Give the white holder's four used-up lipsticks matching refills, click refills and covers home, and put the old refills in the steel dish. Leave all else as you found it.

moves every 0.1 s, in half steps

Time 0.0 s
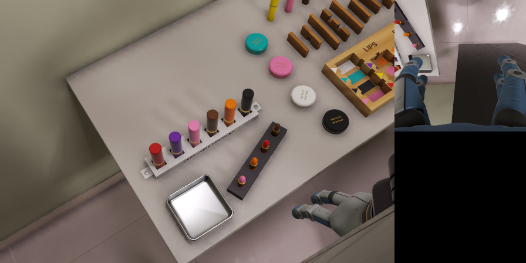C563 R548638276500600500555500417126t518426647i518574647m482574647r482426647e629528269

hold
B500500496
B500500485
B500500469
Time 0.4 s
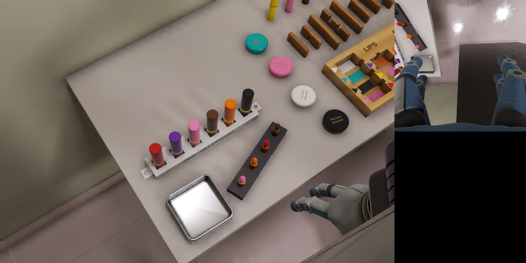C563 R547638280500600500553500415126t518426647i518574647m482574647r482426647e629528270

B500500454
B500500442
B500500433
B500500428
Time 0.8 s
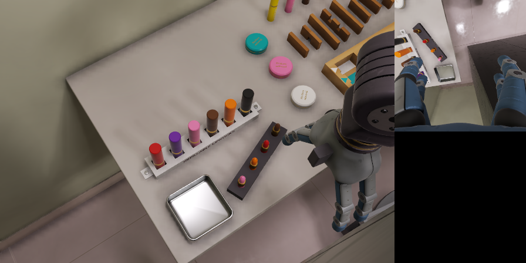C563 R544638307500600500537500407126t518426647i518574647m482574647r482426647e623528282

B500500426
B500500427
B500500433
B500500442
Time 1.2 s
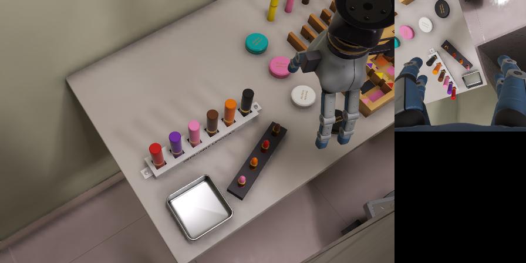C563 R547638339500600500518500402126t518426647i518574647m482574647r482426647e620528299

B500500453
B500500467
B500500483
hold
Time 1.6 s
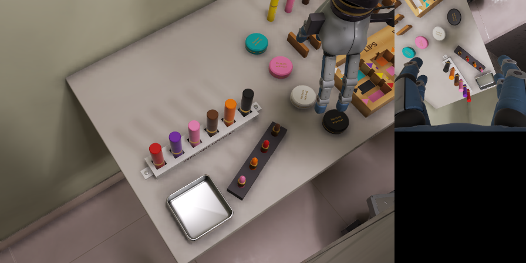C563 R550638352500600500509500400126t518426647i518574647m482574647r482426647e619528307

hold
hold
hold
hold
E510501
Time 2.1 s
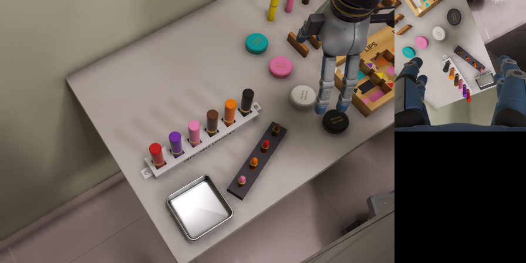C563 R550638351500600500510500400126t518426647i518574647m482574647r482426647e619528307

E536504
E569507
E595510
E602510
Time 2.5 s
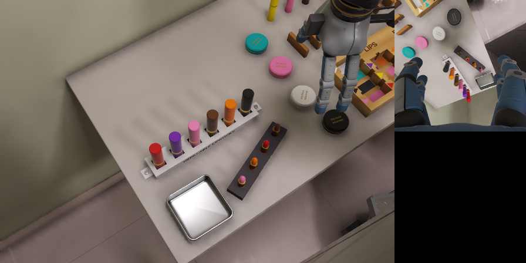C563 R550638351500600500510500400126t518426647i518574647m482574647r482426647e619528307

E587509
E556506
hold
hold
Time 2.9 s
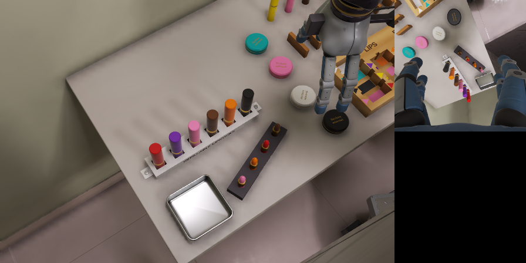C563 R550638351500600500509500400126t518426647i518574647m482574647r482426647e619528307

hold
hold
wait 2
R497500499503498501500t500502500i500498500m500498500r500502500
R496500500508496502500t500505500i500495500m500495500r500505500
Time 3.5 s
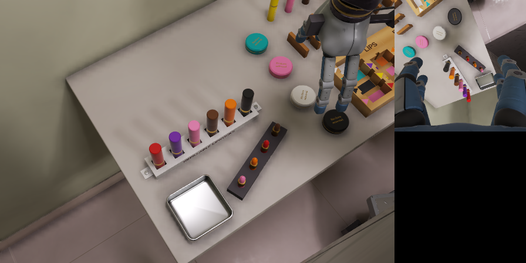C563 R550638352499600501510502401126t518427647i518573647m482573647r482427647e619528307

R492500498515492506500t500509500i500492500m500492500r500508500
R489502497518490508500t500510500i500490500m500490500r500510500
R485504497524486510500t500510500i500489500m500489500r500511500
R481506499527484512500t500508500i500489500m500489500r500511500
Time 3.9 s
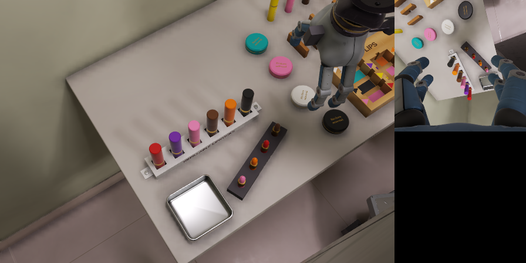C563 R547638352493598516518517403105t518439647i518560647m482560647r482440647e622528305

R478506498528482517500t500506500i500489500m500489500r500511500
R478508498527480519500t500505500i500489500m500489500r500511500
R478510498524480523500t500505500i500489500m500489500r500511500
R477512499522480522500t500507500i500489500m500489500r500511500
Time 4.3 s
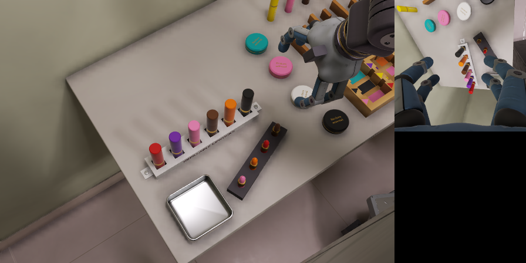C563 R542640352475592532527538411085t518446647i518548647m482548647r482452647e627528302

R476514502517482522500t500508500i500489500m500489500r500511500
R474514503513482523500t500509500i500489500m500489500r500511500
R476514502507482524500t500509500i500488500m500488500r500512500
R476516502504482523500t500509500i500488500m500488500r500512500
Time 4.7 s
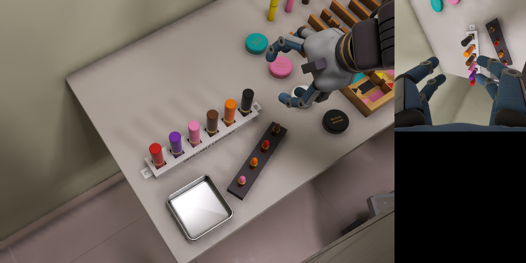C563 R536643353457583535531550419062t518457647i518535647m482535647r482465647e627528302

R475516505498484522500t500508500i500495500m500495500r500505500
R474516508495486519500t500509500i500495500m500495500r500505500
R475516509490486519500t500510500i500497500m500497500r500503500
R474518508488484519500t500501499i500498499m500498499r500502499
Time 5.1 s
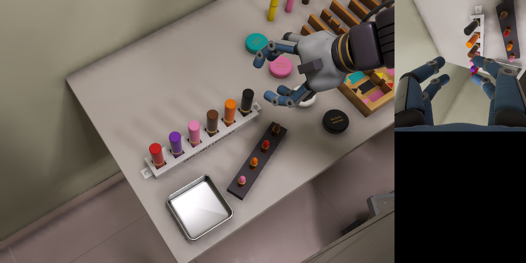C563 R530646354442577526532551420045t518468647i518529647m482529647r482471647e622528305

R474520508481484515500t500510497i500483495m500483495r500517495
R475520509480484514500t500502500i500499500m500499500r500501500
R474520510477484513500t500504501
R472520511475484512500t500501501i500507502m500507502r500493502
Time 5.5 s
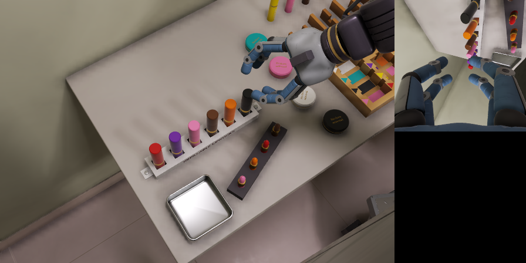C563 R524650355432573507537542417037t518471647i518525646m482525646r482475646e613530313

R473522513472482511500
R475522512471482510500
R473522513470480508500
R473522513469478506500
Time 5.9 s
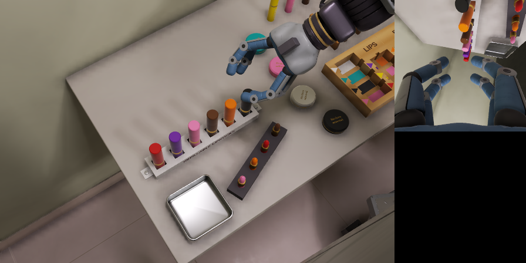C563 R518655357429568482547526416038t518473646i518527647m482527647r482473647e602534327

R476522514470476503500
R476522514472474500500
R475522512474474499500
R476522511476474498500
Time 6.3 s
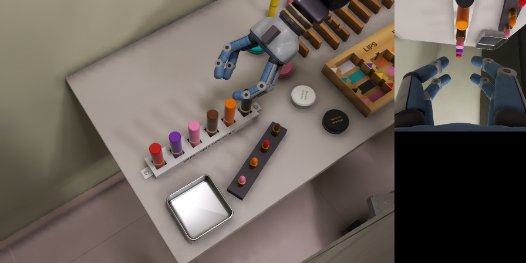C563 R513659359435562456562510422038t518473646i518527647m482527647r482473647e591543343

R480520509480474497500
R482518508485478497500
R487512505489484497500
R492508502495490498500
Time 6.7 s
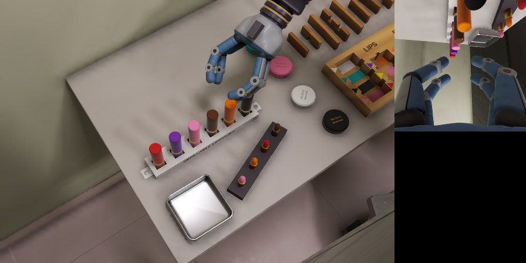C563 R510662360444558441573500432038t518473646i518527647m482527647r482473647e584552352

R497504502497496499500
R498500501
hold
hold
R496498498
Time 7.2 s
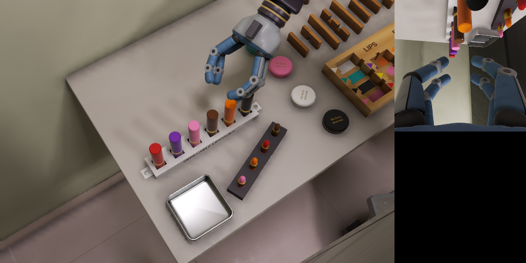C563 R510662360445557440574500432038t518473646i518527647m482527647r482473647e583553353

R493498492
R485508486
R478524478
R474542474
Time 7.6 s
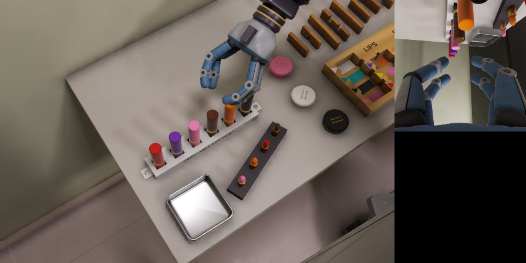C563 R507664357445557440574500432038t518473646i518527647m482527647r482473647e580554353

R474554474500502500500
R482556480
R492550491
R498538497
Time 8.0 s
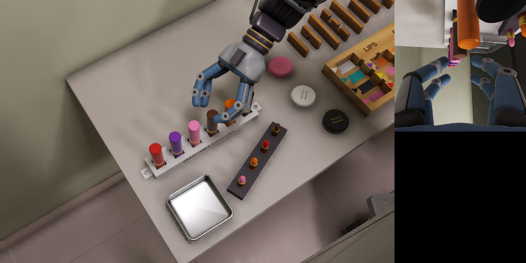C563 R503675353444557440573500432038t518473646i518527647m482527647r482473647e574560355

R500524500
R500512500
hold
R500500500
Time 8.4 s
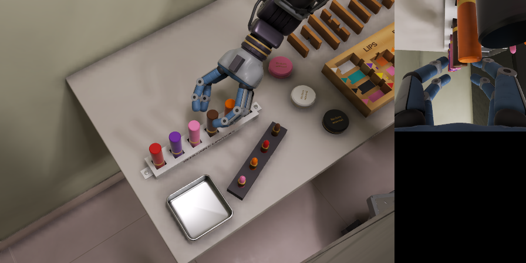C563 R503679353444557440573500432038t518473646i518527647m482527647r482473647e572562357

hold
Rt500501500i500498500m500498500r500502500
R500502500t500505500i500495500m500495500r500505500
R500506500t500508500i500491500m500491500r500509500
Rt500510500i500489500m500489500r500511500
Rt500511500i500488500m500488500r500512500
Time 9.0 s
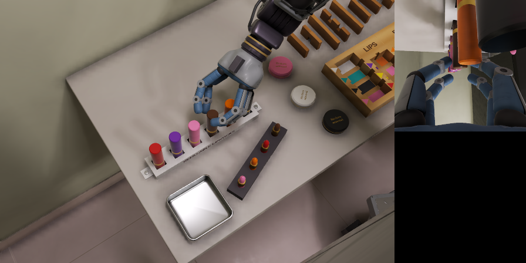C563 R503679353444557440573500432024t518480646i518520647m482520647r482480647e572563357

Rt500503499i500495498m500495498r500505498
Rt500512494i500481491m500484492r500516492
Rt500521489i500468482m500474484r500526484
Rt500526487i500464479m500471482r500529482
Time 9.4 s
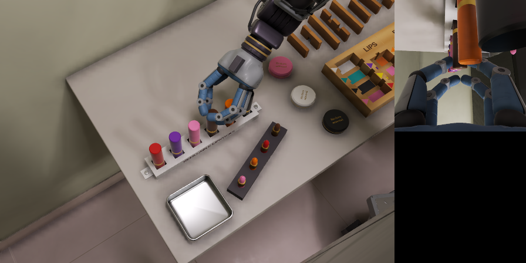C563 R503679353444557440573500432019t518482646i518517646m482508643r482492643e572563357

R499498498t500527487i500463479m500476486r500524486
R499494498i500464480m500477487r500523487
R500488500
R501482502
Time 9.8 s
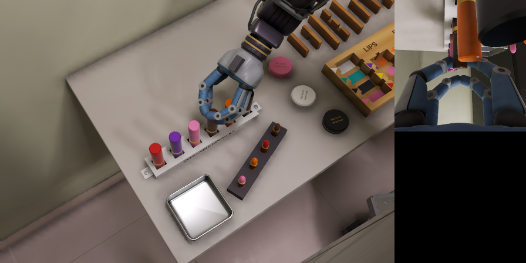C563 R503678353444557440573500432018t518483646i518517646m482505642r482495642e572562356

R500468500
R500456500
R499454503
R495462507
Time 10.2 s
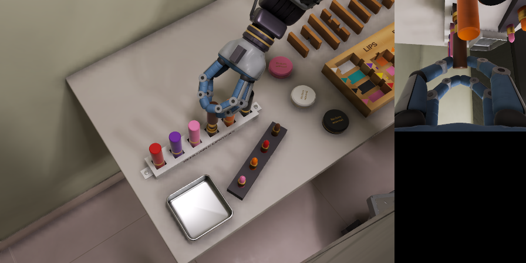C563 R503670353444557440573500432018t518483646i518517646m482505642r482495642e576557353

R488482519
R482502529
R473526543
R468542548
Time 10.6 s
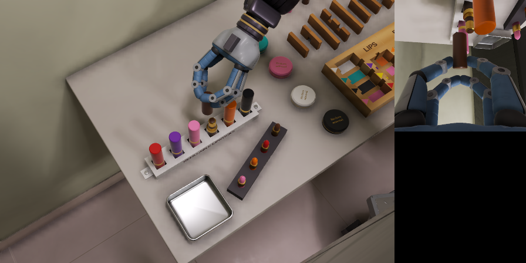C563 R499670359444557440573500432018t518483646i518517646m482505642r482495642e575560355

R465558552
R467566551
R475566542
R484556525
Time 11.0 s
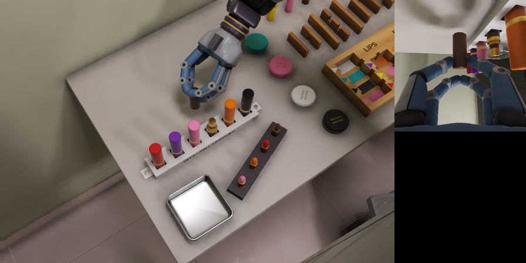C563 R492683369444557440573499432018t518483646i518517646m482505642r482495642e568573365

R493540511
R496528505t500525487i500465481m500479487r500521487
R499516503t500523489i500468484m500481489r500519489
R500510500t500522490i500470485m500483491r500517491
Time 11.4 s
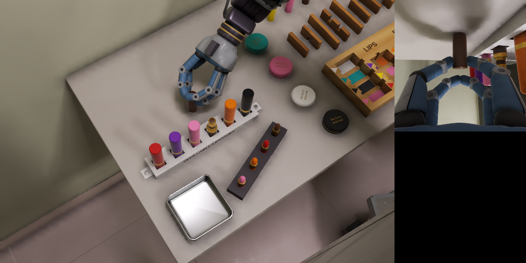C563 R491689371444557440573500432018t518483646i518517646m482505642r482495642e565579367

Rt500521490i500471486m500484491r500516491
Rt500520491m500485492r500515492
Ri500472487
Rt500519492m500486493r500514493
Rt500515495i500479492m500489495r500511495
Rt500505498i500492497m500496498r500504498
Rt500500499i500500501m500500499r500500499
Rt500499500i500501500m500501500r500499500
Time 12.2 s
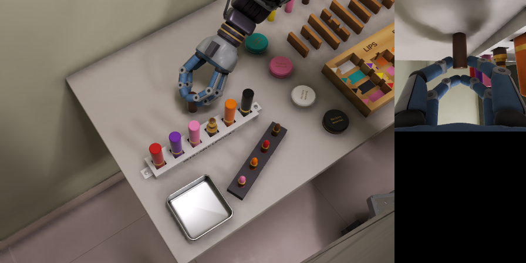C563 R491690371444557440573500432021t518482646i518518646m482506642r482494642e565579367

hold
Rt500499500i500500499m500501500r500499500
Rt500498500i500502500m500502500r500498500
Rt500493500i500507500m500510502r500490502
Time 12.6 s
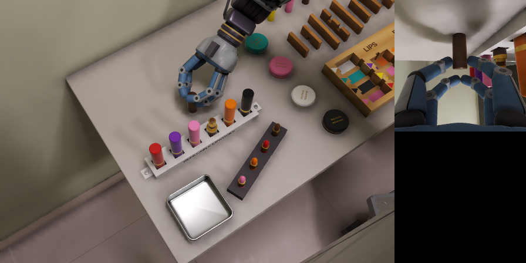C563 R491690371444557440573500432024t518480646i518520646m482508642r482492642e565579367

Rt500491500i500509500m500516503r500484503
Rt500494500i500506500m500516503r500485503
Rt500498500m500511502r500489502
Rt500501500m500506501r500494501
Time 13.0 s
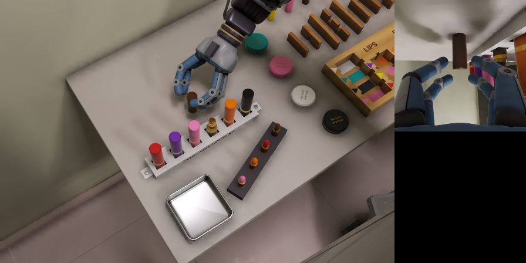C563 R491690371444557440573500432039t518472646i518527646m482523646r482477646e565579367

R500498500m500503501r500496501
R500490500m500502501
R500480500t500501500i500499500m500499500r500501500
R502464499t500504500i500496500m500497500r500503500
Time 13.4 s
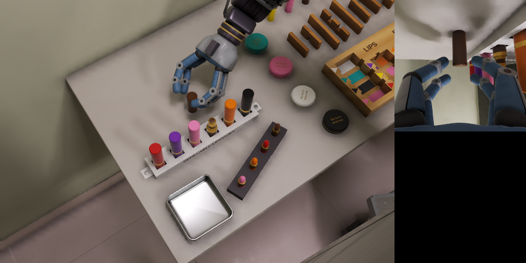C563 R491688371444557440573500432038t518473646i518527646m482526647r482474646e566577367

R505452493t500506499i500490498m500490498r500509498
R515450478t500501500i500499500m500499500r500500501
R526456460t500501500i500498500m500498500r500502500
R534466446i500502501m500503501r500498501
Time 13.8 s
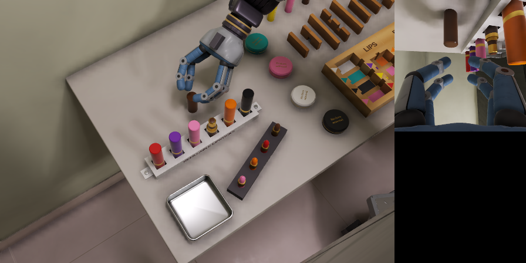C563 R494678366444557440573500431030t518476646i518522646m482522646r482477646e570568362

R537480440m500501501
R534500446
R528518456
R518534471
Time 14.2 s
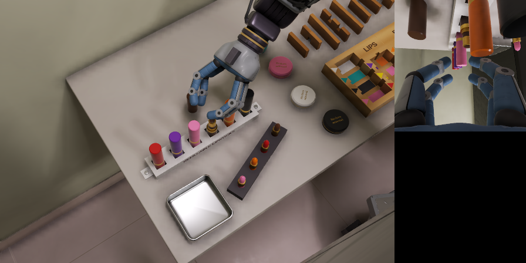C563 R501677355444557440573500431030t518477646i518523646m482523647r482477646e572562357

R511540482
R505536493
R502526499
R500514500
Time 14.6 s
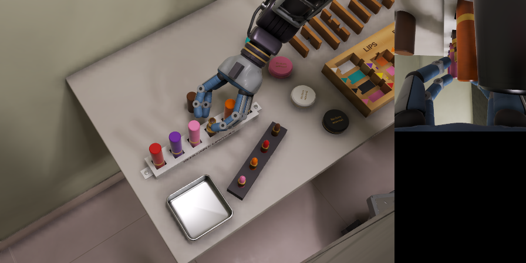C563 R503684353444557440573500432030t518477646i518523646m482523647r482477646e570566359

hold
hold
hold
R501502502t500501500i500499500m500498500r500501500
R499506503t500504500i500495500m500494500r500505500
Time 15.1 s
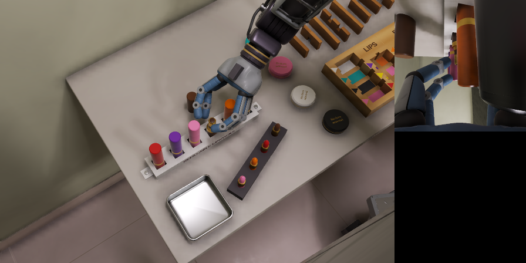C563 R503685353444557440573500432029t518477646i518523646m482523647r482477646e569566359

hold
Rt500504500i500495500m500494499r500505500
Rt500504500i500495500m500494499r500505500
Rt500504500i500495500m500495500r500505500
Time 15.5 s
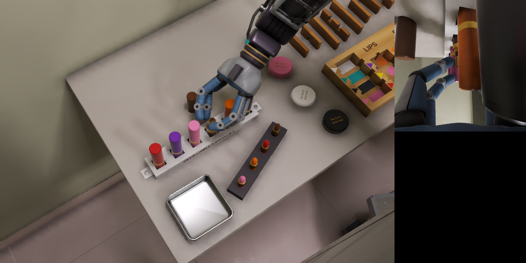C563 R503686353444557440573500432019t518482646i518517647m482516646r482483646e569567359

Rt500504500i500495500m500496500r500505500
Rt500504500i500495500m500496500r500505500
Rt500499500i500499500m500499500r500502500
Rt500510496i500483493m500485494r500515494
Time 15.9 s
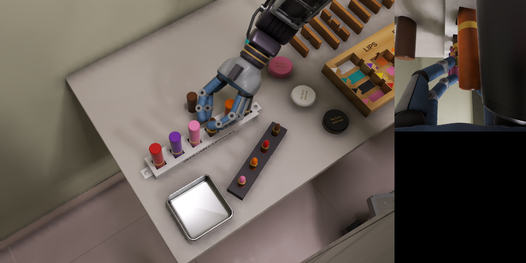C563 R503686353444557440573500432014t518485647i518515647m482511646r482488647e569567359

R500496500t500521489i500469482m500472483r500528483
R500492500t500529483i500460472m500463474r500536474
R500484500i500461474m500469478r500531478
R500478500t500528484i500461474m500469478
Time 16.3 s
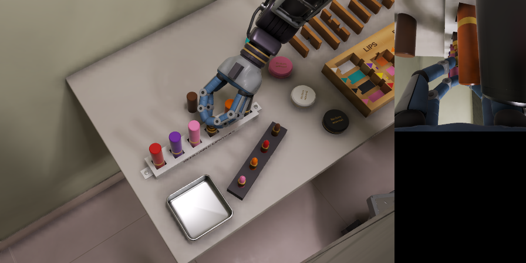C563 R503684353444557440573500432010t518487645i518513646m482505643r482495643e570566359

R500470500t500527485r500531479
R501464497
R498460488
R493464476
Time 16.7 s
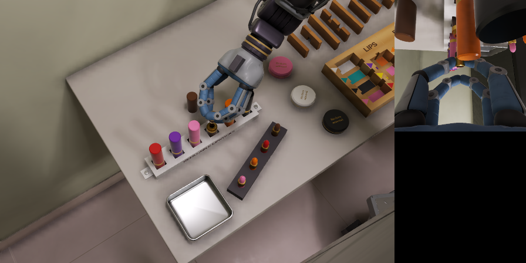C563 R502677352444557440573500432009t518487645i518513646m482505643r482495643e573561355

R487474457
R481484437
R476498417
R475508406
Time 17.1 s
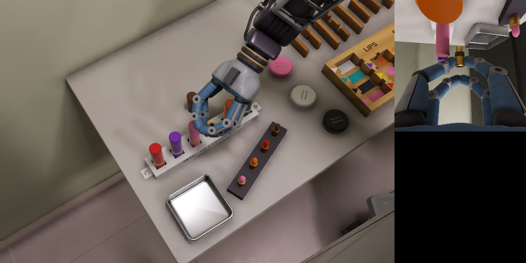C563 R499673340444557440573500432009t518487645i518513646m482505643r482495643e571557347

R473514400
R473518400
R473522403
R475522406
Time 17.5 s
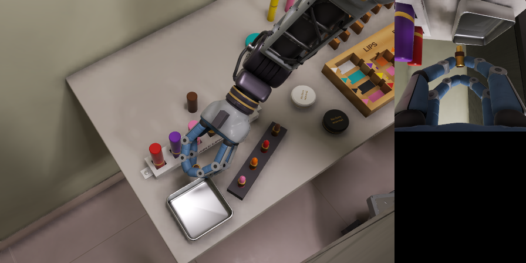C563 R494676321444557440573500432009t518487645i518513646m482505643r482495643e564557336

R478520416
R482520432
R488520454
R492516474
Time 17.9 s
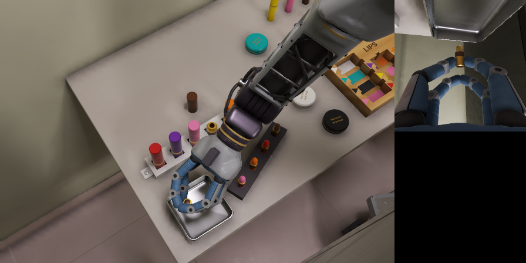C563 R489681305444557440573500432009t518487645i518513646m482505643r482495643e558559329

R497508490
hold
R500500500
hold
R500502500
R501512497
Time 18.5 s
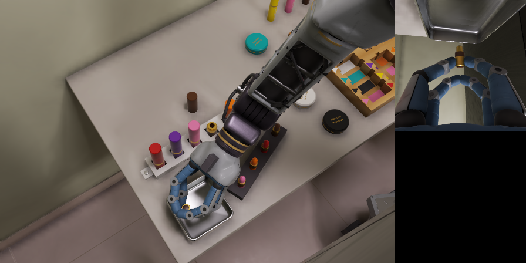C563 R489683302444557440573500432009t518487645i518513646m482505643r482495643e557560328

R501524497
R501538497
R499544498
R499538498
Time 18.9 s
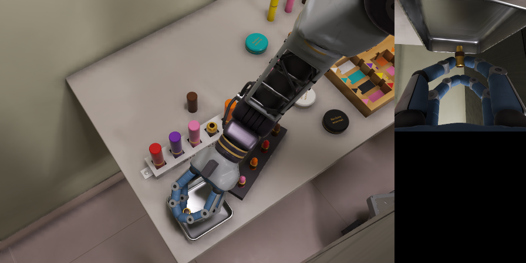C563 R489690302444557440573500432009t518487645i518513646m482505643r482495643e552565329

R500526500t501526486i500462475m500470480r500529480
R500516500t501524487i500464478m500472482r500527482
R500510500t500523488i500465479m500473483r500526483
Rt500522489i500466481m500474485r500525485
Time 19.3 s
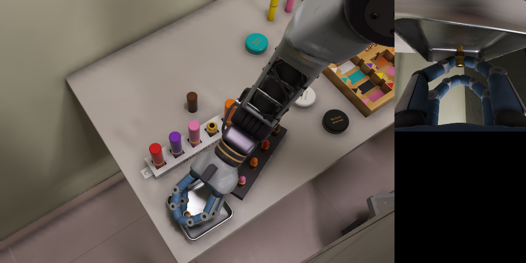C563 R489694302444557440573500432010t519487645i518513646m482505643r482495643e550568330

Ri500467481m500475485r500524485
Rt500521490r500524486
Ri500468482m500476486r500523486
R500500500t500520490i500469483m500477486r500522487
hold
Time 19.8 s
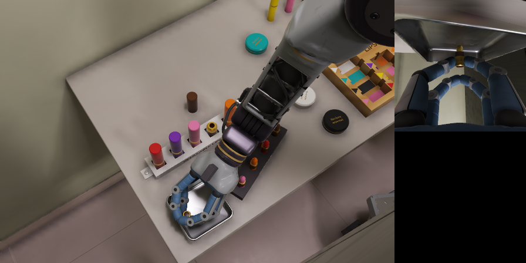C563 R489694302444557440573500432010t518487645i518513646m482505643r482495643e550568330

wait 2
Rt500517492i500473486m500480489r500519489
Rt500507497i500488495m500491496r500509496
Rt500499500i500500501m500501500r500499500
Ri500501500m500502500r500499500
Rr500498500
Rt500500499i500501499m500501499
Rt500498500i500502500m500502500r500498500
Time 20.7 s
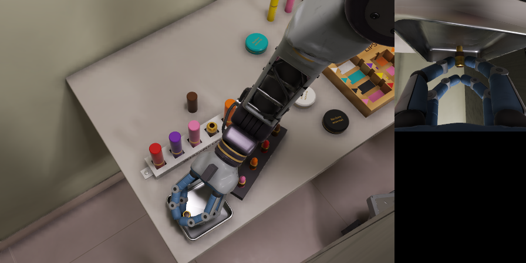C563 R489694302444557440573500432015t518485646i518515646m482507644r482492644e550568330

Rt500493500i500506500m500508501r500492501
Rt500491501i500508500m500513502r500488502
Rt500493501m500512502r500488502
Rt500498501i500504500m500509502
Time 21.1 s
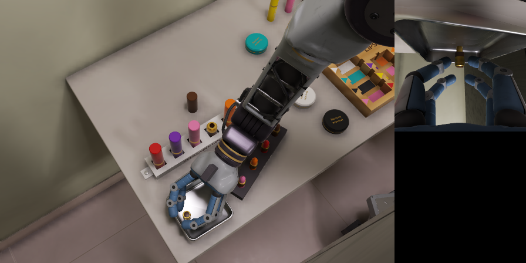C563 R489694302444557440573500432029t518476646i518522646m482518645r482482645e550568330

Ri500501500r500495501
Rm500503501
R500492500
R500484500
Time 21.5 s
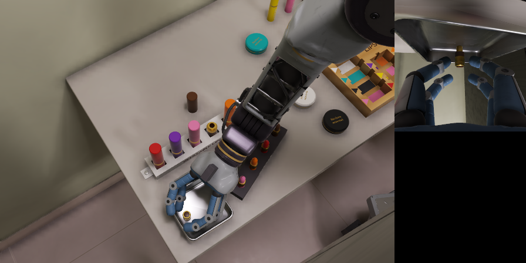C563 R489693302444557440573500432030t518477647i518523646m482522647r482478646e550567330

R504472502
R508462507
R521460520
R536468535
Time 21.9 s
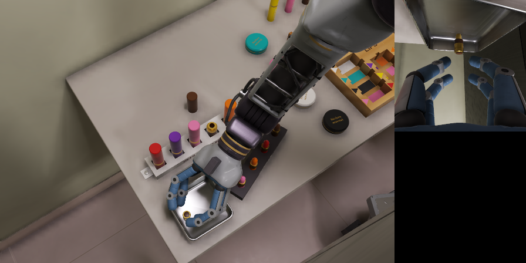C563 R491686304444557440573500432030t518477647i518523646m482522647r482478646e555562330

R553476553
R565482562
R572488570
R574492571
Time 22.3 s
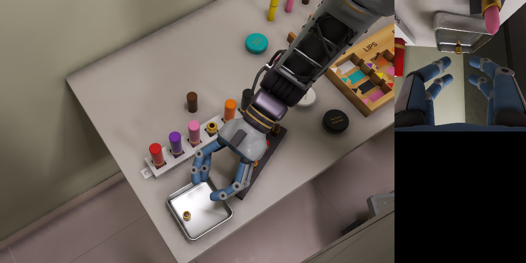C563 R502682314444557440573500431030t518477647i518523646m482522647r482478646e565557339

R573492572
R572494570
R573496572
R574496571
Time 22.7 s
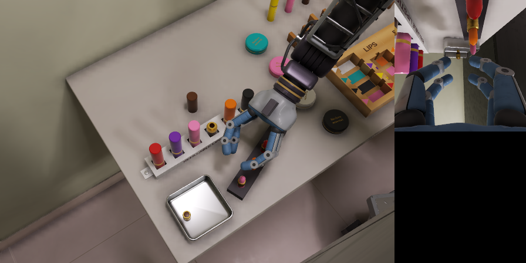C563 R519681331444557440573500431030t518477647i518523646m482523647r482478646e575555350

R573496569
R571496568
R562498561
R552502551
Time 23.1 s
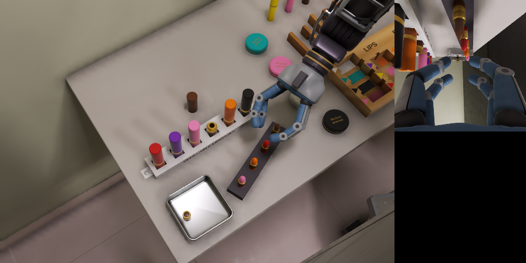C563 R534680346444557440573500431030t518477647i518523646m482523647r482478646e587555359

R536508535
R522510522
R510508510
hold
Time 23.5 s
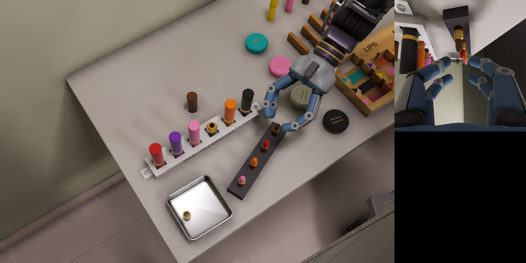C563 R540682351444557440573500432030t518477647i518523646m482523647r482478646e590556363

hold
R498512501
R498524501
R500538500
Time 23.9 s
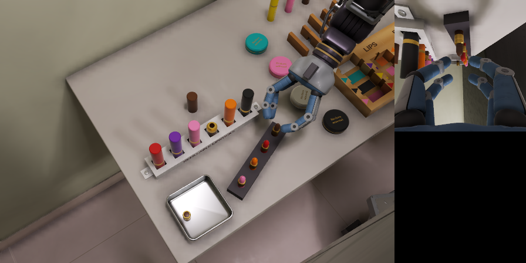C563 R540683351444558440573500432030t518477647i518523646m482523647r482478646e589558365

R502546499
R500540500
R500528500
R500514500
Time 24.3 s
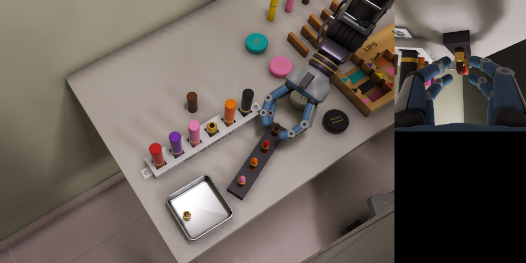C563 R540692351444557440573500432030t518477647i518523646m482523647r482478646e586565370

hold
hold
R500502500t500502500i500499500m500498500r500501500
R498506501t500505500i500495500m500495500r500505500
Rt500505500
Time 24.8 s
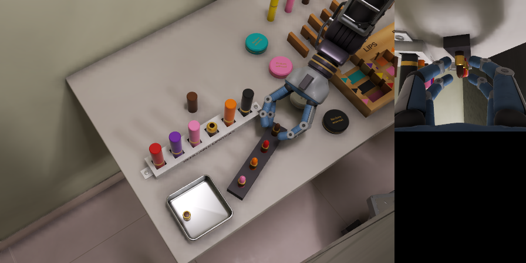C563 R540693351444558440573500432029t518478647i518523646m482522647r482478646e586565371

Rt500505500i500495500m500495500
Rt500505500i500495500m500495500r500505500
Rt500505500i500495500m500495500r500505500
Rt500505500i500495500m500495500
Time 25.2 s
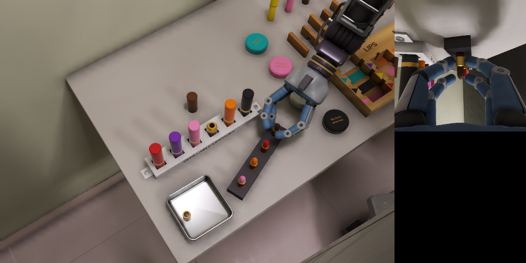C563 R539693351444558440573500432015t518485647i518516647m482515647r482484646e585566371

Rt500503500i500498500m500495500r500505500
Rm500499500r500501500
R500498500t500509496i500487495m500490495r500510496
R500492500t500516492i500477489m500480489r500520490
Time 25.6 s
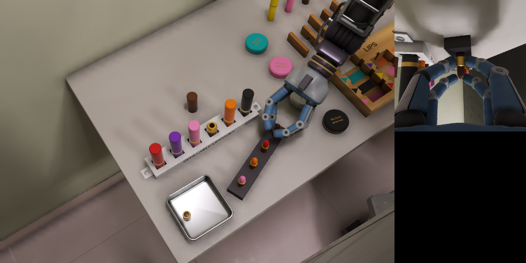C563 R539693351444558440573500432013t518487647i518516647m482511646r482489646e586566371

R500486500t500521489i500470484m500474485r500526485
R502482499m500480489r500520489
R500476500i500470484m500480489r500520488
R489466501r500520489
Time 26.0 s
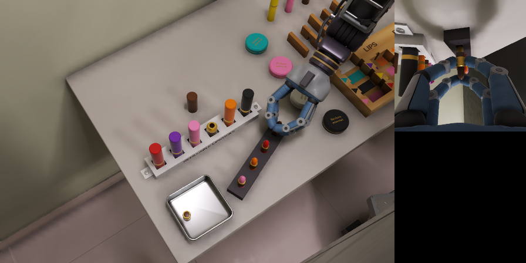C563 R539689351444558440573500432010t518488646i518514646m482505643r482494643e587562369

R476458502
R455448502
R437440503
R426438503
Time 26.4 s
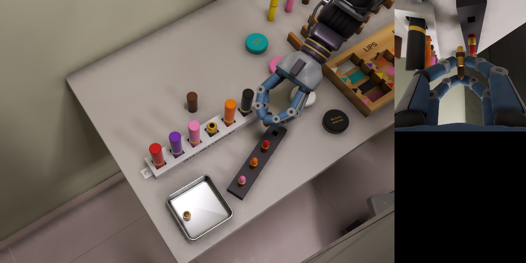C563 R531679352444558440573500432010t518488646i518514646m482505643r482494643e586556360

R420440504
R421450503
R428460502
R435478502
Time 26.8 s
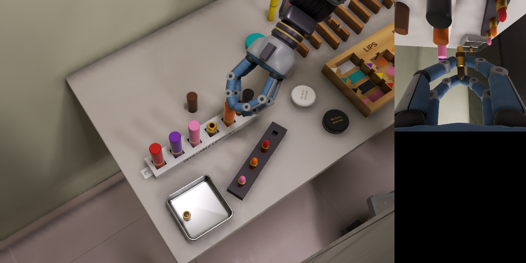C563 R515668352445558440573500432010t518488646i518514646m482504643r482494643e583552352

R444494502
R454516503
R464532502
R478548501
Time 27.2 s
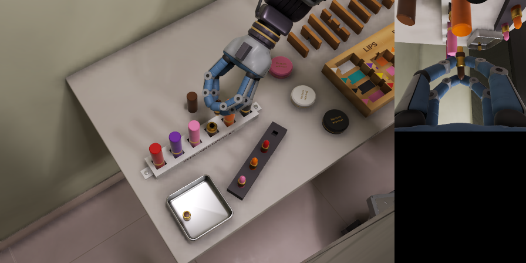C563 R504670353444558440573500432010t518488646i518514646m482504643r482494643e577556353

R488554500
R493548499
R497532499
R500516500
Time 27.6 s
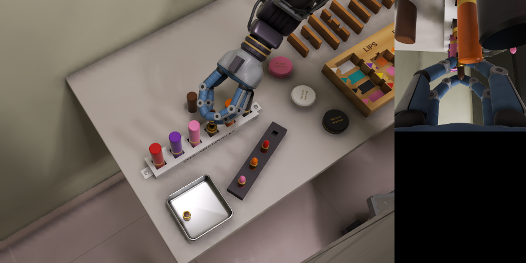C563 R502679353444557440573500432010t518488646i518514646m482504643r482494643e572563357

hold
hold
hold
R500502500
R501504502
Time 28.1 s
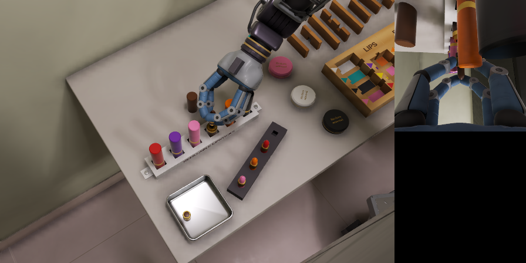C563 R503680353444557440573500432010t518488646i518514646m482504643r482494643e571563357

R499508503
R499510503
R500510500
R500510500
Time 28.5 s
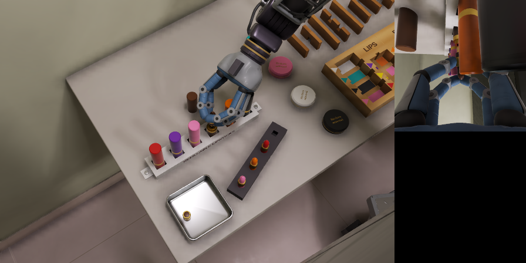C563 R503682353444557440573500432010t518488646i518514646m482504643r482494643e571565358

R500512500
R500512500
R500510500
R500508500
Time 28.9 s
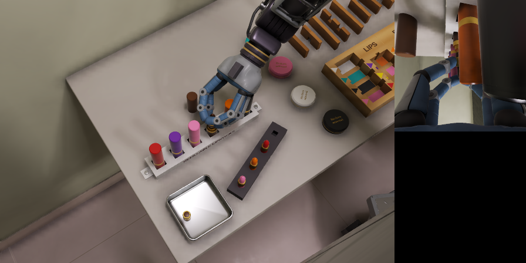C563 R502685353444557440573500432010t518488646i518514646m482504643r482494643e570566359

R500506500
hold
hold
hold
R500504500t500528483i500458472m500469478r500532478
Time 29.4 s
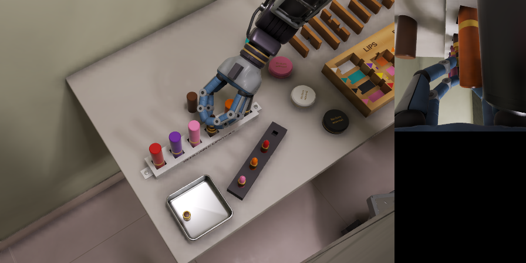C563 R503685353444557440573500432010t518488646i518514646m482504643r482494643e569567359

R500508500t500535477i500451462m500461469r500539468
R500510500t500535476i500451460m500461467r500540467
R500512500
R499516498
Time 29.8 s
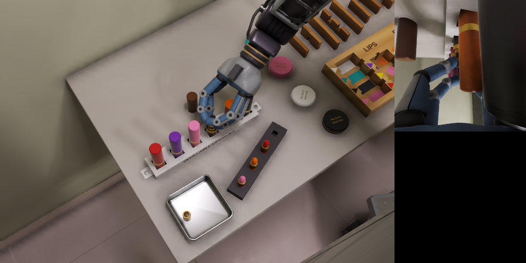C563 R503686353444557440573500432008t517489645i518514646m482504642r482495643e569568360

R499518498
R499520498t501535476i500451462
R499522498
hold
hold
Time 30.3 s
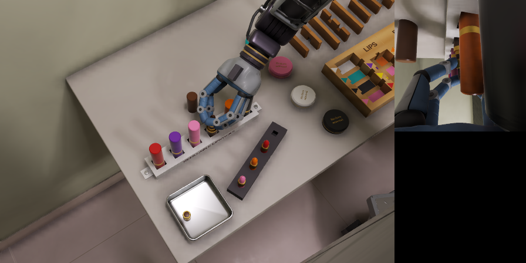C563 R502687353444557440573500432008t517490645i518514646m482504642r482495643e569568360

hold
R501512497t501519490i500471485m500478486r500523486
R501504497t501500500i500499500m500499500r500501500
R499504498t500499500i500500501m500500501r500500501
Ri500501500m500500499r500499500
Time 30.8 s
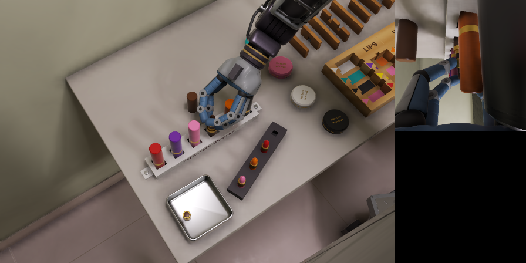C563 R503687353444558440573500432012t517487646i518516646m482505644r482493644e569568360

R499504498t500500499m500500499
Ri500500499m500500499r500500499
Rt500496500i500503500m500504500r500496500
Rt501490501i500508500m500512502r500489501
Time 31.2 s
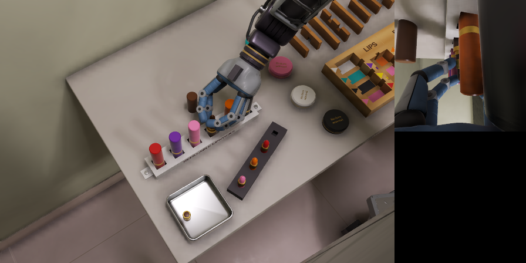C563 R502687353444557440573500432017t517485645i518518646m482508643r482490644e569568360

Rt501488501i500509500m500514503r500488502
Rt501493501i500505500m500512503r500489502
R500492500t501499501i500501501m500508502
R500480500i500499500r500496501
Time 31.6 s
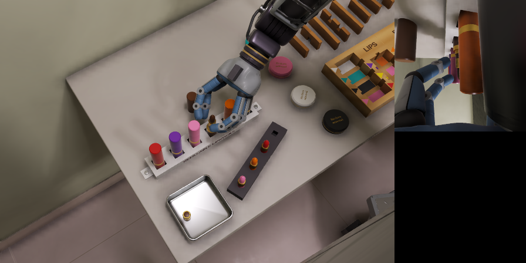C563 R502686353444557440573500432032t518476647i518524647m482521646r482479646e569568360

R499462503
R498450505t500499500i500501500m500503501r500497501
R496450514t500496499i500504500m500505500r500495500
R490458524t500496500
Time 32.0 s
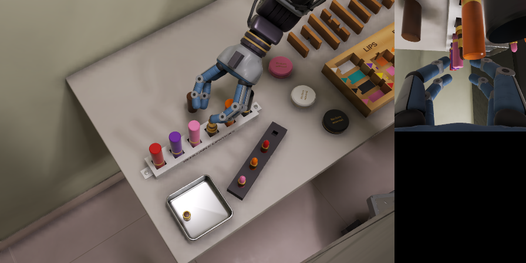C563 R502677355444557440573500432034t518475647i518525647m482525647r482475647e573562357

R488474539t500497500
R486490549i500501500
R482510561
R478522567
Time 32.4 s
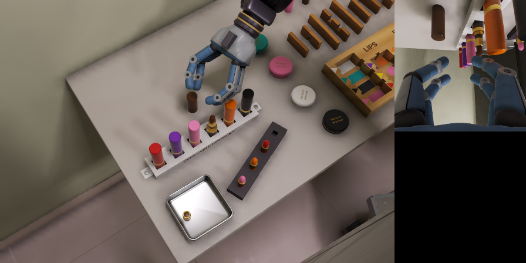C563 R498675366444557440573500432038t518473647i518527647m482527647r482473646e573564360

R481532559
R485534547
R492530530
R494524515
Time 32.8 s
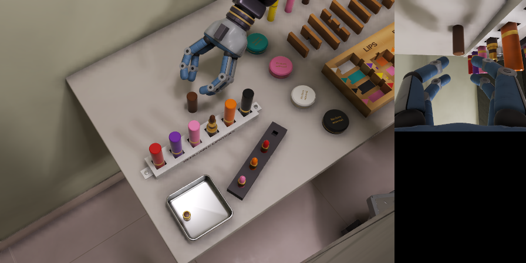C563 R496682375444557440573500432038t518473647i518527647m482527647r482473646e571573367

R498514504
hold
hold
R498492497
R493488492
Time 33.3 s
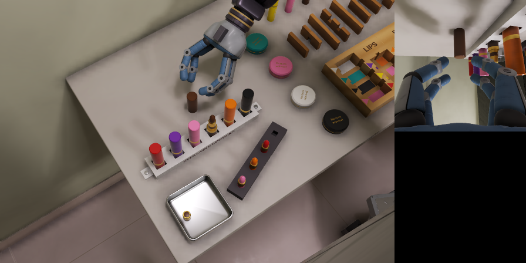C563 R495683375444557440573500432038t518473647i518527647m482527647r482473646e570574368

R484494484
R478508478
R482524480
R490532487
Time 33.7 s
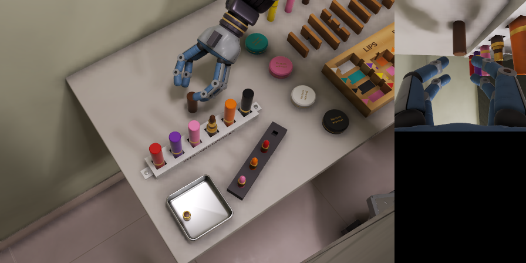C563 R492684371444557440573500432038t518473647i518527647m482527647r482473646e567575366

R495530496
R499524498
hold
R500504500
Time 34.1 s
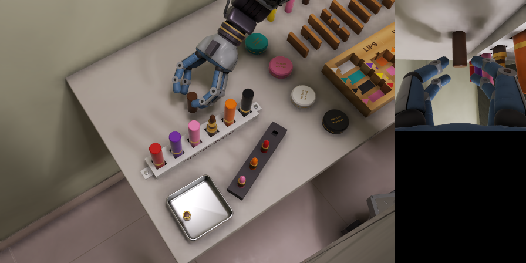C563 R491689371444557440573500432038t518473647i518527647m482527647r482473646e566578367

hold
hold
R500502500t500502500i500498500m500498500r500501500
R500504500t500506500i500495500m500495500r500505500
Rt500509500i500491500m500492500r500508500
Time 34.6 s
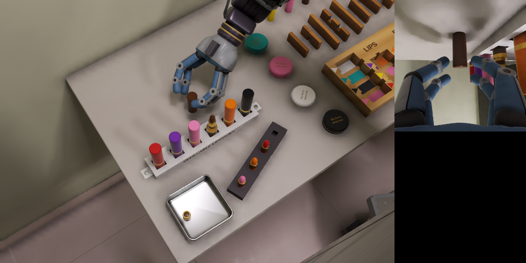C563 R491689371444557440573500432034t518475647i518525647m482526647r482474646e565578367

Rt500511500i500489500m500489500r500511500
Ri500488500m500488500r500512500
Rt500501500i500500499m500495500r500505500
Rt500499499i500500499m500495500r500505500
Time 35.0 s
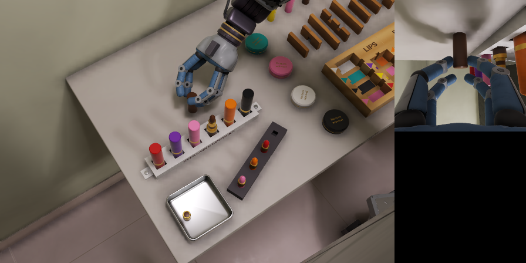C563 R491689371444557440573500432021t518482648i518519648m482515647r482485647e565578367

R500500500t500507498i500490497m500495498r500505498
R500490500t500516494i500479493m500484493r500516493
R502476499t500523490i500469486m500476486r500524487
R504456495t500523489i500467484m500477487r500522487
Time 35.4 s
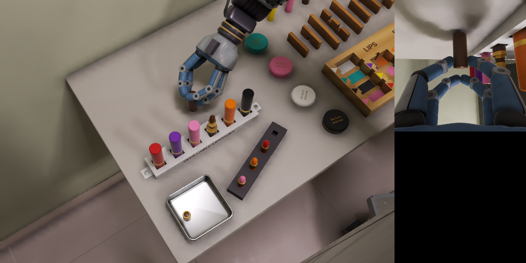C563 R491687371444557440573500432019t518484647i518519647m482505643r482494643e566577367

R507440489r500518490
R517426472t500522490m500482490
R525420458
R532424447
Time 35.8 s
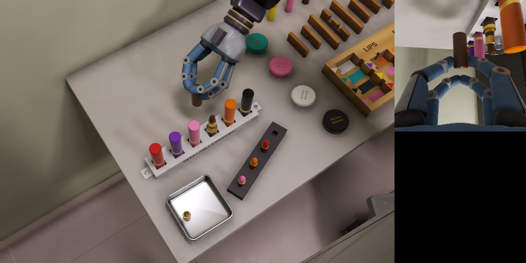C563 R495673365444557440573500431018t518484647i518518647m482505642r482495642e572565359

R534438446
R530456451
R524476461
R517500472
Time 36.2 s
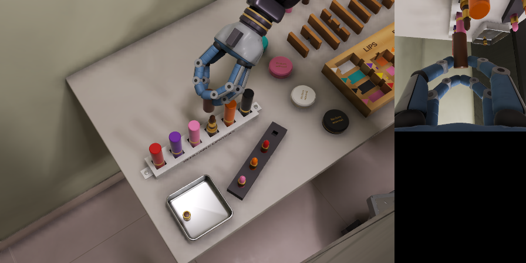C563 R501663355444557441573500431018t518484647i518518647m482505642r482495642e578554351

R510518485
R503526494
R502522499
R500514500
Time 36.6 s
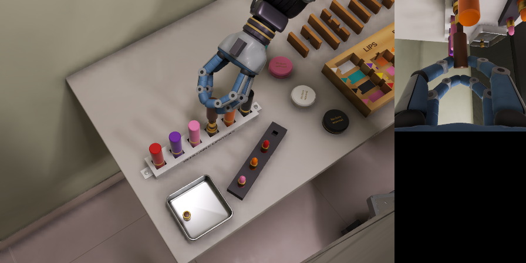C563 R502667353444557440573500432018t518484647i518518647m482505642r482495642e577555352

hold
hold
hold
R500502500t500531483i500455472m500470480r500529480
R501506502t500538476i500448461m500463470r500537470
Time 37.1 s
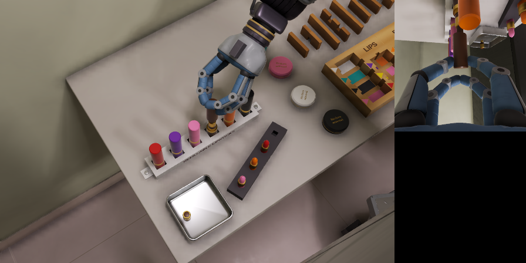C563 R502668353444557440573500432018t518484646i518518647m482504642r482495642e577556352

R503510501t500538475i500447460m500462469r500538469
R502514499
R499518498
R500524500
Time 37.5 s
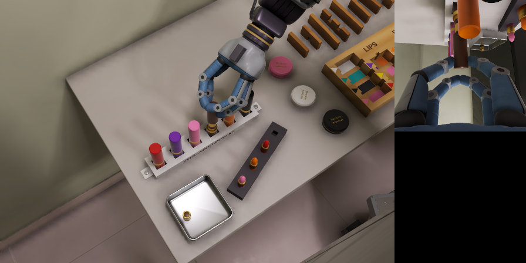C563 R502671353444557440573500432017t518485646i518518647m482504642r482495642e576557353

R500526500
R500526500
R500524500
R500522500
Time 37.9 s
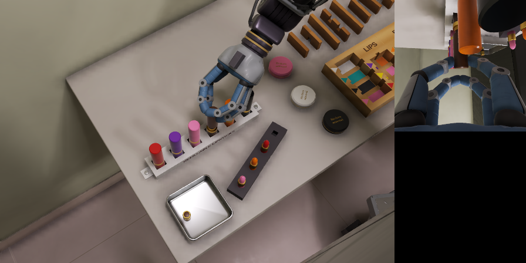C563 R503677353444557440573500432017t518485646i518518647m482504642r482495642e573561356

R500520500
R500514500
R500510500
R500510500
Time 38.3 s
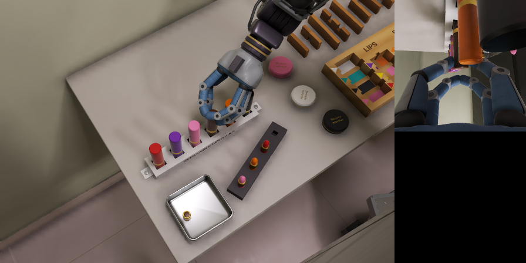C563 R502679353444557440573500432017t518485646i518518647m482504642r482495642e572563357

R500512500
R500514500
R500518500
R500520500t501536477
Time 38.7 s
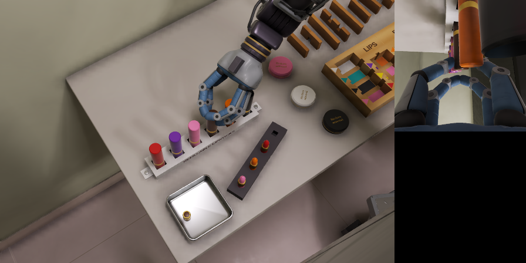C563 R502680353444557440573500432017t518485646i518519647m482504642r482495642e571563357

R502522499t501537476
R501524497
R501524497
hold
hold
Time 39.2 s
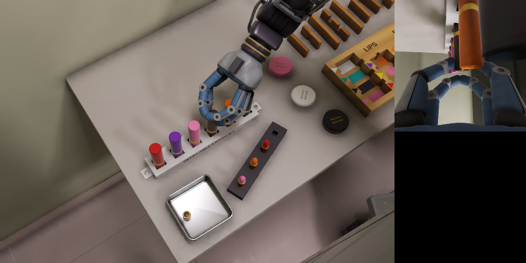C563 R502681353444557440573500432017t517486646i518519647m482504642r482495642e571564358

R501512497t501520490i500468485m500478487r500522487
R501502497t501500500i500499500m500499500r500501500
R501502497t500499500i500500501m500500501r500500501
Ri500501500m500500499r500500499
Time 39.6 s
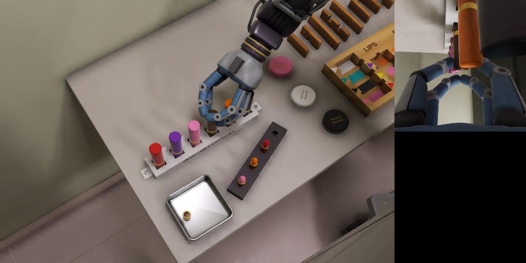C563 R503680353444558440573500432022t517483646i518520648m482506644r482493644e572563357

Rt500500499m500500499r500500499
R500502500i500500499m500500499r500500499
Rt500497499i500504499m500504500r500496500
R500500500t501491500i500508499m500514502r500487502
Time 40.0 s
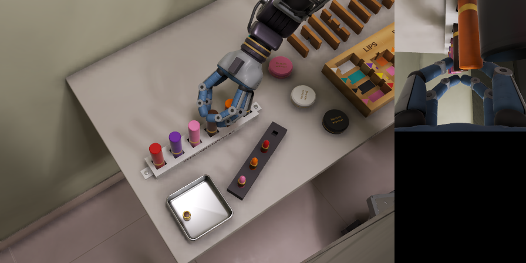C563 R503681353444557440573500432024t517482646i518521647m482507643r482492643e571564357

Rt501488501i500509500m500517503r500484503
Rt501492501i500504500m500515503r500485503
Rt501498501m500510502
R500498500r500495501
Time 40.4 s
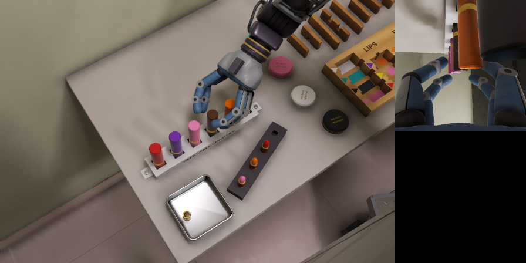C563 R503681353444557440573500432040t518472647i518528647m482525646r482475646e571564357

R500488500i500499500
R500478500t500501500
R497466499m500501500r500499500
R494460497
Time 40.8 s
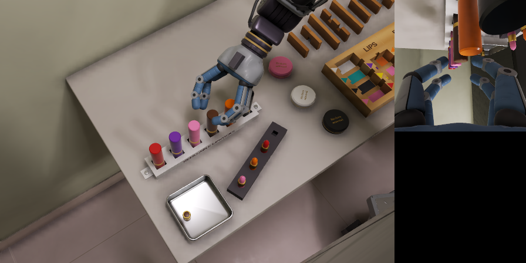C563 R502675353444557440573500432039t519473647i518527647m482526646r482474646e573561356

R481464488
R464476477
R442484462
R427492452
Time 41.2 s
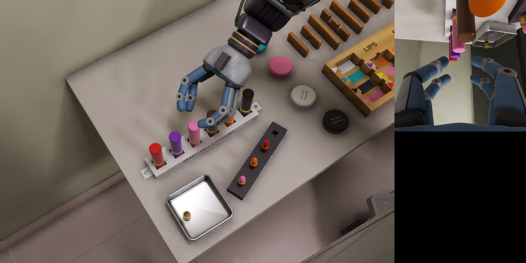C563 R493670347444557440573500432038t519473647i518527647m482527646r482473646e572558350

R416500444
R416504444
R426510450
R441518460
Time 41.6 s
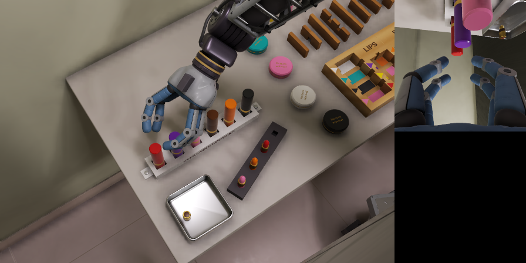C563 R477672336444557440573500432038t519473647i518527647m482527646r482473646e562562343

R460526474
R479530487
R493530495
R497524499
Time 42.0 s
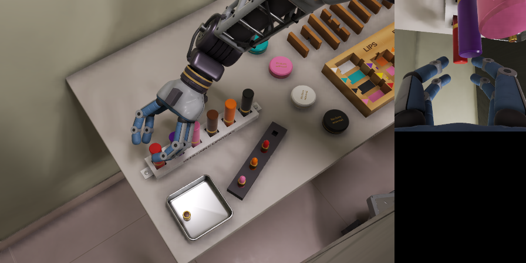C563 R472678333444557440573500432038t519473647i518527647m482527646r482473646e557566342

R501514502
hold
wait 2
R502502499t500504500i500496500m500497500r500503500
R502504499t500507500i500493500m500493500r500507500
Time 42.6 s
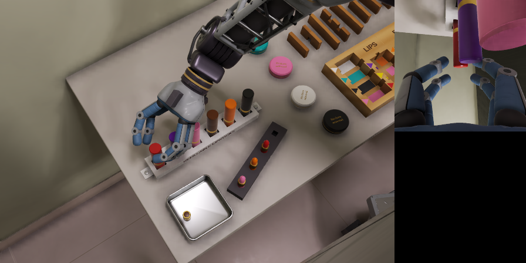C563 R473679333444557440573500432037t519474647i518527647m482527646r482474646e556567343

R502504499t500510500i500490500m500490500r500510500
Rt500511500i500488500m500488500r500511500
Rt500503499i500496499m500497499r500503499
Rt500510496i500485494m500487495r500513495
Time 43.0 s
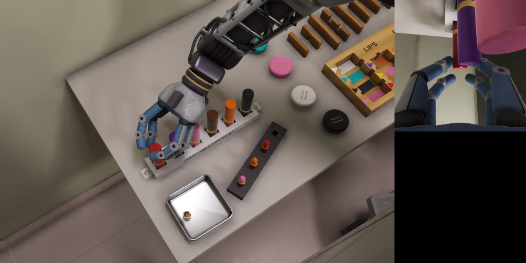C563 R473679333444557440573500432021t519482648i518519648m482516646r482484646e556568343

Rt500520490i500472485m500476487r500524487
Rt500526486i500464479m500468481r500532481
R500496500i500466480m500477486r500523486
R500492500t500527486i500464480m500478487r500522487
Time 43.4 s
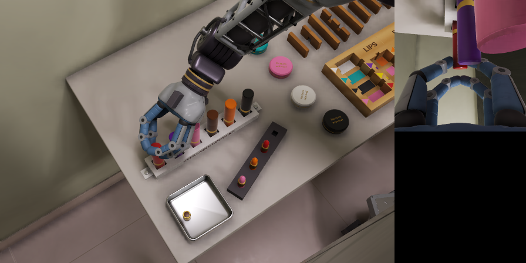C563 R473679333444557440573500432018t518483646i518517646m482505641r482495641e556567343

R500488500t500527487r500522488
R500482500
R500470500i500463480
R500456500
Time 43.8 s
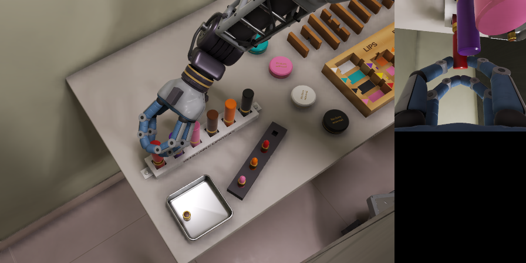C563 R473675333444557440573500432018t519483646i518517646m482505641r482495641e558565342

R499454503
R495462507
R487484519
R480502530
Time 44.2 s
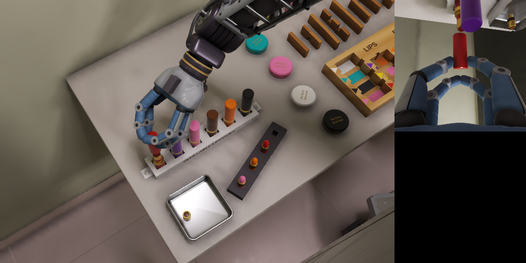C563 R472668335444557440573500432018t519484646i518518646m482505641r482495641e561562341

R472526541
R468542548
R464558555
R468564553
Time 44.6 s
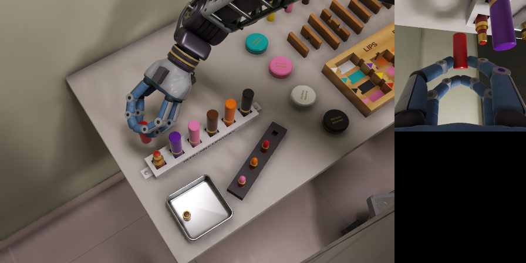C563 R465675345444557440573500432018t519484646i518518646m482505641r482495641e555572348

R474564540
R484556525
R491542512
R497528504t500525488i500464481m500479488r500521488
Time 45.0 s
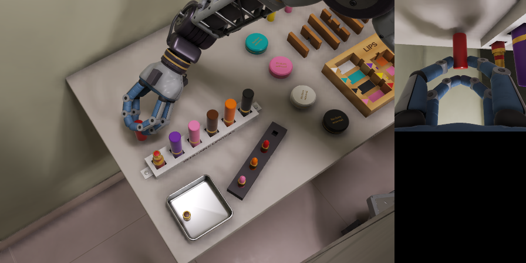C563 R461687351444557440573499432018t519484646i518518646m482505641r482495641e550583353

R500516500t500523490i500466483m500481490r500518490
R500510500t500522490i500468484m500482491r500517491
Rt500521491i500469485m500484492r500515492
Rt500520492i500471487m500486493r500514493
Rt500518493i500473488m500487494r500512494
Rt500517493i500475489m500489495r500510495
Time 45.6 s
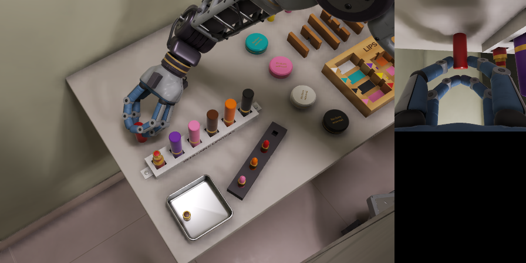C563 R461689351444557440573500432018t518483646i518518646m482506642r482495642e549585353

Rt500512495i500481493m500492496r500507496
Rt500504499i500493498m500497499r500503499
Rt500500499i500500501m500500499r500501500
Rt500499500i500501500m500501500r500500499
Rr500500499
Rt500499500i500500499m500501500r500499500
Rt500497500i500502499m500502500r500497500
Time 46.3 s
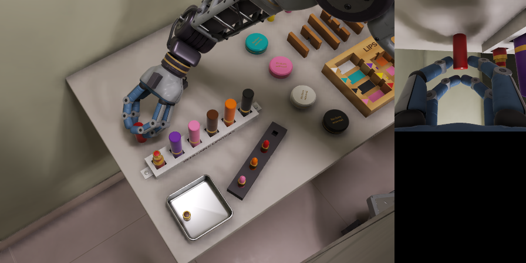C563 R461690351444557440573500432023t518481647i518520647m482508643r482493642e549585353

Rt500493500i500507500m500510502r500489502
Rt500491500i500509500m500515503r500484503
Rt500494500i500506500m500515503r500485503
Rt500498500i500502500m500511502r500489503
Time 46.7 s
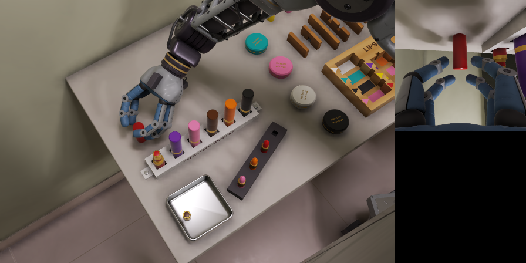C563 R461690351444557440573500432039t518472647i518527646m482520645r482480645e549585353

hold
R500498500m500504501r500496501
R500490500
R500478500t500502500i500499500m500499500r500502500
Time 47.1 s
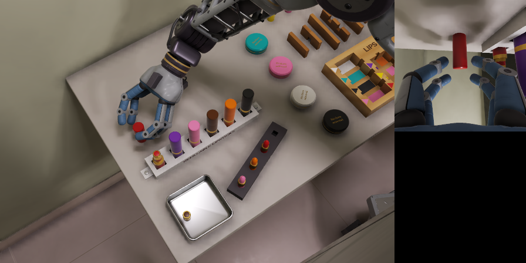C563 R461689351444557440573500432038t518473647i518527646m482526646r482474646e550584353

R503460498t500504500i500496500m500497500r500503500
R505450493t500507498i500491498m500490498r500510498
R516448475t500501500i500499500m500499500r500501500
R527458457t500501500i500499500m500499500r500501500
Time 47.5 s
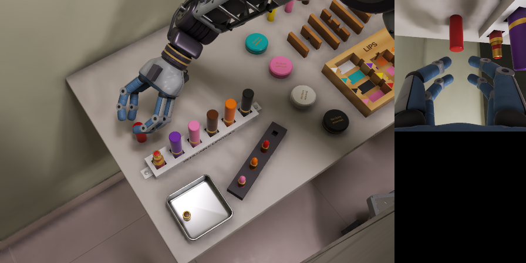C563 R463680349444557440573500431027t518478646i518521645m482521646r482480646e553577350

R538468442t500499501r500497501
R542482435i500500501m500501501
R537498443
R528516459
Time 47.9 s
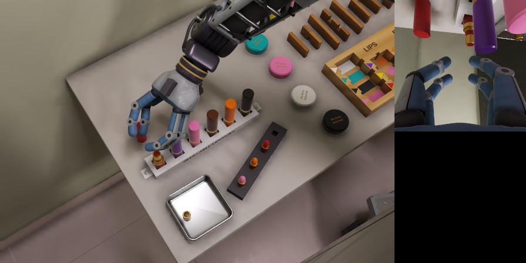C563 R471676336444557440573500431030t518477647i518523647m482523647r482477646e557567344

R516534475
R507542489
R502540499
R501528502
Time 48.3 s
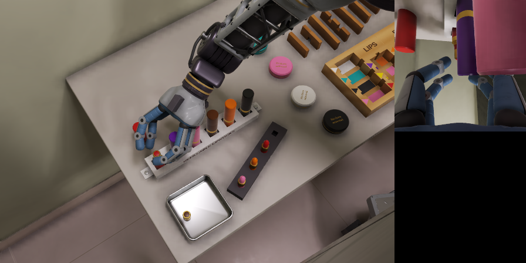C563 R473683333444557440573500432030t518477647i518523647m482523647r482477647e554570344

R500514500
hold
R500500500
hold
Rt500502500i500498500m500498500r500502500
R498502501t500505500i500495500m500494500r500505500
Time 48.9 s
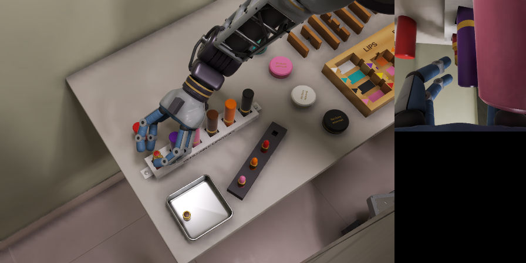C563 R473685333444557440573500432029t518477647i518523647m482523647r482477647e554571345

R498504501t500505500i500495500
Rt500505500i500495500m500494500r500505500
Rt500505500i500495500m500494500r500505500
R500500500t500505500i500495500m500494500r500505500
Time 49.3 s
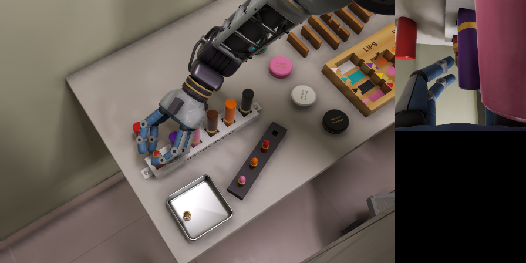C563 R473686333444557440573500432017t518484647i518517647m482516647r482483647e553572345

Rt500505500i500495500m500494500r500505500
Rt500500499i500497500r500505500
Rt500502499i500497499m500498499r500501500
Rt500513495i500482492m500484492r500515493
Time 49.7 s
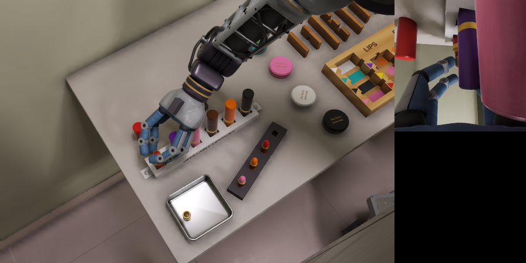C563 R473686333444557440573500432014t518485647i518515647m482511647r482488647e553572345

Rt500524489i500468482m500470482r500529483
R500496500t500530483i500459473m500464474r500536475
R500490500m500469478r500532478
R500482500t500529483i500459473m500469478
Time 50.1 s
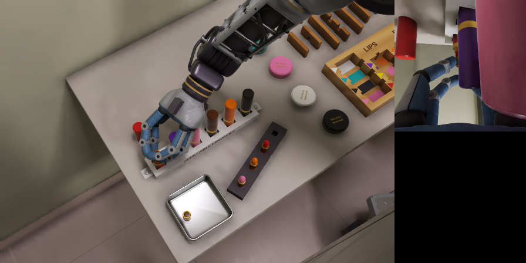C563 R473685333444557440573500432009t518488646i518513646m482503643r482494643e554571344

R500478500
R502472499
R502468496
R510470485500498500500
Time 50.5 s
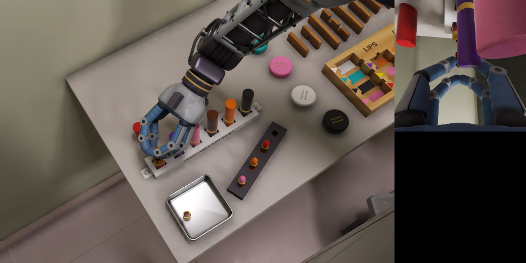C563 R473679333444557440573500432009t518488646i518513646m482503643r482494643e556567343

R521480472500496500500
R535488453500494500500
R548500434500494500500
R557508422500492500500
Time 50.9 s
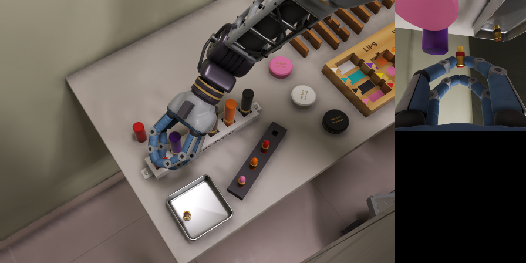C563 R480676323446557438575500434009t518488646i518513646m482503643r482494643e559562338

R559516421500490500500
R554518428500490500500
R544518440
R530518460500496500500
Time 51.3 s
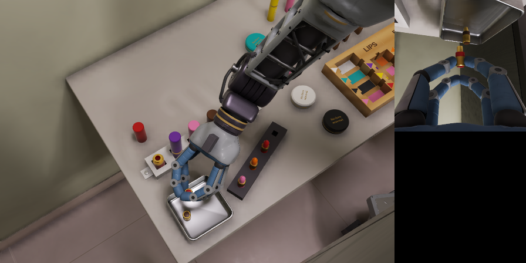C563 R491680308449557436579500438009t518488646i518513646m482503643r482494643e559559333

R517516477500496500500
R508510489
hold
hold
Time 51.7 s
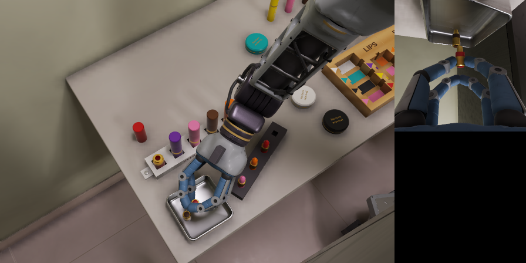C563 R493682305450557435580500440009t518488646i518513646m482503643r482494643e558560332

hold
R499512503
R499524503
R499538503
R500544500
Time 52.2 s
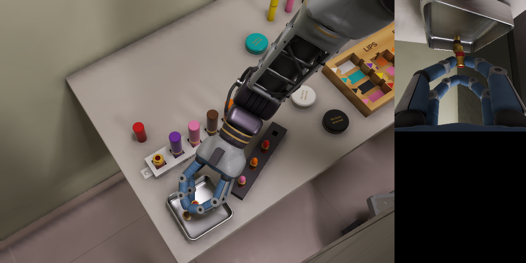C563 R493687306451557435580500440009t518488646i518513646m482503643r482494643e555563333

R500540500
R500526500t500526485i500462476m500472481r500529481
R500514500t500520490i500469483m500479488r500522488
R500508500t500517492i500474487m500484491r500517491
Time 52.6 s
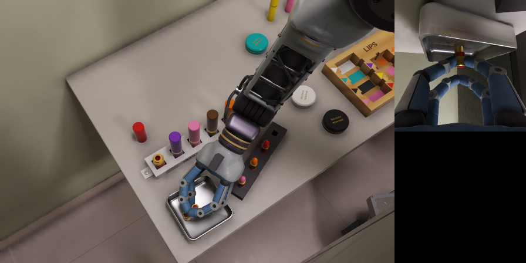C563 R493693306451557435580500440010t518488646i518513646m482503643r482494643e552568335

R500504500t500514494i500478490m500487494r500513494
Rt500512495i500481491m500490495r500511495
Rt500511496i500483493m500492497r500509497
Rt500510496i500486494m500494497r500507497
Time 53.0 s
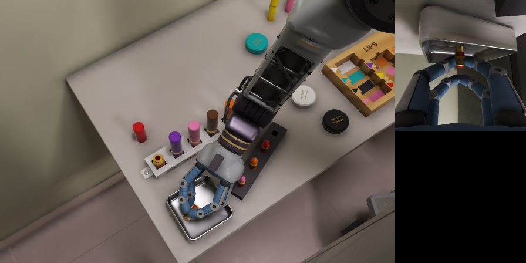C563 R493693306451557435580500440011t518487647i518513647m482504644r482493644e551568335

Rt500507497i500490496m500496498r500504498
Rt500503499i500496499m500498499r500502499
Rt500500499i500499500m500499500r500500499
Ri500501500m500500499
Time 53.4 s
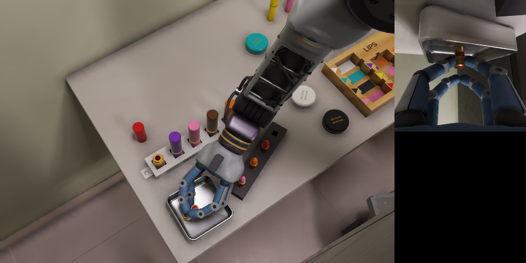C563 R493693306451557435580500440013t518486647i518514647m482505644r482492645e551568335

Rt500499500m500501500r500500499
Ri500501500r500499500
Rt500497500i500502499m500503500r500497500
Rt500493500i500507499m500510501r500492501
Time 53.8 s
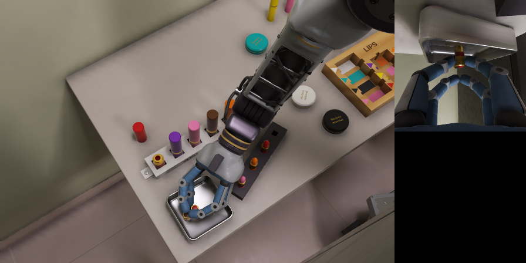C563 R493693306451557435580500440015t518484647i518516647m482506644r482491644e551568335

Rt500492500i500508500m500514502r500489502
Rt500495500i500506500m500513502r500489502
Rm500509501
Rm500505501
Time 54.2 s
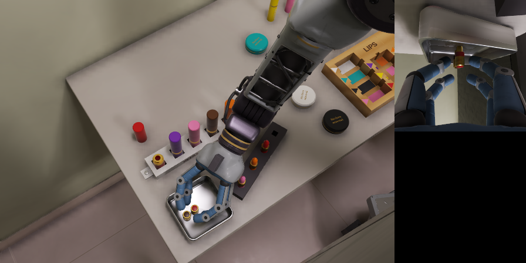C563 R493693306451557435580500440030t518477647i518523647m482520646r482479646e551568335

R500498500
R500490500r500499500
R503478501r500499500
R507466505
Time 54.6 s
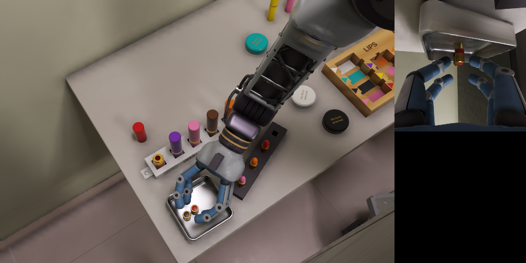C563 R493691306451557435580500440030t518477647i518523646m482522647r482478646e553566334

R513460511
R529464527500502500500
R546470545500504500500
R563476559500506500500
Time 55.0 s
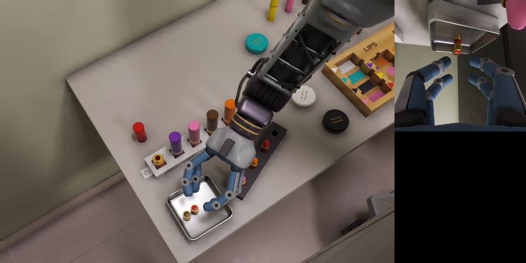C563 R499684311449557436579500438030t518477647i518523646m482522647r482477646e560560337

R573484564499506498500
R578490569499506498500
R579492570500506500500
R579494570500504500500
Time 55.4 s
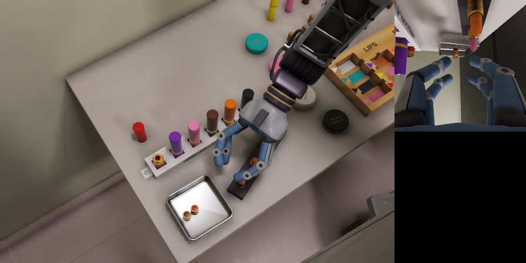C563 R515681326446557438576500435030t518477647i518523646m482522647r482477646e572556346

R575496568500504500500
R566500559500504500500
R554502550500504500500
R538508534
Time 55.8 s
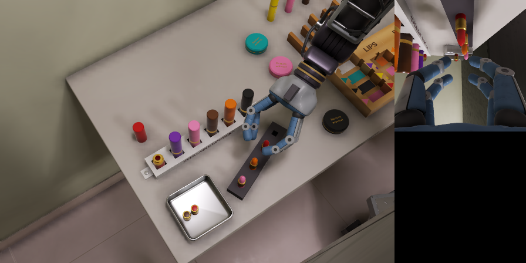C563 R529681338444557440573500432030t518477647i518523646m482522647r482477646e582555356

R522510519500502500500
R509508508
hold
hold
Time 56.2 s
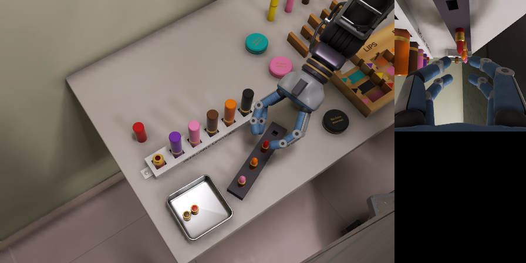C563 R532682341444557440573500431030t518477647i518523646m482522647r482477646e584556358

hold
R499510498
R501522497
R501536497
R500542500
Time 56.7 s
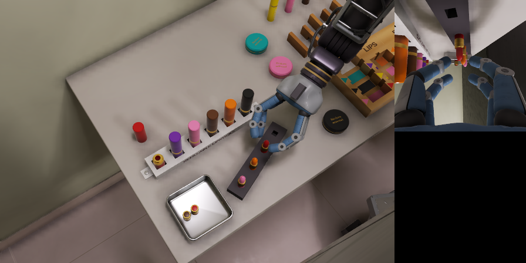C563 R533685341444557440573500432030t518477647i518523646m482522647r482477646e581559361

R500538500
R500526500
R500514500
hold
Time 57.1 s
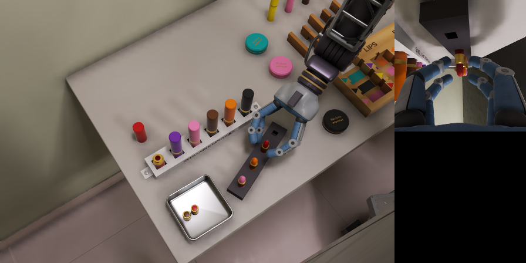C563 R532692341444557440573500432030t518477647i518523646m482522647r482477646e579564365

hold
hold
R501502502t500504500i500497500m500497500r500503500
R501504502t500505500i500495500m500495500r500504500
Rt500505500r500504500
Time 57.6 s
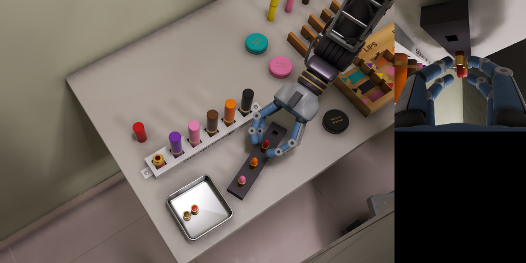C563 R533693341444557440573500432023t518481647i518520646m482519647r482480646e579565365

Rt500505500i500495500m500495500r500504500
Rt500505500i500495500m500495500r500504500
Rt500505500i500495500m500495500r500504500
Rt500505500i500495500m500495500r500504500
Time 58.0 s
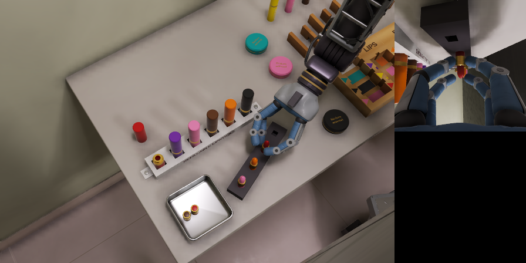C563 R533693341444557440573500432014t518486647i518516647m482514647r482484646e578565365

Rt500501500i500499500m500495500r500504500
Ri500500499r500504501
Rt500500499i500500499r500504500
R500494500t500510496i500488496m500491496r500509496
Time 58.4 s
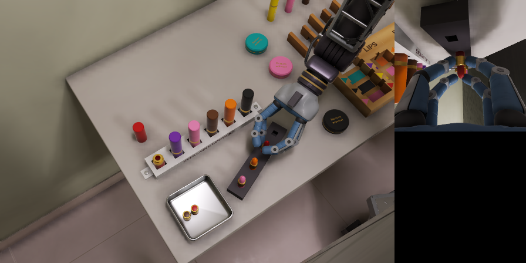C563 R533693341444557440573500432015t518486647i518516646m482510647r482489647e578565365

R500486500t500517493i500477491m500481490r500518490
R500480500t500522489i500469484m500474484r500525485
R497476499t500521490m500478487r500521488
R487470498
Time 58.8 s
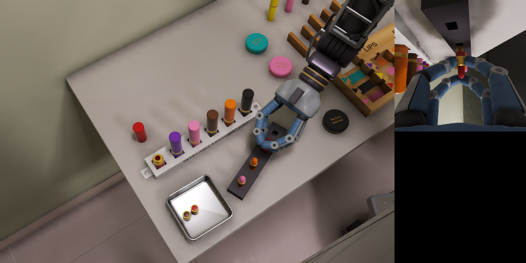C563 R532688341444557440573500431009t518489646i518514646m482504643r482494643e580561363

R475464496
R453460494
R432458493
R416458490
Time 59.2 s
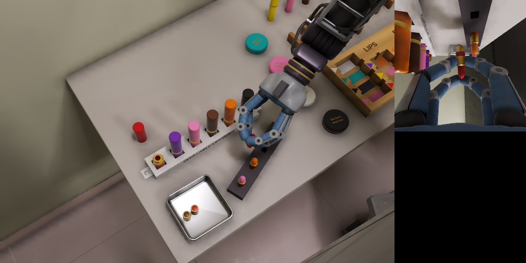C563 R521680340444557440573500432009t518489646i518514646m482504643r482494643e579556355

R408458488500500500500
R405462487
R404462488
R404462488
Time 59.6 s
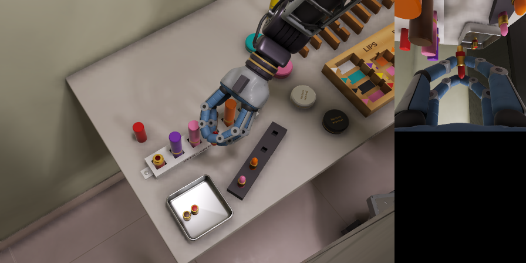C563 R503673337444558440573500432009t518489646i518514646m482504643r482494643e574554346

R406464489
R413474489
R421482490
R433496492
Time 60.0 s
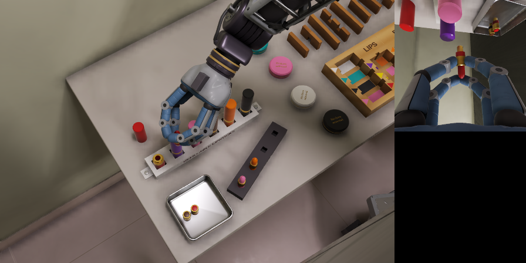C563 R483666334444557440573500432009t518489646i518514646m482504643r482494643e568556341

R443508493
R456522495
R466534496
R476544498
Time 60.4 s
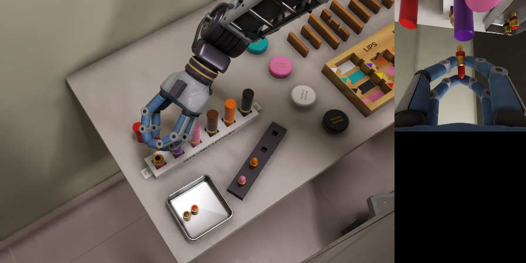C563 R474672333444557440573500432009t518489646i518514646m482504643r482494643e561562341

R485552497
R493544499
R500530500
R500514500
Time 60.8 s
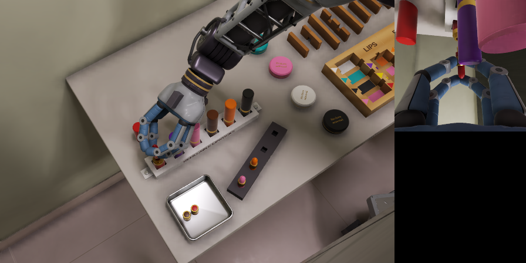C563 R473680333444557440573500432009t518489646i518514646m482504643r482494643e556568343

R500506500
hold
hold
R501502502
R501506502
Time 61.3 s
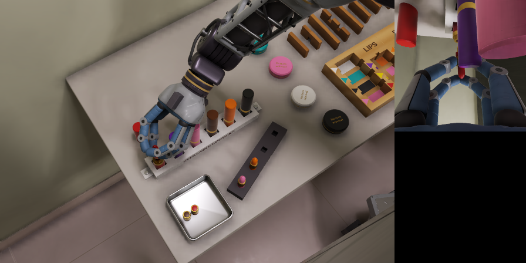C563 R473680333444557440573500432009t518489646i518514646m482504643r482494643e556568343

R500508500
R500508500
R500510500
R500510500
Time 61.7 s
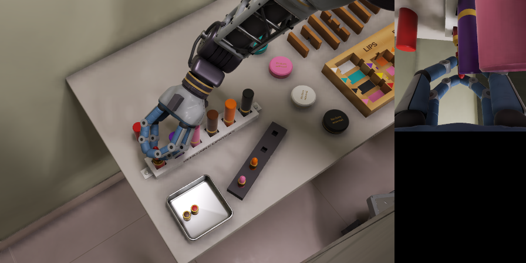C563 R473682333444557440573500432009t518489646i518514646m482504643r482494643e555569344

R500510500
R500510500
R500512500
R500510500
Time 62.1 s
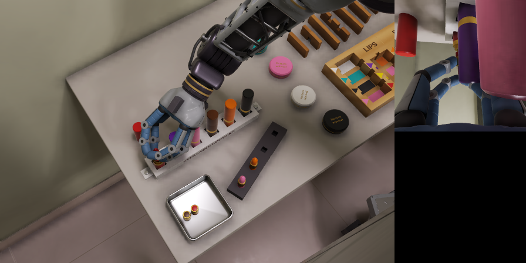C563 R473684333444557440573500432009t518489646i518514646m482504643r482494643e554571344

R500506500
hold
hold
R500504500t500523488i500465480m500474484r500525485
R500506500t500534478i500452464m500462469r500538471
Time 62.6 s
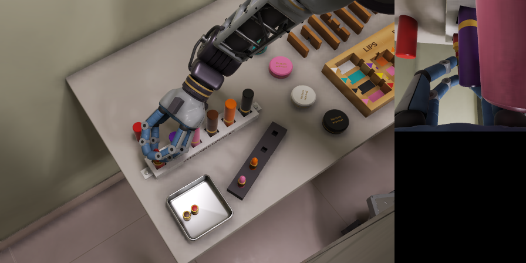C563 R473685333444557440573500432009t518489646i518514646m482504643r482494643e553572345

R500508500t500535476i500451461m500460466r500540468
R500510500t500536475i500451460r500540467
R499512498
R499516498m500460466
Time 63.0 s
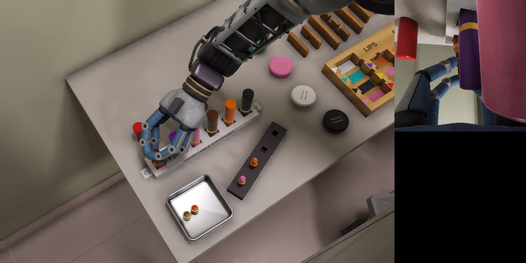C563 R473686333444557440573500432008t518490646i518514646m482503643r482494643e553572345

R499518498
R499520498
R501522497
R501524497
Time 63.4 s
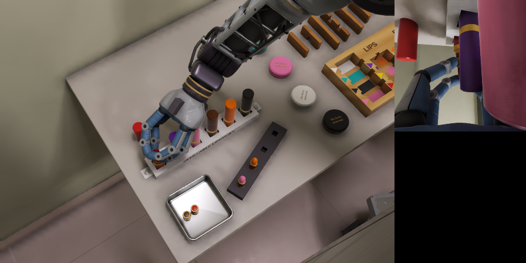C563 R473686334444557440573500432008t517490645i518514646m482503643r482494643e553573345

hold
hold
R501512497t501528483i500460474m500468476r500532477
R501504497t501510496i500484494m500488494r500512494
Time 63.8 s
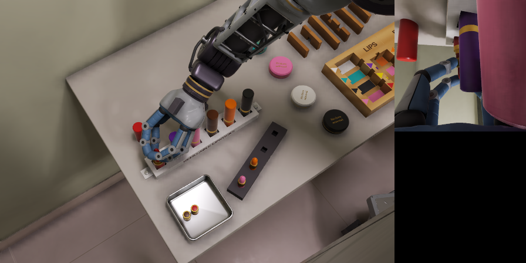C563 R473686334444557440573500432008t517490646i518514646m482503643r482494643e553572345

R500502496t500499500i500500501m500499500r500501500
Rm500501500r500499500
R499504498i500501500
Rt500501499m500500499r500500499
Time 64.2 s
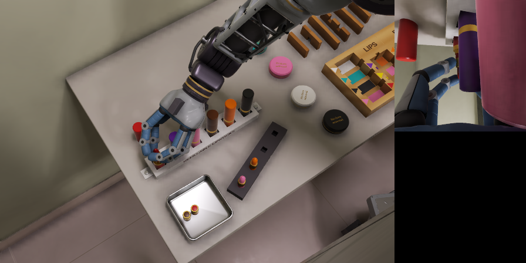C563 R473686334444557440573500432012t517487646i518515647m482506644r482492644e553572345

Rt500499499i500502499m500502499r500498499
Rt501493500i500507499m500509501r500493501
Rt501489500i500511499m500514502r500488502
R500498500t501490501i500508501m500514503r500488503
R500488500t501496501i500503501
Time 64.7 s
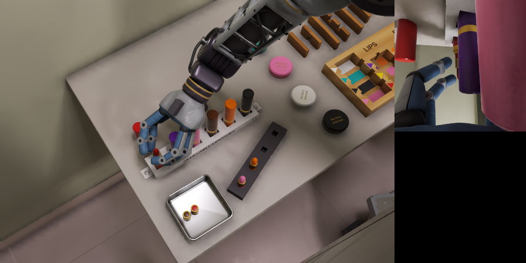C563 R473686333444557440573500432031t518477646i518524646m482517645r482482645e553572345

R500476500t500499500m500507501r500494501
R499460503t500497500i500502500m500507500r500494500
R498450508t500497500r500495500
R493456525m500504500
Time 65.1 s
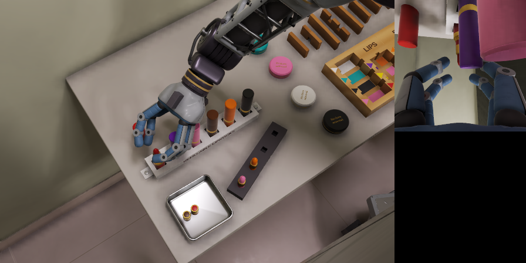C563 R473680334444557440573500432034t518475646i518525647m482524646r482476646e556568343

R485470543
R477488566
R474504579
R476524576
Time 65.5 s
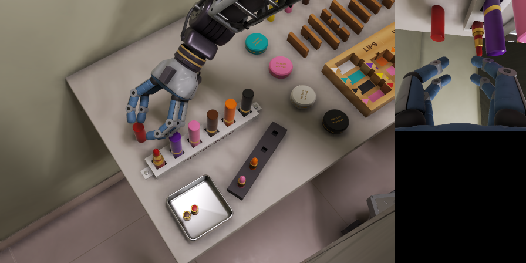C563 R468675346444557440573500432037t518473646i518527647m482527646r482474646e557571349

R482534561
R488534536
R494528517
R498516504
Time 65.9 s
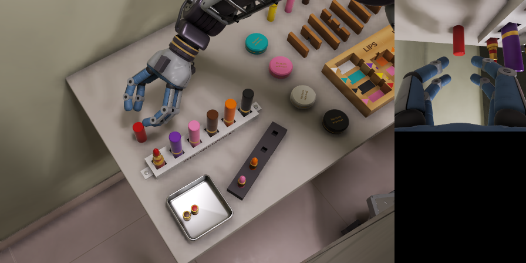C563 R466682355444557440573500432037t518473646i518527647m482527646r482474646e554579355

hold
hold
R498494497
R493488492
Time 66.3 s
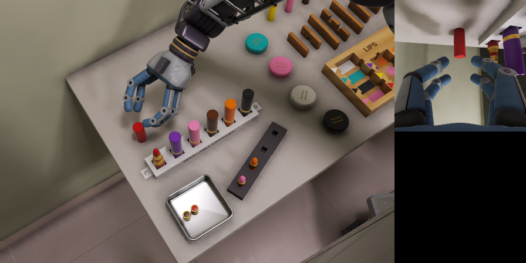C563 R465682355444557440573500432037t518473646i518527647m482527646r482474646e554579355

R484496484
R477510476
R481524479
R489530488
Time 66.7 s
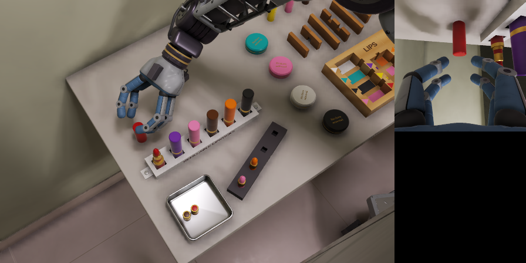C563 R462684351444557440573500432037t518473646i518527647m482527646r482474646e551580352

R495530496
R499524498
R500512500
hold
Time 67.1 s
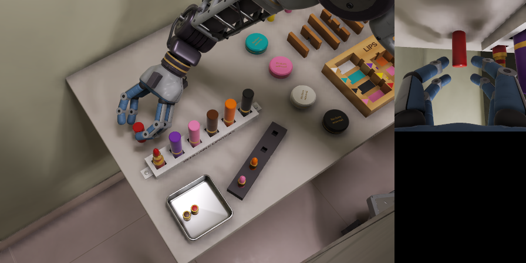C563 R461689350444557440573500432037t518473646i518527647m482527646r482474646e550584353

R501500502
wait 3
R500502500t500503500i500497500m500497500r500502500
R500504500t500507500i500493500m500494500r500506500
R500504500t500510500i500490500m500491500r500509500
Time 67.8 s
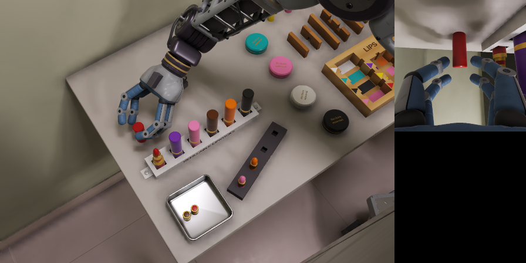C563 R461689351444557440573500432032t518476647i518525647m482525646r482475646e550584353

Rt500511500i500488500m500489500r500511500
Rt500505500i500490500m500489500r500510500
Rt500503499i500494498m500496499r500503499
Rt500511494i500483492m500489494r500511494
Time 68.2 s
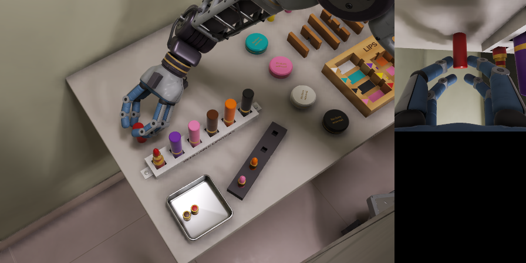C563 R461689351444557440573500432021t518481647i518519648m482514646r482486646e550584353

R500500500t500519491i500474486m500481489r500520489
R500490500t500521490i500472486m500479489r500521489
R500478500t500522490i500471486r500516492
R501458497r500514493
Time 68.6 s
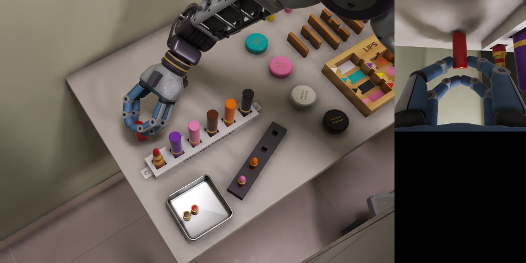C563 R461687351444557440573500432018t518483646i518517646m482505641r482495641e550583353

R504442491
R512428480
R521422468
R529426454
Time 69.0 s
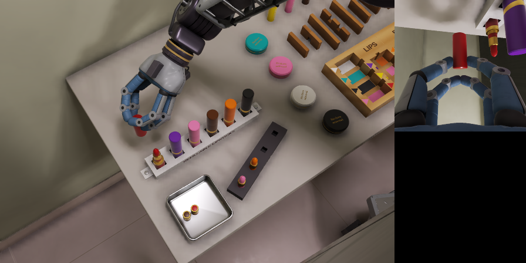C563 R464673347444557440573500431018t518483646i518517646m482506641r482495641e556571348

R535440444
R535460444
R531476453
R521498468
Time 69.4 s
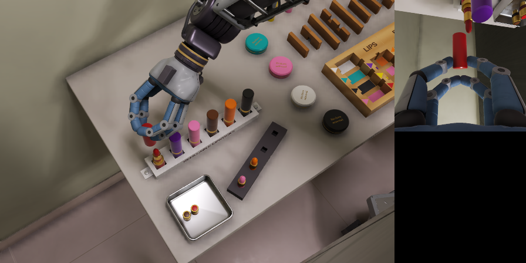C563 R471664336443557441573500431018t518483646i518517646m482506641r482495641e562560340

R511512482
R505520493
R501518497
R500514500
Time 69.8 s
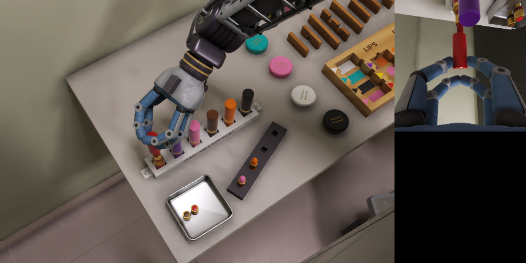C563 R472667333444557440573500432018t518483646i518517646m482506641r482495641e561560340

hold
hold
hold
R501500497t500531483i500459475m500474483r500526483
R501502497t500537477i500451465m500466475r500534475
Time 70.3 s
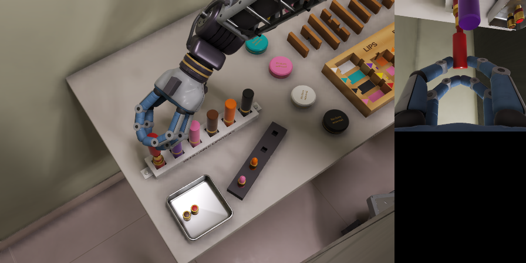C563 R472668333444557440573500432018t518483646i518517646m482505641r482495641e561561340

R501504497t500538476i500451463m500466473r500534473
R502508499i500450463m500465473
R502514499r500534474
R500518500
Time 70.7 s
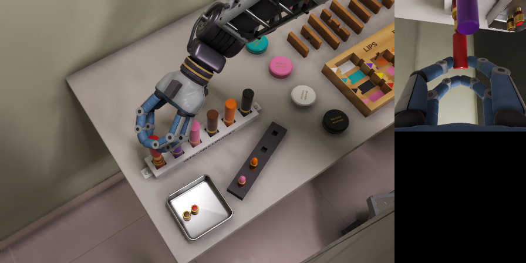C563 R472670333444557440573500432017t518484646i518517646m482505641r482496641e560562340

R500522500
R500526500
R500528500
R500528500
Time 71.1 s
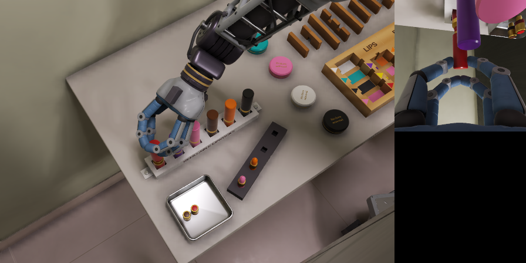C563 R472675333444557440573500432017t518484646i518517646m482505641r482496641e558565342

R500524500
R500522500
R500516500
R500512500
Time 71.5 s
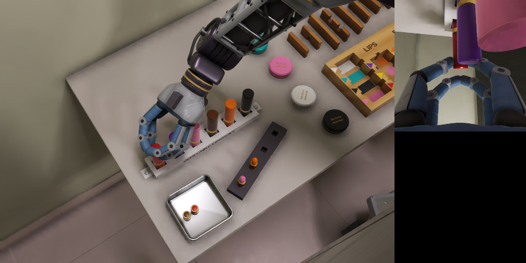C563 R472679333444557440573500432017t518484646i518517646m482505641r482496641e556567343

R500510500
R500514500
R500518500
R500522500
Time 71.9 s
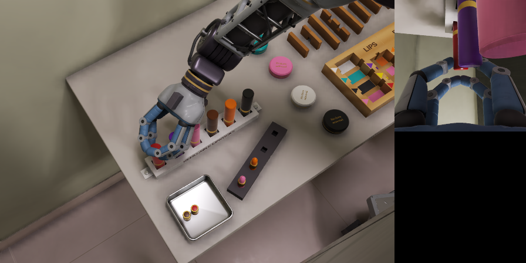C563 R472680333444557440573500432017t517484645i518518646m482505641r482496641e555568343

R501522497
R501526497
hold
hold
hold
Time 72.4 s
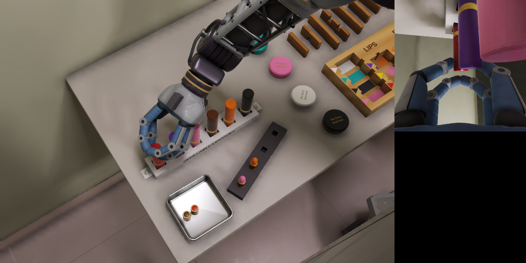C563 R472680333443557440573500431017t517485645i518518646m482505641r482496641e555569343

R501512497t501520491i500470486m500481489r500519489
R501504497t501500500i500499500m500499500r500501500
R501504497t500499500i500500501m500500501r500500501
R501504497m500500499r500500499
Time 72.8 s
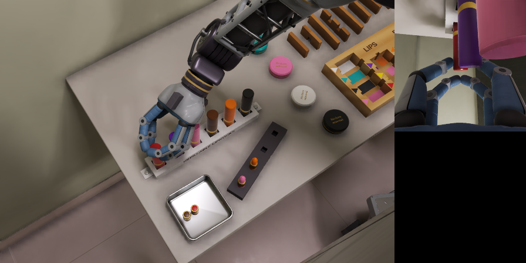C563 R472680333444557440573500432022t517482646i518520647m482507642r482494642e556568343

Rt500500499i500500499m500500499r500500499
Ri500500499m500500499r500500499
Rt500496500i500504499m500504500r500496500
Rt501491501i500509500m500514503r500486503
Rt502489501i500508500m500516504r500484504
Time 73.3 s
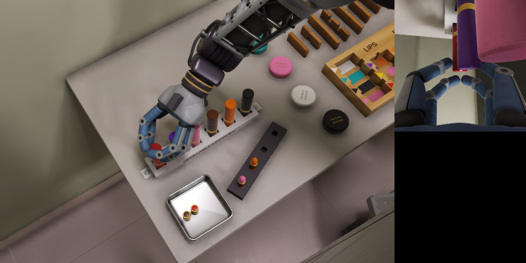C563 R473681333444557440573500432029t517478646i518523646m482511642r482490642e555568343

Rt501493501i500504501m500514504r500485504
Rt501499500m500509502r500491502
R500498500t500502500m500505501r500495501
R500490500r500497501
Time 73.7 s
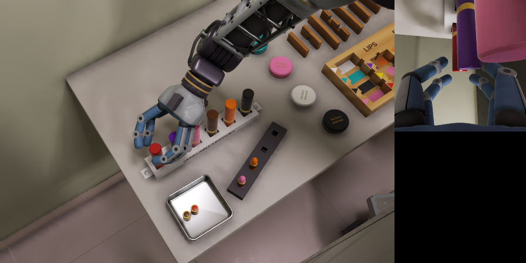C563 R473680333444557440573500432039t518472646i518527647m482525646r482475646e555568343

R500478500
R501464502
R506458506
R522460515
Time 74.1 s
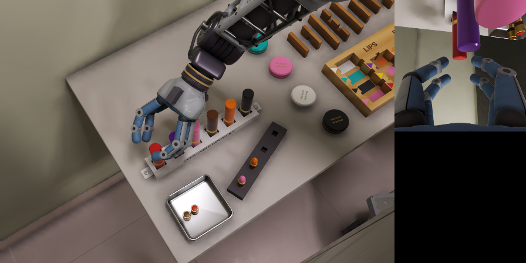C563 R473675333444557440573500432038t518473646i518527647m482526646r482473647e559564342

R540470526
R559480540
R574490550
R584496556
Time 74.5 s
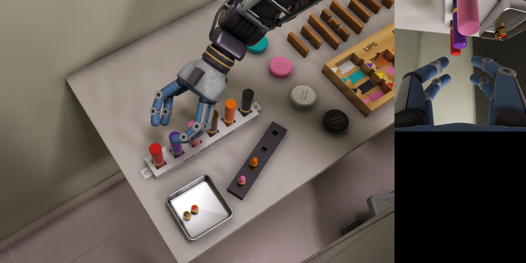C563 R485669341444557440573500431038t518473646i518527647m482526646r482473647e567559345

R587500557
R588506558
R584510556
R574514550
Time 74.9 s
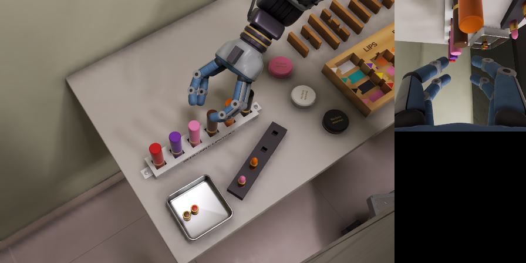C563 R503670353443557441573500431038t518473646i518527647m482526646r482473647e576557353

R561518539
R540526526
R521530513
R507530505
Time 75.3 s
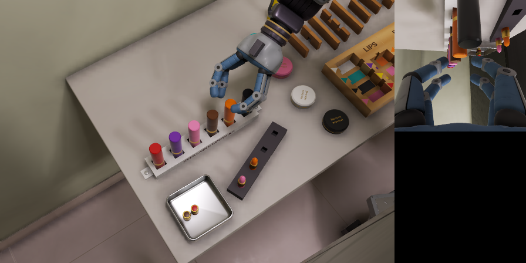C563 R512674359444557440573500431038t518473646i518527647m482526646r482473647e579559359

R503524501
R500514500
hold
hold
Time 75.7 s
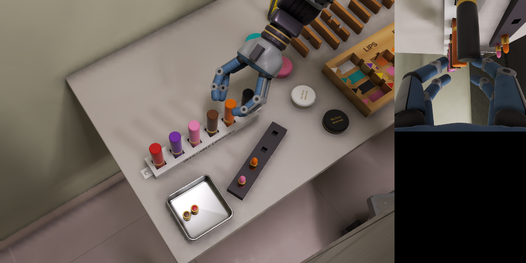C563 R513678359444557440573500432038t518473646i518527647m482526646r482473647e578561361

hold
R500504500t500503500i500496499m500498500r500504500
R499506503t500506500i500492499m500494500r500507500
Rt500509501i500489500m500491501r500510500
Rt500511500i500488500m500489500r500511500
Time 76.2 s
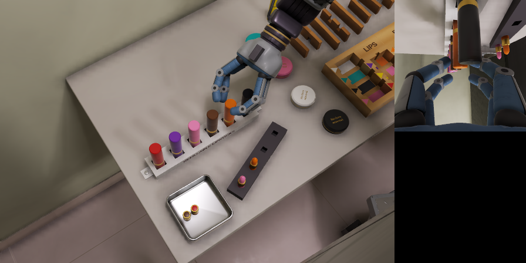C563 R513679360444557440573500432029t518477646i518522646m482523646r482478647e578562361

Rt500506500i500496500m500495500r500501500
Rt500506497i500490495m500491496r500510496
Rt500515492i500475487m500480489r500522488
Rt500524486i500463478m500469481r500534480
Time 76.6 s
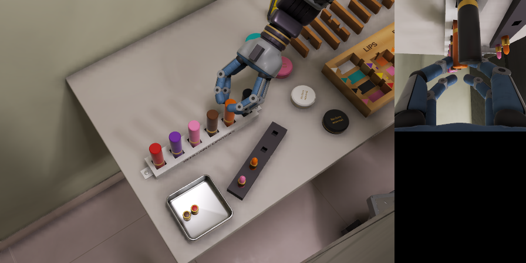C563 R513679360444557440573500432020t518482646i518518646m482510643r482491643e578562361

R500498500i500465480m500475485r500526484
R500494500t500526487i500464480m500477487r500522487
R500488500t500525488m500478488
R500482500
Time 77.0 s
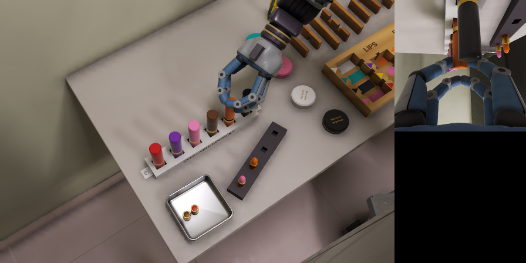C563 R513678360444557440573500432018t518483645i518517645m482506641r482496641e578561361

R500470500
R500458500
R499456503
R495464507
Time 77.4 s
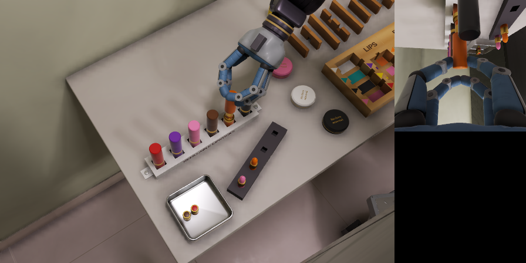C563 R513671360444557440573500432018t518483645i518517645m482506641r482496641e581556357

R488482519
R480502530
R472526541
R468542550
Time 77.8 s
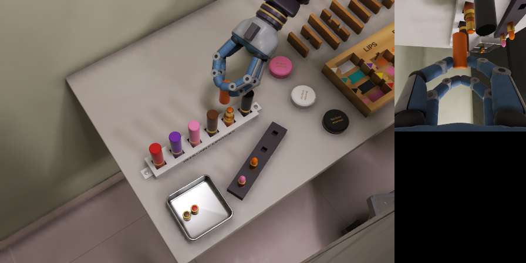C563 R509670366444557440573500432018t518483645i518517645m482506641r482496641e580559360

R466558554
R467564551
R473564538
R484556525
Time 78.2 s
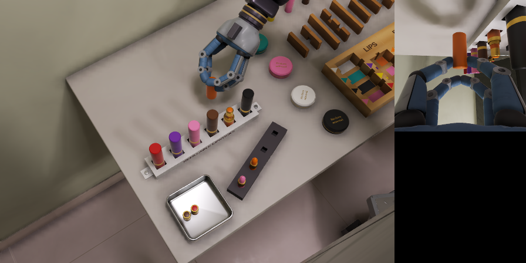C563 R502683376444557440573500432018t518483645i518517645m482506641r482496641e573572369

R493542511
R498528504
R500516500
R500508500
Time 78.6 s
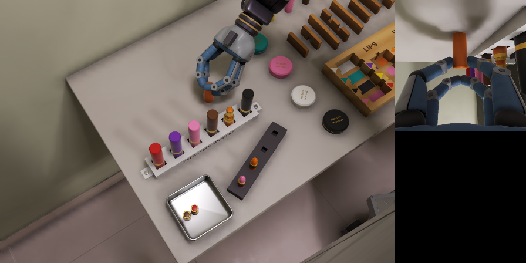C563 R501689377444557440573500432018t518483645i518517645m482506641r482496641e571578372

R500504500
hold
hold
R500500500
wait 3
Rt500522490i500468484m500481489r500519489
Rt500509497i500486495m500492496r500508496
Rt500499500i500500501m500501500r500499500
Ri500501500m500502500r500499500
Rm500502500r500498500
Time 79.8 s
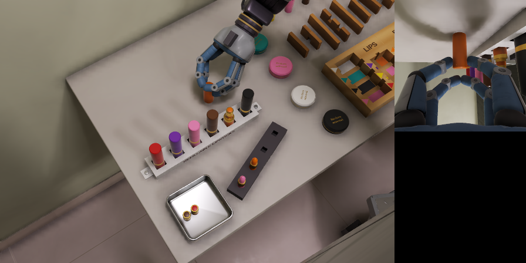C563 R501690377444557440573500432022t518481646i518519646m482508642r482494642e571578372

Rt500500499i500500499
Rt500498500i500501500m500502500r500498500
Rt500494500i500506500m500508502r500491502
Rt500490501i500509501m500514504r500484504
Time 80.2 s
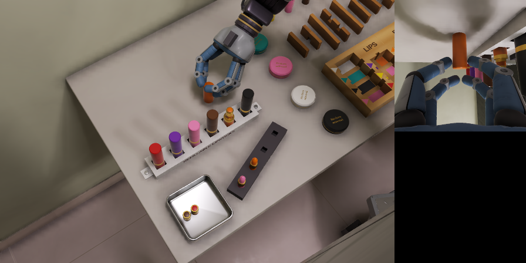C563 R501690377444557440573500432029t518477646i518522646m482512643r482489642e571578372

Rt500493501i500507501m500514504r500484504
Rt500497501m500511503r500488503
Rt500501500m500507501
Rm500504501r500496501
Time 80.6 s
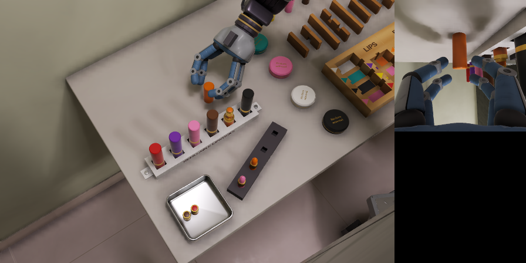C563 R501690377444557440573500432039t518473646i518527647m482525646r482475646e571578372

R500492500
R500482500i500499500m500500501r500500501
R502468499t500504500i500496500m500497500r500503500
R504456495t500504499i500492498m500493498r500507498
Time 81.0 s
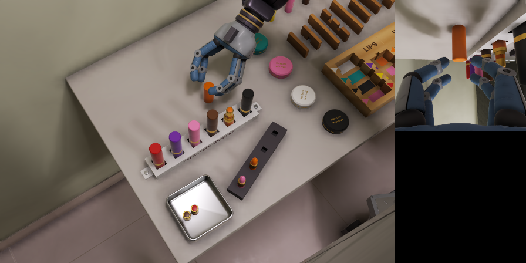C563 R501685377444557440573500431034t518475646i518525647m482525647r482475647e572575370

R512452481t500499501i500499500m500499500r500501500
R522456467t500501500i500499500m500499500r500501500
R532468452t500506499i500491498m500491498r500509498
R538478442t501500500i500500501m500500501r500500501
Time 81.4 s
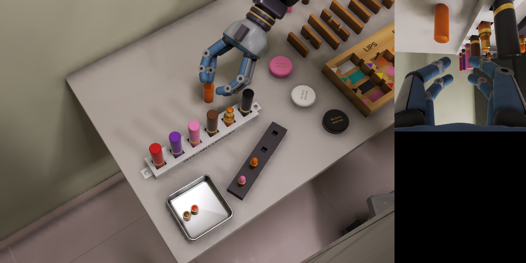C563 R506677371444557441573500431029t518477646i518522646m482522646r482478646e576566365

R537496443t500501500i500497500m500497500r500502500
R531512453t500498501i500505501m500505501r500495501
R521530468
R512538481
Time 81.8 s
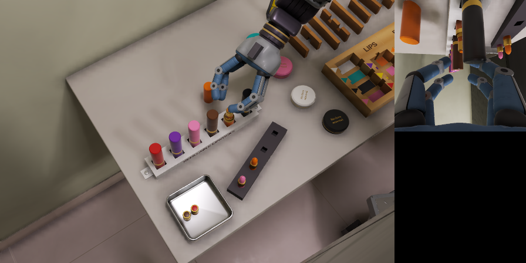C563 R512680360444557440573500431029t518477646i518522646m482522646r482478646e578562362

R506538490i500501500
R502526496
R500514500
hold
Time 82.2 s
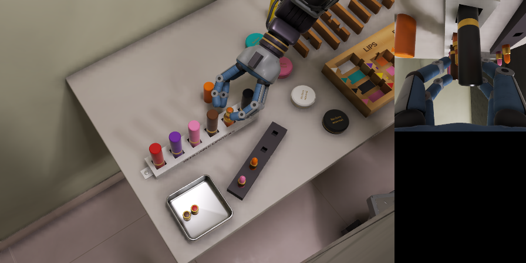C563 R513685360444557440573500432030t518477647i518523646m482523646r482477646e576566364

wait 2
R500502500t500503500i500498500m500498500r500502500
R502504499t500505500i500495500m500496500r500504500
R502504499
R500502500t500505500i500495500m500496500r500504500
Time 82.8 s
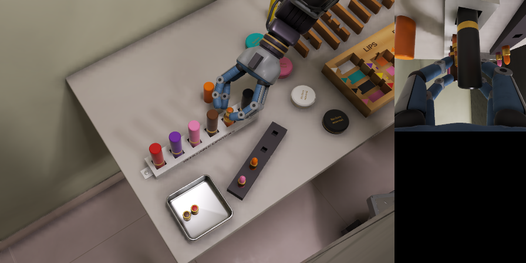C563 R513686360444557440573500432023t518481647i518520646m482520646r482480646e576566364

Rt500505500i500495500m500496500r500504500
Rt500505500i500495500m500496500r500504500
Rt500505500i500495500m500496500r500504500
Rt500499500i500495500m500496500r500504500
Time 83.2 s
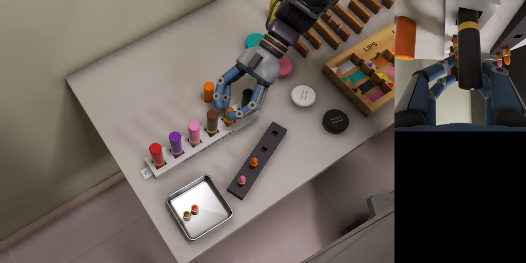C563 R513686360444557440573500432014t518485647i518515647m482516646r482484646e576566364

Ri500500499m500496500r500504500
Rt500499499i500500499m500496500r500504500
R500496500t500507498i500492497m500494498r500506498
R500492500t500518492i500475489m500479489r500521489
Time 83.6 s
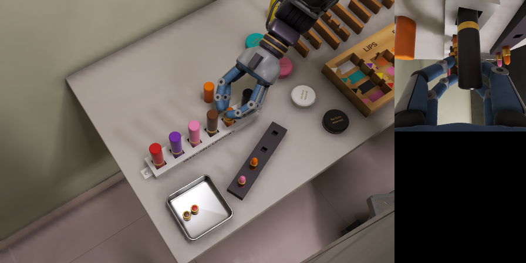C563 R513686360444557440573500432014t518484647i518515646m482511646r482489646e576566364

R500486500t500527486i500462478m500467479r500533479
R500478500t500530483i500459473m500468478r500532478
R500470500
R499462498
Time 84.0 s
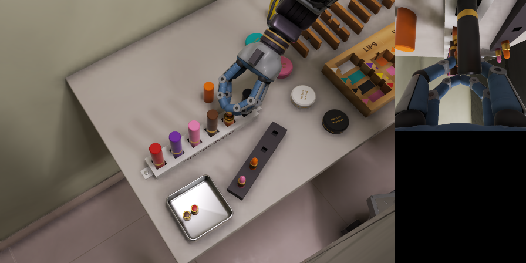C563 R513681360444557440573500432009t518487646i518512646m482505643r482495643e577563362

R499454494
R496450489500502500500
R494454478500506500500
R491464468500508500500
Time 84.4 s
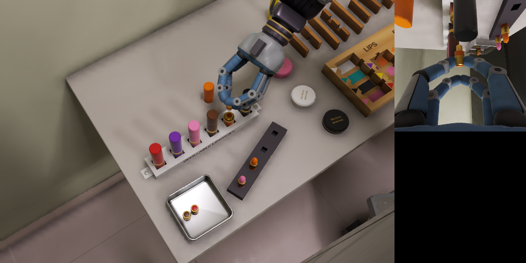C563 R512671357443558442572500430009t518487646i518512646m482505643r482495643e581556356

R487476457500510500500
R482486448500512500500
R482498439500514500500
R480508431498516501500
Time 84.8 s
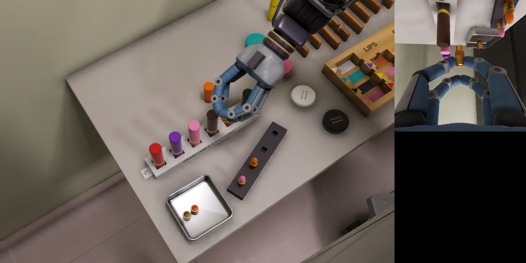C563 R509668347438558447565500424009t518487646i518512646m482505643r482495643e581551347

R477518423498518501500
R477524419500518500500
R479528418502520499500
R477528419500520500500
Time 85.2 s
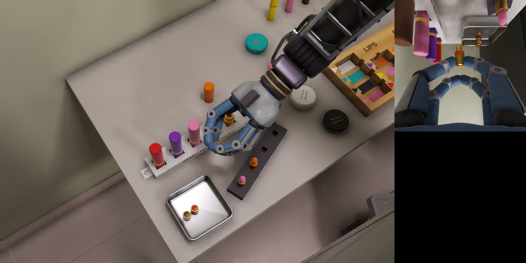C563 R504673330431557455555500416009t518487646i518512646m482505643r482495643e575549338

R475528420500520500500
R476530421500518500500
R480528431500516500500
R484526447500514500500
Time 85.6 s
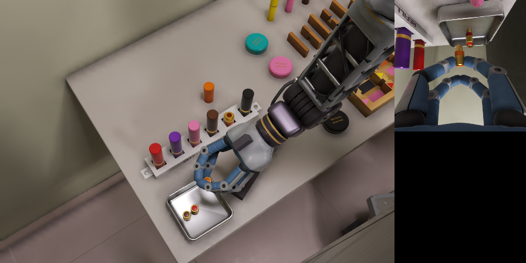C563 R499679314426557464543500410009t518487646i518512646m482505643r482495643e566552328

R489520465500510500500
R494516478
R497510490500502500500
R499504498
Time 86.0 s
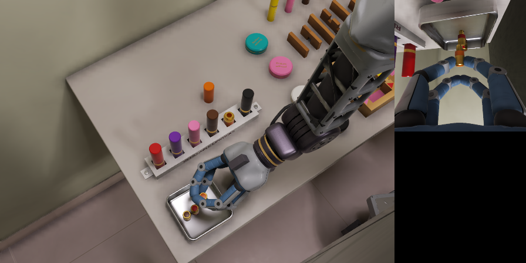C563 R497683309425558468539500408009t518487646i518512646m482505643r482495643e561554323

hold
hold
R500510500
R500522500
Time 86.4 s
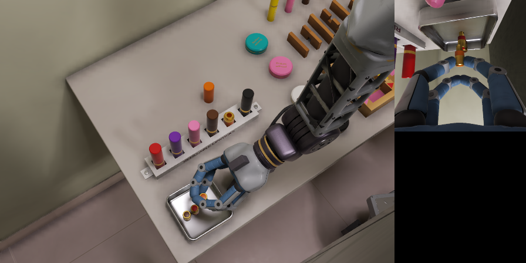C563 R497684309425557468539500408009t518487646i518512646m482505643r482495643e561555324

R498536501
R500542500
R500536500
R500522500t500527485i500462476m500473482r500527482
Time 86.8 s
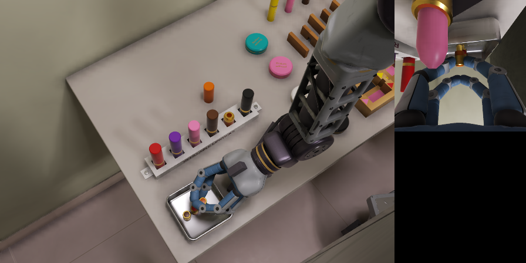C563 R497691309425557468539500408009t518487646i518512646m482505643r482495643e554561326

R500514500t500524488i500466480m500477486r500523486
R500508500t500521489i500469483m500480488r500520488
R500504500t500520491i500471485m500482490r500518490
Rt500519491i500473486m500483491r500517491
Rt500518492i500474487m500484492r500516492
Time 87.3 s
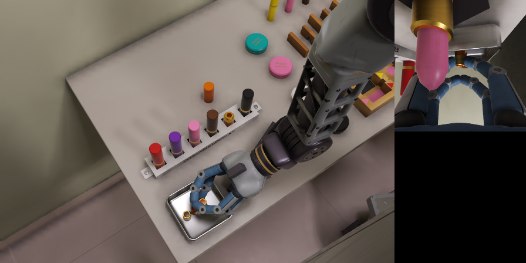C563 R497693309425557468539500408010t518486646i518512646m482505643r482495643e553563326

Ri500475487m500485492r500515492
Rt500513495i500481492m500489495r500511495
Rt500505498i500493497m500496498r500504498
Rt500500499i500501500m500500499r500500499
Rt500500499m500501500r500499500
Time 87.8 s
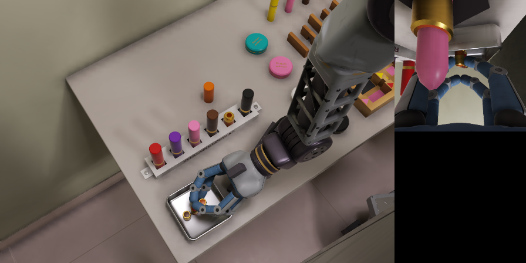C563 R497693309425557468539500408013t518485646i518514647m482507643r482493643e553563326

Rt500499500
Rt500499500i500500499r500499500
Rt500497500i500502500m500502500r500498500
Rt500493500i500507500m500509501r500491501
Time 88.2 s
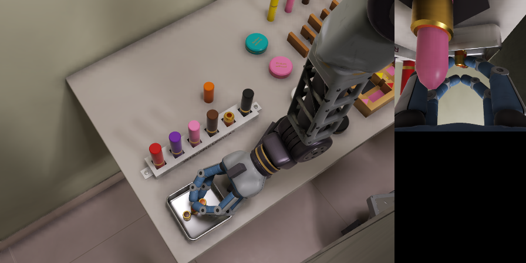C563 R497693309425557468539500408017t518483646i518516646m482508644r482492644e553563326

Rt500492500i500508500m500513502r500488502
Rt500495500m500512502r500488502
Rt500499500m500508502r500492502
Rm500505501r500495501
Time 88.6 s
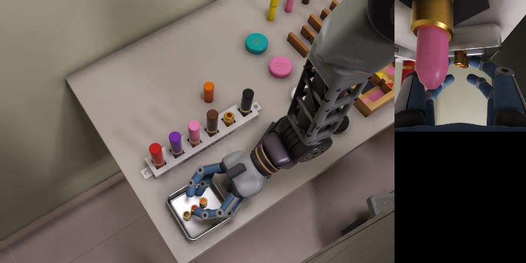C563 R497693309425557468539500408030t518477646i518523646m482521646r482479646e553563326

Rm500503501r500497501
R500492500
R500480500
R506470503500498500500
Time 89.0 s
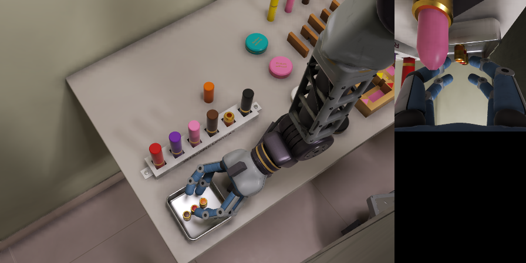C563 R497690309425557468539500408030t518477646i518523646m482523647r482478646e554562326

R512466509500494500500
R524468518500490500500
R535470529500484500500
R547476538500480500500
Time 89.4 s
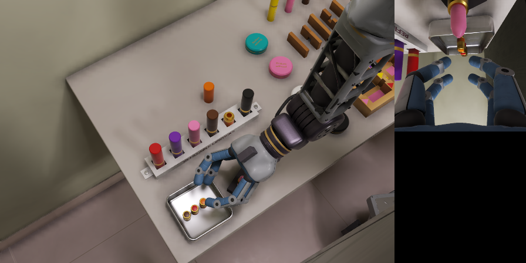C563 R502684312427557463545500411030t518477646i518523646m482523647r482478646e562555330

R552482544500478500500
R555488545500476500500
R555490545498474501500
R555494545498476501500
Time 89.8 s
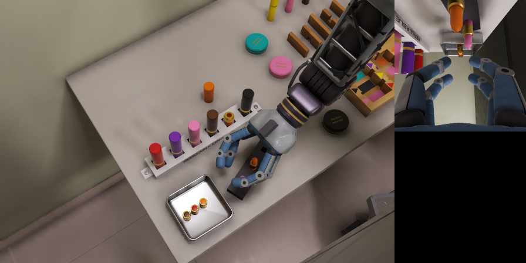C563 R513681321434557451560500420030t518477646i518523646m482523647r482478646e571553341

R554496543499476498500
R546500536499480498500
R536502530500484500500
R524506518500488500500
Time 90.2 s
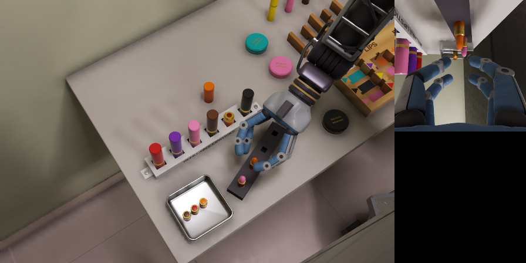C563 R524681330442557442571500430030t518477646i518523646m482523647r482477646e577554349

R516506512500492500500
R507506505
hold
hold
hold
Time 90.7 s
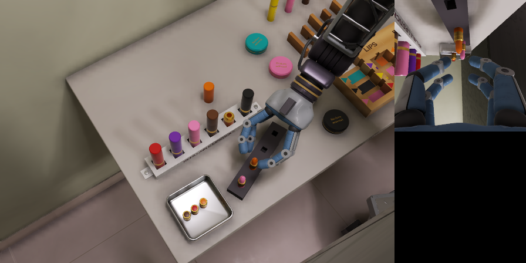C563 R526682331444557440573500432030t518477646i518523646m482523647r482477646e578555352

R497512499
R497524499
R499538498
R500542500
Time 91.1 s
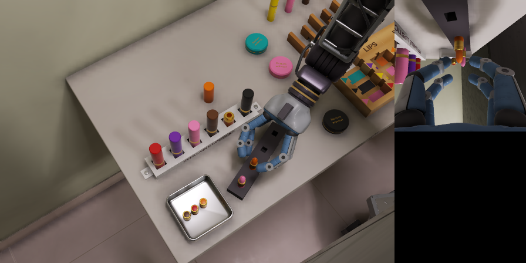C563 R526688330444557440573500432030t518477646i518523646m482523647r482477646e575559354

R500538500
R500526500
R500514500
hold
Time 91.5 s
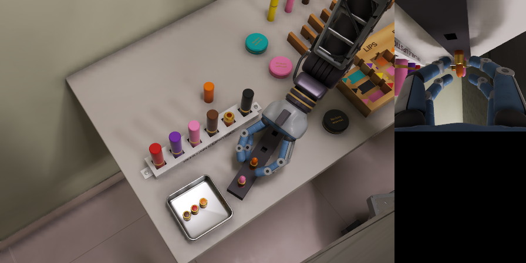C563 R525693330444557440573500432030t518477646i518523646m482523647r482477646e571564358

hold
hold
R500502500t500503500i500497500m500497500r500503500
R498504501t500505500i500496500m500495500r500505500
hold
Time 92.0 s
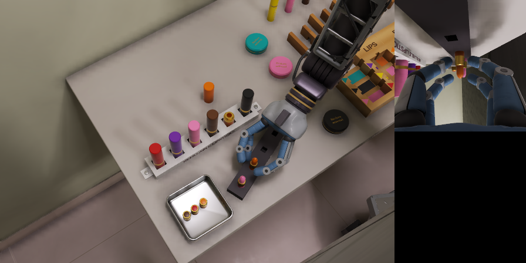C563 R525693331444557440573500432024t518480646i518520646m482520647r482480647e571564358

Rt500505500i500496500m500495500r500505500
Rt500505500i500496500m500495500r500505500
Rt500505500i500496500m500495500r500505500
Rt500505500i500496500m500495500r500505500
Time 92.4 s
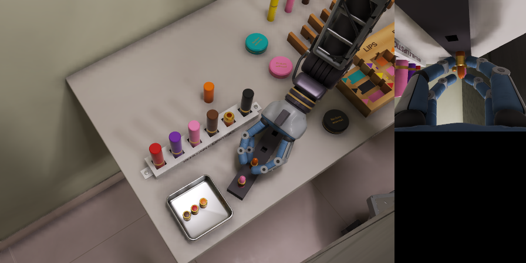C563 R525693331444557440573500432015t518486647i518517646m482514647r482486647e571564358

Rt500502500i500496500m500495500r500505500
Rt500504498i500494498m500495498r500505498
Rt500511495i500483493m500485493r500515493
R500494500t500519491i500474487m500477487r500523487
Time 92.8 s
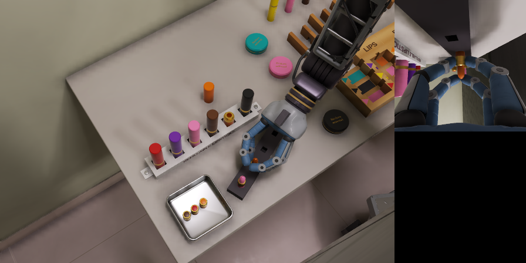C563 R525693331444557440573500432012t518487646i518515646m482508645r482492645e571564358

R500486500t500520490i500473486m500478487r500522487
R500478500t500520490i500472486m500479488r500521488
R499474503r500520489
R494468515
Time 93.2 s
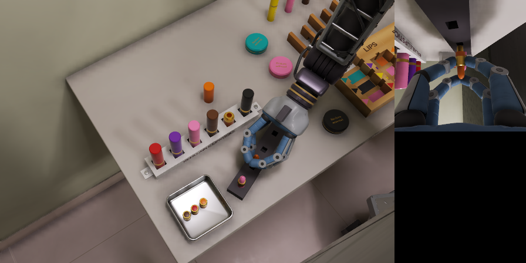C563 R525688331444557440573500432010t518488646i518514646m482505643r482495643e573561356

R487464530m500480489
R478466554
R468468573
R462474588
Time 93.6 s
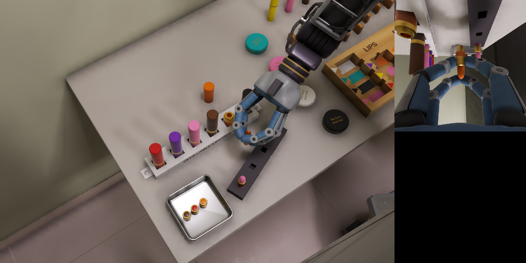C563 R520681343444557440573500432010t518488646i518514646m482505643r482495643e578557355

R462478588
R468488578
R473496559
R482506538
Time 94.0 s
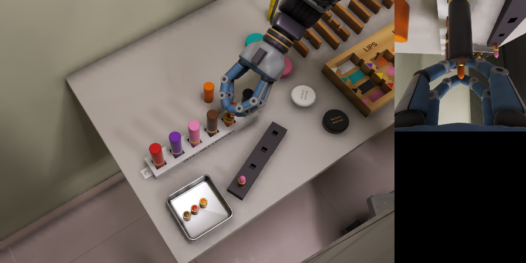C563 R513679358444557440573500432010t518488646i518514646m482505643r482495643e578561360

R492510518
R497508506
hold
hold
hold
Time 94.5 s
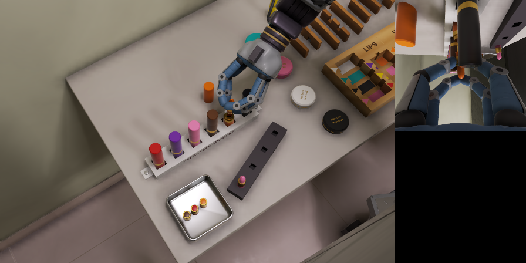C563 R513680360444557440573500432010t518488646i518514646m482505643r482495643e578563362

R500502500
R500504500
R500508500
R500510500
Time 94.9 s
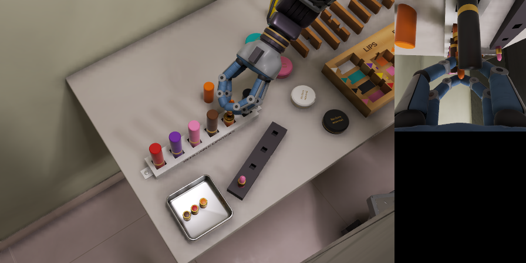C563 R513681360444557440573500432010t518488646i518514646m482505643r482495643e577563362

R500512500
R500510500
R500510500
R500510500
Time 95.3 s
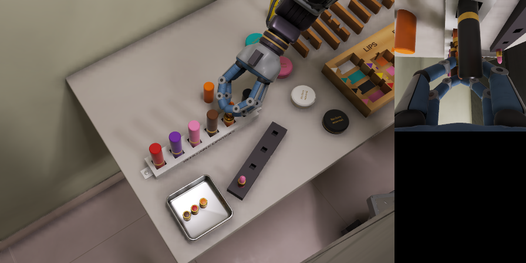C563 R513684360444557440573500432010t518488646i518514646m482505643r482495643e576565363

R500510500
R500510500
R500508500
hold
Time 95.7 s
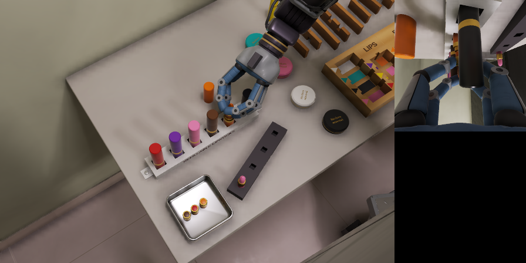C563 R513685360444557440573500432010t518488646i518514646m482505643r482495643e576566364

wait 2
R500502500t501529483i500461475m500468478r500532478
R500506500t501535476i500453464m500461468r500539468
R500510500t500536476i500452463m500460467r500540467
R500512500t500535476
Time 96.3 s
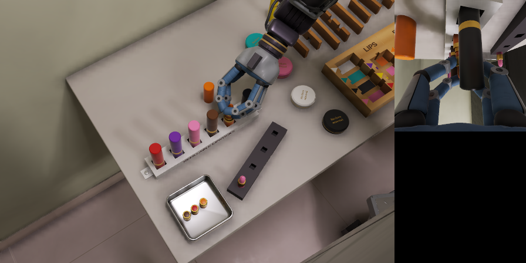C563 R512686360444557440573500432009t518489645i518514646m482505643r482496643e575567365

R502516499i500452463
R502518499
R502520499
R502522499
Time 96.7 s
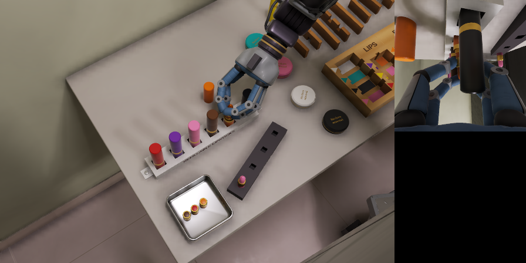C563 R512686360444557440573500432009t517489645i518514645m482505643r482496643e575567365

hold
hold
R502512499t501527484i500461475m500468477r500532477
R502504499t501510496i500485494m500488494r500512494
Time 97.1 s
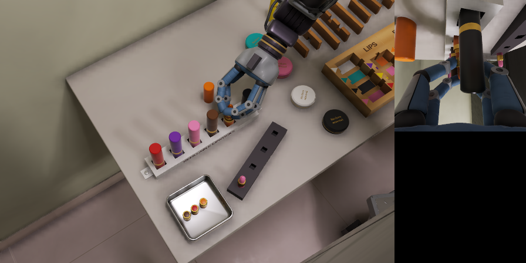C563 R512686360444557440573500432009t517489645i518514645m482505643r482495643e575567365

R502502499t500499500i500499500m500499500r500501500
Ri500501500m500501500r500499500
hold
Rt500500499m500500499r500500499
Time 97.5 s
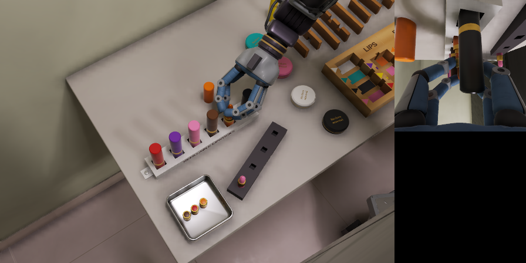C563 R512687360444557440573500432014t517486646i518516646m482507644r482493644e575567365

Rt500498499i500502499m500502499r500498499
Rt501493500i500507500m500509501r500491501
Rt501490500i500510500m500513502r500487502
R500498500t501492501i500507501m500512503r500487503
R500492500t501497501i500503501m500509502
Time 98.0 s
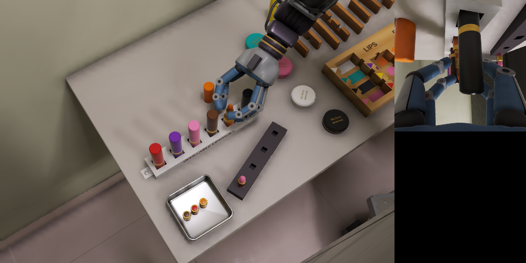C563 R512687360444557440573500432031t518477646i518524646m482518645r482482645e575567365

R500482500t501498501i500501501m500507502r500493502
R499466503t500497501i500502501m500507501r500493501
R498454508i500502500
R495452516
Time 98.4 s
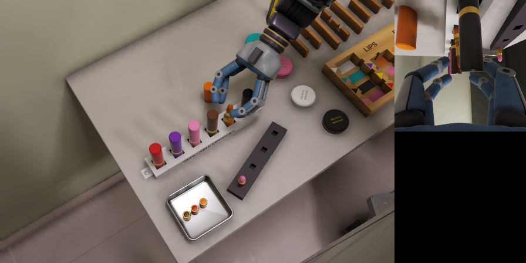C563 R512680360444557440573500432036t518474647i518526647m482525647r482474647e577563362

R491460526t500499500
R488476539
R483492551
R482510561
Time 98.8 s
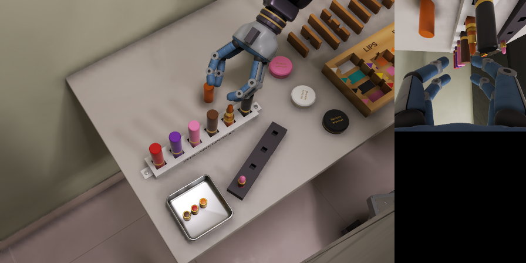C563 R510675368444557440573500432037t518473647i518527646m482527647r482473647e579562363

R480520566
R481530559
R484532546
R491528528
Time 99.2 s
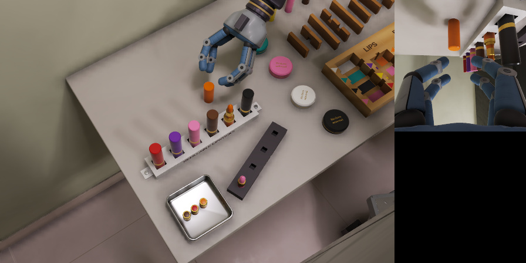C563 R506680380444557440573500432037t518473647i518527646m482527647r482473647e577571370

R496522514
hold
R500504500
R500500500
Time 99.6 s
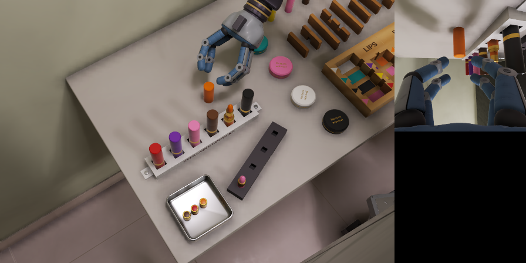C563 R505683382444557440573500432037t518473647i518527646m482527647r482473647e576574372

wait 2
R498494497
R493490492
R485496486
R479508480
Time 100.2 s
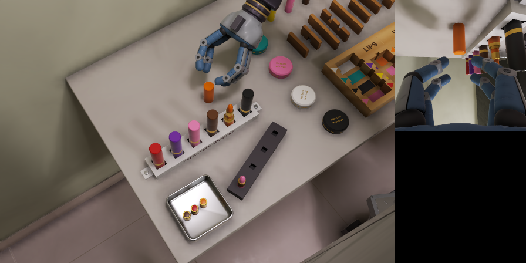C563 R504681380444557440573500431037t518473647i518527646m482527647r482473647e575573371

R482524480
R489532488
R495530496
R499522498
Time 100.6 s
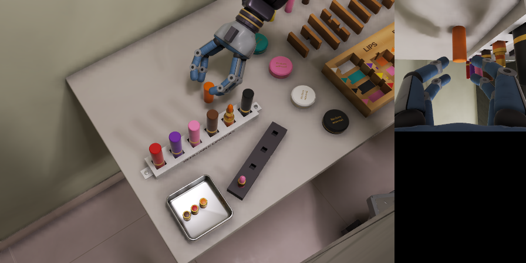C563 R501687378444557440573500432037t518473647i518527646m482527647r482473647e572576371

R500514500
hold
hold
hold
R500502500t500504500i500497500m500496500r500504500
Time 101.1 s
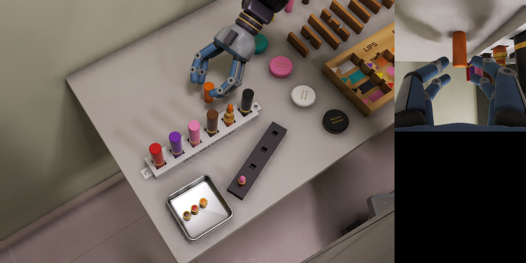C563 R501689378444557440573500432037t518473647i518527646m482527647r482473647e572577372

R500504500t500508500i500493500m500492500r500508500
Rt500511500i500490500m500489500r500511500
Rt500511500i500488500m500488500r500512500
Rt500506500i500490500m500494500r500506500
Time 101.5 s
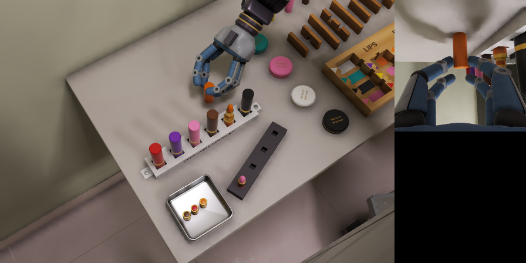C563 R501689378444557440573500432021t518483648i518520648m482516647r482484647e571578372

Rt500500499i500500499m500494499r500506499
Rt500510496i500488495m500491496r500509496
R500498500t500518492i500477489m500480490r500519490
R500490500t500524489i500469485m500474486r500526486
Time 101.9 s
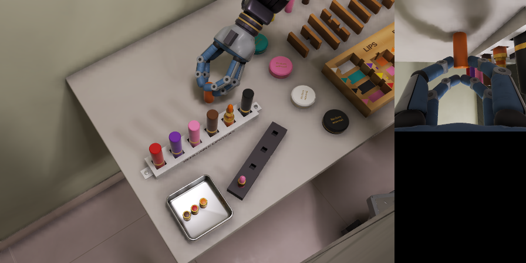C563 R501689378444557440573500432019t518484647i518519647m482507644r482493643e571578372

R500478500i500469485m500480489r500520489
R502458496
R505442493i500468485
R512428481
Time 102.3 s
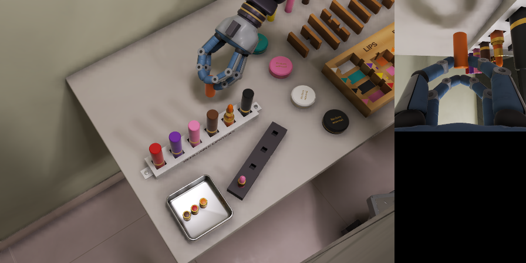C563 R502679376444557440573500431018t518485647i518519647m482505643r482495642e574572369

R521424468
R531428453
R535442444
R533460445
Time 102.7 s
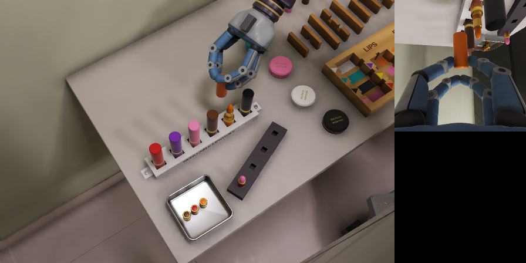C563 R508665366443557441573500431018t518485647i518519647m482505643r482495642e581558359

R529476454
R521498468
R512512481
R506522490
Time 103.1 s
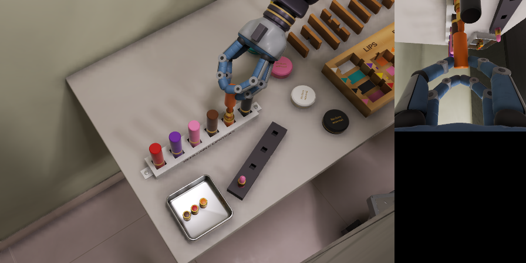C563 R512665360444557440573500431018t518485647i518519647m482505643r482495642e583554355

R502520496
hold
hold
hold
hold
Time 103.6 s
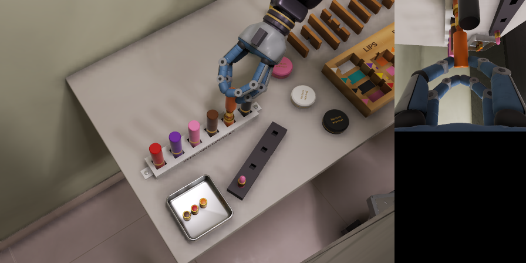C563 R513668360444557440573500432018t518485647i518519647m482505643r482495642e582555356

R498504501t500530483i500457473m500471479r500530480
R497510499t500537476i500449463m500463470r500537470
R499514498i500448462m500462469r500538470
R499516498t501537476i500448461r500537469
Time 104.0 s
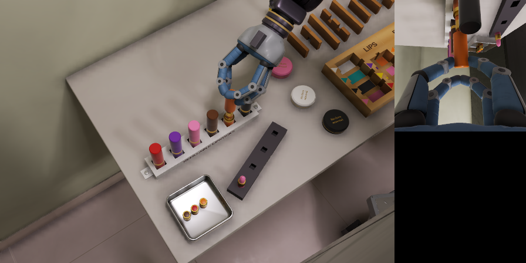C563 R512670360444557440573500432017t518486646i518519646m482505642r482495642e582556357

R500522500
R500526500
R500528500
R500528500
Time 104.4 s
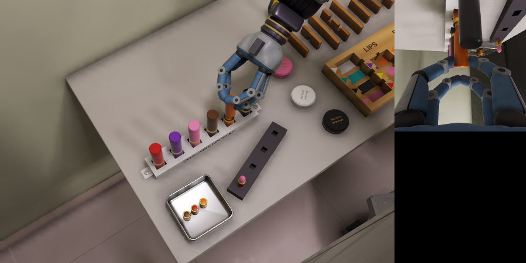C563 R512674360444557440573500432017t519486646i518519646m482505642r482496642e580559359

R500524500
R500520500
R500516500
R500516500
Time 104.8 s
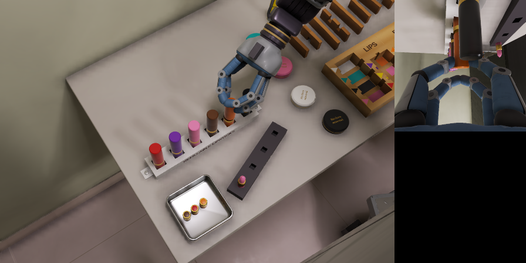C563 R512678360444557440573500432017t519486646i518519646m482505642r482496642e578561361

R497518499
R497522499
R500518500
R499522498
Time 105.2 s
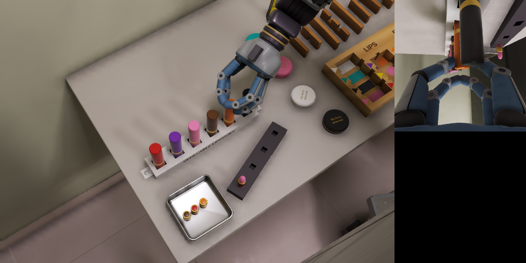C563 R512680360444557440573500432017t518486645i518519646m482505642r482496642e577563362

R501524497
R501526497
R501526497
hold
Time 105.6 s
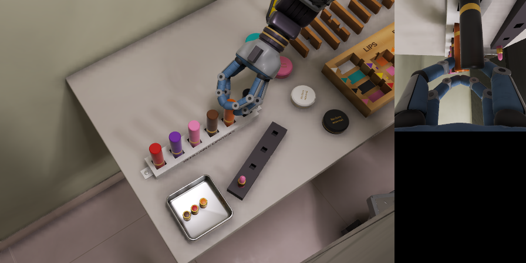C563 R512681360444557440573500431017t518486645i518519646m482505642r482496642e577563362

hold
R499512498t501520490i500469486m500478487r500521487
R501504497t501500500i500499500m500499500r500501500
R501504497t500499500i500500501m500500501r500500501
R499504498m500501500r500500499
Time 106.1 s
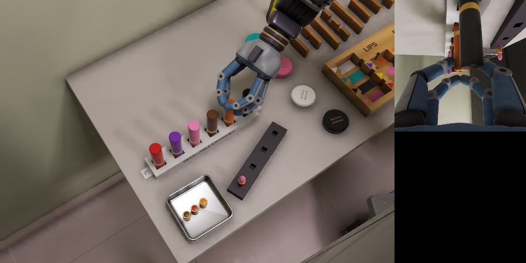C563 R512681360444557440573500431021t518484646i518521647m482506643r482494643e577563362

Rt500500499i500500499r500500499
Ri500500499m500500499r500500499
Rt500496500i500504499m500504500r500496500
Rt500490501i500508500m500514502r500486503
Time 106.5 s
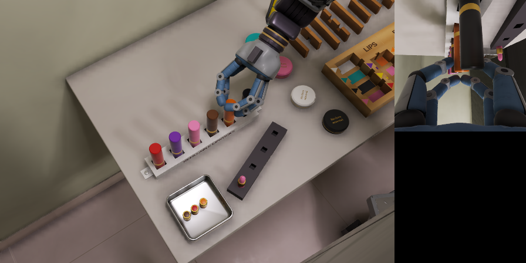C563 R512681360444557440573500432026t518482645i518523647m482509643r482491643e577563362

Rt501487501i500509500m500517503r500483503
Rt501492501i500505500m500515503r500485503
Rt501498501i500501500m500509502
R500498500t500501500i500497500m500505501r500495501
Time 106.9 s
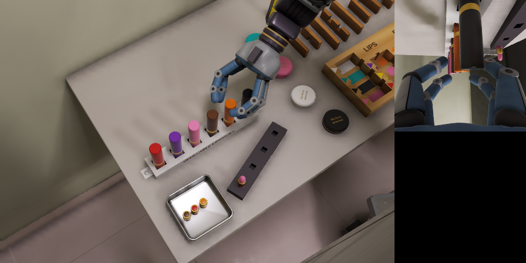C563 R512681360444557440573500432041t519472647i518530647m482525647r482475646e577563362

R500490500
R500478500
R500464500
R496456498
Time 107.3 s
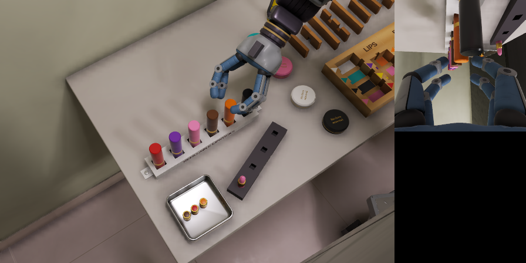C563 R512675360444557440573500431038t518473646i518527647m482526647r482474647e579560360

R483462487
R466472476
R445486464
R433496455
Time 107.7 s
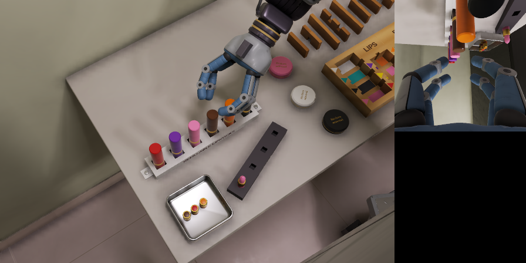C563 R505670355444557440573500432038t518473646i518527647m482526647r482474647e577557354

R432508453
R443516461500500500500
R463528475
R480534486
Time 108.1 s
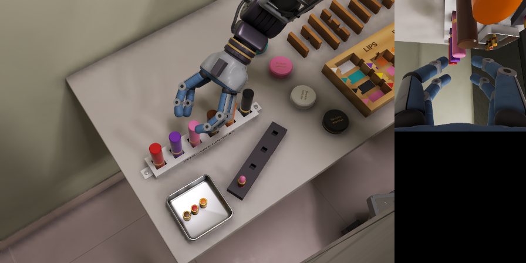C563 R493674347444557440573500432038t518473646i518527647m482526647r482474647e569560351

R493532495
R499524498
R502512499
R500506500
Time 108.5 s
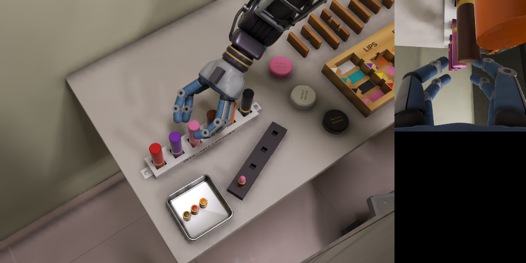C563 R493679346444557440573500432038t518473646i518527647m482526647r482474647e567563352

hold
hold
R500500500t500501500i500498500m500498500r500502500
R498502501t500505500i500495500m500494500r500505500
Rt500508500i500491500m500491500r500509500
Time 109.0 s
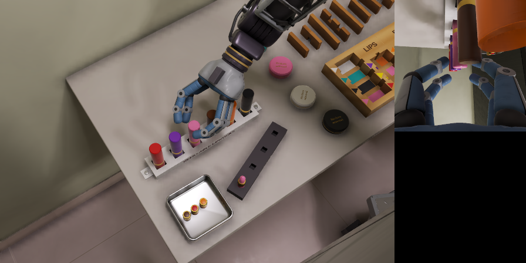C563 R493679346444557440573500432033t518475646i518524647m482523647r482476647e566564352

R500502500t500510500i500489500m500489500r500511500
Rt500511500i500489500m500493500r500511500
Rt500504500i500498500m500494500r500505500
Rt500501500i500497499m500498500r500501500
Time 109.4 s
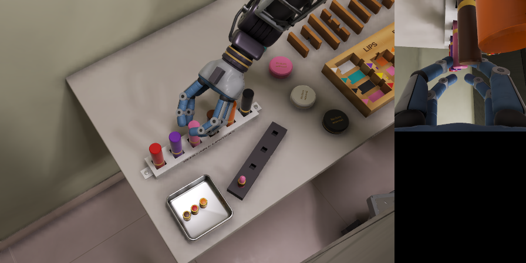C563 R493679347444557440573500432021t518482647i518519648m482515647r482486647e566564352

Rt500511495i500482493m500485494r500513494
R500498500t500521490i500468484m500473485r500526485
R500492500t500528485i500460477m500466478r500534479
R500484500m500474483r500526483
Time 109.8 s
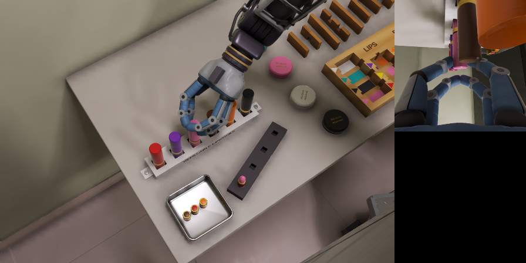C563 R493678346444557440573500432018t518483646i518517647m482505642r482495642e567563352

R500476500t500527486m500474484r500526484
R500462500i500460477
R499452503
R495458507
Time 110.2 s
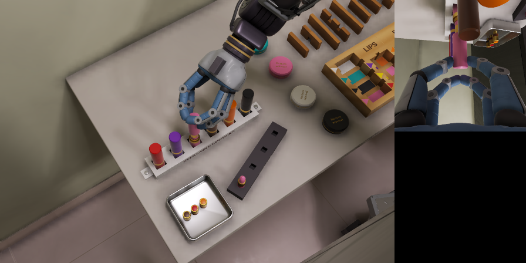C563 R493670347444557440573500432018t518484646i518518647m482505643r482495642e570559349

R487474519
R479500532
R470526544
R462552554
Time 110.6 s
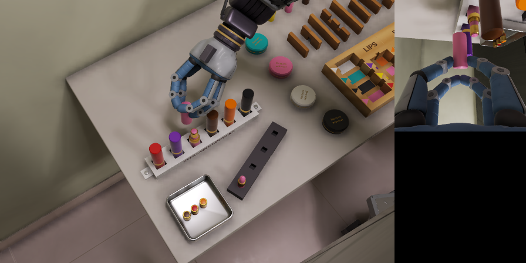C563 R488670353444557440573500432018t518484646i518518647m482505643r482495642e569562352

R462566558
R467570551
R477564536
R488552519
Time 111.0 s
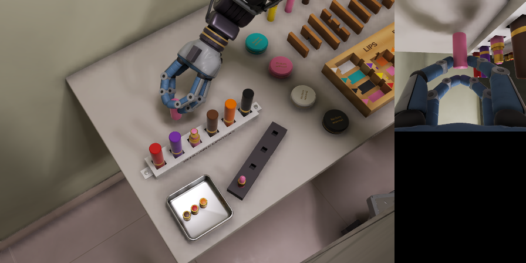C563 R481685364444557440573500432018t518484646i518518647m482505643r482495642e561576361

R496538509t500520491i500469485m500480489r500520489
R499522503t500507498i500488497m500493497r500507497
R500512500t500501500i500499500m500499500r500501500
Rt500501500
hold
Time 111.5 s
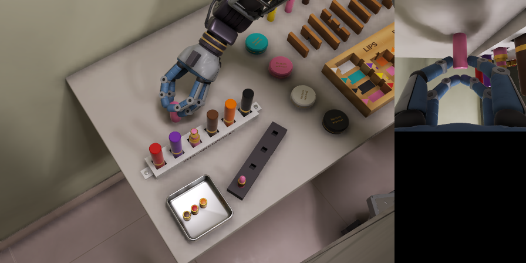C563 R481690364444557440573500432022t518482647i518520648m482506644r482493643e560580363

hold
Rt500500499i500499499m500500499r500500499
Rt500496499i500503499m500503499r500497499
Rt500491499i500507499m500512501r500488501
Rt500488500i500510499m500517503r500484503
R500500500t500493500i500506500m500516503r500484503
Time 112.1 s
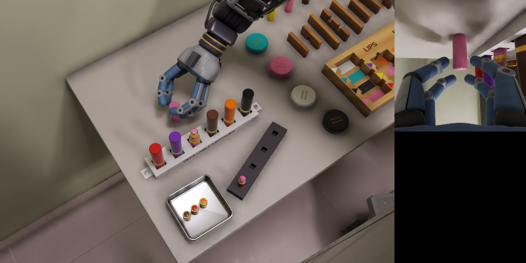C563 R481690364444557440573500432038t518472646i518526646m482518645r482482645e560580363

Rt500498500m500511502
R500498500t500502500m500506501r500494501
R500490500i500499500
R500478500t500500501i500498500m500499501r500500501
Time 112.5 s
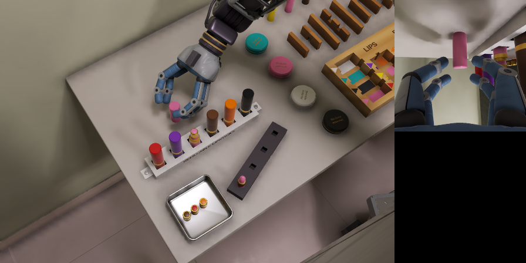C563 R481689364444557440573500432039t518473646i518528647m482526646r482474646e560580363

R502462496t500503500i500495500m500497500r500503500
R506452490t500504500r500503500
R516450475t500504499i500494499m500494498r500505499
R528458456t500512496i500483494m500482494r500517494
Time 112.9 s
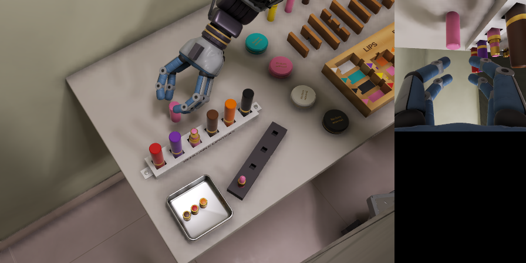C563 R483679360444557440573500432030t518476646i518522646m482521646r482478646e563572359

R538468442t500501500i500500501m500500501r500501500
R542480435t500506499i500492498m500492498r500508498
R537500444t500495502i500509503m500509503r500491503
R527516459i500506501r500494502
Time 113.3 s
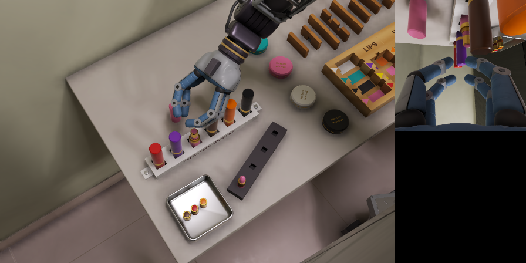C563 R491677348444557440573500431022t518480645i518518645m482517645r482482645e567563352

R515534478m500508502
R506542490t500498501
R501538497
R500526500
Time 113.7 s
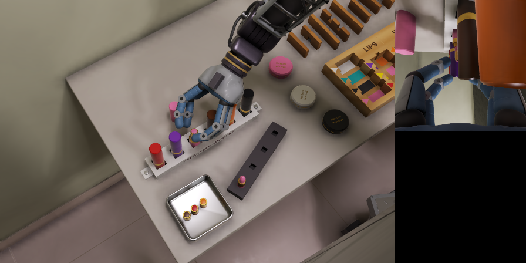C563 R493684346444557440573500432030t518477647i518523646m482523647r482478647e565567354

R501514502
hold
R500500500
hold
Rt500502500i500499500m500498500r500502500
R500502500t500505500i500496500m500495500r500505500
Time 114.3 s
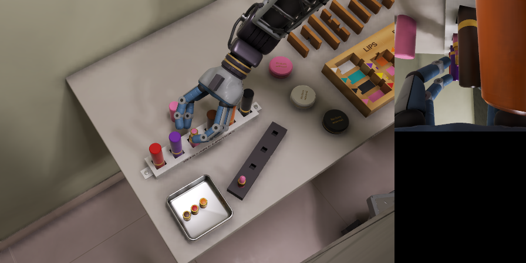C563 R493685346444557440573500432030t518477647i518523646m482523647r482478647e564568354

R499504498t500505500
Rt500505500i500496500m500495500r500505500
Rt500505500i500496500m500495500r500505500
Rt500505500i500496500m500495500r500505500
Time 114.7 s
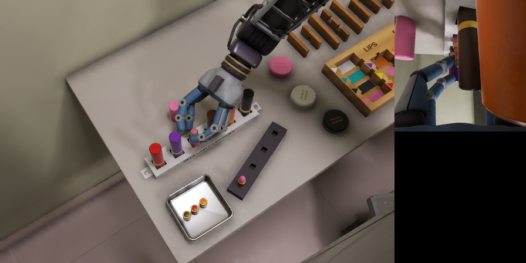C563 R492686346444557440573500432019t518483647i518519646m482517647r482483647e563568354

Rt500505500i500496500m500495500r500505500
Rt501500500i500496500m500495500r500505500
Ri500495500m500496500r500504500
Rt500507497i500493497m500492497r500507497
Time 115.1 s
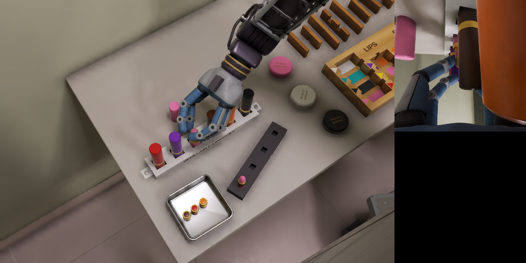C563 R492686346444557440573500432014t519485647i518515647m482512647r482489647e563568354

Rt500519491i500478489m500478488r500522488
R500498500t499529484i500465478m500466477r500533477
R500492500t500530483i500462475m500467477r500533477
R501484502m500469478
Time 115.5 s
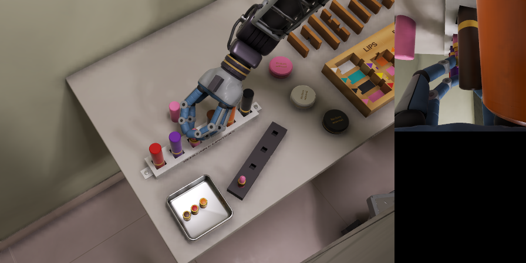C563 R492685346444557440573500432010t518488646i518514646m482505643r482495643e564568354

R501478502
R500474500r500531479
R501470497
R504472486500504500500
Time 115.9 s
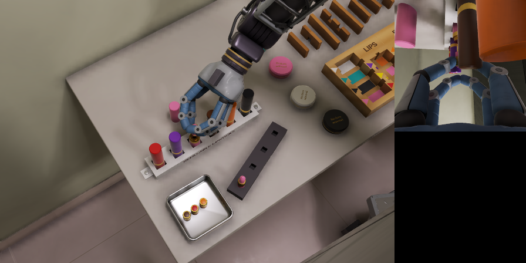C563 R493680346444557440573500432010t519488646i518514646m482505643r482495643e566564352

R508478473500508500500
R513488454500512500500
R516496438500514500500
R519502425500518500500
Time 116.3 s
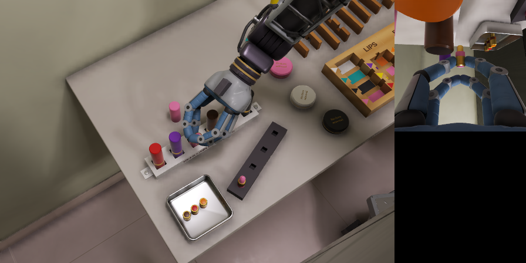C563 R495677337439557445567500426010t519488646i518514646m482505643r482495643e568558346

R521506419500520500500
R523512418500522500500
R520514422500520500500
R519514432500518500500
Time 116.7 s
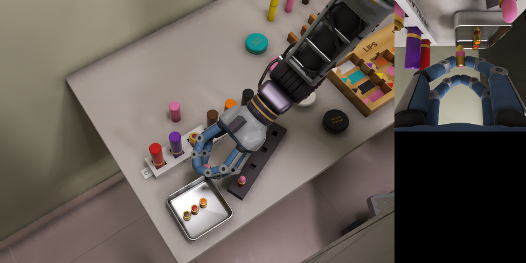C563 R499679321432557454555500417010t519488646i518514646m482505643r482495643e567554335

R515516446500514500500
R512516464500510500500
R506514478500506500500
R502508492
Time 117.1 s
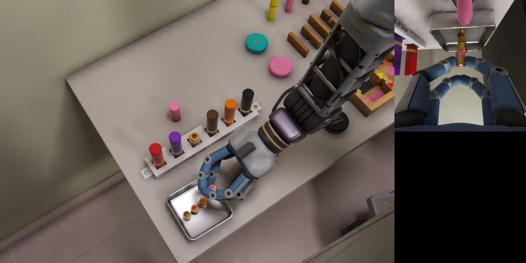C563 R501682312428557460548500413009t519488646i518514646m482505643r482495643e564554330

R501504497
hold
hold
R497510499i501462475
R495522498
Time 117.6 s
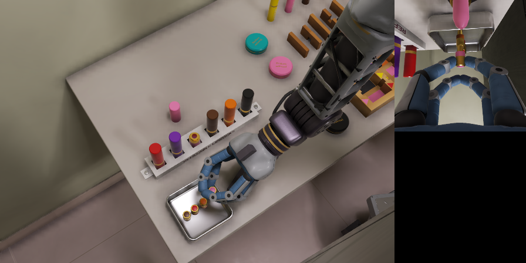C563 R501683312428557460548500413009t519488646i518514646m482505643r482495643e563555330

R495538498
R497544499
R498538501
R500526500t499526486i501464478m500472481r500528481
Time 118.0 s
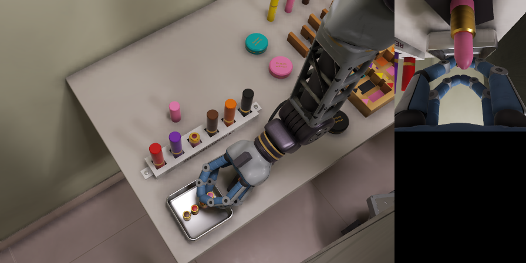C563 R501691312428557460549500413009t519488646i518514646m482505643r482495643e556562332

R500516500t499522489i501470483m500477486r500523486
R500510500t500519491i501473486m500481489r500519489
Rt500517492i502476488m500484491r500516491
Rt500515494i502478490m500486493r500514493
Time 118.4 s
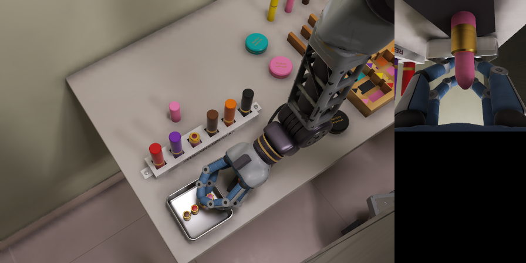C563 R500694312428557460549500413010t518488646i518514646m482505643r482495643e554564333

Rt500514494i502480491m500487494r500513494
Ri502481491m500488494r500512494
Rt500510496i501486494m500491496r500509496
Rt500504499i500495499m500497499r500503499
Rt500499500i500499500m500500499r500500499
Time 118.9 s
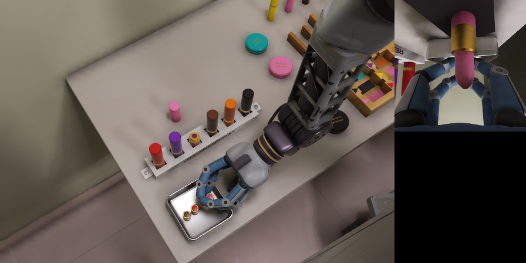C563 R501694312428557460548500413011t518487647i518514646m482506644r482494644e554564333

Ri500501500m500500499r500499500
Rt500499499m500500499
Rm500501500r500499500
Rt500497500i500502500m500503500r500498500
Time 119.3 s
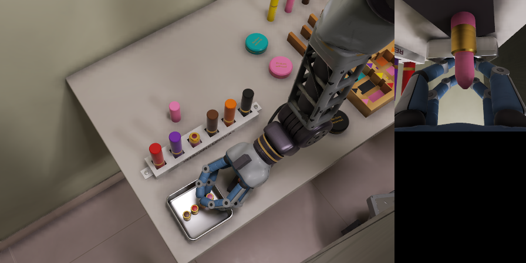C563 R501694312428557460548500413015t518485646i518516646m482507644r482493644e554564333

Rt500493500i500507500m500509501r500491501
Rt500491500i500510500m500513502r500487502
Rt500495500i500507500m500512502r500488502
Ri500503500m500508502r500492502
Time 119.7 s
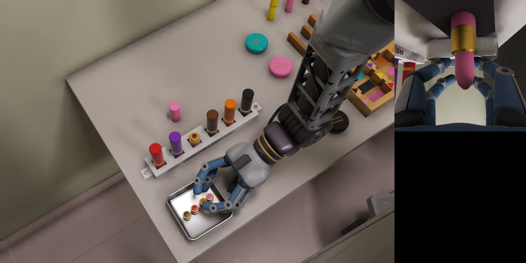C563 R501694312428557460548500413029t518477646i518522646m482516645r482484645e554564333

Ri500499500r500495501
R500498500
R500488500m500501500
R502478499m500501500
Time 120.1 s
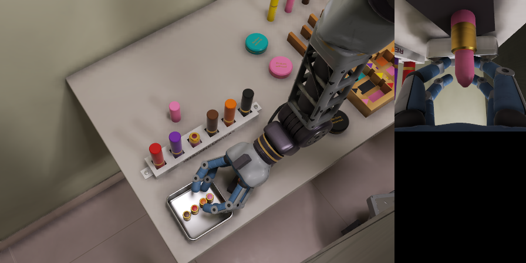C563 R501693312428557460548500413030t518477647i518523646m482522646r482477647e555563333

R505468502500498500500
R510464506500494500500
R522464515500488500500
R537468521500480500500
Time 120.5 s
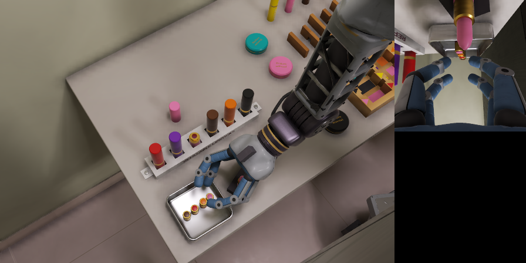C563 R503686313430557457552500415030t518477647i518523646m482522646r482477647e562557333

R549474525500474500500
R552480528500472500500
R550488527499474498500
R541492523500478500500
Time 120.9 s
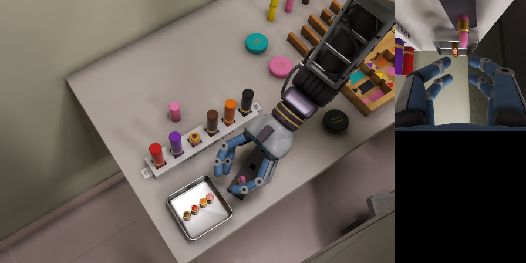C563 R513682318438557447565500424030t518477647i518523646m482523646r482477647e570554340

R527500515500484500500
R517506509500490500500
R508508502
hold
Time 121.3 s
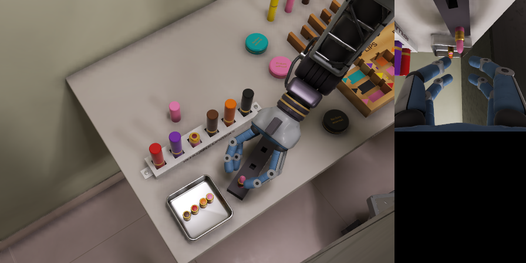C563 R518682320444557441573500431030t518477647i518523646m482523646r482477647e572555344

hold
hold
R500510500
R500522500
R500538500
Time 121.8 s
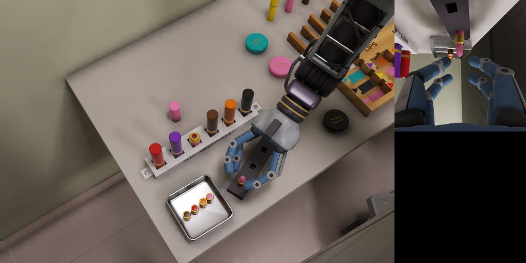C563 R518684320444557440573500431030t518477647i518523646m482523646r482477647e570556345

R502544499
R500538500
R500526500
R500514500
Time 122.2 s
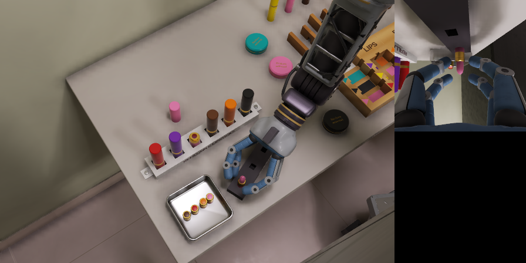C563 R518692320444557440573500431030t518477647i518523646m482523646r482477647e565563349

hold
hold
R500502500t500502500i500499500m500499500r500502500
R500504500t500505500i500496500m500495500r500505500
hold
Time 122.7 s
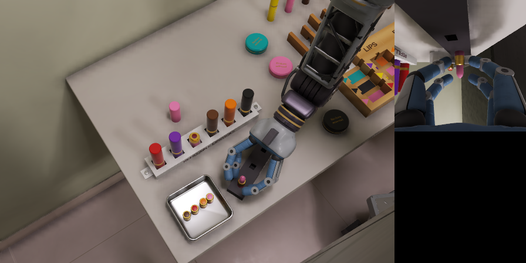C563 R518693320444557441573500431027t518479647i518522646m482522646r482479647e564564350

Rt500505500i500496500m500495500r500505500
Rt500505500i500496500m500495500r500505500
Rt500505500i500496500m500495500r500505500
Rt500505500i500496500m500495500r500505500
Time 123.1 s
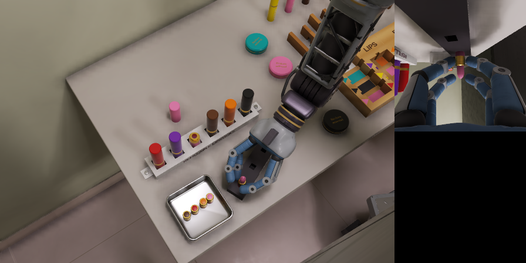C563 R518693320444557441573500431016t518485647i518517646m482515647r482485647e564564350

Rt500505500i500496500m500495500r500505500
Rt500503499i500496499m500496499r500504499
Rt500510495i500485494m500486494r500514494
R499494498t500517491i500475488m500477488r500523488
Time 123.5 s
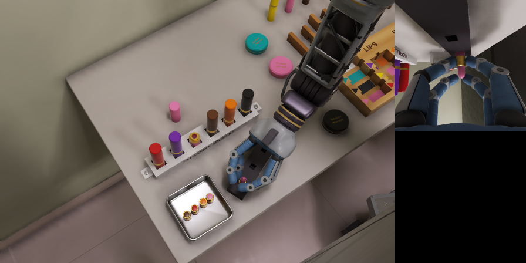C563 R518693320444557441573500431012t518487647i518516646m482509645r482491645e564564350

R499486498t500520489i500472485m500477486r500524486
R502480499t500520490i500471485m500479488r500521488
R501478502t500517492i500475488m500483491r500517491
R492470509t501511496i500483493m500491496r500509496
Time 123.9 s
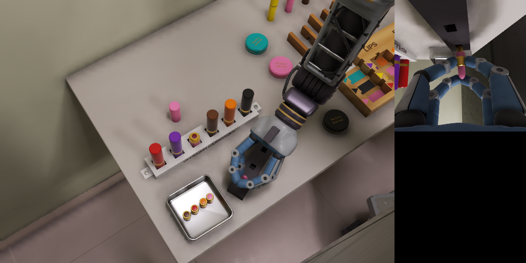C563 R518690320444557441573500431010t518489646i518515646m482505643r482495643e567561348

R481464520t501508497i500486495m500495498r500506498
R465462536
R451464551
R439466562
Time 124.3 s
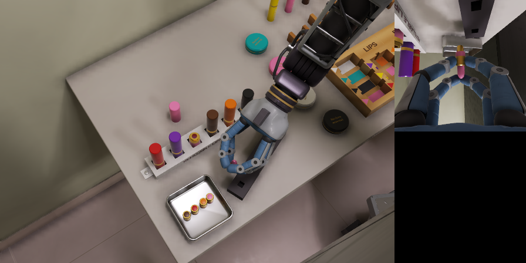C563 R513683326444557441573500431011t519488646i518515646m482506644r482494644e571556346

R433468568
R433476568
R440484564
R451498551500500500500
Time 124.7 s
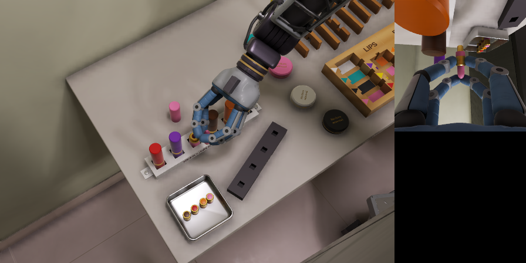C563 R499676339444557440573500432011t519488646i518515646m482506644r482494644e570559349

R463512537
R480520521
R492520509
R498514501
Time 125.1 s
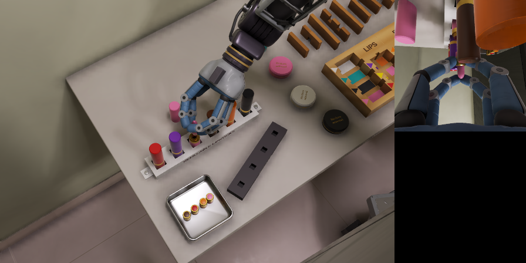C563 R493679346444557440573500432011t519488646i518515646m482506644r482494644e566564352

hold
R500500500
hold
Rt499509496i501486494
R497500499i501486494
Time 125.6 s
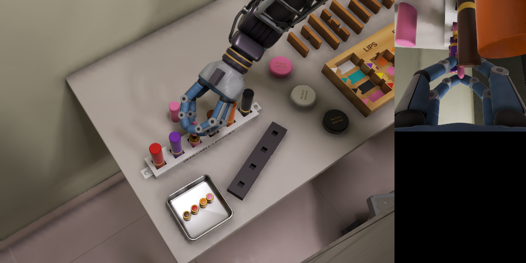C563 R493680346444557440573500432011t519488646i518515646m482506644r482494644e566564352

R496502500i501486495
R497504499i502486495
R500506500i502486495
R500510500i502486494
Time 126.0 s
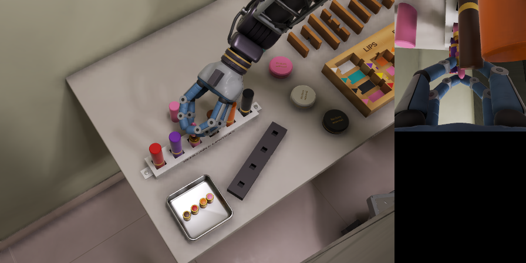C563 R492681346444557440573500432011t518488646i518515646m482506644r482494644e566565353

R500510500i502486494
R500510500i502486494
R500510500i502486495
R500510500i502486495
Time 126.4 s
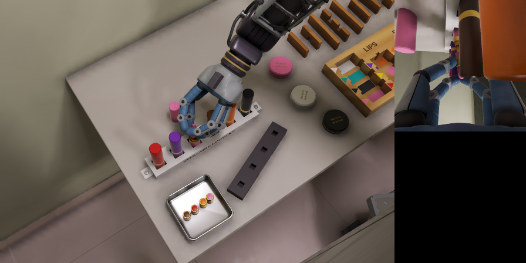C563 R492683346444557440573500432011t518488646i518515646m482506644r482494644e565566353

R500510500i502486495
R500500500t500511496i502483493m500491496r500510495
Rt501512496i501481492m500489495r500511495
Rt501512495i501481492
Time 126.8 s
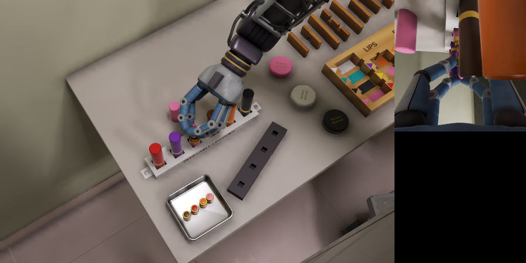C563 R492683346444558440573500432011t518488647i518515646m482506644r482494644e565566353

Ri501482492
Ri501482492
Ri501482492
R500498500t500509496i502486494m500494497r500506497
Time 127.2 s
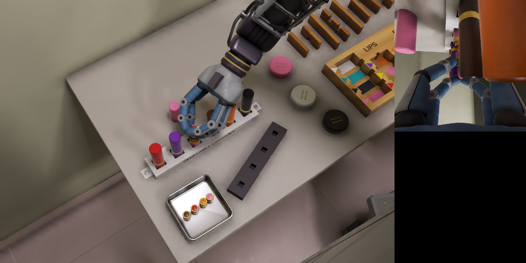C563 R492683346444557440573500432011t519488646i518515646m482506644r482494644e565566353

R500494500i502486494
R499492498i502486494
R499492498i502486494
R498496497i502486494
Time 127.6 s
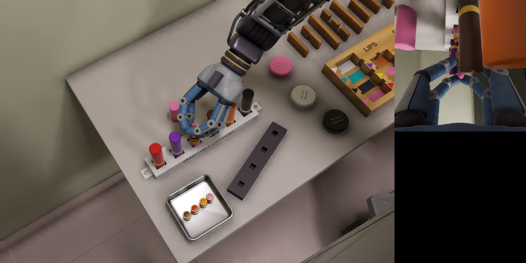C563 R492682346444557440573500432011t519488647i518515646m482506644r482494644e565565353

R499502498i502486494
R500506500i502486494
R500508500i502486494
R500510500i502486494
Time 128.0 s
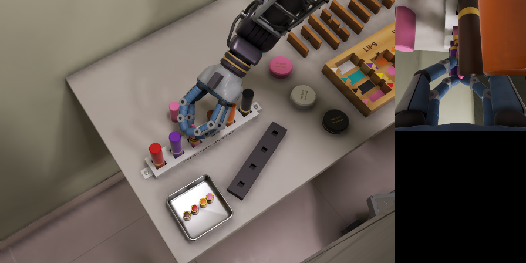C563 R492683346444557440573500432011t519488646i518515646m482506644r482494644e565566353

R498510501i502486494
R500500500t500510496i502484493m500491496r500509496
Rt500511495i502481492m500489495r500511495
Ri502481492
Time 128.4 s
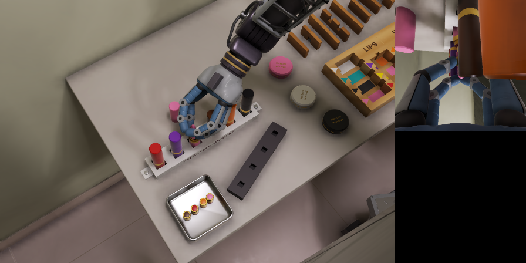C563 R492683346444557440573500432011t518488646i518515646m482506644r482494644e564566353

Ri502481492
Ri502481492
Ri502481492
Rt500510496i502483493m500491496r500509496
R498498501t500508497i502486495m500494497r500506497
R498494501i502486495
R501492502i502486494
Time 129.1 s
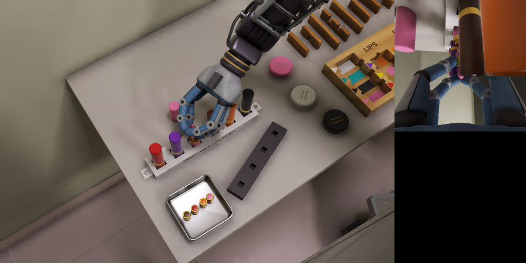C563 R492682346444557440573500432011t518488647i518515646m482506644r482494644e565566353

R503494501t500509496i502486494
R503496501i502486494
R503494501i502486494
R503494501i502486494
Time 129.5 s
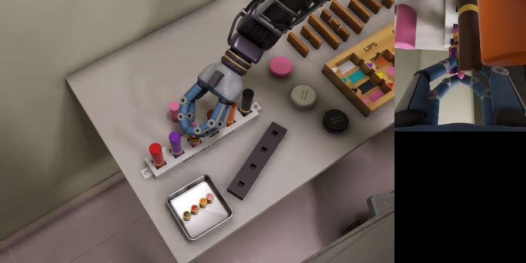C563 R492681346444557440573500432011t518488647i518515646m482506644r482494644e565565353

R500494500i503486494
Ri503486494
Ri503486494
Ri503486494
Ri503486494
Ri503485494m500493497r500507497
R500502500t500515493i503478489m500485492r500515492
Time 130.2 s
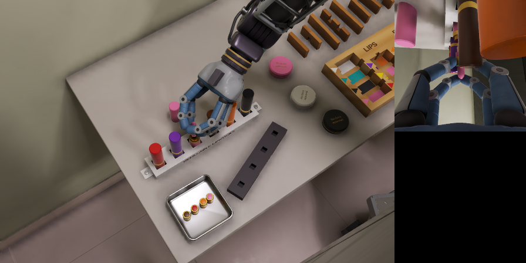C563 R492680346444557440573500432011t518488646i518515646m482506644r482494644e566564352

R500506500t500518492i502474487m500482490r500518490
R500508500i502473487m500481490r500519490
R500510500t500518491i502474487
R500510500i503473487
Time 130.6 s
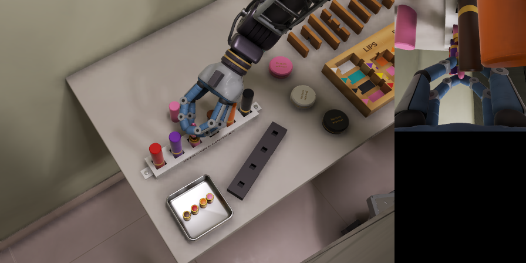C563 R492682346444557440573500432010t518488646i518514646m482505643r482495644e565565353

R500510500i503474487
R500508500i503474487
R500508500t500518491i503473486m500481489r500519489
R500508500t500522488i502467482m500476485r500524485
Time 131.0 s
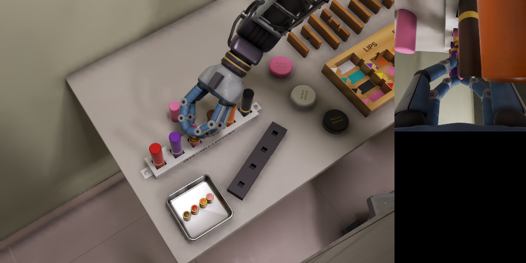C563 R492683346444557440573500432010t518489646i518514646m482505644r482495644e565566354

Rt500526486i502463478m500471481r500529481
Rt500529483i502459473m500467477r500533476
Rt500532480i502455468m500464472r500537471
Rt501535476i502451462m500460466r500540466
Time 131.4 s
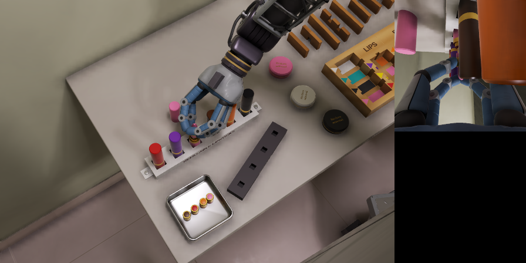C563 R492683347444557440573500432009t518489646i518514646m482505643r482495644e565566354

R499508498i502451462
R499510498i502451462
R499512498i502451462
R500514496i502451462
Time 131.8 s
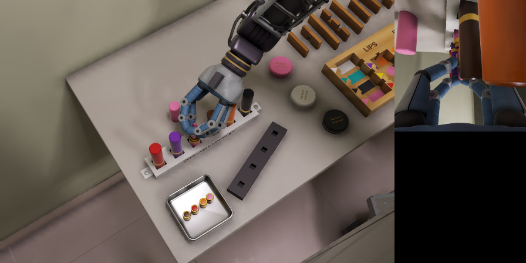C563 R492683347444557440573500432008t518490645i518514645m482504643r482495643e564567354

R500516496t500534477i502451462
R498520497t501535476i500452463
R498522497
R499522494
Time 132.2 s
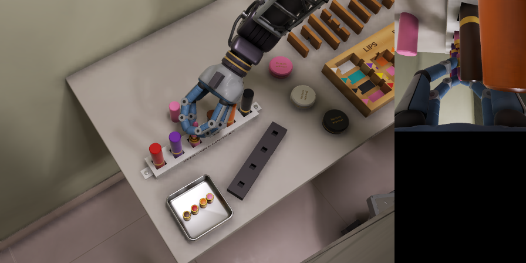C563 R493684347444557440573500432008t518490645i518514645m482504643r482495643e564567354

R498524492
R498524492
R498524492
R497524490
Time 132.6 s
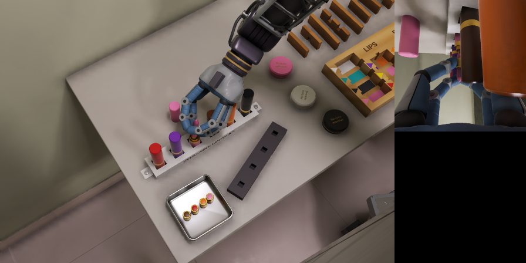C563 R493684348444558441573500431008t518490645i518514644m482504643r482495643e564567355

hold
hold
R496524489
R496526489
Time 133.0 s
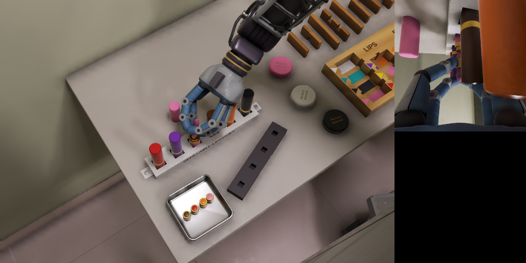C563 R493685348444558441573501431008t518490645i518514644m482504643r482495643e564568355

R496528489
R495530487
hold
hold
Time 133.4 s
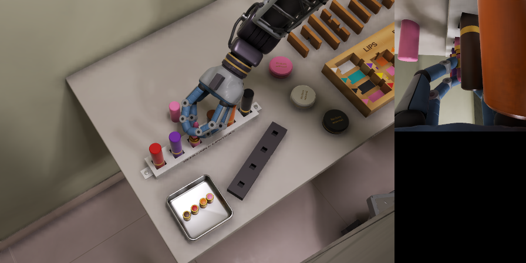C563 R492687347444558440573500432008t518490645i518514644m482504643r482495643e563569355

hold
hold
R499508494t500519490i500472486m500477486r500523486
R499504494t500499500i500499500m500499500r500501500
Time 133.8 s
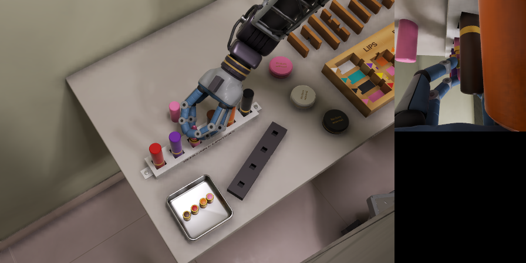C563 R493687347444558441573501432008t518489646i518514645m482505643r482495644e563569355

R499502494i500500501m500500501r500500501
Rm500500499r500500499
Rt500501500i500501500m500500499r500500499
Rt500500499m500500499r500500499
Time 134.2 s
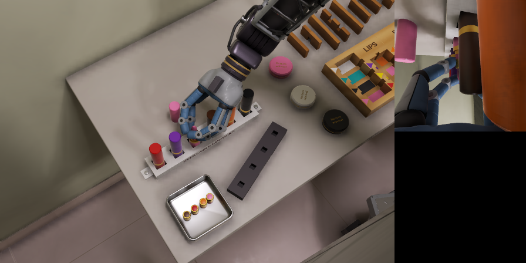C563 R493687347444558441573500432013t518487646i518515645m482507644r482493644e563569355

Rt500496500i500505500m500504500r500496500
Rt501491500i500511501m500512502r500488502
Rt501489500i500513501m500514502r500487502
Rt501493500i500507501m500512502r500489502
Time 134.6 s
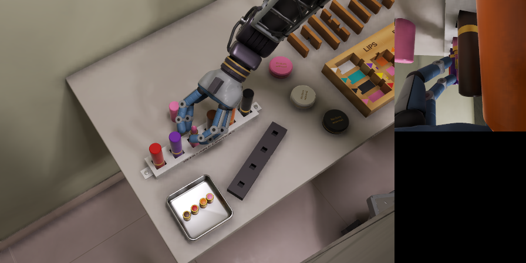C563 R492687346444558440573500432029t518479646i518524646m482515645r482484645e563569355

R500492500t500498501i500502501r500493501
R500480500t500501501i500498501
R501466502i500497500
R499456503t500498500i500499500m500504501r500496500
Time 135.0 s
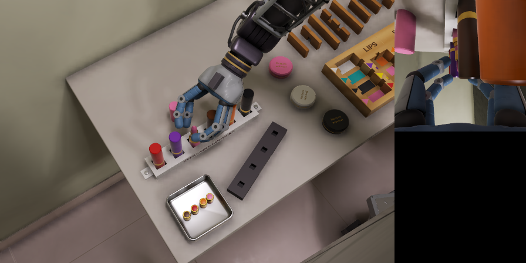C563 R492682346444557440573500432032t519477647i518525647m482522646r482478646e565566353

R495456512t500496500i500502500m500505501r500495500
R492464523
R485478543m500503500
R482490558
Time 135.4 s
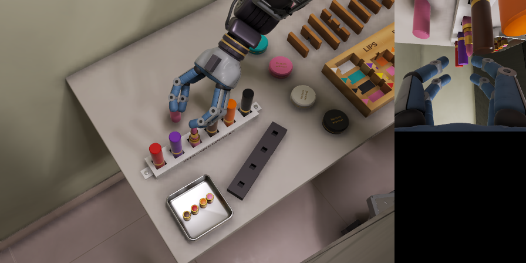C563 R490675353444558440573500432038t519473647i518527647m482526647r482473646e568563353

R479504572
R476514576
R480528562
R486532545
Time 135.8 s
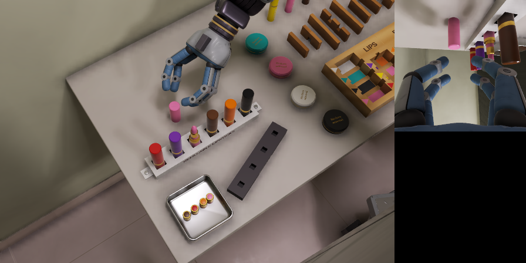C563 R486679367444557440573500432038t519473647i518527647m482527647r482473646e566571361

R493530525
R497524511
R499512503
hold
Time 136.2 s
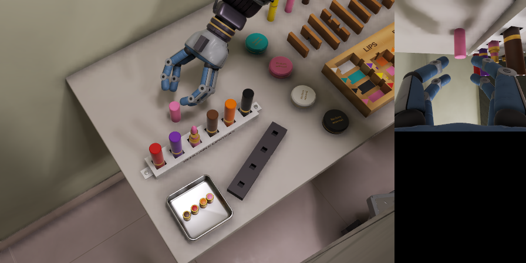C563 R485683369444557440573500432038t519473647i518527647m482527647r482473646e564576364

R500500500
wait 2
R498494497
R493490492
R484496484
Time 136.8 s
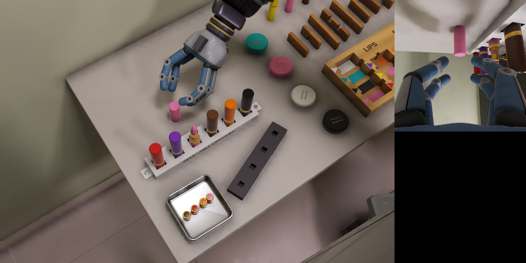C563 R484682368444557440573500432038t519473647i518527647m482527647r482473646e564575363

R477508476
R481522479
R489530488
R495530496
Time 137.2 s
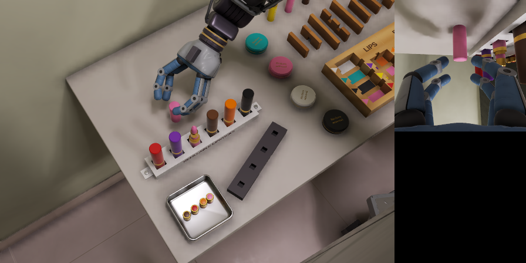C563 R481687364444557440573500432038t519473647i518527647m482527647r482473646e561577362

R499522498
R502512499
hold
R500500500
hold
Rt500502500i500498500m500498500r500501500
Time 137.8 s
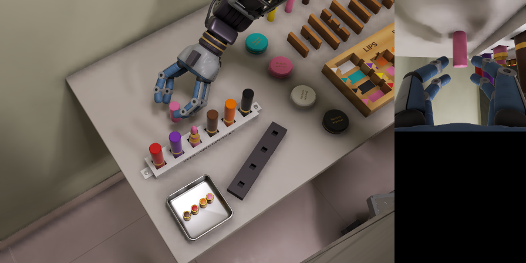C563 R481689364444557440573500432038t519473647i518527647m482527647r482473646e560579362

R500502500t500506500i500494500m500494500r500505500
R500504500t500509500i500491500m500491500r500508500
R500504500t500511500i500489500m500489500r500511500
Ri500489500m500489500r500512500
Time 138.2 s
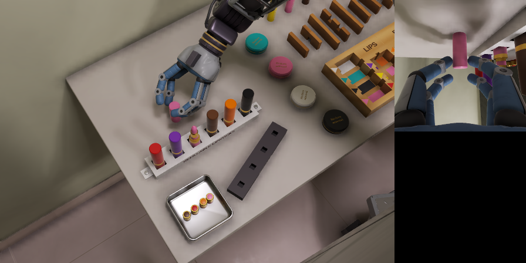C563 R481689364444557440573500432023t519481647i518520647m482519647r482480647e560580363

Rt500501500i500499500m500494500r500505500
Ri500500499m500495500r500505500
Rt500508497i500490496m500494497r500505498
R500498500t500516494i500478492m500484493r500516493
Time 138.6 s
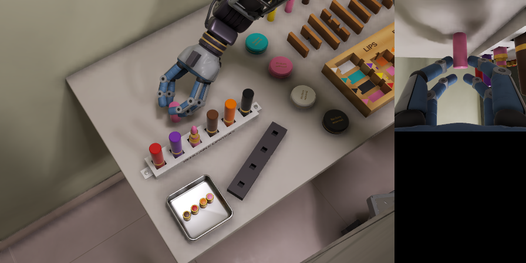C563 R481689364444557440573500432022t519482647i518519647m482512646r482487646e560580363

R500490500t500523490i500469486m500476486r500524487
R502478499t500523489i500467484m500478487r500522487
R502458496m500481489r500519489
R505442493
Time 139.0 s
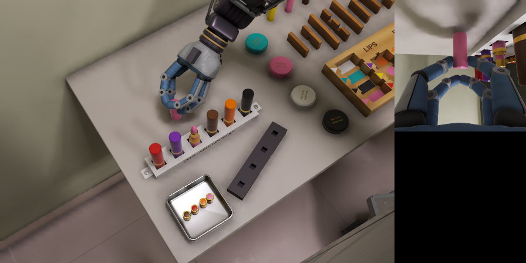C563 R481685364444557440573500432018t519484647i518518647m482505643r482494643e561576361

R511428482t500522490
R519426469
R527430455
R536442445
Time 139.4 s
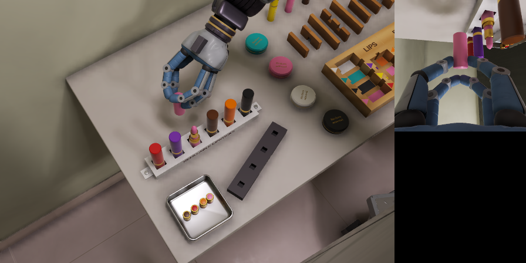C563 R485670358444557441573500431018t519484647i518518647m482505643r482494643e568564354

R536458445
R531474453
R520496466
R513512479
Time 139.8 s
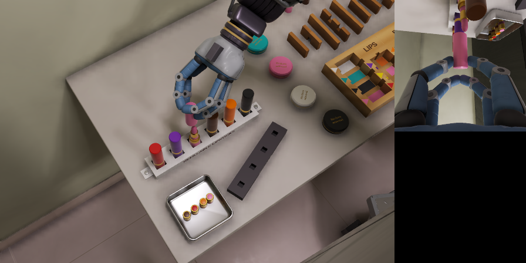C563 R491664348444557441573500431018t519484647i518518647m482505643r482494643e573555347

R506522490
R502520496
R500512500
hold
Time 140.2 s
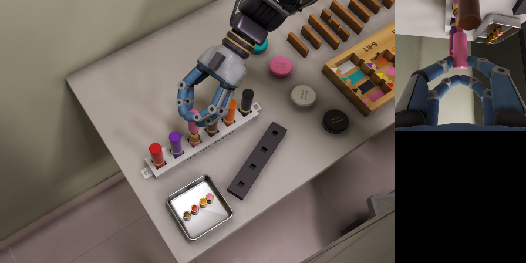C563 R492668346444557440573500432018t519484647i518518647m482505643r482494643e571557348

hold
hold
R500504500t500531482i500456472m500470479r500530479
R499508498t500538476i500448462m500463470r500538470
R499514498t500538475i500448460m500462468r500538468
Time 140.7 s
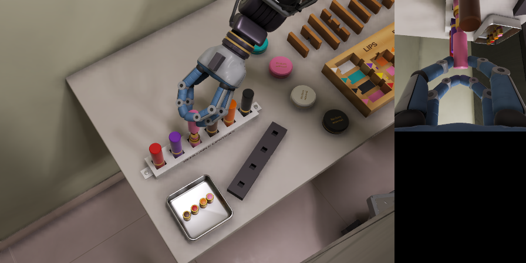C563 R492668346444557440573500432018t519484646i518518647m482504642r482495643e571557348

R500518500i500447460r500538469
R500522500
R500526500
R500528500
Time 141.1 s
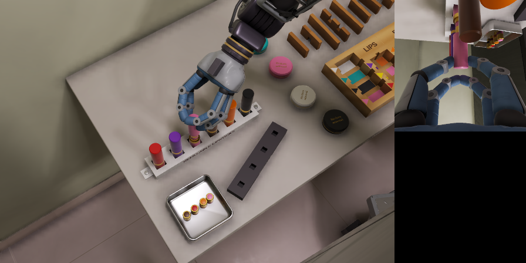C563 R492673346444557440573500432017t519485646i518518647m482504642r482495642e569560350

R500528500
R500524500
R500520500
R500516500
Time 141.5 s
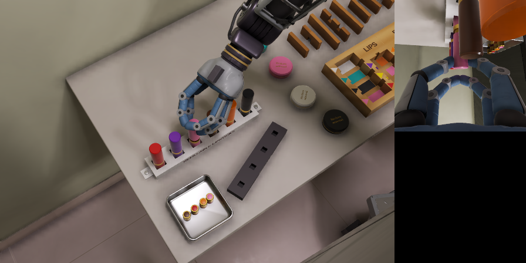C563 R492678346444557440573500432017t519485646i518518647m482504642r482495642e567563352

R500514500
R500512500
R500514500
R500518500
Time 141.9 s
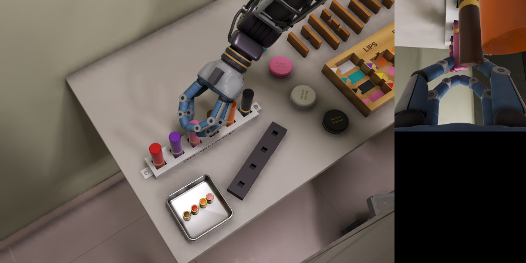C563 R492680346444557440573500432017t518485646i518519647m482504642r482495642e566564352

R500522500
R499524498
R501526497
hold
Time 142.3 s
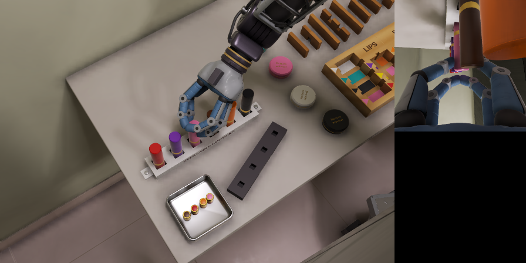C563 R492680347444557440573500432017t518486645i518519647m482504642r482495642e566565353

hold
hold
R501512497t501520491i500468485m500478487r500522487
R501504497t501500500i500499500m500499500r500501500
R499504498t500499500i500500501m500500501r500500501
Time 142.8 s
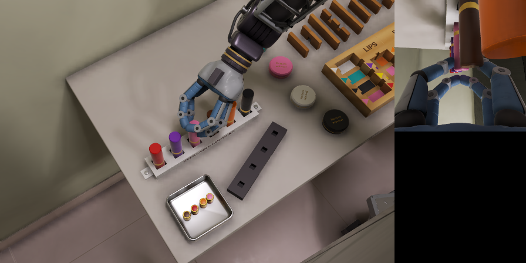C563 R492680347444558441573500431019t517485646i518520647m482504643r482494643e566564352

Rm500500499r500500499
Rt500500499i500500499m500500499r500500499
Ri500500499m500500499r500500499
Rt500496500i500503499m500504500r500496500
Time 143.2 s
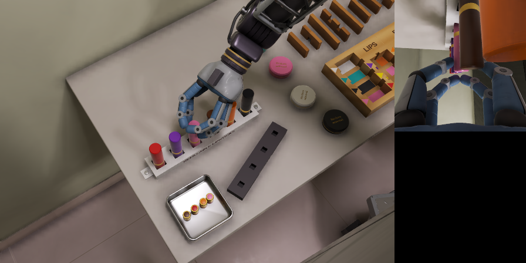C563 R492681347444558440573500432023t517483645i518522647m482506643r482492643e566565353

Rt501490501i500507499m500515502r500487502
Rt501486501i500508499m500518503r500484503
Rt501492501i500504500m500516503r500486503
Rt500498500i500501500r500491502
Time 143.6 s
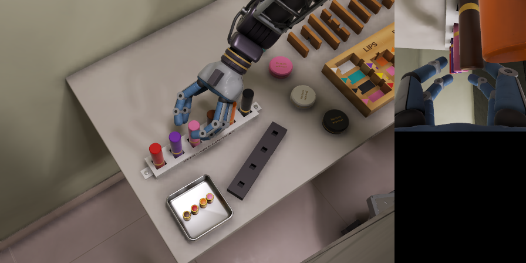C563 R492681346444557440573500432042t518471646i518528647m482523646r482477646e566565353

R500498500t500502500m500505501
R500490500i500499500r500497500
R500480500
R500464500
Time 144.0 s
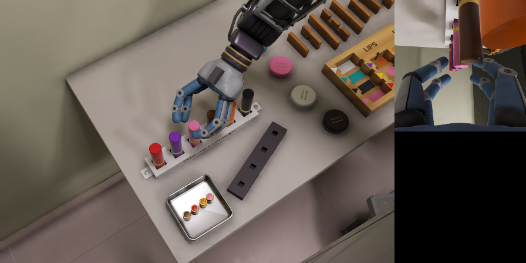C563 R492678346444557440573500432039t518473646i518527647m482526646r482473646e566564352

R500450500
R505442504
R510442510
R520444523
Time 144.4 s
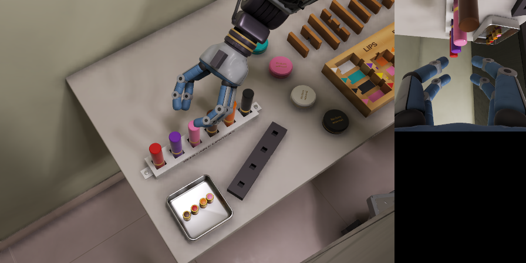C563 R494666348444558440573500432039t518473646i518527647m482526646r482473646e572557348

R529448532
R535458538
R535470538
R527482531
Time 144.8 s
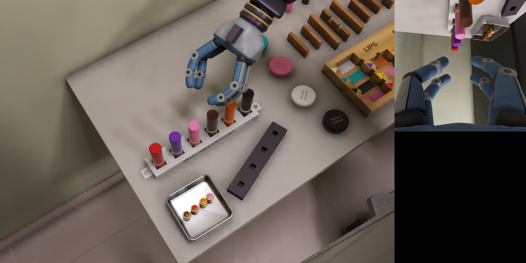C563 R501658356444557441573500431039t518473646i518527647m482526646r482473646e580552349

R518488520
R508496509
hold
hold
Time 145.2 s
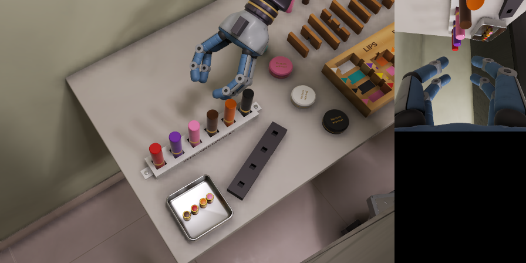C563 R502657357444557440573500432039t518473646i518527647m482526646r482473646e582551349

hold
hold
hold
hold
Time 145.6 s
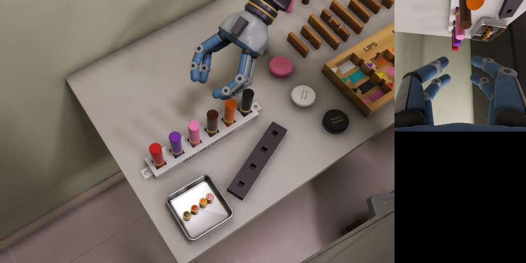C563 R502657357444557440573500432039t518473646i518527647m482526646r482473646e582551349

hold
hold
hold
hold
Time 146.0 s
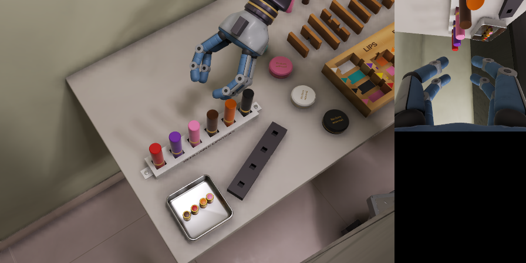C563 R502657357444557440573500432039t518473646i518527647m482526646r482473646e582551349

done
